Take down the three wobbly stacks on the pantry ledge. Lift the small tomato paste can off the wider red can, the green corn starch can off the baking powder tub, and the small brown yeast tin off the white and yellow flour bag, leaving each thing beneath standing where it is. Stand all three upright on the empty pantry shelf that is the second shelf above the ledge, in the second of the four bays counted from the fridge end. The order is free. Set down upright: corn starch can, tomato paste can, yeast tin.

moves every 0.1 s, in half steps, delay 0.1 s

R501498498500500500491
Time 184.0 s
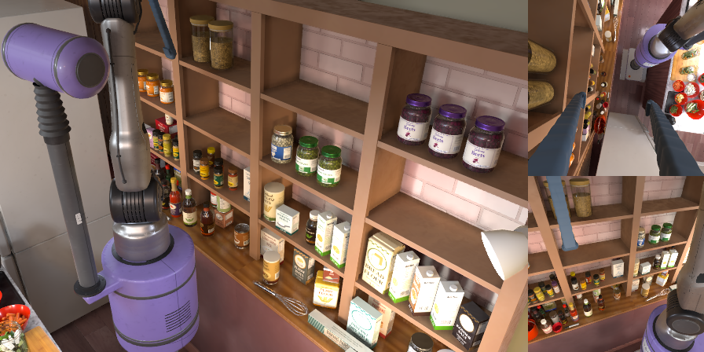C531 R394635662500600500431500427190e409559559

R503510499500498496500
R505530498498494490477
R508556497497490483500
R511578496497486479481
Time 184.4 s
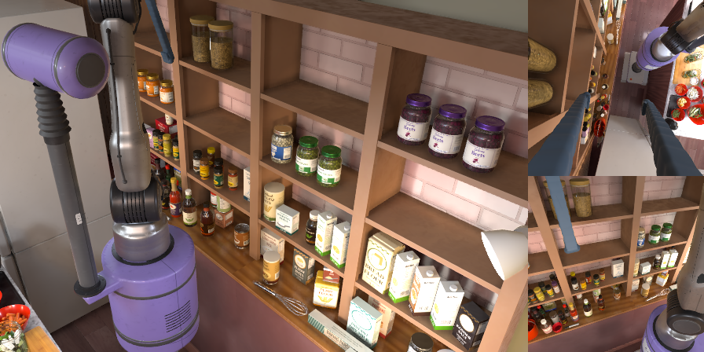C531 R395639661505600499434503425166e408559559

R512592493497482474500
R515598492499480471478
R516600494499480471500
R517600493496480471478
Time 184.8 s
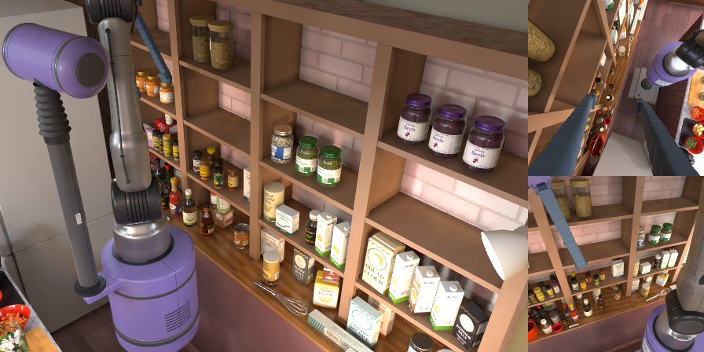C531 R398661660526596499446514417128e405559559

R517602493496480471500
R517602493497478474478
R517600493497478474500
R519600493497480474479
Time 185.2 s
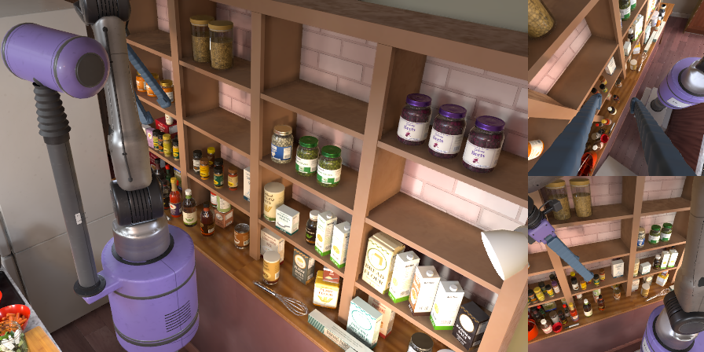C531 R402684659548588501464521409090e400560564

R516602494497480474500
R515602492497478474483
R518602491497478474500
R519602493496480476500
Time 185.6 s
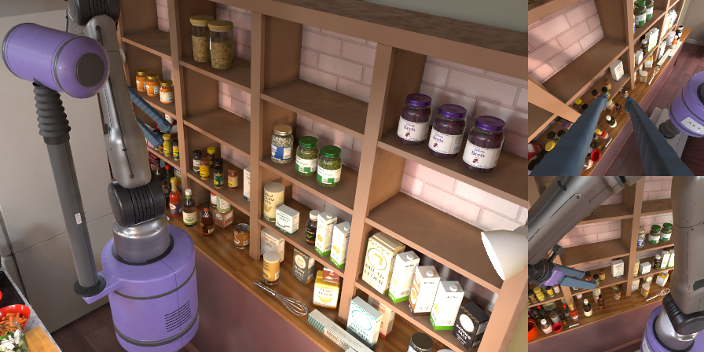C531 R405707657566575508484525404058e388564575

R516598494495480478500
R515594492495480478500
R518588491497480479500
R517584493496482480497
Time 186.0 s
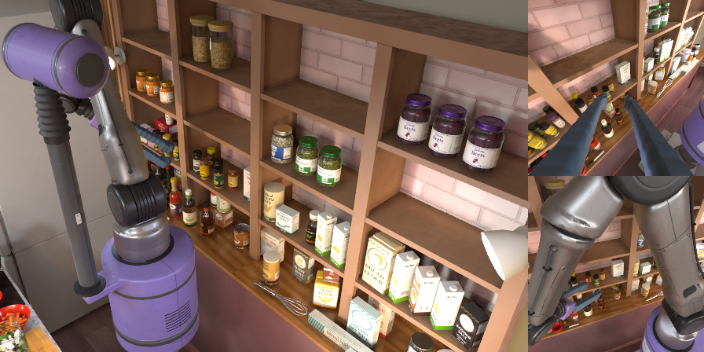C531 R409729656578560517504523403058e369573590

R514580493495482482497
R514574493496484485500
R516570494496484485500
R516568494496484485500
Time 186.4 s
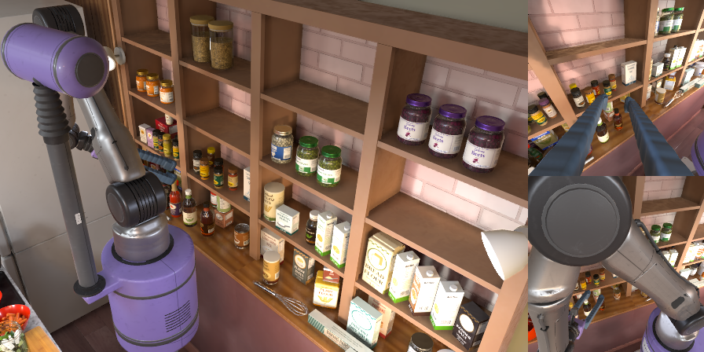C531 R412746655584548527520519404055e348589604

R513566495496486485500
R513564495495486487500
R518562495495486487500
R518560495497486488500
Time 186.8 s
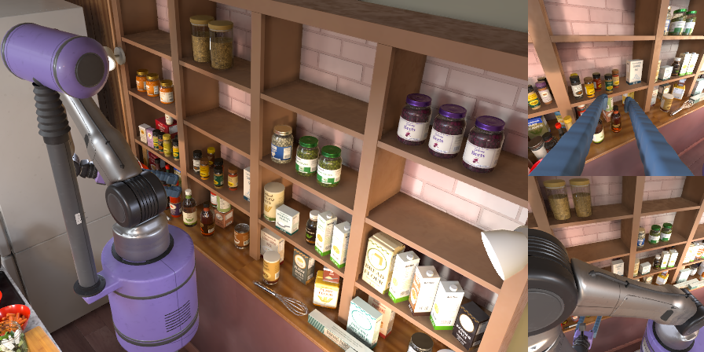C531 R415761654586537535533513406055e328611615

R517560497497486488500
R519558498495486487500
R521558499495486487500
R524560500497486488500
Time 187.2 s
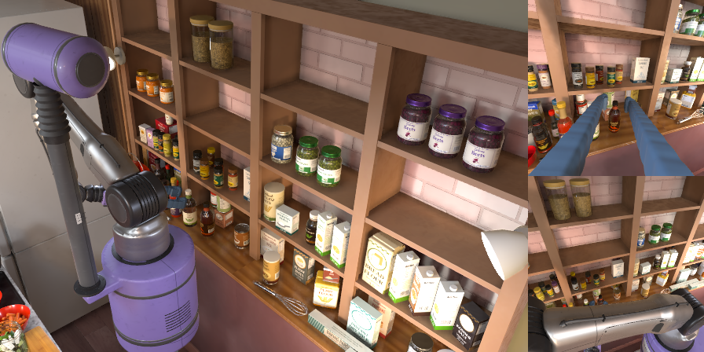C531 R419775654586528544544506410055e313636622

R527558504497486488500
R528544507497490492500
R523528507497494496500
R516512503
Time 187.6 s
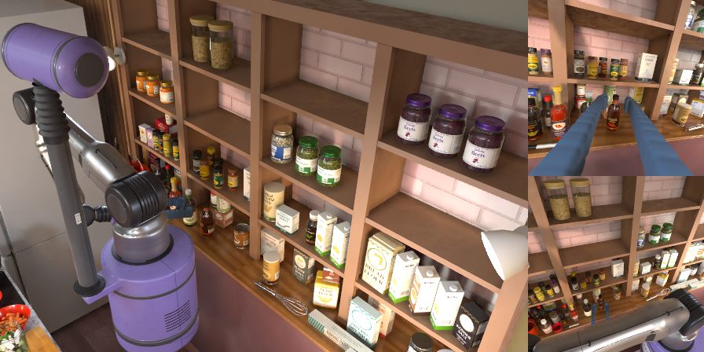C531 R424786655584521550551500414055e304663628

hold
R501496498
hold
R503498499500500500500
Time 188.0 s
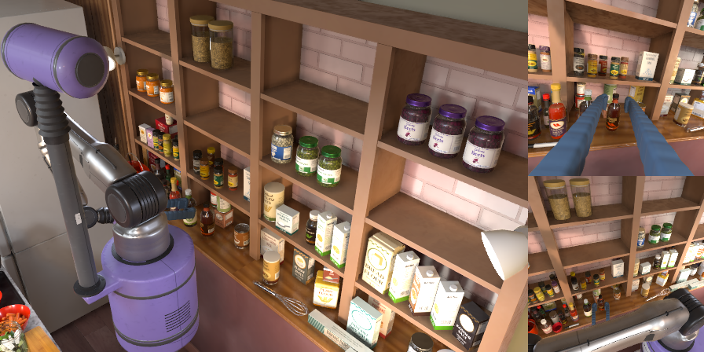C531 R426787655583521551552500415055e304666630

hold
R509498504
R526500515
R543504527
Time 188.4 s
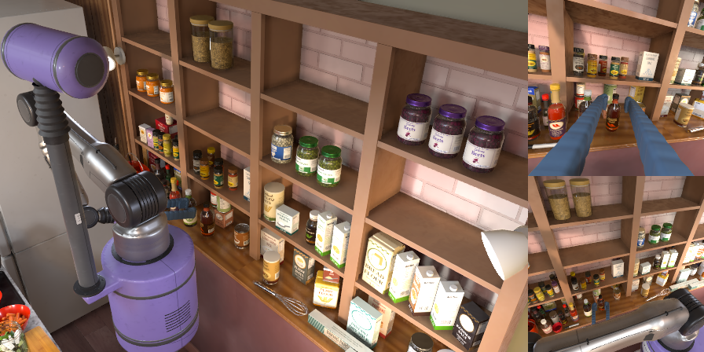C531 R427787656584521551552500415055e305666630

R557506534
R557506534
R551508528
R538506522
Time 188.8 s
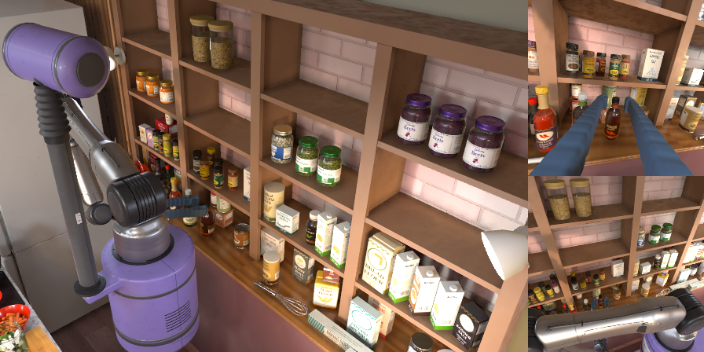C531 R438789663584521550551500414055e317669644

R530506516
R522502510
hold
hold
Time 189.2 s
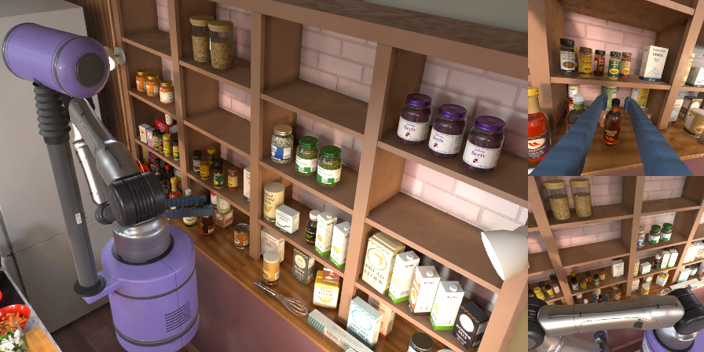C531 R444791667584521551552500414055e326672652

hold
R500498500500500500463
hold
hold
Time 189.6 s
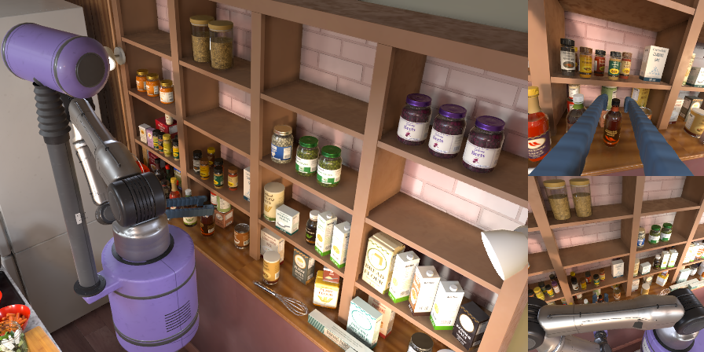C531 R444791667584521551552500415044e326672653

hold
hold
hold
hold
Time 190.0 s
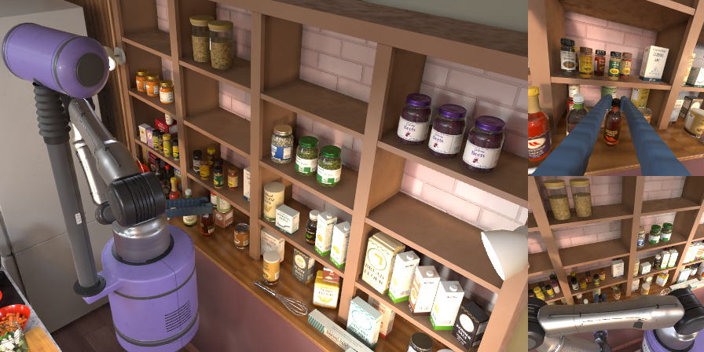C531 R444791667584521551552499415023e326672652

hold
R501498498502500501500
R504496497
R507490490
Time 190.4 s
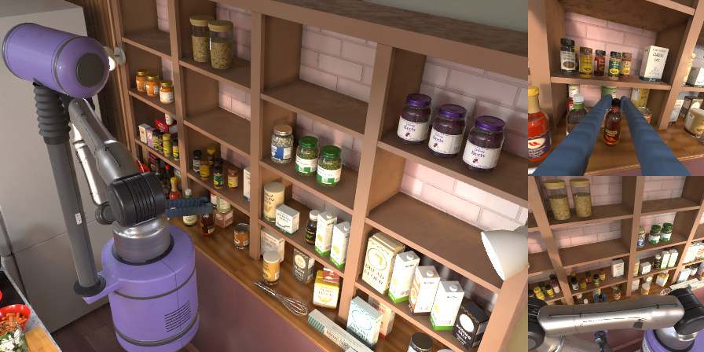C531 R444791667584521551552500415023e326672652

R512484479
R515486469
R517490464
R517496468
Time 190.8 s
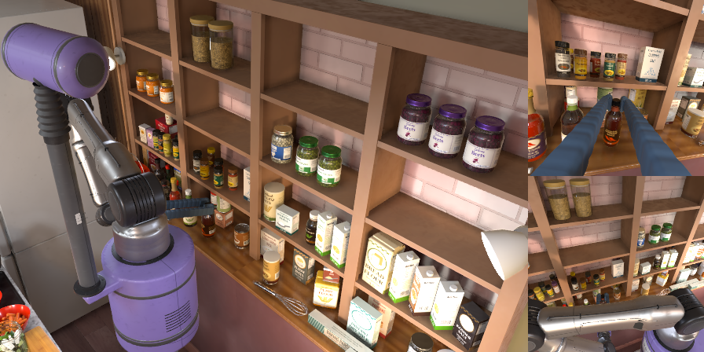C531 R446789662583521552553501415023e325673652

R514500476
R510504485
R504508491
hold
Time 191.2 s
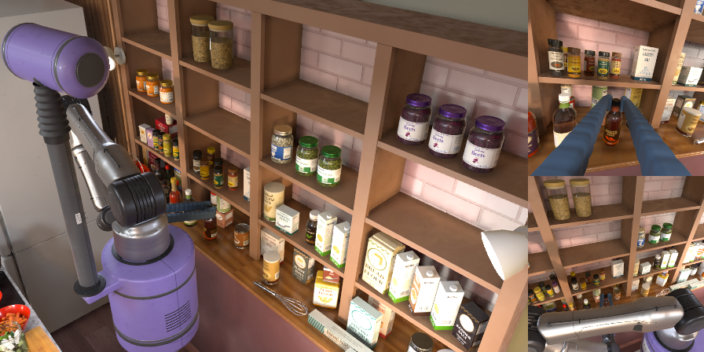C531 R448790658583521551552500415023e323678651

hold
hold
hold
hold
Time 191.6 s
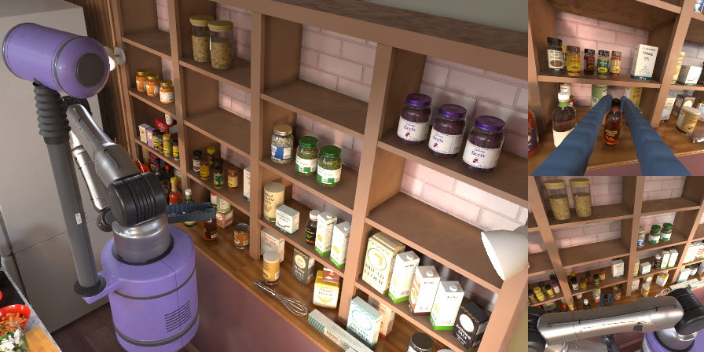C531 R448791658583521551552500415023e323679651

R502496496
hold
hold
hold
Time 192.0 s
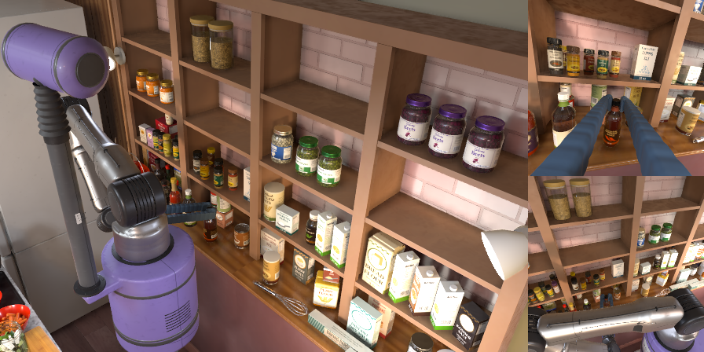C531 R449790657583521551552500415023e322679651

hold
R503498499500500500524
hold
hold
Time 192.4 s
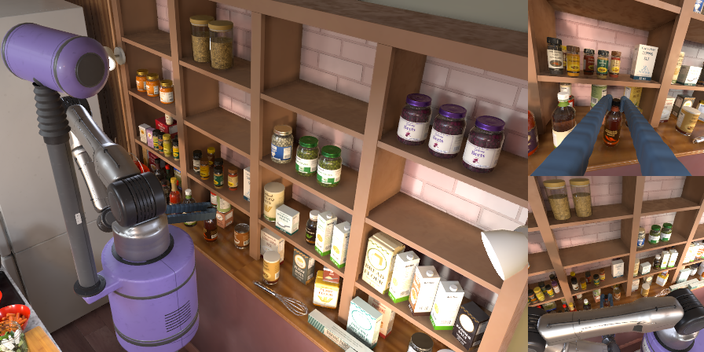C531 R449791657584521551552500415023e323679651

hold
hold
hold
R497498496
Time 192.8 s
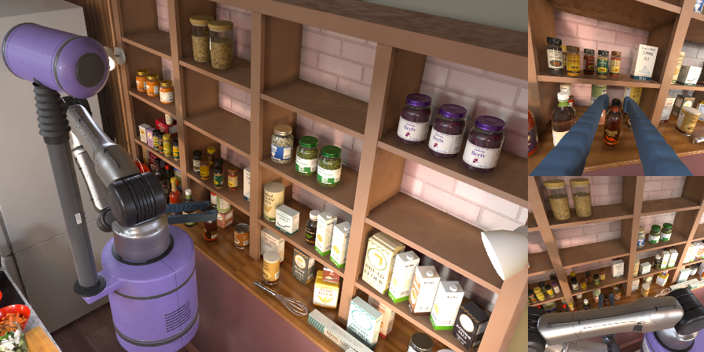C531 R449791657584521551552500415048e323679651

R484494488
R467490480
R448484475501498498500
R432484479501496498503
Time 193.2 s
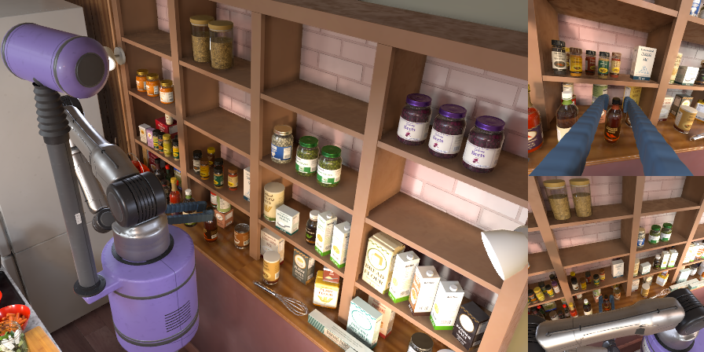C531 R443789655583521552553500415048e317678646

R418484501504490497500
R409486528504484495504
R411486547504478497500
R415484553502472496500
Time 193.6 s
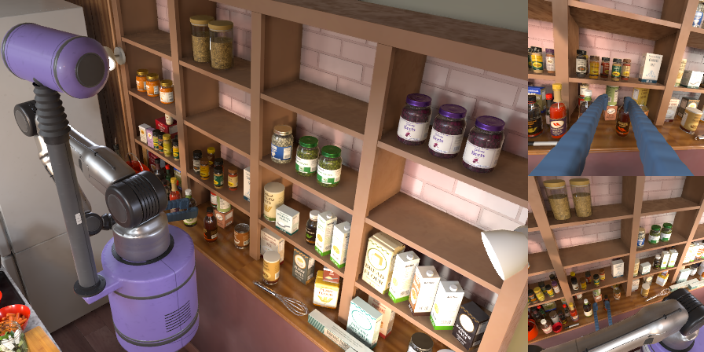C531 R425787657578517560561500420052e301675629

R431482551501470498500
R446484548500472500500
R471486537499478502500
R491488524499484502500
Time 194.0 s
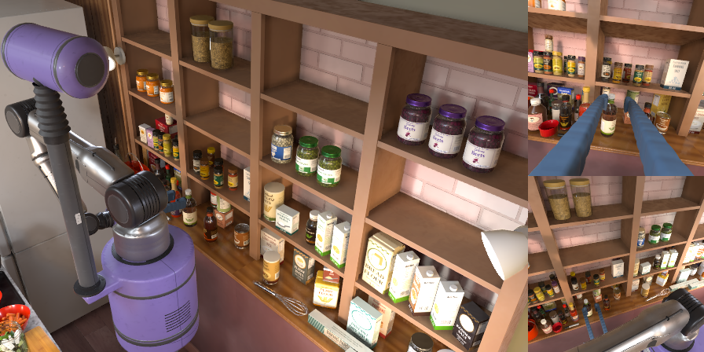C531 R411784668566517574575500433052e297673623

hold
hold
hold
R500498500
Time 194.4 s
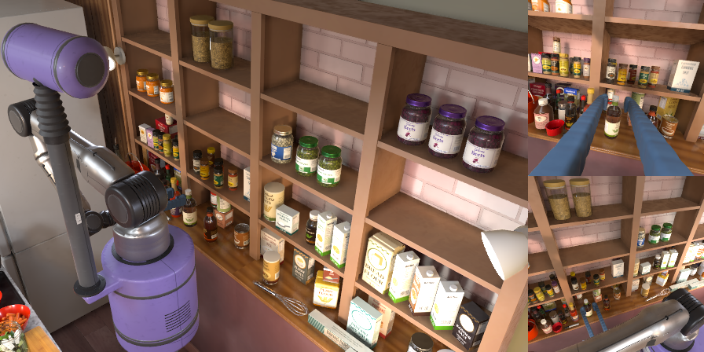C531 R410783670562518577578500437052e298673625

R504498502
R510500511
R520506523
R532508535
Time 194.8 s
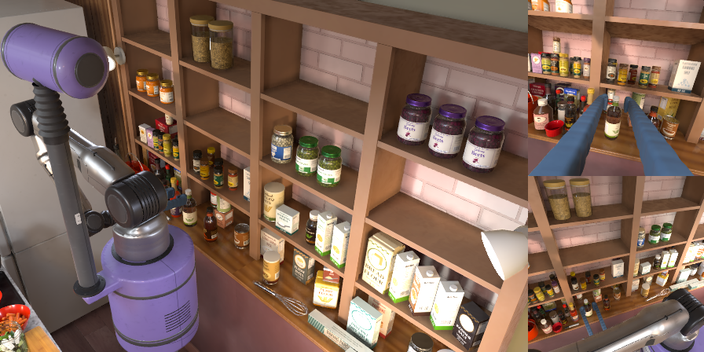C531 R412783672562517577578500437052e299674626

R534508540
R531508537
R526506530
R520502523
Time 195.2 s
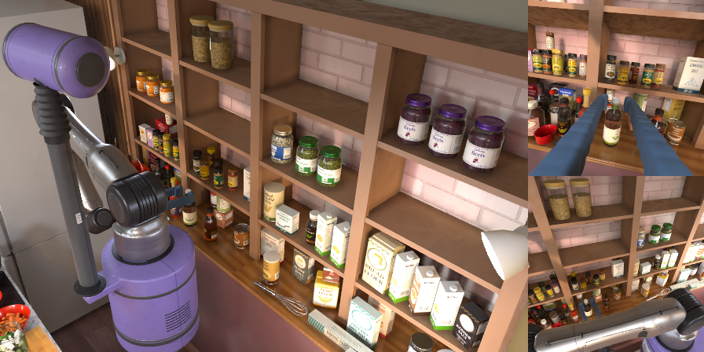C531 R418786680562517576578500437052e311676640

R517500519
R511500510
hold
hold
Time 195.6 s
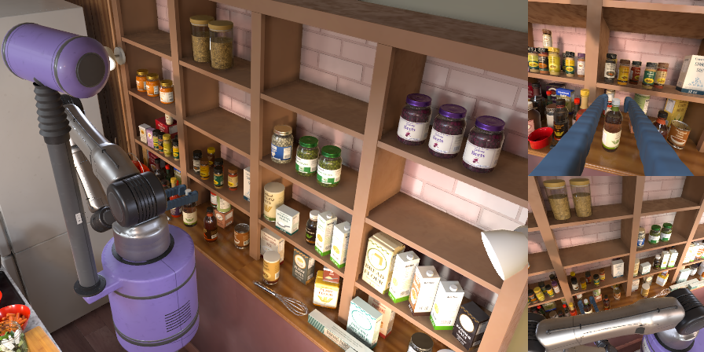C531 R421786684562517577578500437052e318677647

R502496501500498500466
hold
R501498498
hold
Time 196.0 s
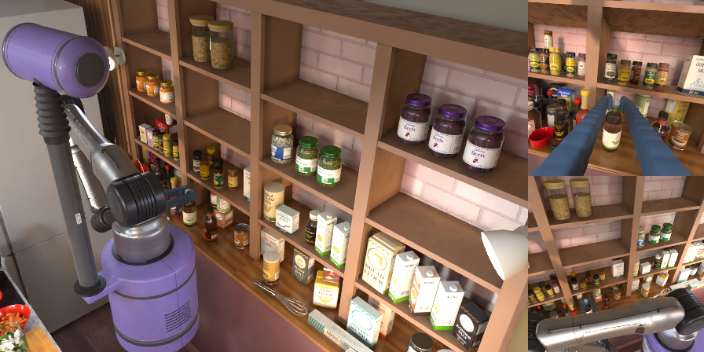C531 R421786684561517577578500438024e318677647

hold
hold
R491492505
R481486511
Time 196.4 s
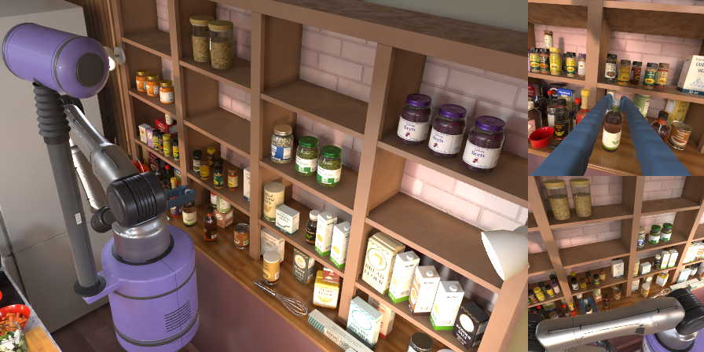C531 R421786684561517577578500438024e318677647

R475486515
R473490516
R476496513
R483500507
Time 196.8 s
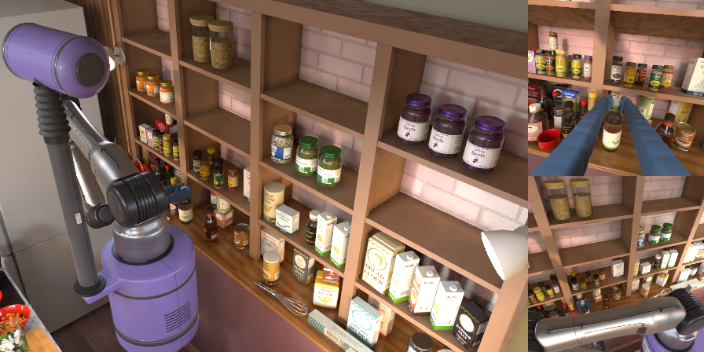C531 R415785688562517577578500438024e316671644

R492504503
R497506501
hold
R501500498
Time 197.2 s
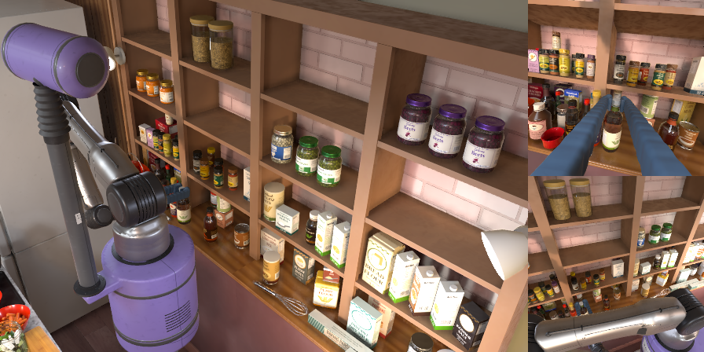C531 R413786689561517577578500438024e315672643

hold
hold
R501496498
hold
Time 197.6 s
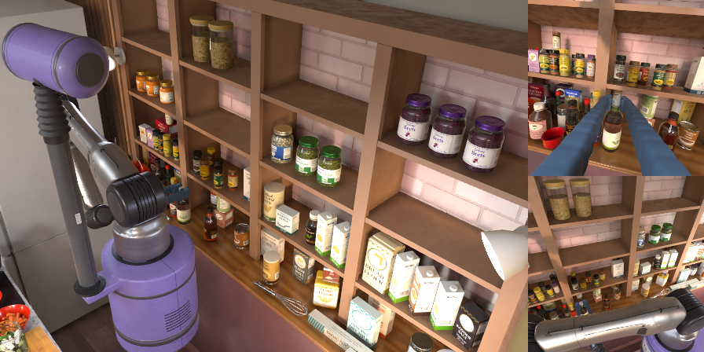C531 R413786689561517577578500438024e315672643

hold
hold
hold
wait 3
R501496498500500500512
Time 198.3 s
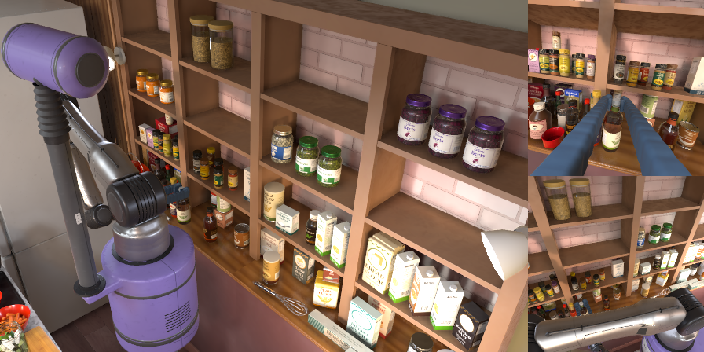C531 R413786689561517577578500438024e315671643

hold
R501498498
hold
hold
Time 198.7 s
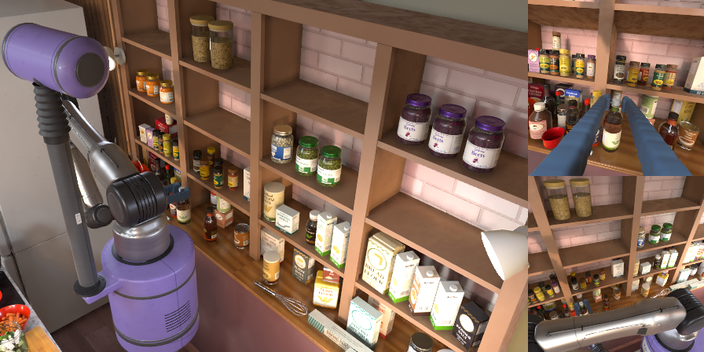C531 R413786688561517577578500438036e315671643

R494496488
R482494472500500500504
R473490454500502500500
R473484441500504500512
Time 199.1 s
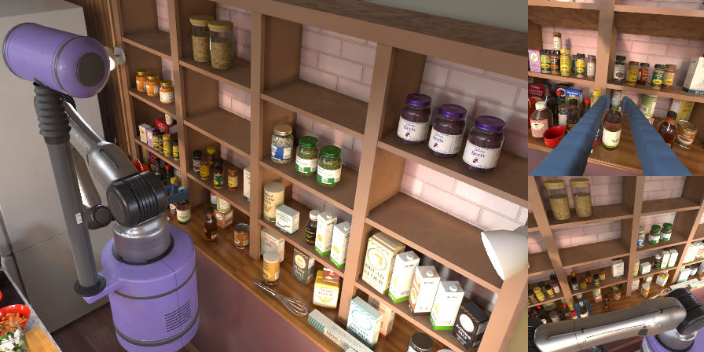C531 R411786686561517577579500438038e312671640

R502476435498508499500
R545468433497514496510
R580474452498520495500
R597486477498524495509
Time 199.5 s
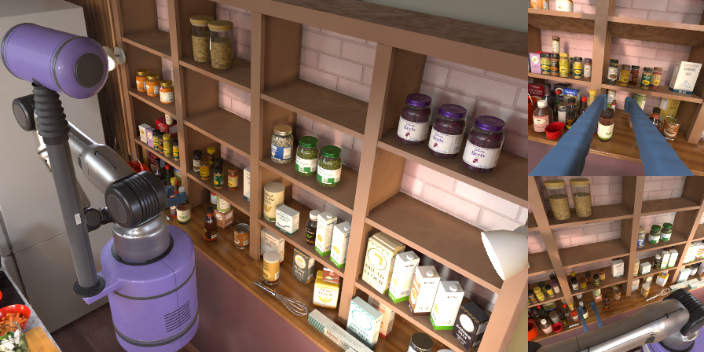C531 R412781672565517574576498435060e302669628

R599504505500526496500
R588520529503524499505
R568528539504518500500
R552532540504512502505
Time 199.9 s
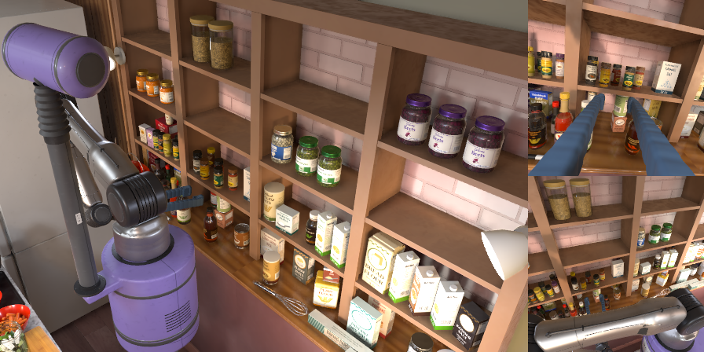C531 R432782672577516562563497423074e317669644

R539528534504508502500
R529516523504508502500
R519506511504504502500
R507500503502500501500
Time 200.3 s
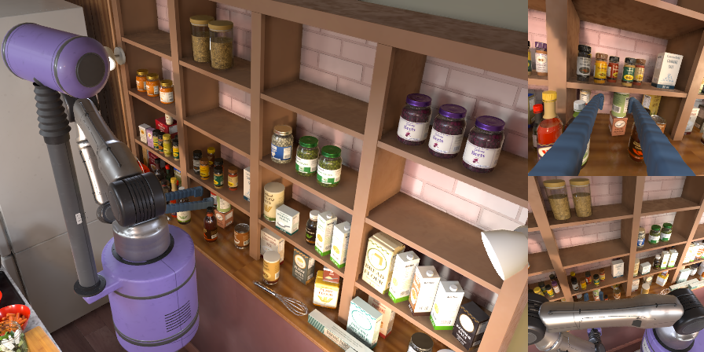C531 R441788680583514555555499417079e331673656

hold
hold
R504498500
R517496506501504503500
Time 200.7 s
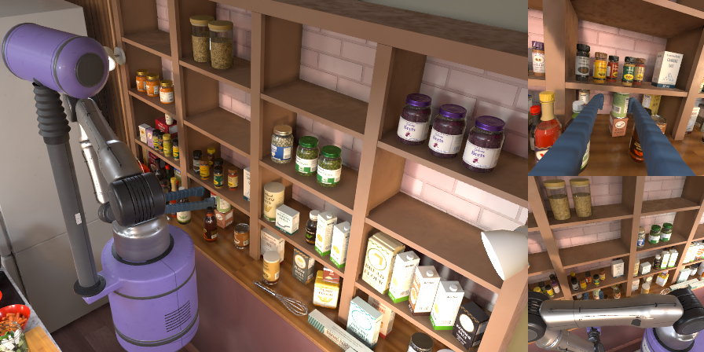C531 R442788680583514555555500417079e332674657

R530494512500508504500
R536494513500512504500
R537494506499514502500
R538498505498514499500
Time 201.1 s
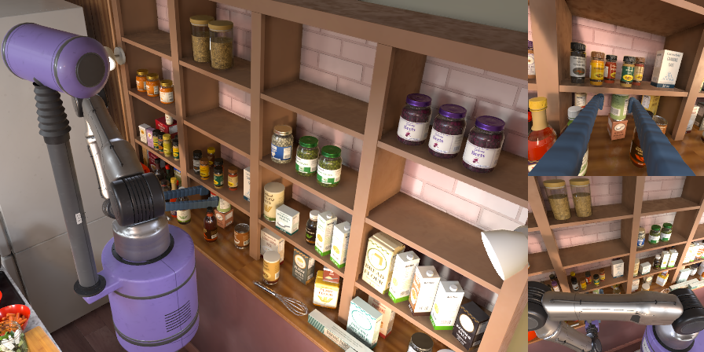C531 R447788683585516550550501414079e339669660

R540502508500512500500
R541506511501508498500
R539508512501504498500
R532510511501502498500
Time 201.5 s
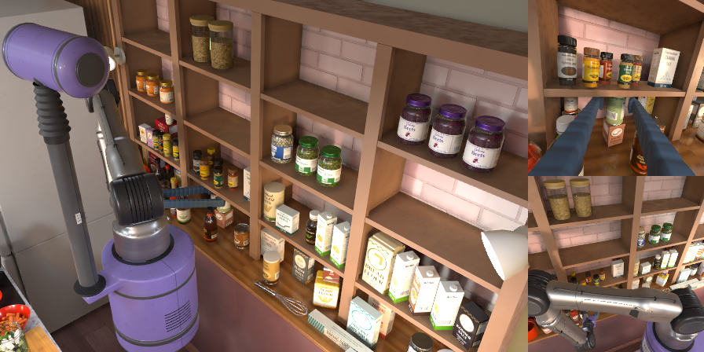C531 R456789684590515541542500409079e349668665

R527510508
R514506504
R504500500500500500500
hold
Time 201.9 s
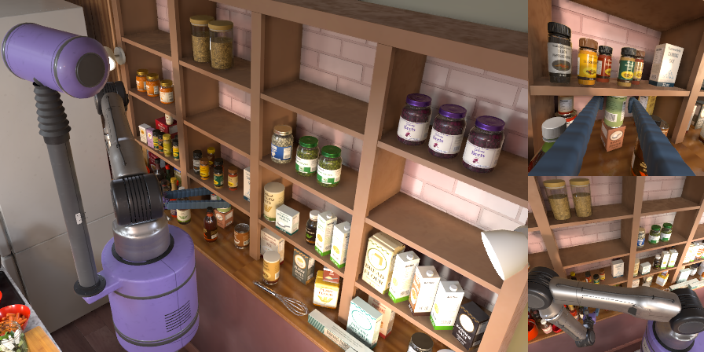C531 R461791687590514540541500409079e355671669

R501498498500500500474
hold
hold
hold
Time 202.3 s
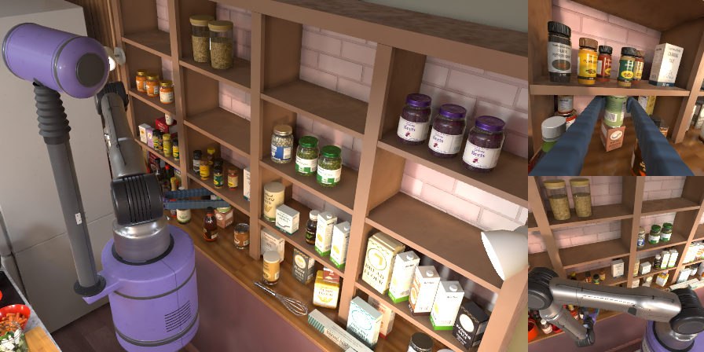C531 R461791686591514540540500409061e355671669

hold
hold
R502492501
R500490500
R489488495500498500500
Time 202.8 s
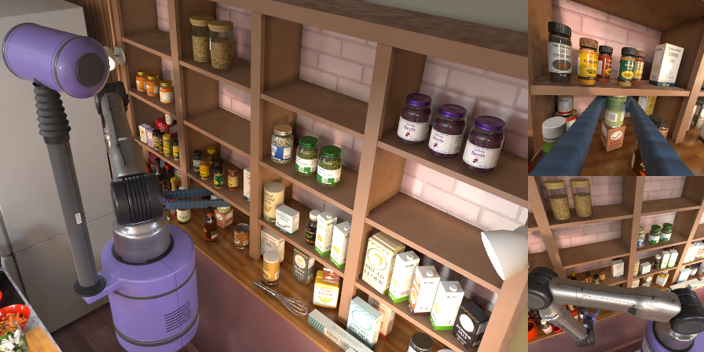C531 R461791687591514540540500409061e355671669

R478490490500496500500
R467492486500494500500
R460494486501492498500
R455494483501490498500
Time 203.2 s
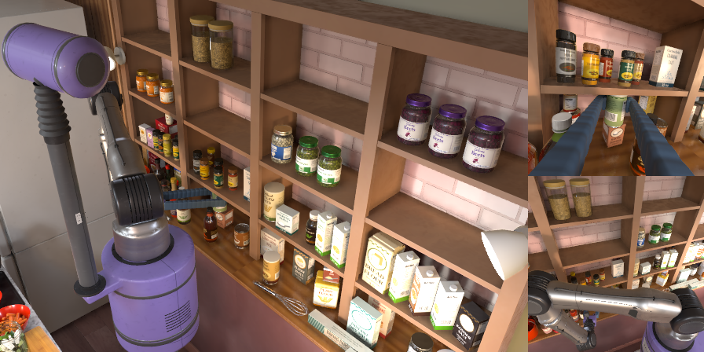C531 R455790685589514544544500410061e350671667

R451494481500488500500
R449494478500486500500
R446494474500486500500
R443494471500488500500
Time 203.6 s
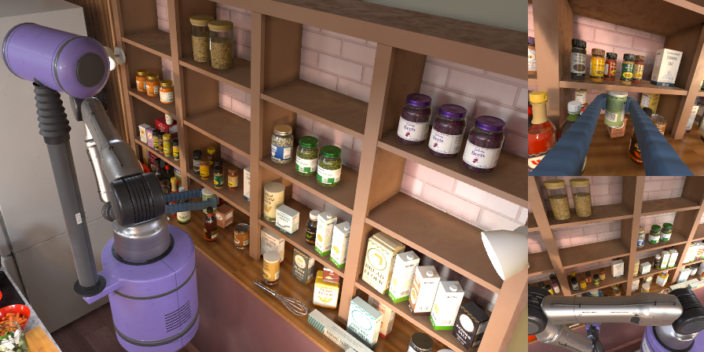C531 R444790681584514553553500416061e336674660

R446492465500490500500
R452478457
R459460452500502500500
R467434453500508500500
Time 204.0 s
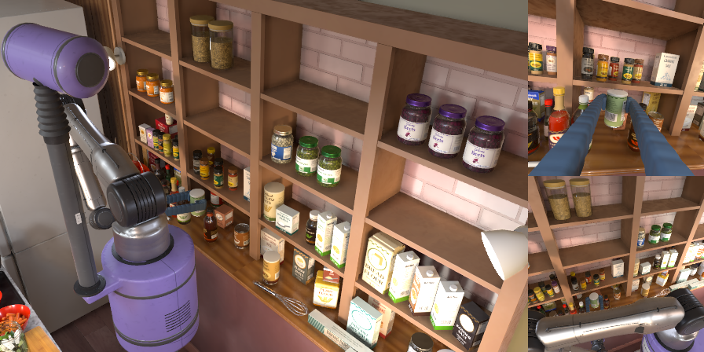C531 R432788673580514559559500419061e319676648

R479410455500512500500
R491394463500514500500
R501388470503514499500
R507386477503514499500
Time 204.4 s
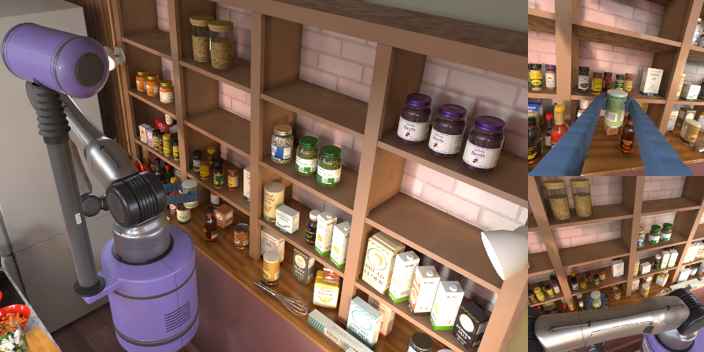C531 R428769664584515552553500415061e313654634

R510386478501512498500
R515388478501512498500
R518388482504510497500
R519388483504510497500
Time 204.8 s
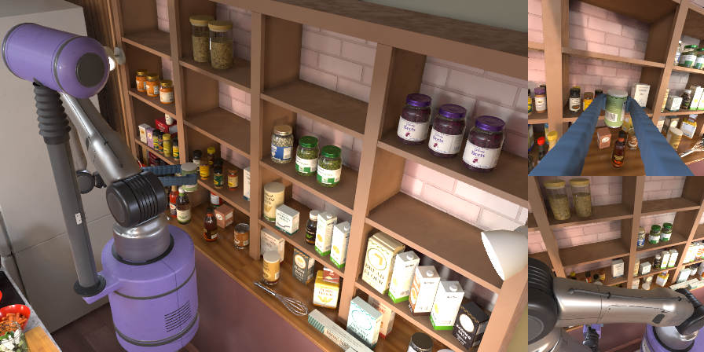C531 R430745660588516544544500410061e324624625

R523388484502510496500
R527388484502510496500
R529390485502510496500
R531392486502508496500
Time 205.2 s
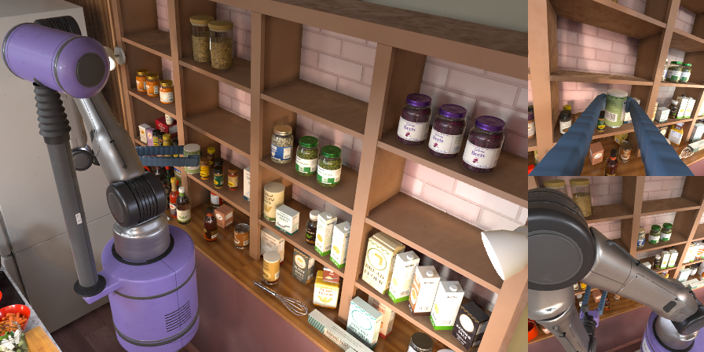C531 R435722656592516537537500407061e341600614

R536394489502508496500
R545398493502506496500
R551400495502506496500
R562406501504506497500
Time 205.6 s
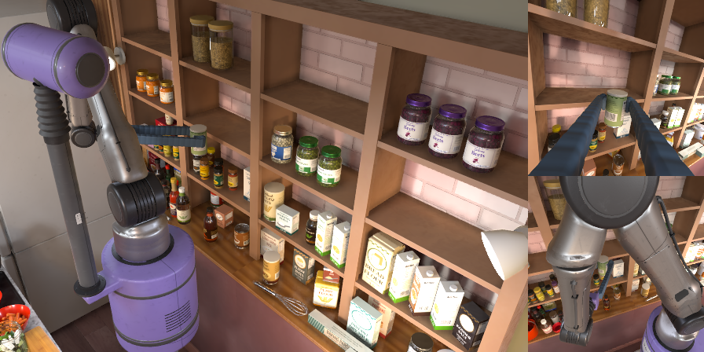C531 R443700654594516530531499405061e361581600

R572418507502504496500
R584438520502504496500
R591456528502504496500
R596478537502504496500
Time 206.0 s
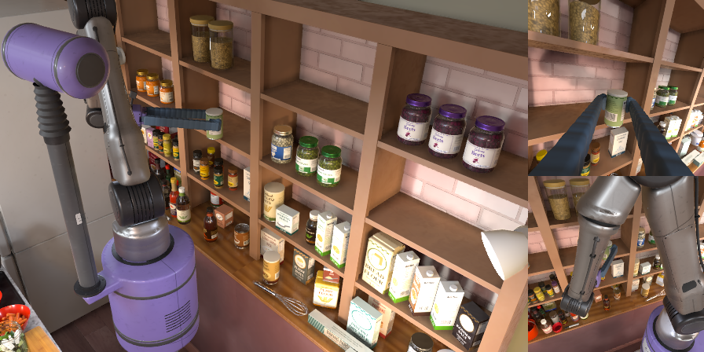C531 R460685657595516526526500403061e381570590

R597496539
R588506538501500498500
R578510531
R558508523500500500500
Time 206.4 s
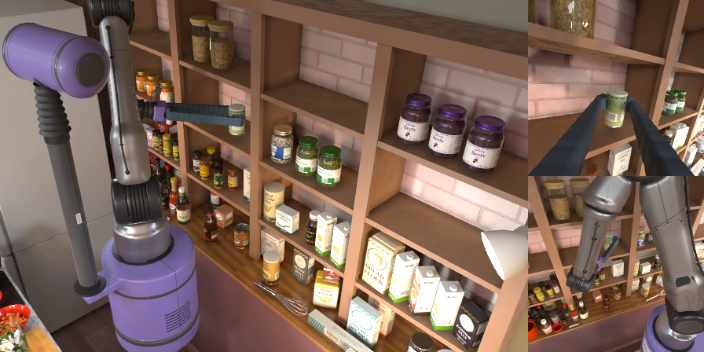C531 R481684665596514523523500403061e392570596

R539506516500500500500
R516502508
R504500502
hold
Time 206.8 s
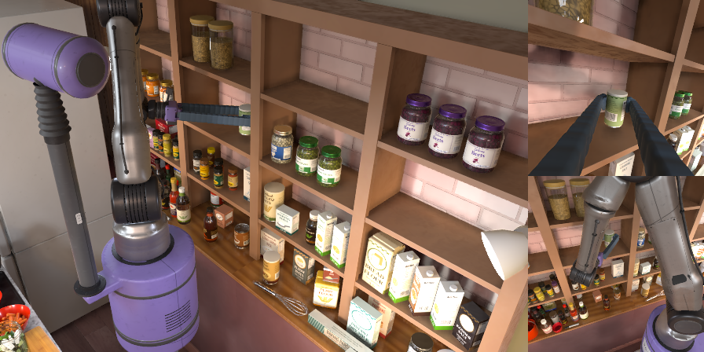C531 R488685668596514523523500403061e397572600

hold
hold
hold
R500510500
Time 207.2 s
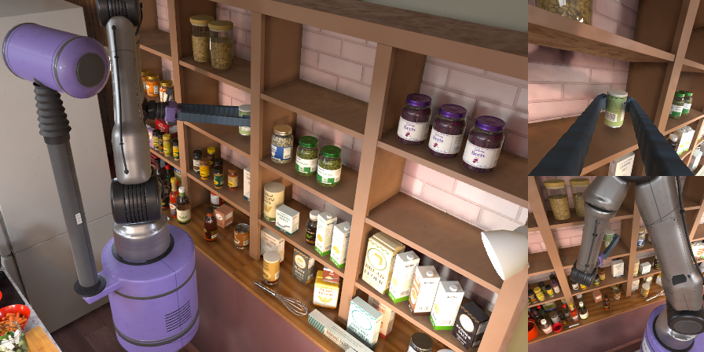C531 R488686668596514523523500403061e397572600

R500522500
R500522500
R499516497
R502512496
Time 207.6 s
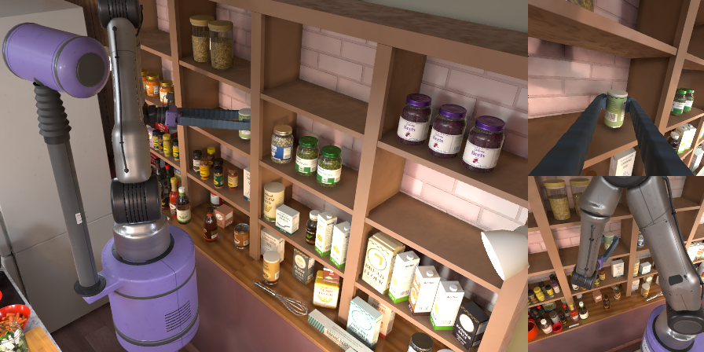C531 R488690668596513523523500403061e396574605

R502508496
R501504498
hold
hold
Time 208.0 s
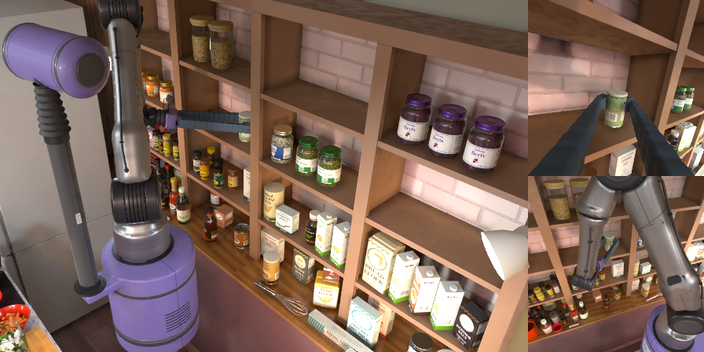C531 R488693668596514523523500403061e395576608

hold
hold
R501498498
R501502498
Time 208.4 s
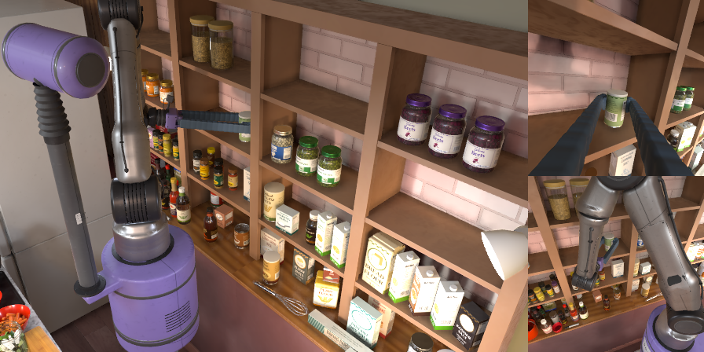C531 R488693668596514523523500403061e395576608

R501496498
hold
hold
hold
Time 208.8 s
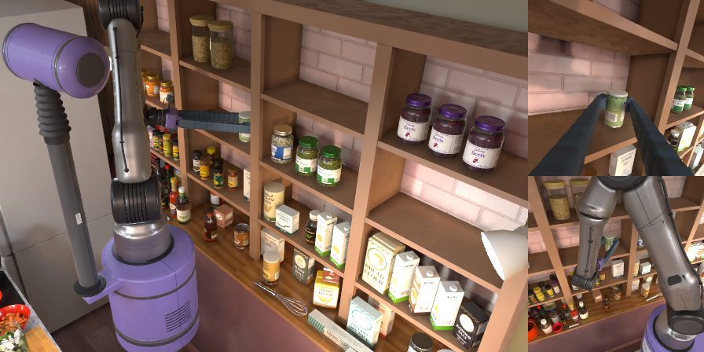C531 R488693668596514523523500403061e395576608

hold
hold
R501498498500500500525
hold
hold
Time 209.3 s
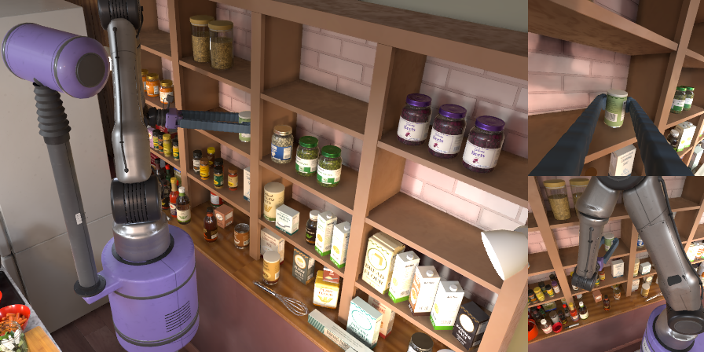C531 R488693668596514523523500403064e395576608

hold
R500498500
R486494496
R465490490
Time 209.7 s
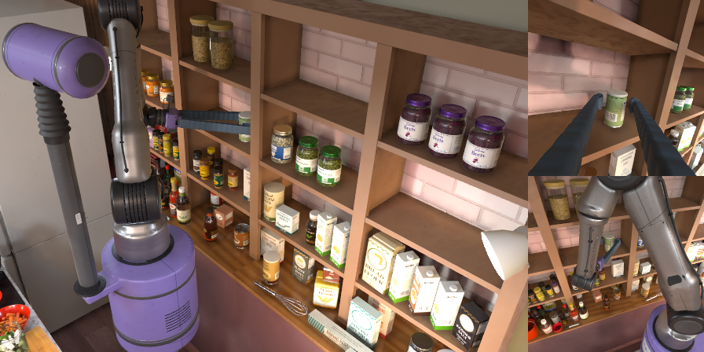C531 R488693668596514523523500403086e395576608

R439486484
R421484480502502501500
R410490479506508510500
R407502480513516519500
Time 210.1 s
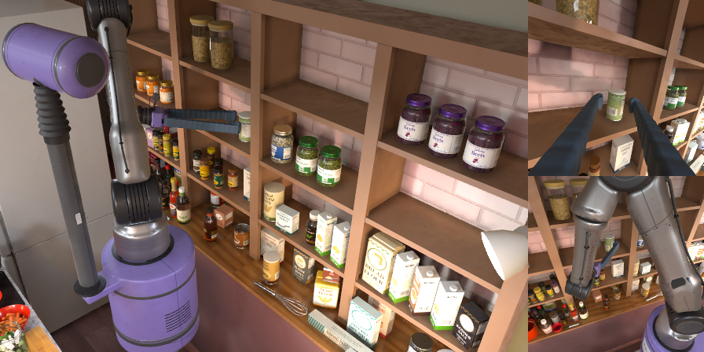C531 R473690664596515523523501403086e388574603

R414512481517522526500
R421518489518524528500
R425520491517524530500
R427522490517522530497
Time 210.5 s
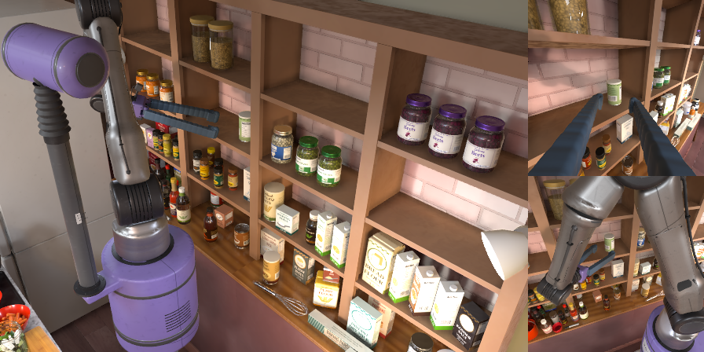C531 R454693661595531511506516401086e383572596

R433524492518522528497
R435528498517522530496
R436534500515522529500
R438536499515522529497
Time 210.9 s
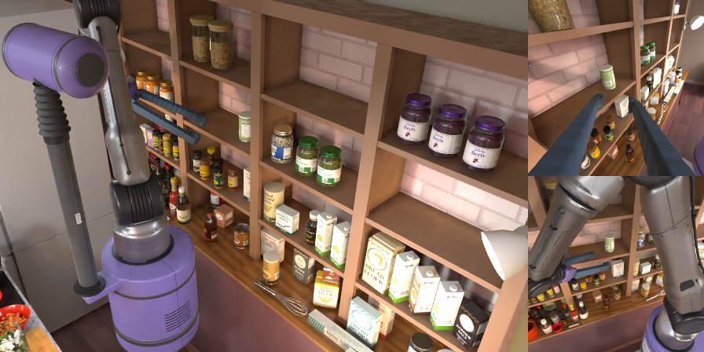C531 R439699661587550501486527405082e384570592

R441540503515522529500
R445542509515522529500
R447546510515524529500
R448548511514524531496
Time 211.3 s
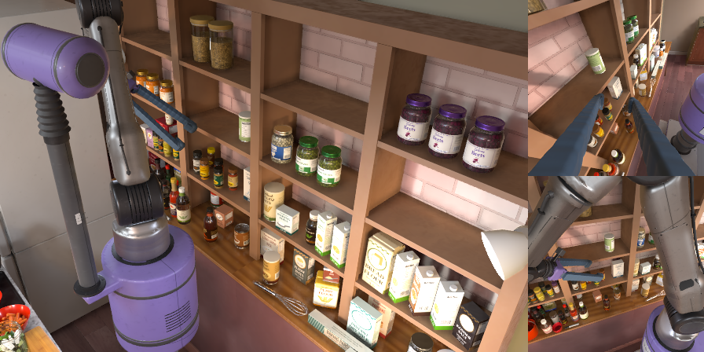C531 R426709662574566494464532413079e385570593

R448550511514522531500
R449550514515522529497
R450550516515522529500
R450552516514522531500
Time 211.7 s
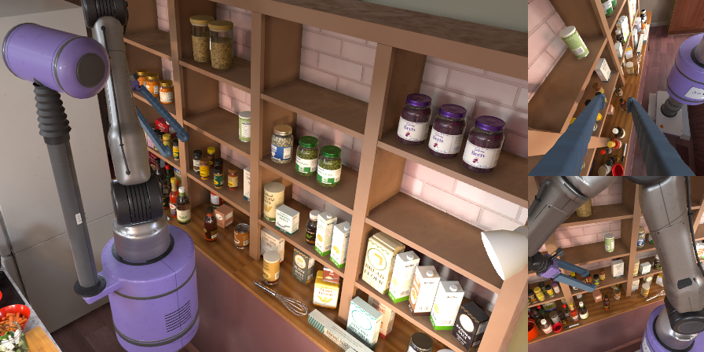C531 R414720665557581489442531424072e388571595

R452554517514522531500
R452554517515524529496
R451556519515524529500
R451556519516522532497
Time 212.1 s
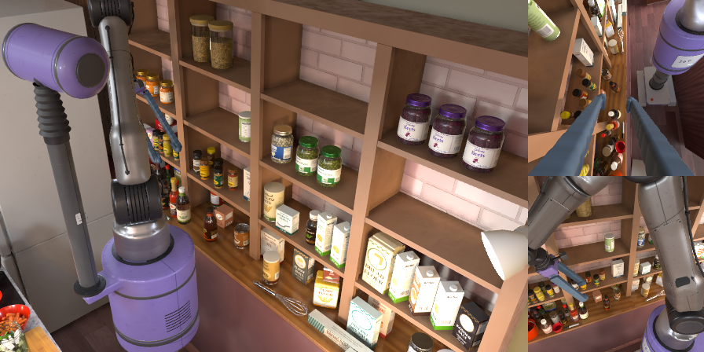C531 R403733669538592490424524439068e391571597

R453556520517522530500
R453556520517524530500
R451558523517524530500
R453558524518524528495
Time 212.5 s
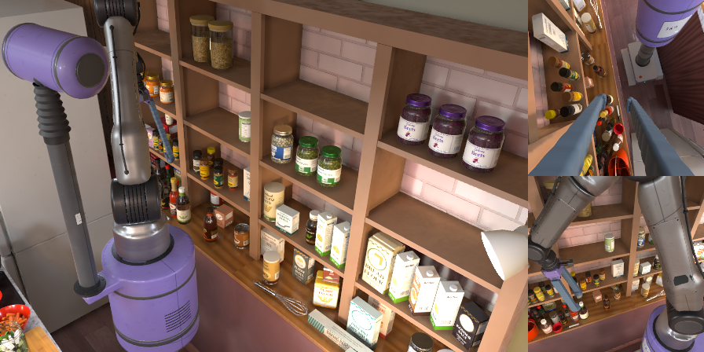C531 R393746674516599496411513456065e396571599

R453560524520524527500
R455564525521522526497
R456568528525522523500
R459570529528522520496
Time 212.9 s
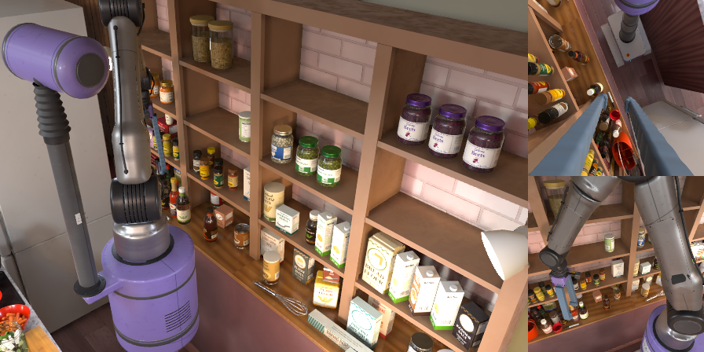C531 R383760680499600509403501474057e398572601

R467570528531518515500
R477570529531514508497
R483566527531514506500
R488562525530514503500
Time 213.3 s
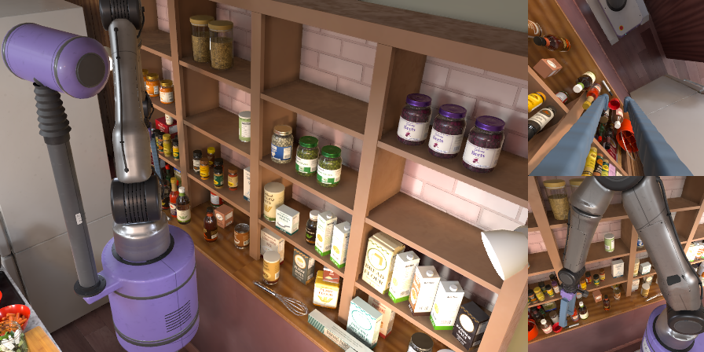C531 R377776687493595531401497487050e396576609

R487550523525518499500
R492542516520524494500
R498530508518528491500
R506520501517528488500
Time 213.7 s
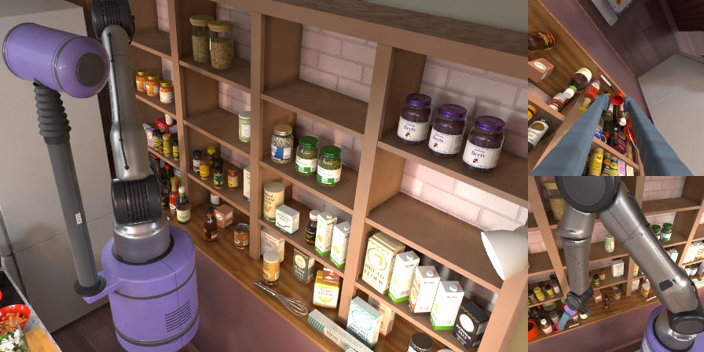C531 R375787692501588547400500503050e384586621

R512512493516530485500
R516506485516532485500
R521502479517532484500
R529500472518530484500
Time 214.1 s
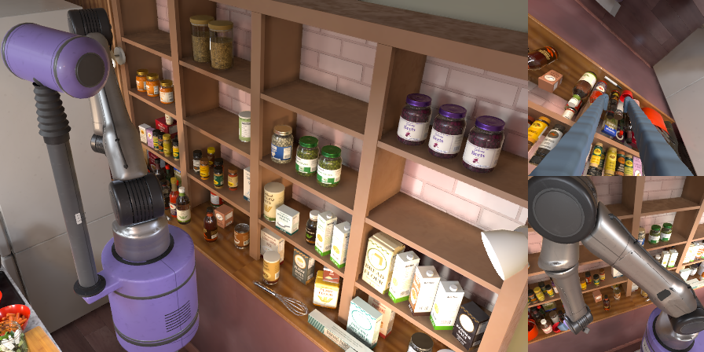C531 R377789690521581554404508526050e364595624

R536496466519530483500
R540492462521530483500
R547490458521530483500
R555490455524528483500
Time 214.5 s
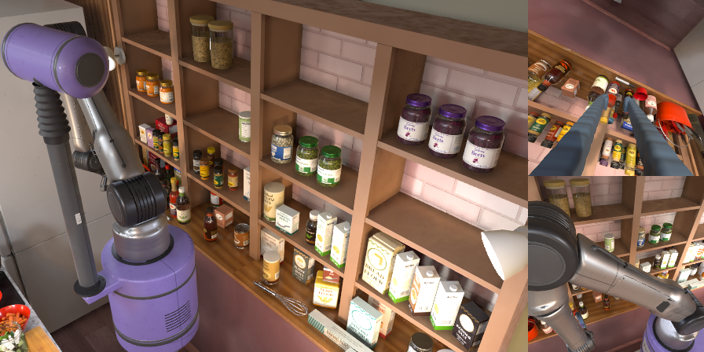C531 R385789683542569559413513548050e342606623

R560488453526528483500
R565486451526528483500
R573486453525526485500
R584486458527526486500
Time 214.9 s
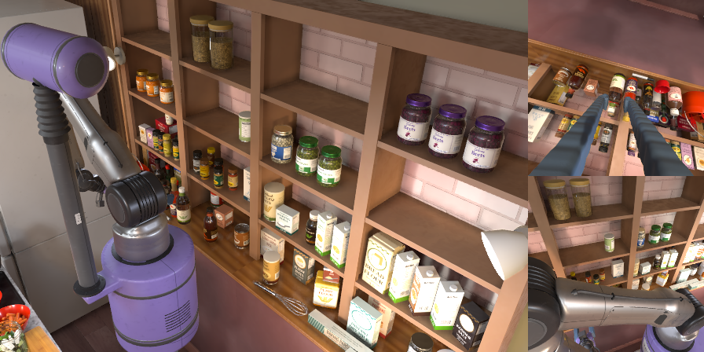C531 R399786673561552559426511566050e323622622

R593488467528524487500
R603492483528520489500
R607500507522514491500
R601510535514506493500
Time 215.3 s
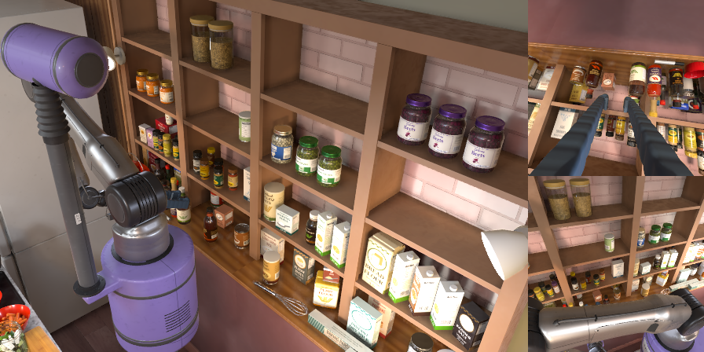C531 R419785667574535558438502578050e315643629

R590518554507496494500
R576522565504486495500
R563524568504480495500
R551522569504478495500
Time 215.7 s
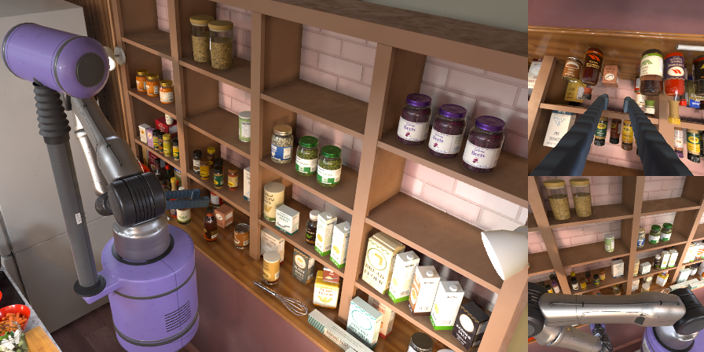C531 R438789679573529562435501576050e331660652

R543522567504476497500
R535520565501474498500
R528520562501474498500
R520518560503472499500
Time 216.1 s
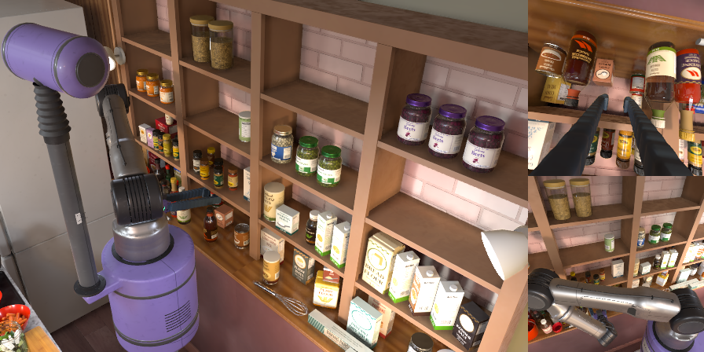C531 R447794694563527573424502565050e355674670

R510516558502470501500
R502516556499470502500
R490512549498468504500
R478510542496466505500
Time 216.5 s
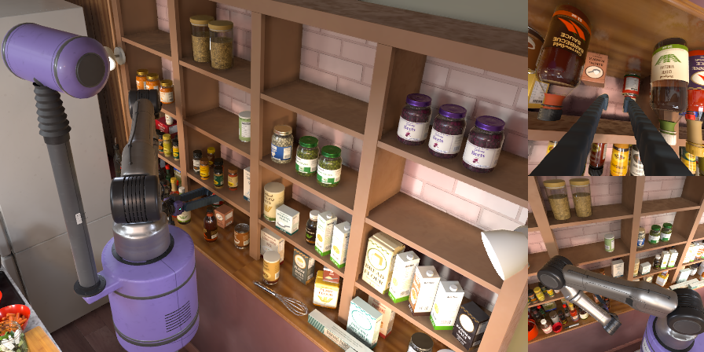C531 R450798706549527583414502550050e384682680

R472504531495472506500
R472498522497478505500
R478498514498484504500
hold
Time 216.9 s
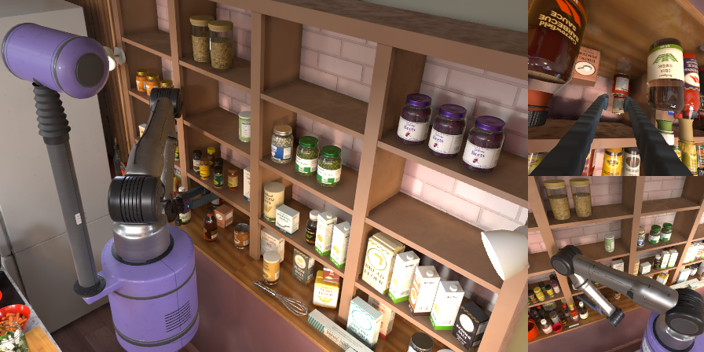C531 R444799712534530589407500536050e406680682

hold
hold
hold
hold
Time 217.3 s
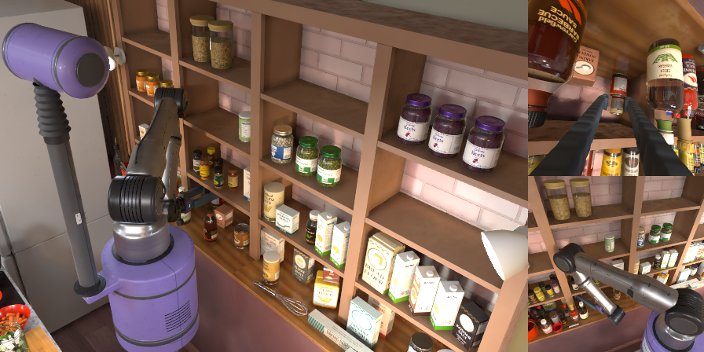C531 R444800713532531590406500534050e410680682

R501498503500498500500
R503500508498496499500
R504500511498494499500
R504500511499494502500
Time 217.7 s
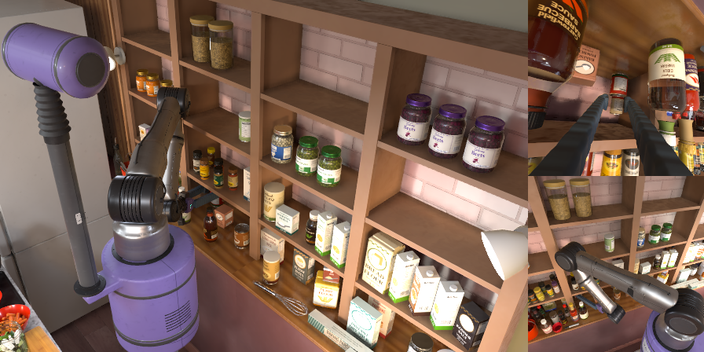C531 R444800714530531590405500532050e413679682

R504502511499494502500
R502502510499494502500
R502500510500494500500
R504498511500494500500
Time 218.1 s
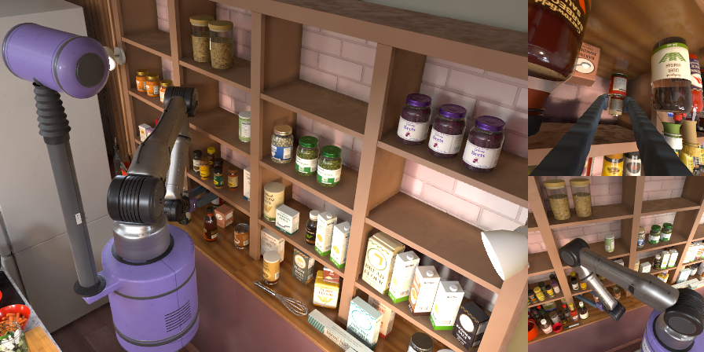C531 R445801716527532591404500528050e421678682

R502498510
R502498510499496502500
R502498510500496500500
R505498509500496500500
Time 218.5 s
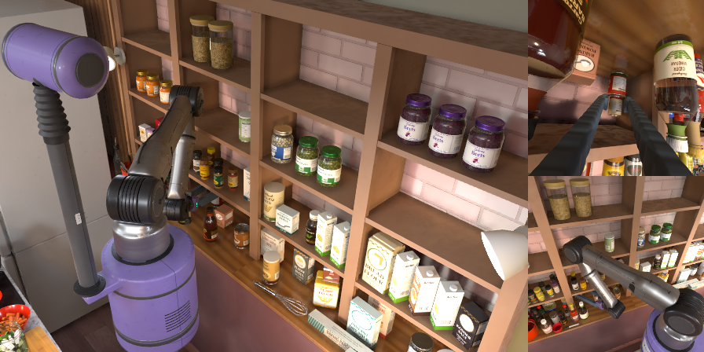C531 R445801719524532592403500526050e426677681

R501498507
R501498507
R501498507
R501496507
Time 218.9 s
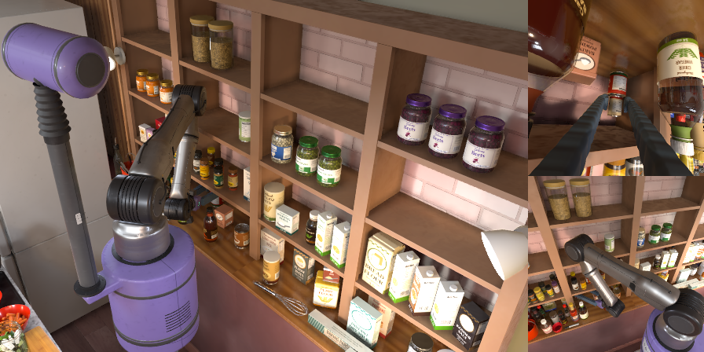C531 R446801720523532592403500524050e429676681

R502496505
R502498505
R502498505
R503498504
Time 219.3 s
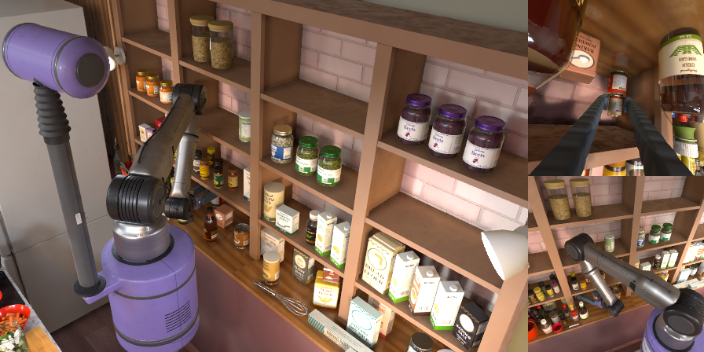C531 R446801722523532592403500524050e429674680

R503498504
R502498505
R502498505
R502496505
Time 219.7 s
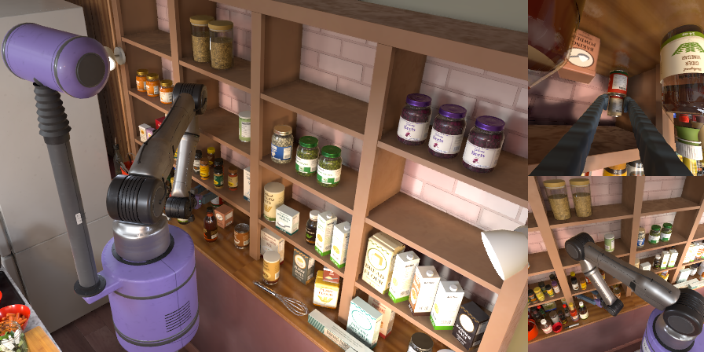C531 R446801723523532592403500524050e430674680

R502496505503500499500
hold
R501498503
hold
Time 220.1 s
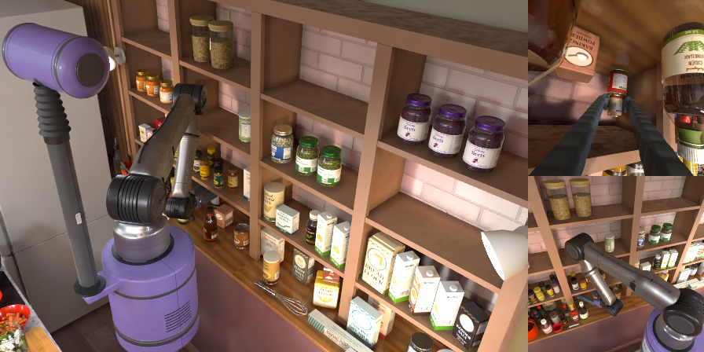C531 R446801724523531592403500524050e430674680

R502498501
hold
hold
hold
R501496503
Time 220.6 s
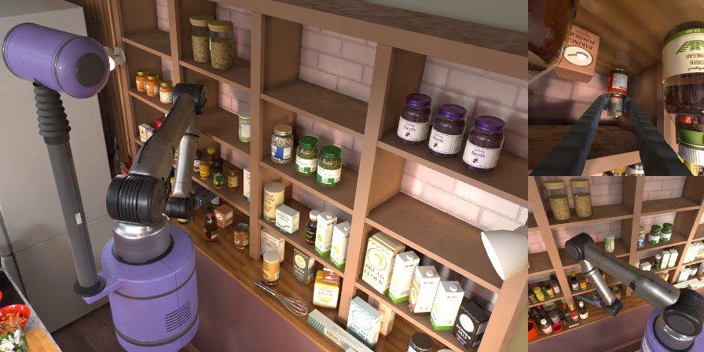C531 R447801725523531592403500524050e430674680

R502496505
R502498505502502501500
R502498505
R502498505
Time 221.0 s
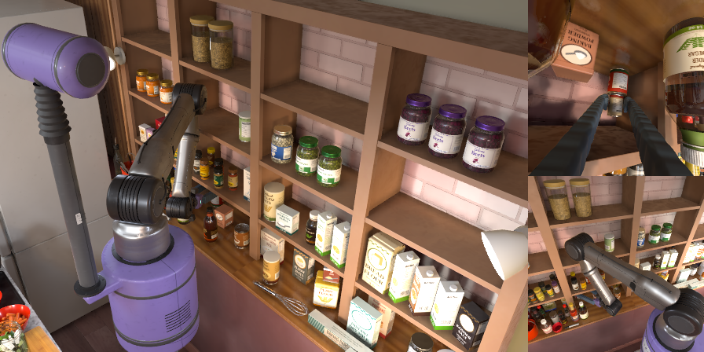C531 R447801726523530592403499525050e429674680

R505496504501502498500
R505498504
R501498507
R504498506502502501500
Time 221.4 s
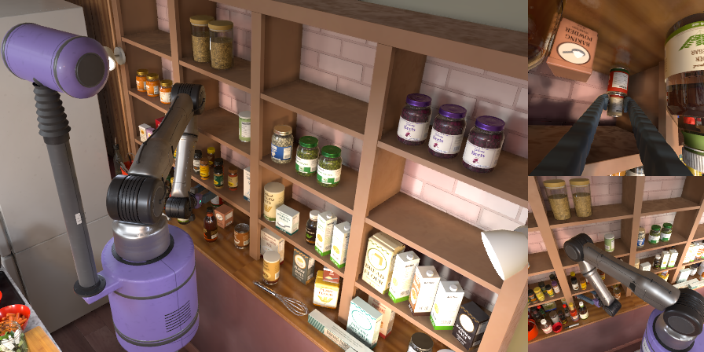C531 R447801727524530592403500526050e428674680

R503496504
hold
R500498500
hold
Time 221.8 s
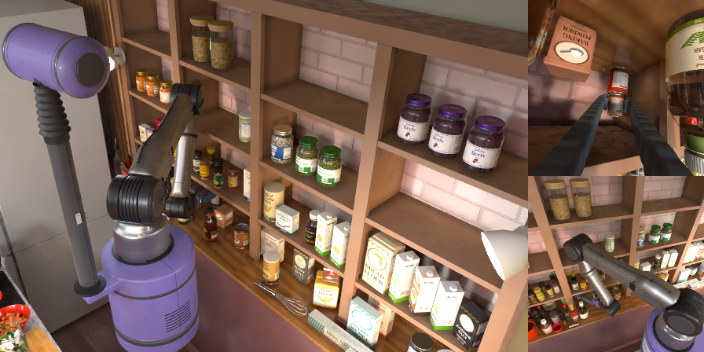C531 R448801728525529592403500526050e427674680

hold
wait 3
R500498500500500500487
hold
hold
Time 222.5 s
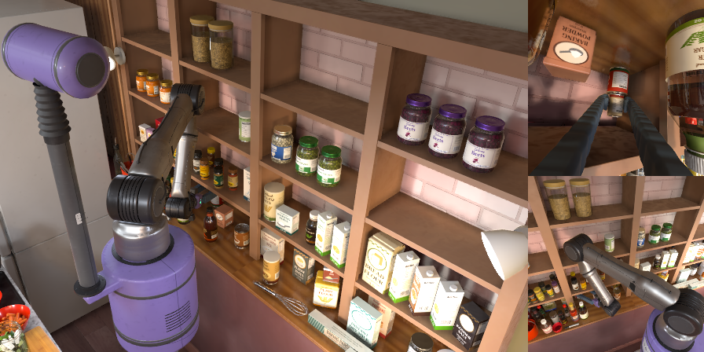C531 R448801728525529592404499526047e427675681

hold
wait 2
R501494498
R503490495501500498500
R502488487
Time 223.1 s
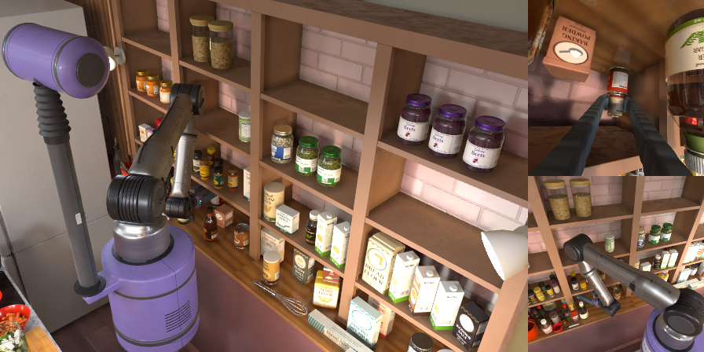C531 R447801728525529592404499526046e427674681

R501488479501504498500
R502488468500510500500
R500488458500514500500
R503490448503516499500
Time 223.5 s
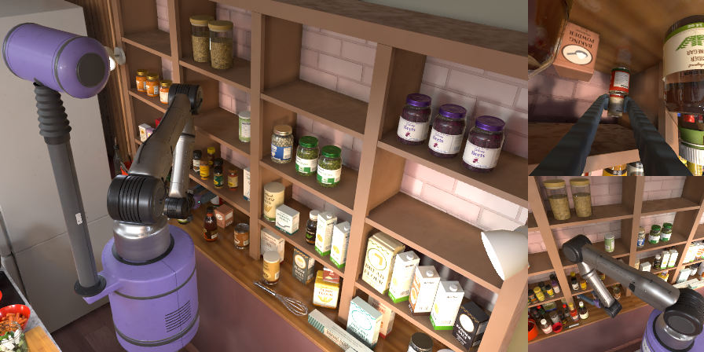C531 R448800724528529591404500529046e424675681

R507492443503520499500
R510492443501524498500
R510492441501526498500
R507490439501530498500
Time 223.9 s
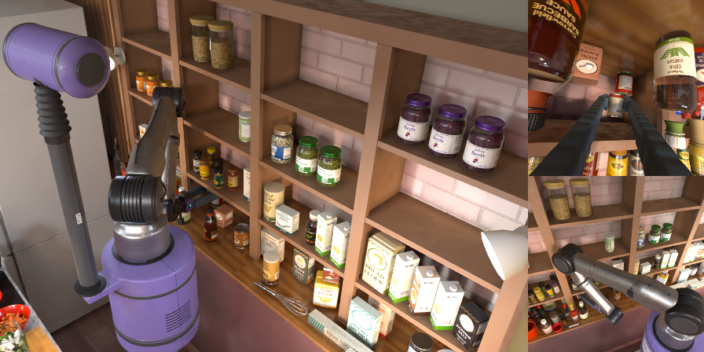C531 R449799712539529587409500541046e405679682

R504486440501532498500
R494484433499530497500
R484486426498528499500
R476488424500526500500
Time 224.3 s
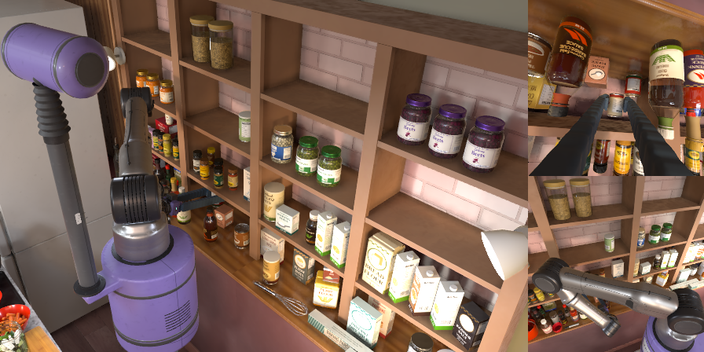C531 R449797699557528577419500559046e373679677

R465490424500522500500
R456490426500518500500
R448480429500516500500
R441466432500514500500
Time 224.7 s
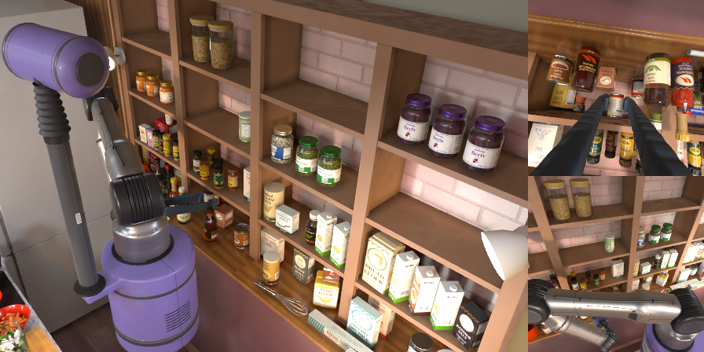C531 R442796683568528568429500571046e341676663

R441448437499514502500
R447428444499514502500
R458412453500516500500
R471406468500516500500
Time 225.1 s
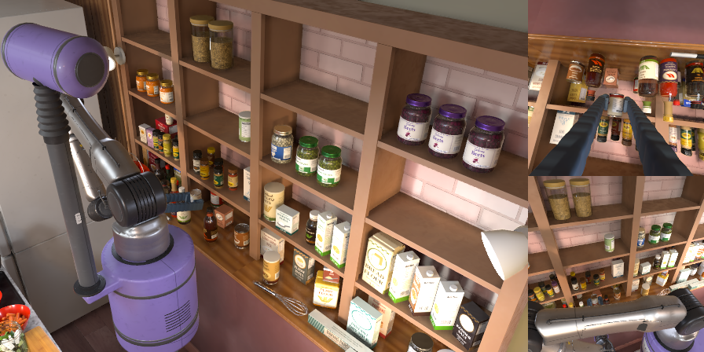C531 R429786670574529561436500577046e318659642

R481402480500514500500
R491398487501512498500
R496394489503510499500
R503394493504508497500
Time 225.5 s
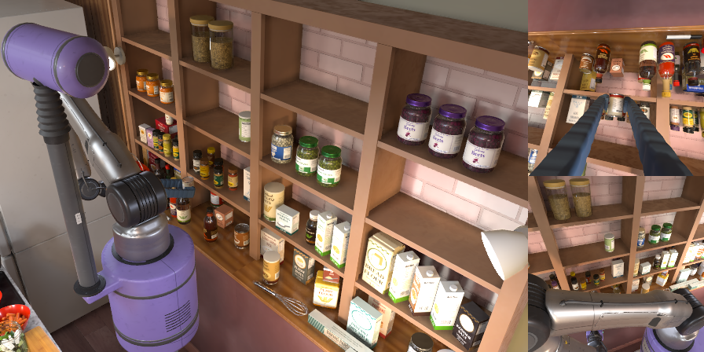C531 R424766665580530552445501584046e322629627

R507392494502508496500
R511392496502508496500
R514394498503506499500
R518392500504504497500
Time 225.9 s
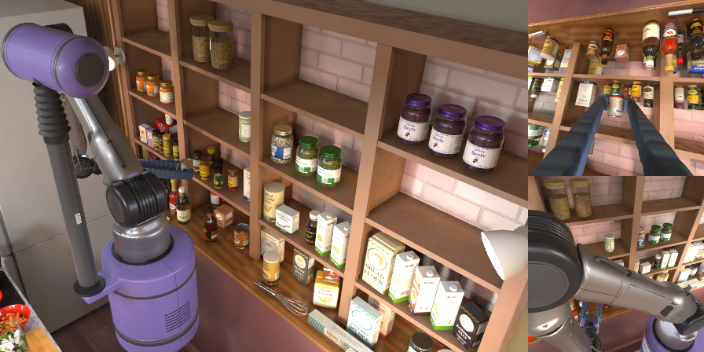C531 R425743664583530547451501587046e337603615

R520388500502504496500
R522390504502504496500
R529392509502504496500
R534396516504504497500
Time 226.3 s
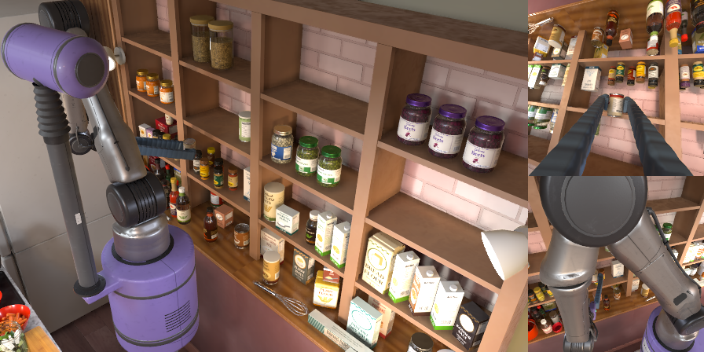C531 R429720664585530544454500589046e357583600

R545402521
R557418534502502496500
R568434543
R576458554504502495500
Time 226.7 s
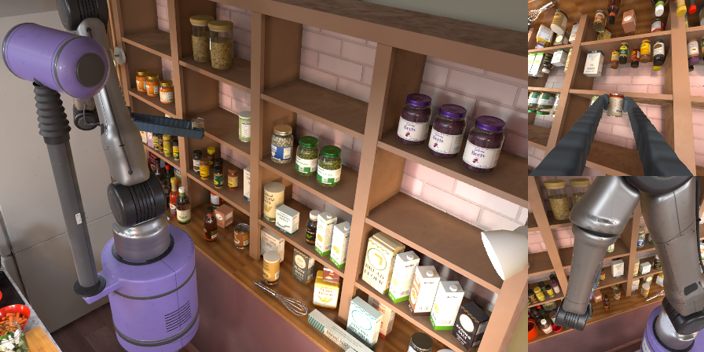C531 R439700669586531541457500590046e377570588

R580478560
R576496558502500496500
R566504547
R549506532503498499500
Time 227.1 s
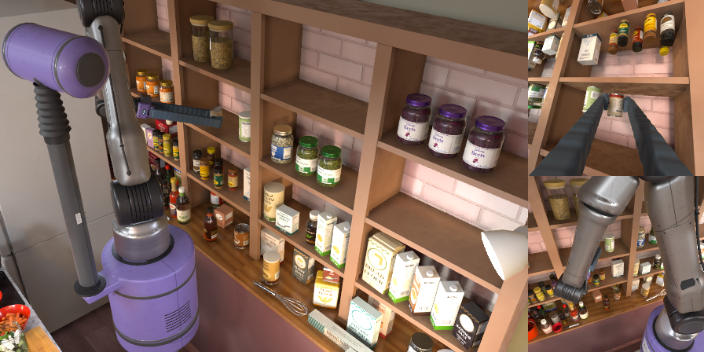C531 R456695681587529539459500591046e387569592

R533506520
R515502510
R503498504500500500500
R498498499
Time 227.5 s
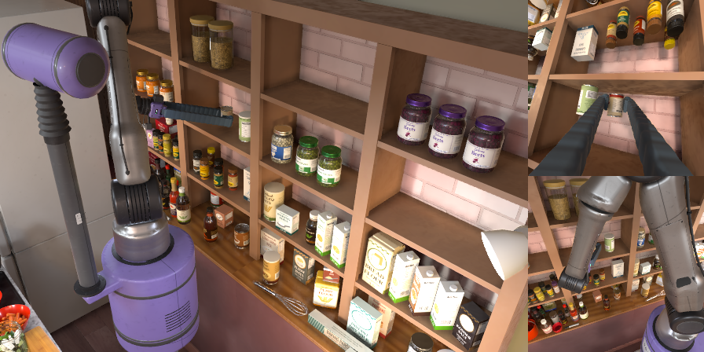C531 R465696687587529540458499591046e391571596

hold
hold
R501498498
R501510498
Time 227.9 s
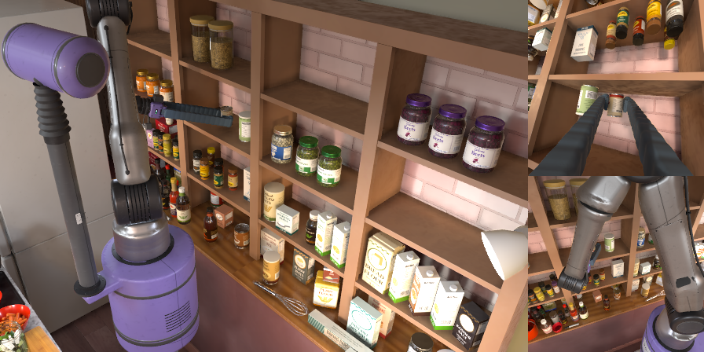C531 R464696687587529540459499591046e391571596

R501522498
R500522500
R501518498
R502512496
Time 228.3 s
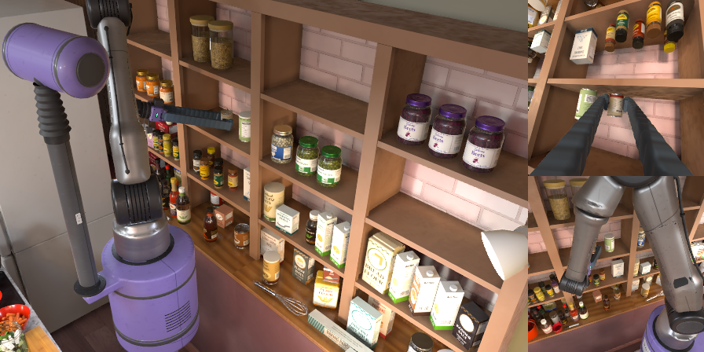C531 R464700687587528540458500591046e389573600

R502510496
R501504498
hold
hold
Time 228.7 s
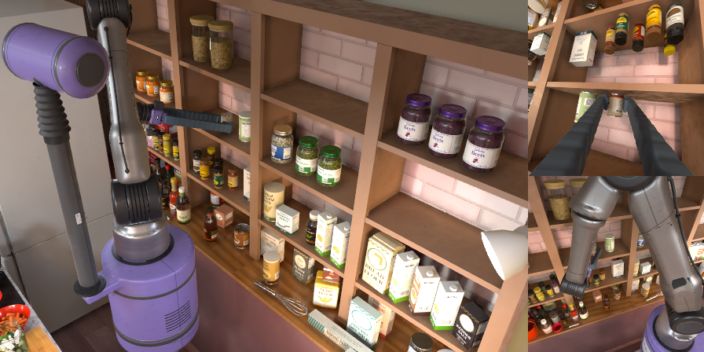C531 R464703687587529540459499591046e388574602

R500496500500500500500
hold
hold
hold
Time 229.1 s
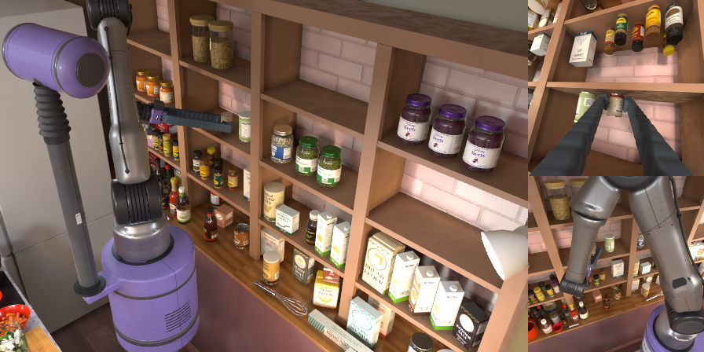C531 R464703687587529540459499591046e389574602

hold
R503498499500500500534
hold
R501498498
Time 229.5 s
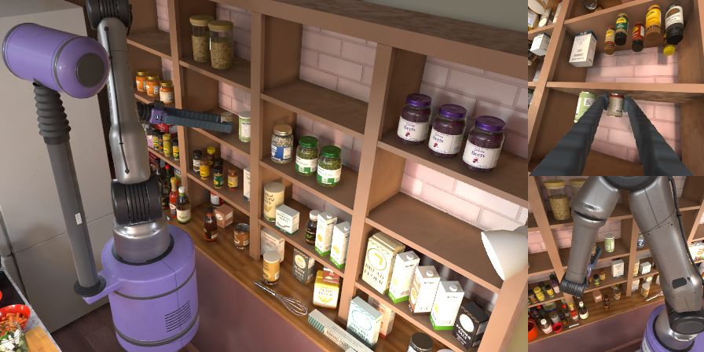C531 R464703687587529540459499591053e389574602

hold
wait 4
R501496498
R501486498e499490502
R501470498e499474502
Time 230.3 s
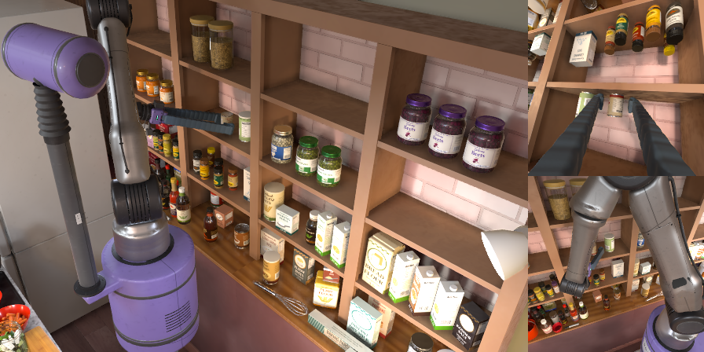C531 R464703687587529540459499591080e388574602

R503456499e501460498
R503448499e503454493
R501448498e503454495
R501450498e501456498
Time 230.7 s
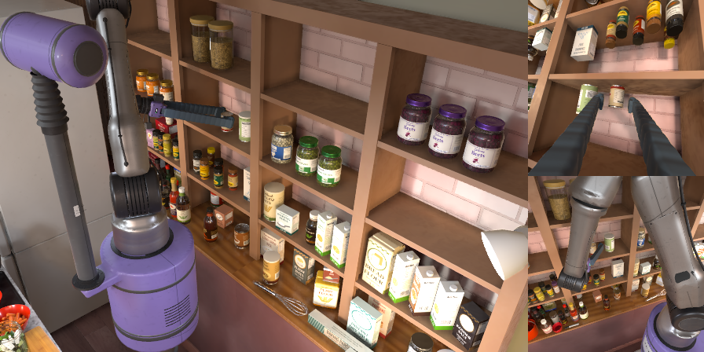C531 R464694687587529540459499591080e389566601

R500456500e499458502
R500458500e498462504
R501458498e497462505
R501466498e496464514
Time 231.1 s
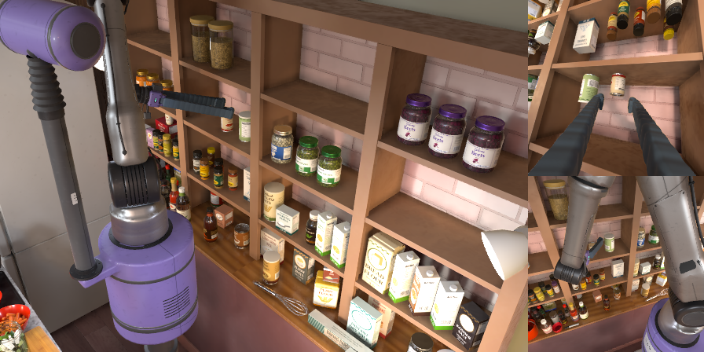C531 R464684687587529540459499591080e389556600

R503482499e495478515
hold
hold
hold
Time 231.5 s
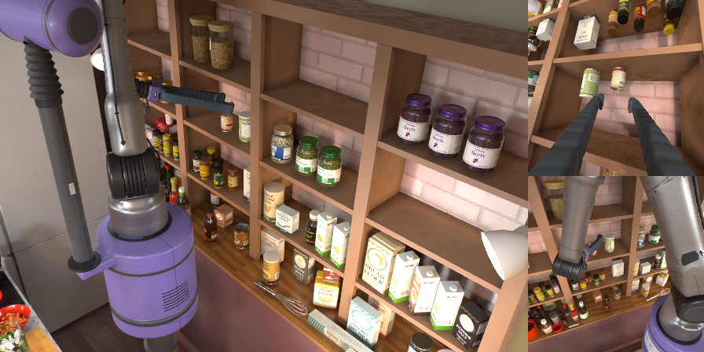C531 R464681687587529540459499591080e388551602

hold
R487488485499502502500
R472482465498504504500
R469480434497508507500
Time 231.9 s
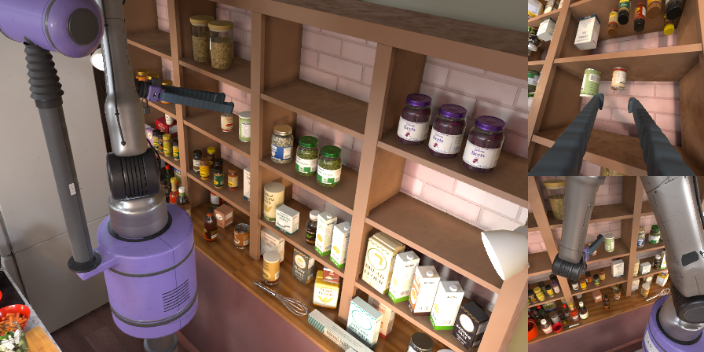C531 R463680686587530539459499591080e388551601

R479484413494512513500
R495494398490516515500
R507500388488520516500
R515508385487522518500
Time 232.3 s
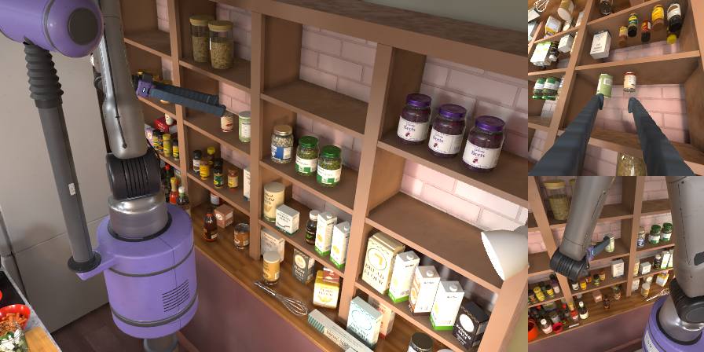C531 R458677668587538532466500594080e390544585

R523512387486524520500
R531514388486524520500
R534518390486524520500
R540520393485524517500
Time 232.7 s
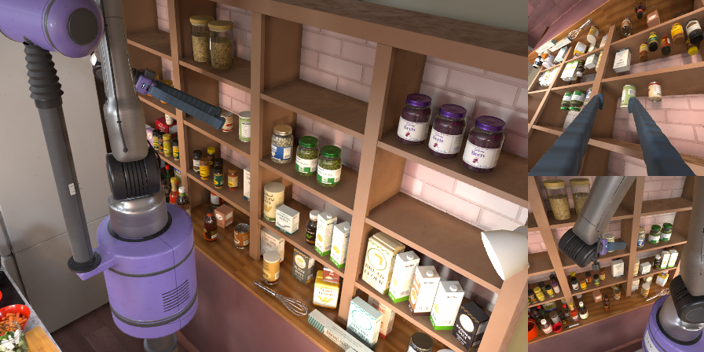C531 R462680644584552515479505598080e399539568

R543520396485524517500
R546520398486524515500
R550520400486522515500
R550520413489520515500
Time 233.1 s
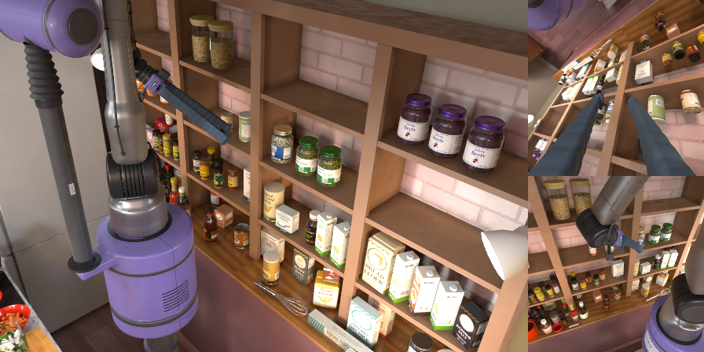C531 R471685621577563496494513599080e407536556

R552518423490518511500
R553518430489518508500
R553518435489516508500
R554520442491514509500
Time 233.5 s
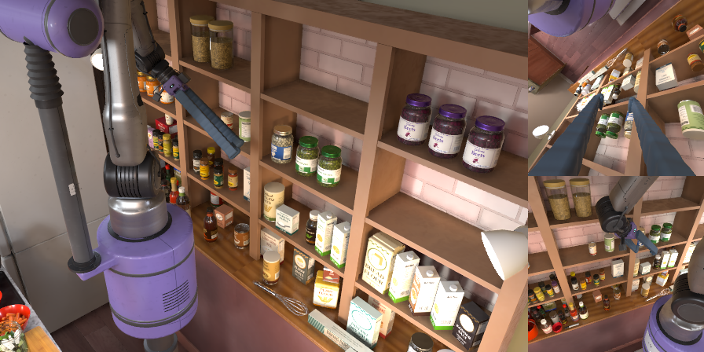C531 R482690604568571481506520598080e411536550

R555518440492512507500
R557520441493512506500
R558520443494512504500
R560522444494510504500
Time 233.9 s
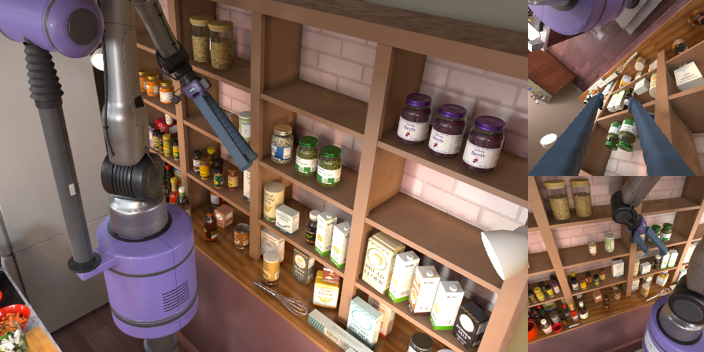C531 R494694591560575471514526595080e413536551

R558524443494508504500
R560526440494508504500
R562528439495508502500
R564530440496508503500
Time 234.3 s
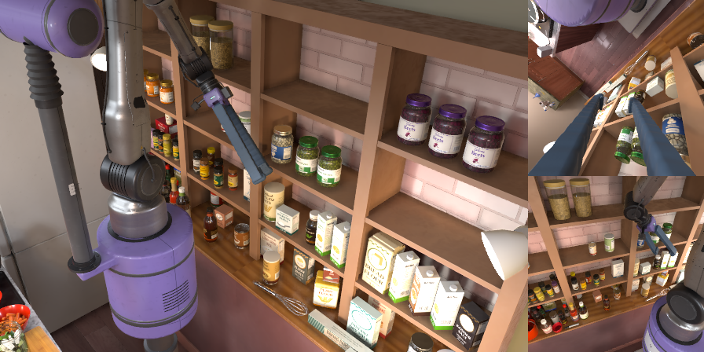C531 R507700578553577463519531593080e418536555

R565532438496506503500
R567536434496506500500
R567540434496506500500
R569542433
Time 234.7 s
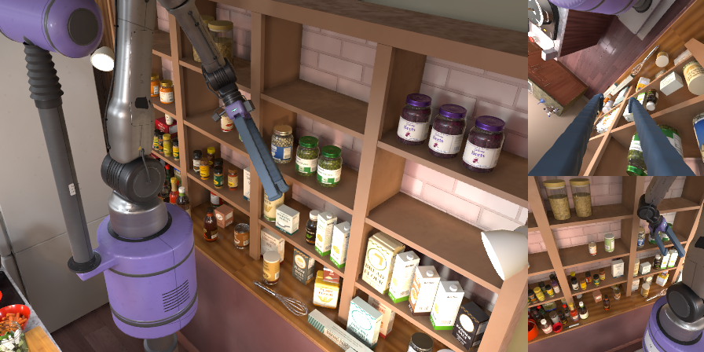C531 R521708564547578459524534591080e428538560

R570544431498502499500
R569548429
R570552431
R570554431
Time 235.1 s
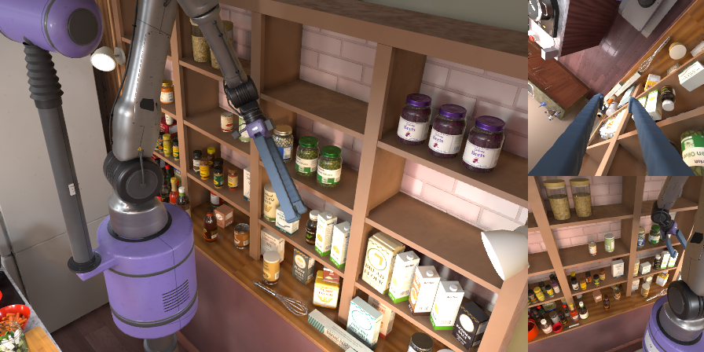C531 R536718549544579457526535590080e444541564

R568554432
R568554432501498494500
R569556433501496494500
R566560436502494492500
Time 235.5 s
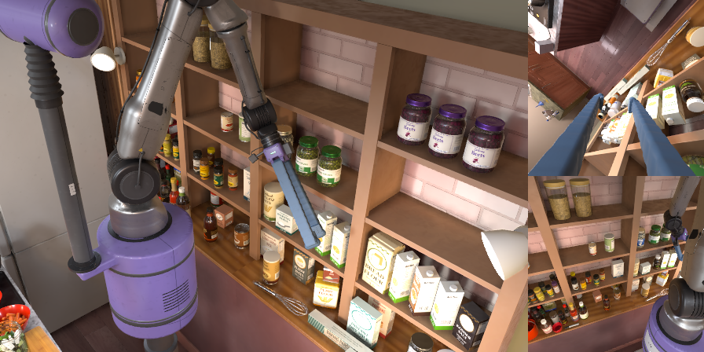C531 R551730534545579457526534590080e464547563

R563560437502494492500
R561560442502492490500
R560558444503492488500
R556558447505490489500
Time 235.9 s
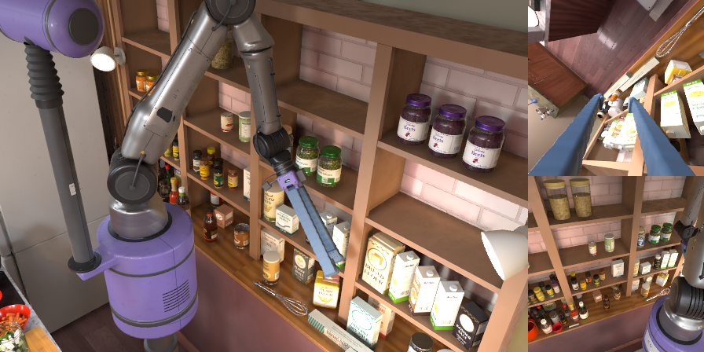C531 R564743519549578461524531592080e484557555

R554560451506490487500
R551562453507490486500
R549564457508488484500
R548564459509486480500
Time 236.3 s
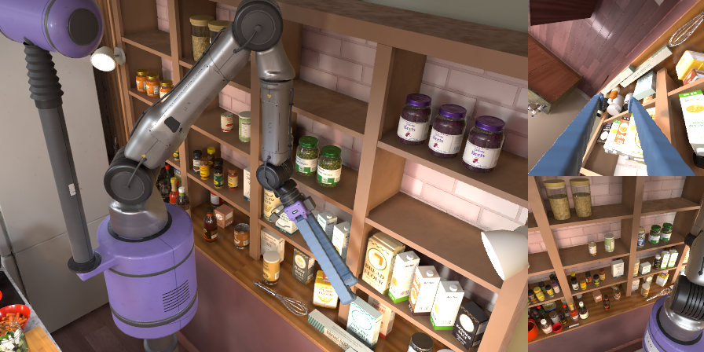C531 R576756507558575467520526594080e503570542

R540564462510484478500
R528560473510484478500
R519552483509486476500
R511546490509486476500
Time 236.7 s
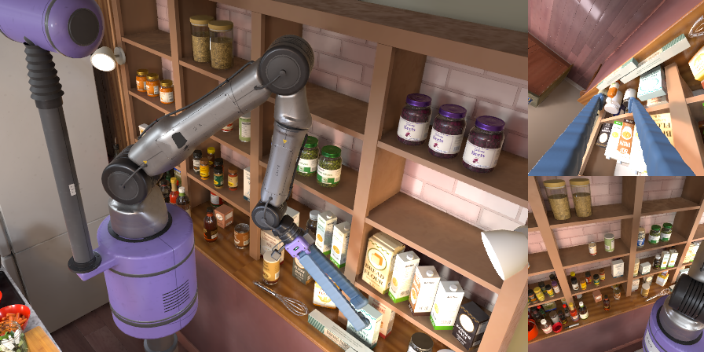C531 R585770498570568478514518597080e521590519

R502542501509486476500
R494536508512488475500
R487530518510488474500
R480524533509488476500
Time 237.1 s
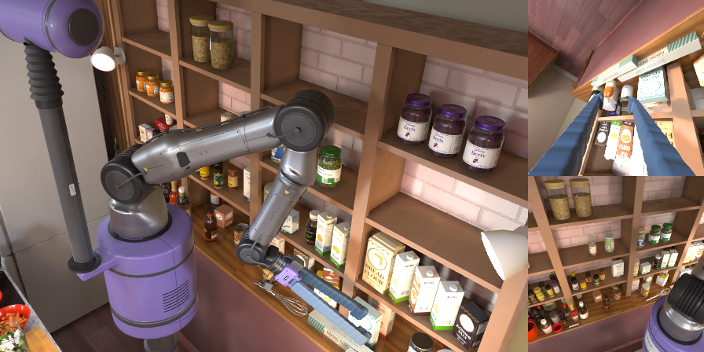C531 R586779496581557488508510599080e532616497

R474522545509488476500
R469520556508488477500
R461520572510486478500
R458518589509482480500
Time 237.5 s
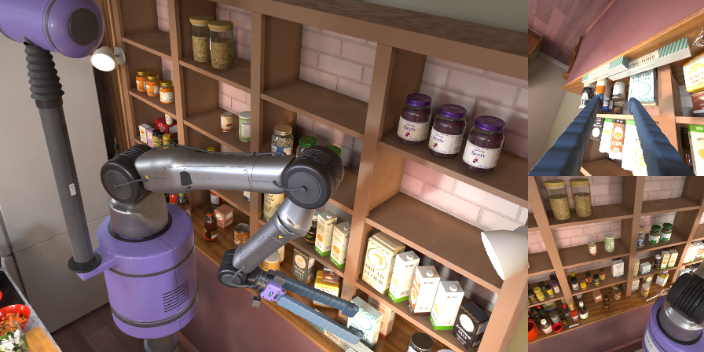C531 R581784504590544497501504600080e537646483

R457514590507480486500
R458512584504480491500
R460508579503480493500
R466506572503480495500
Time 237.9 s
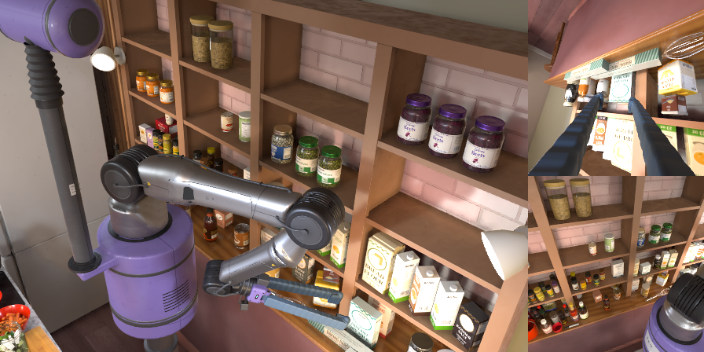C531 R572788522593536510489500599080e540671480

R473502558502484496500
R478500541502488496500
R489500523
hold
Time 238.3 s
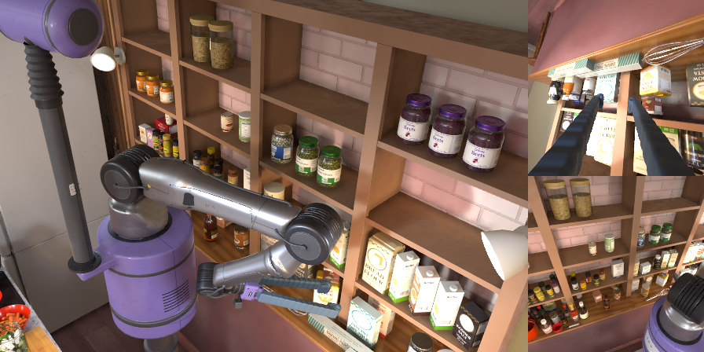C531 R566789534592533520479500598080e540681479

hold
hold
hold
hold
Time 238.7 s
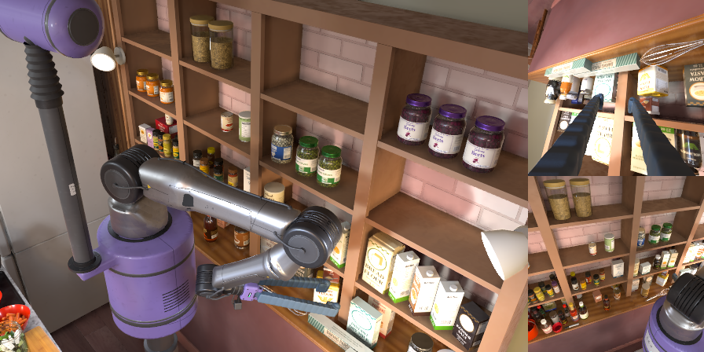C531 R566789535592533521478500598080e539681478

R498496504
R496496503
hold
hold
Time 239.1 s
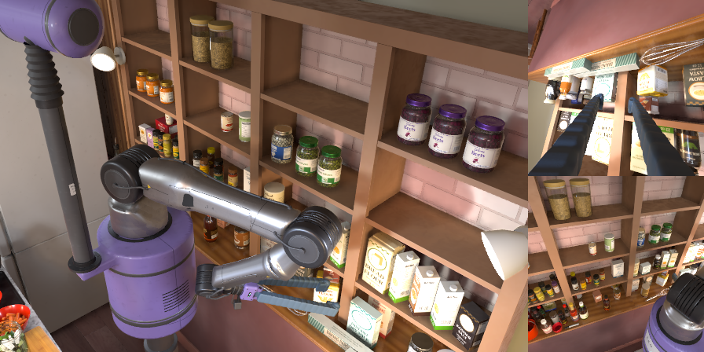C531 R565789535592533521478500598080e539681478

hold
R491498520501494498500
R479500539502490496500
R471500552500488496500
R471500561501484494500
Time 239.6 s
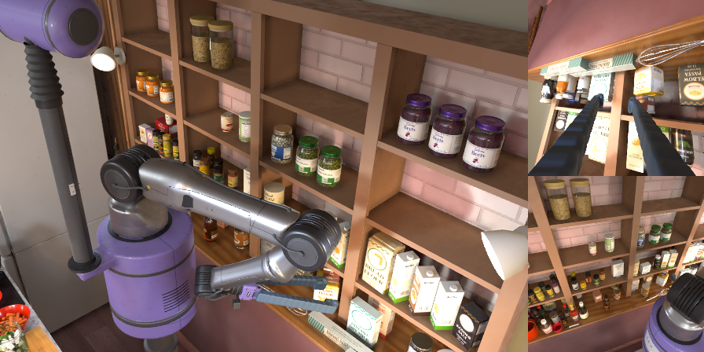C531 R563789539592531524474499597080e539684477

R474500563503484493500
R478500560503484493500
R484500561503484493500
R490498557503484493500
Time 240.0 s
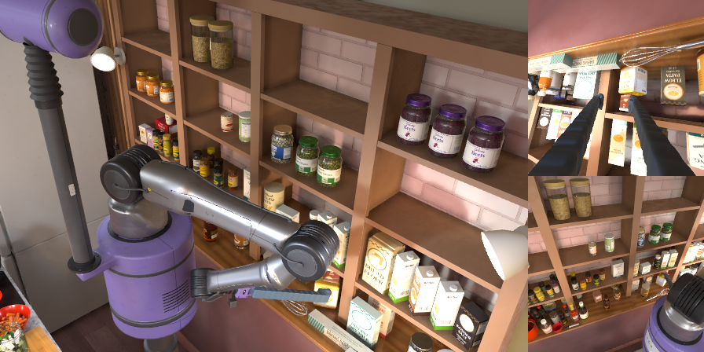C531 R558790552590527534464500593080e539694480

R503498546503484493500
R518502537503482495500
R527502526503484495500
R530500521504486497500
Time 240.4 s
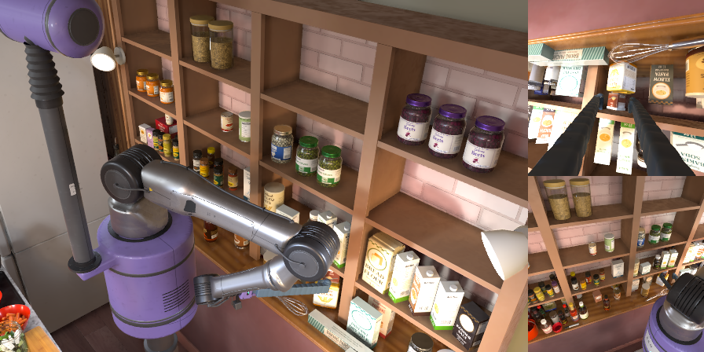C531 R559791563587521545454500589080e540695482

R531500519503488499500
R529500518501488498500
R525500516501490498500
R524498516500494500500
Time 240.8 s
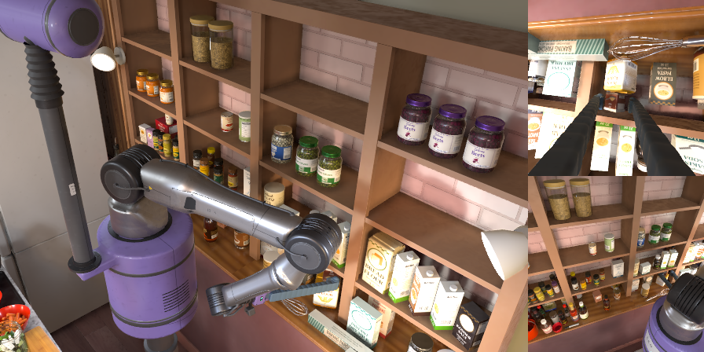C531 R566791567583518553446500584080e540689482

R520498514499496502500
R515498514500496500500
R509498509
hold
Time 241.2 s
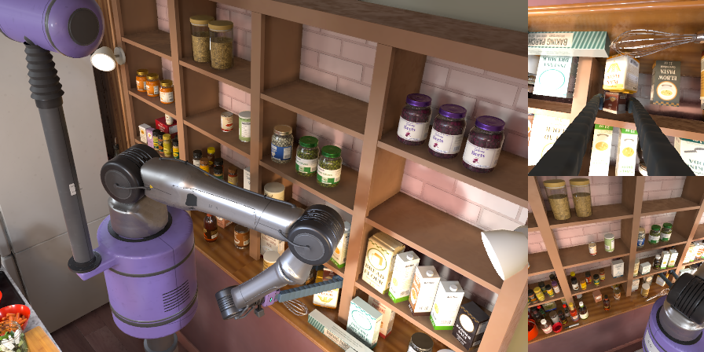C531 R570791570580517557442499581080e542685485

hold
R498496499497500501460
R498498499498500499460
R499498502500500500463
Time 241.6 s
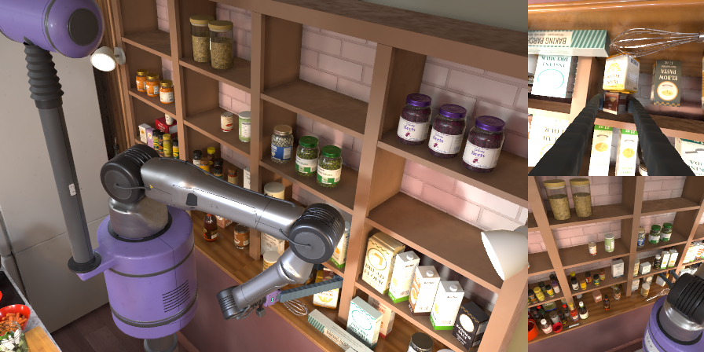C531 R571791570580517557442500581074e543684486

hold
hold
hold
R498492499
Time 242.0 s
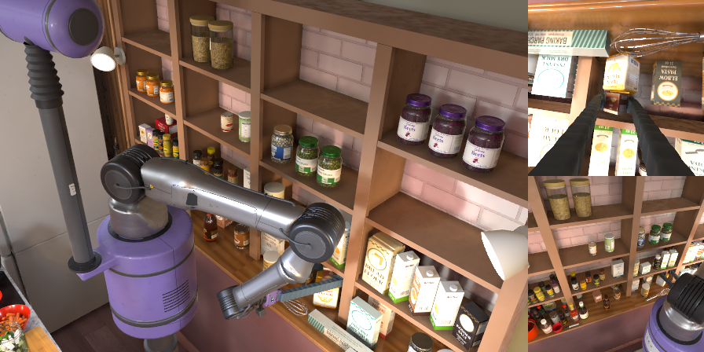C531 R571792570580517557442500581072e543684486

R495488497
R486488491500504500500
R476492486500506500500
R467494482499508502500
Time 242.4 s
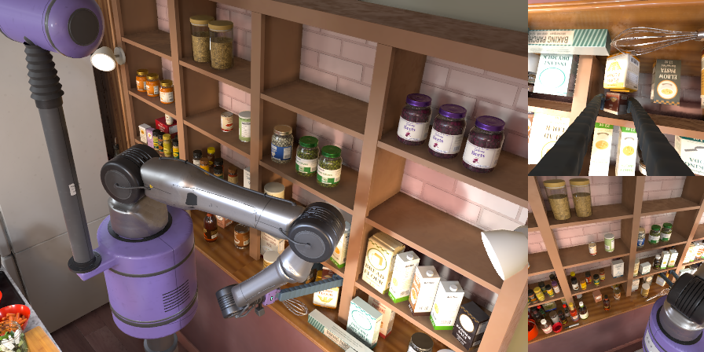C531 R570790569581518556443500582072e542683485

R459494478499510502500
R453494478498514504500
R452496475498518504500
R468496460496520505500
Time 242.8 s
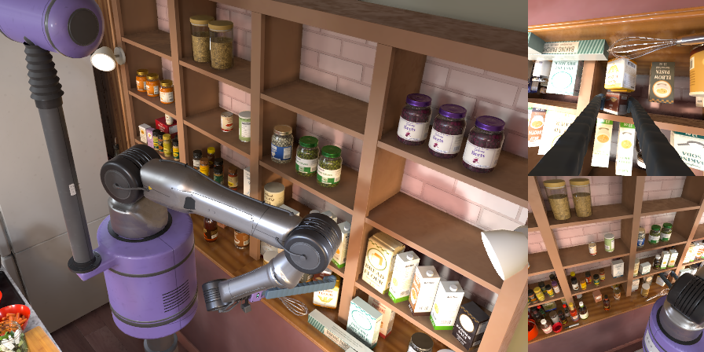C531 R561790564585521549450499587072e540690481

R486496449497518505500
R501494452497514505500
R510494460498510504500
R508496479
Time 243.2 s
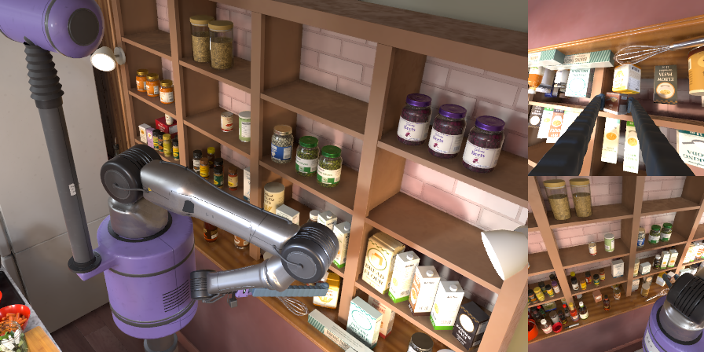C531 R557789555589526537462500592072e538694478

hold
hold
hold
R509504482499506502500
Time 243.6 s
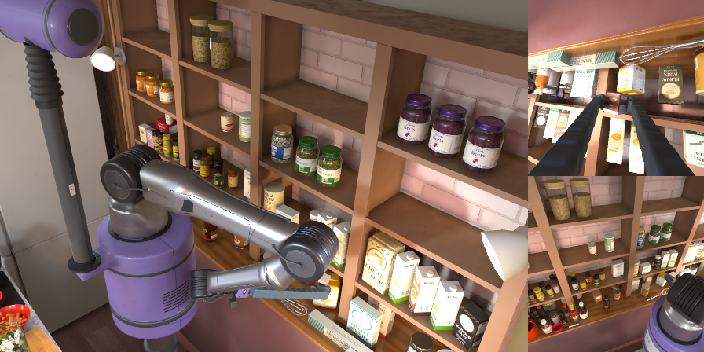C531 R558789552590527535464500593072e538692477

R517514459497512505500
R523524438496516509500
R524530421497522512500
R525528406496526514500
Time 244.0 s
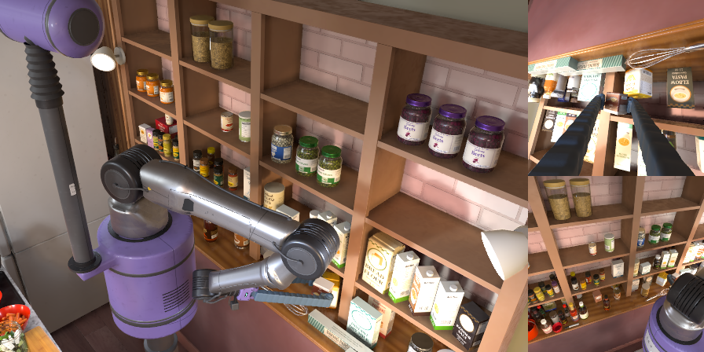C531 R561793544591530529470500595072e538690477

R527524397496530514500
R526512393496532509500
R530498395497532505500
R536480400498534504500
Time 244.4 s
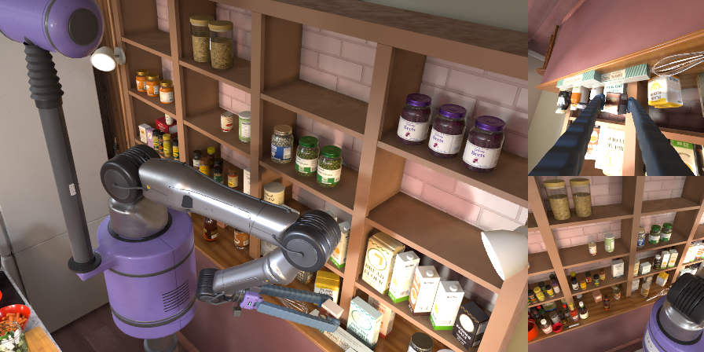C531 R567798522592538510489499599072e538682476

R544464408497534501500
R552446423498534499500
R558434434498534499500
R554424451497534501500
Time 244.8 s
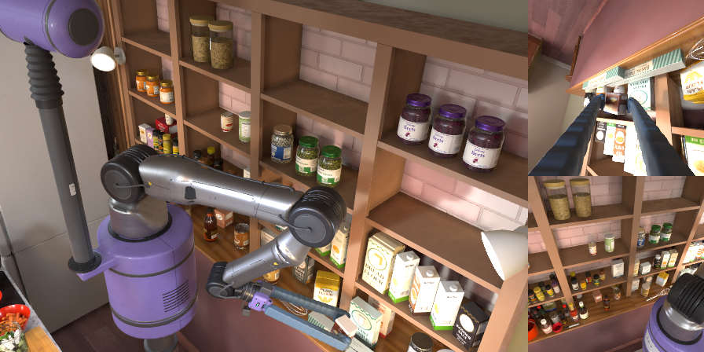C531 R577792502592538490511499599072e542667486

R548418465499534502500
R540414477499532502500
R533412487499528502500
R525412494498526504500
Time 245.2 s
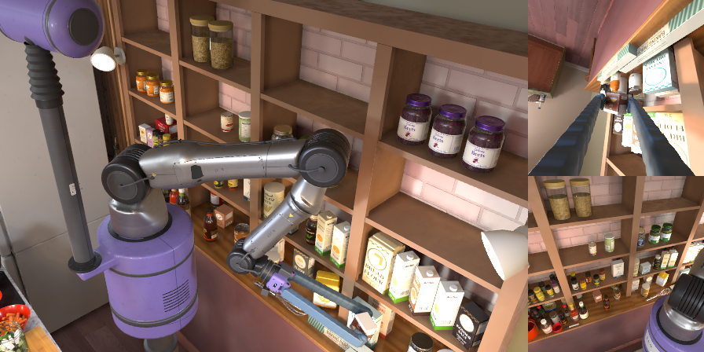C531 R587776493587539470533499595072e546639514

R514410502498524504500
R506408510499524502500
R498404514501522503500
R491402520501522503500
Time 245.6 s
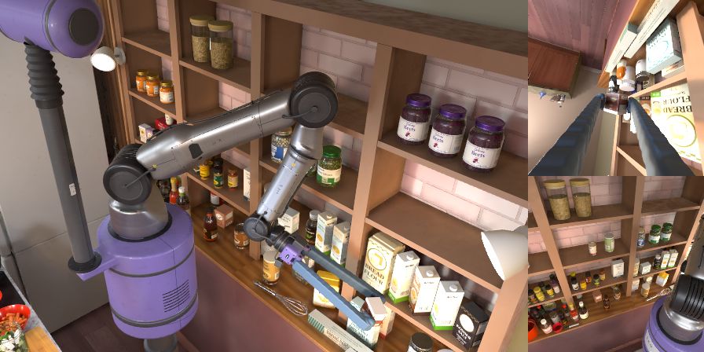C531 R591758492580541456549500587072e537611538

R483400523501520503500
R476400528499518502500
R469398532500516500500
R462398537500514500500
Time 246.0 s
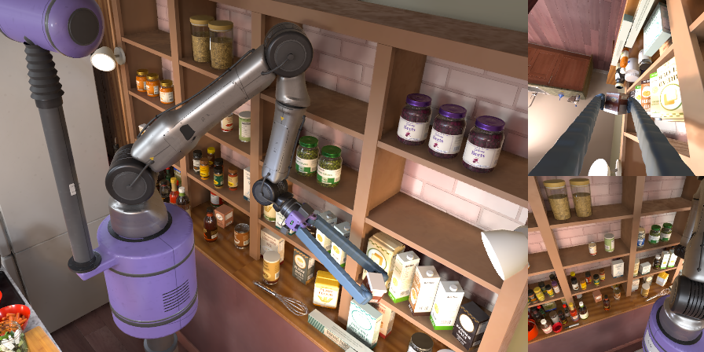C531 R588737497572543445561500579072e517584555

R456402541499512502500
R453404542499510502500
R452406546500510500500
R448412548500508500500
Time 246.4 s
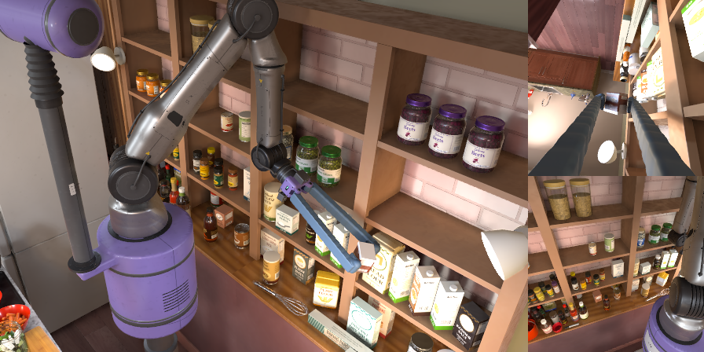C531 R579717505566544439568500573072e493564564

R446416554500506500500
R442420557
R441422558500502500500
R440430562
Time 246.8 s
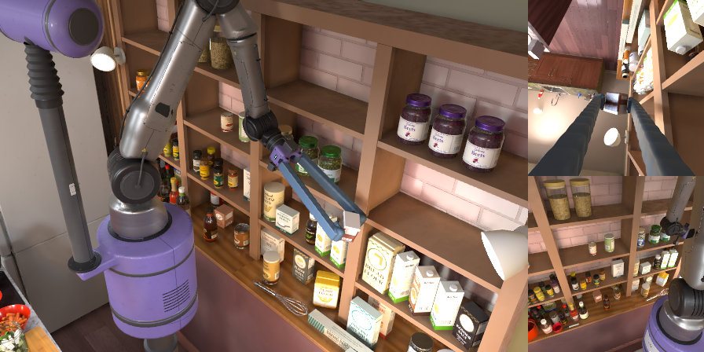C531 R567699516563544436571500570072e468550568

R437436567
R435442571498498499500
R433448572
R433456572498496499500
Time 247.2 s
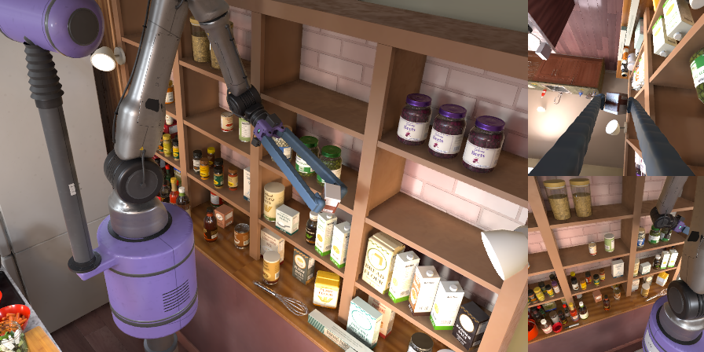C531 R554686531564544437571499571072e447543568

R434464573497496501500
R436472574497496501500
R435478576498496499500
R434482575498494499500
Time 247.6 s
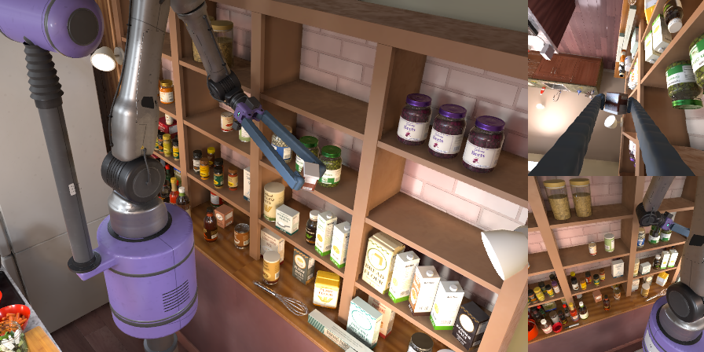C531 R539678547566543438568500573072e434540569

R433484572498492499500
R433488570498492499500
R434492568498490499500
R436496569498490499500
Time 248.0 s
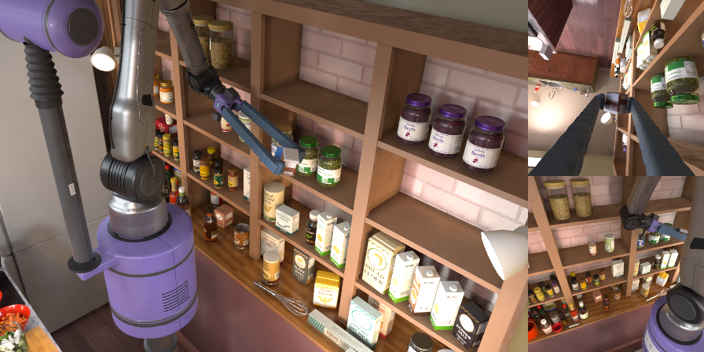C531 R524676563571541442564499577072e426540573

R432498568498490499500
R432500568498488499500
R434500568498486499500
R433502566498486499500
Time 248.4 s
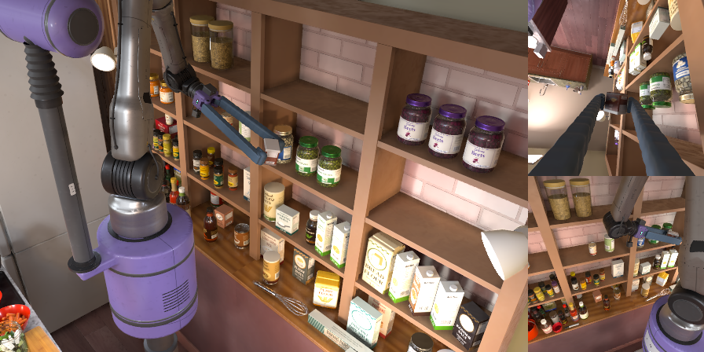C531 R510676578577539449556499583072e418541579

R433504566499484497500
R434506568499482497500
R432508569498480499500
R433510572498478499500
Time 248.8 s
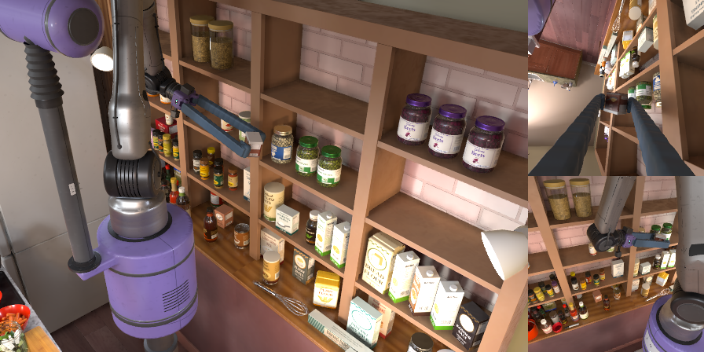C531 R495677592584536459545498589072e409543586

R434510575497476496500
R433512581498472495500
R434514588500470496500
R439514591499468497500
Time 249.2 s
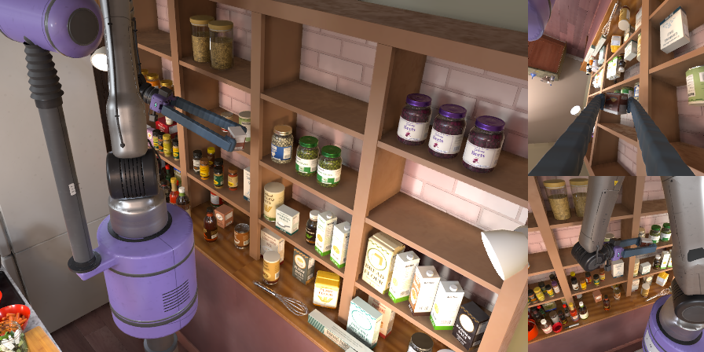C531 R480681609591532475527498596072e395546594

R446516594497468496500
R449516598498466495500
R448514599498466495500
R448514599500464496500
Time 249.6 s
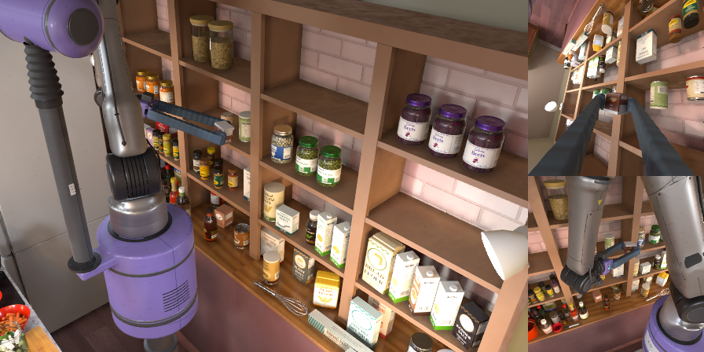C531 R467685629596528497503499600072e382552601

R454512598500466496500
R453510599500466496500
R452510601502468496500
R450508600502468496500
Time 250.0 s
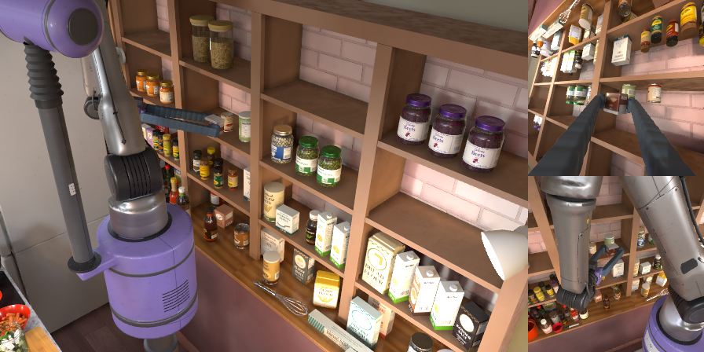C531 R457688651595524520479500598072e371557606

R452506601502470496500
R454506602503472495500
R458508602503474495500
R464512605502474496500
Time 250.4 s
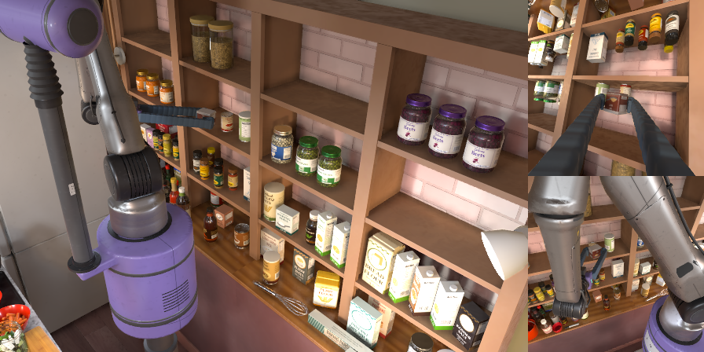C531 R446690673590521539460499592072e365563611

R478514602502476496500
R496518591501482498500
R510518578503486499500
R516512554502490501500
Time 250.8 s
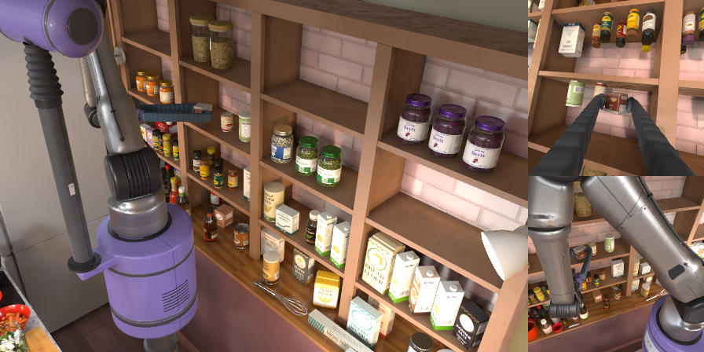C531 R441694694584518552447500585072e364569620

R516506532
R510500511
hold
hold
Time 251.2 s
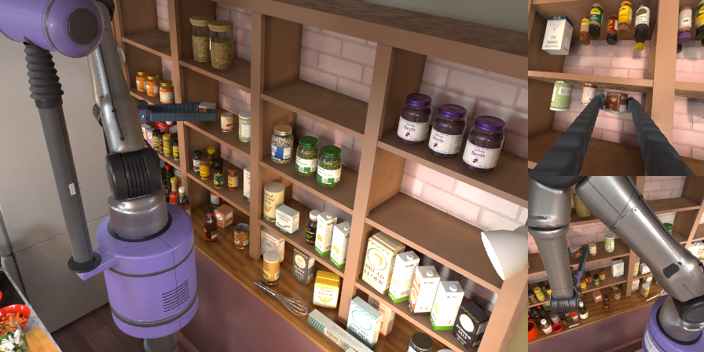C531 R444696703581518555444499583072e368571625

hold
hold
hold
R504496497
hold
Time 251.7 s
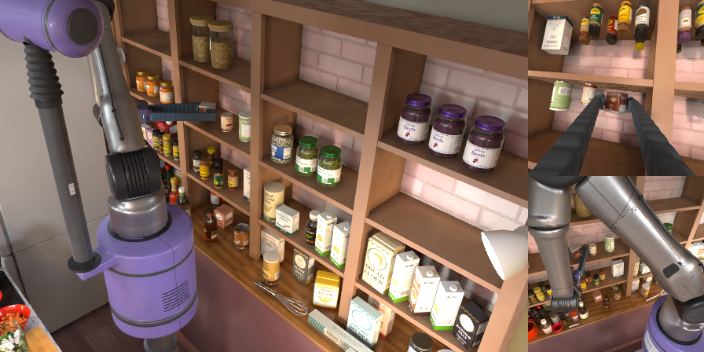C531 R444696703581518556444499583072e368571625

R504498497
hold
hold
R501510498
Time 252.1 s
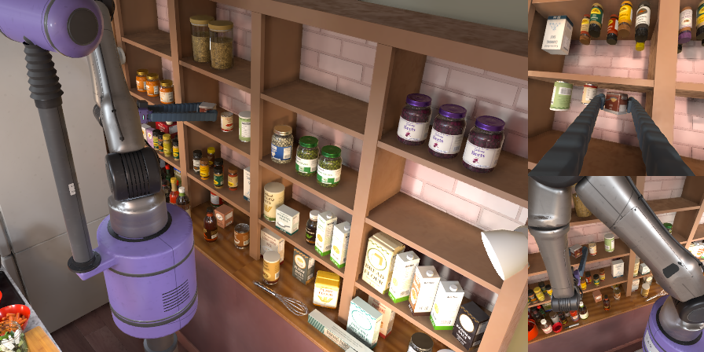C531 R444696702581518556444499583072e368571625

R501522498
R501524498
R501518498
hold
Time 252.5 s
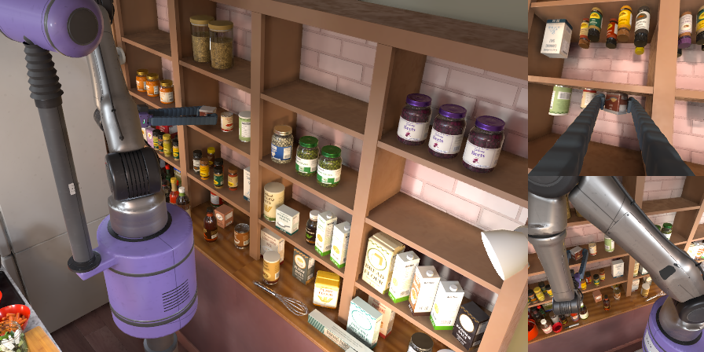C531 R444701702581517556444500583072e366575629

hold
R503496499500500500500
hold
hold
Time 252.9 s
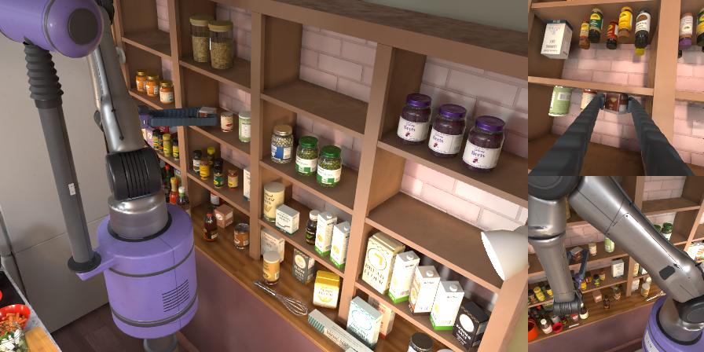C531 R444701702581517556443500583072e366576630

hold
R501498498500500500518
R501498498
hold
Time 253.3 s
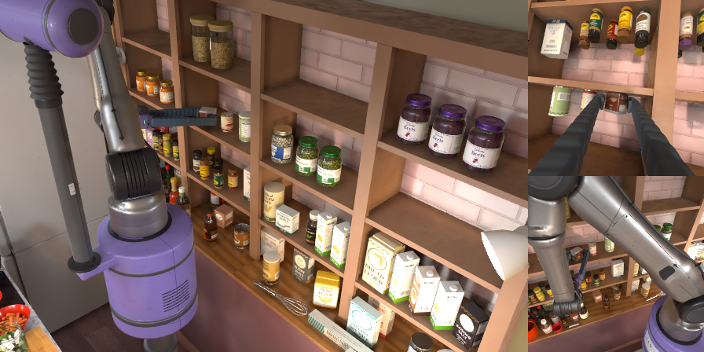C531 R444702702581517556444500583083e366576630

hold
hold
R489494490
R475492479
R461486466
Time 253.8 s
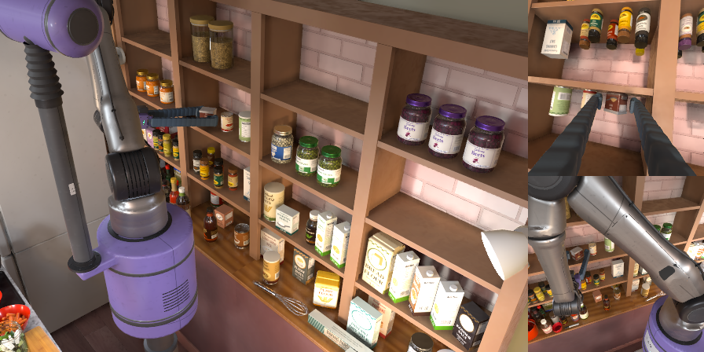C531 R443701702581517556444500583090e365576629

R452482457
R446480450
R443480444
R443482447
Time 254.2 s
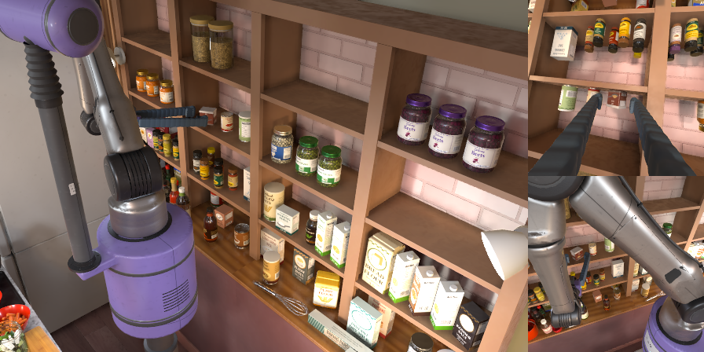C531 R433698693581517556443500582090e357573621

R450486452500504500500
R461490461
R473492474500504500500
R487494485
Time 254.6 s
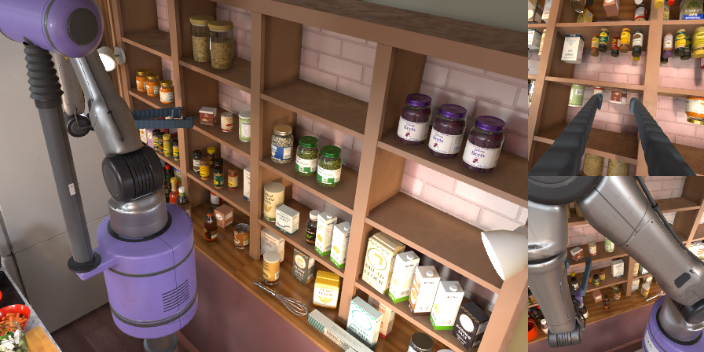C531 R421696683581517556444500583090e348571611

hold
hold
hold
hold
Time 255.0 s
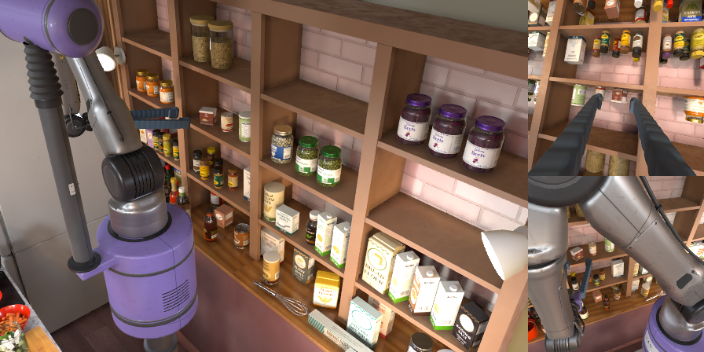C531 R420695681582517555445500583090e347570609

hold
hold
hold
hold
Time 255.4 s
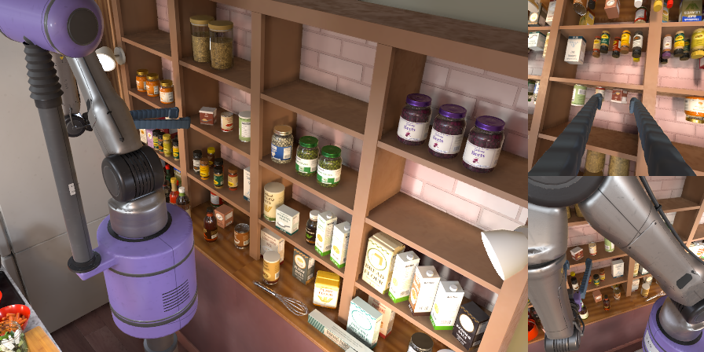C531 R420695681582517555445500583090e347571609

hold
hold
hold
hold
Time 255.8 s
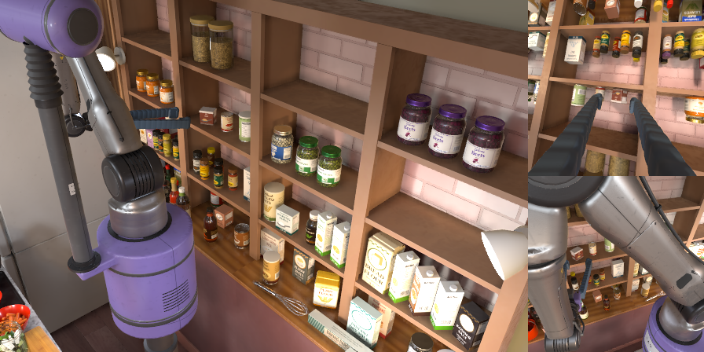C531 R420695681582517555445500583090e347571609

done
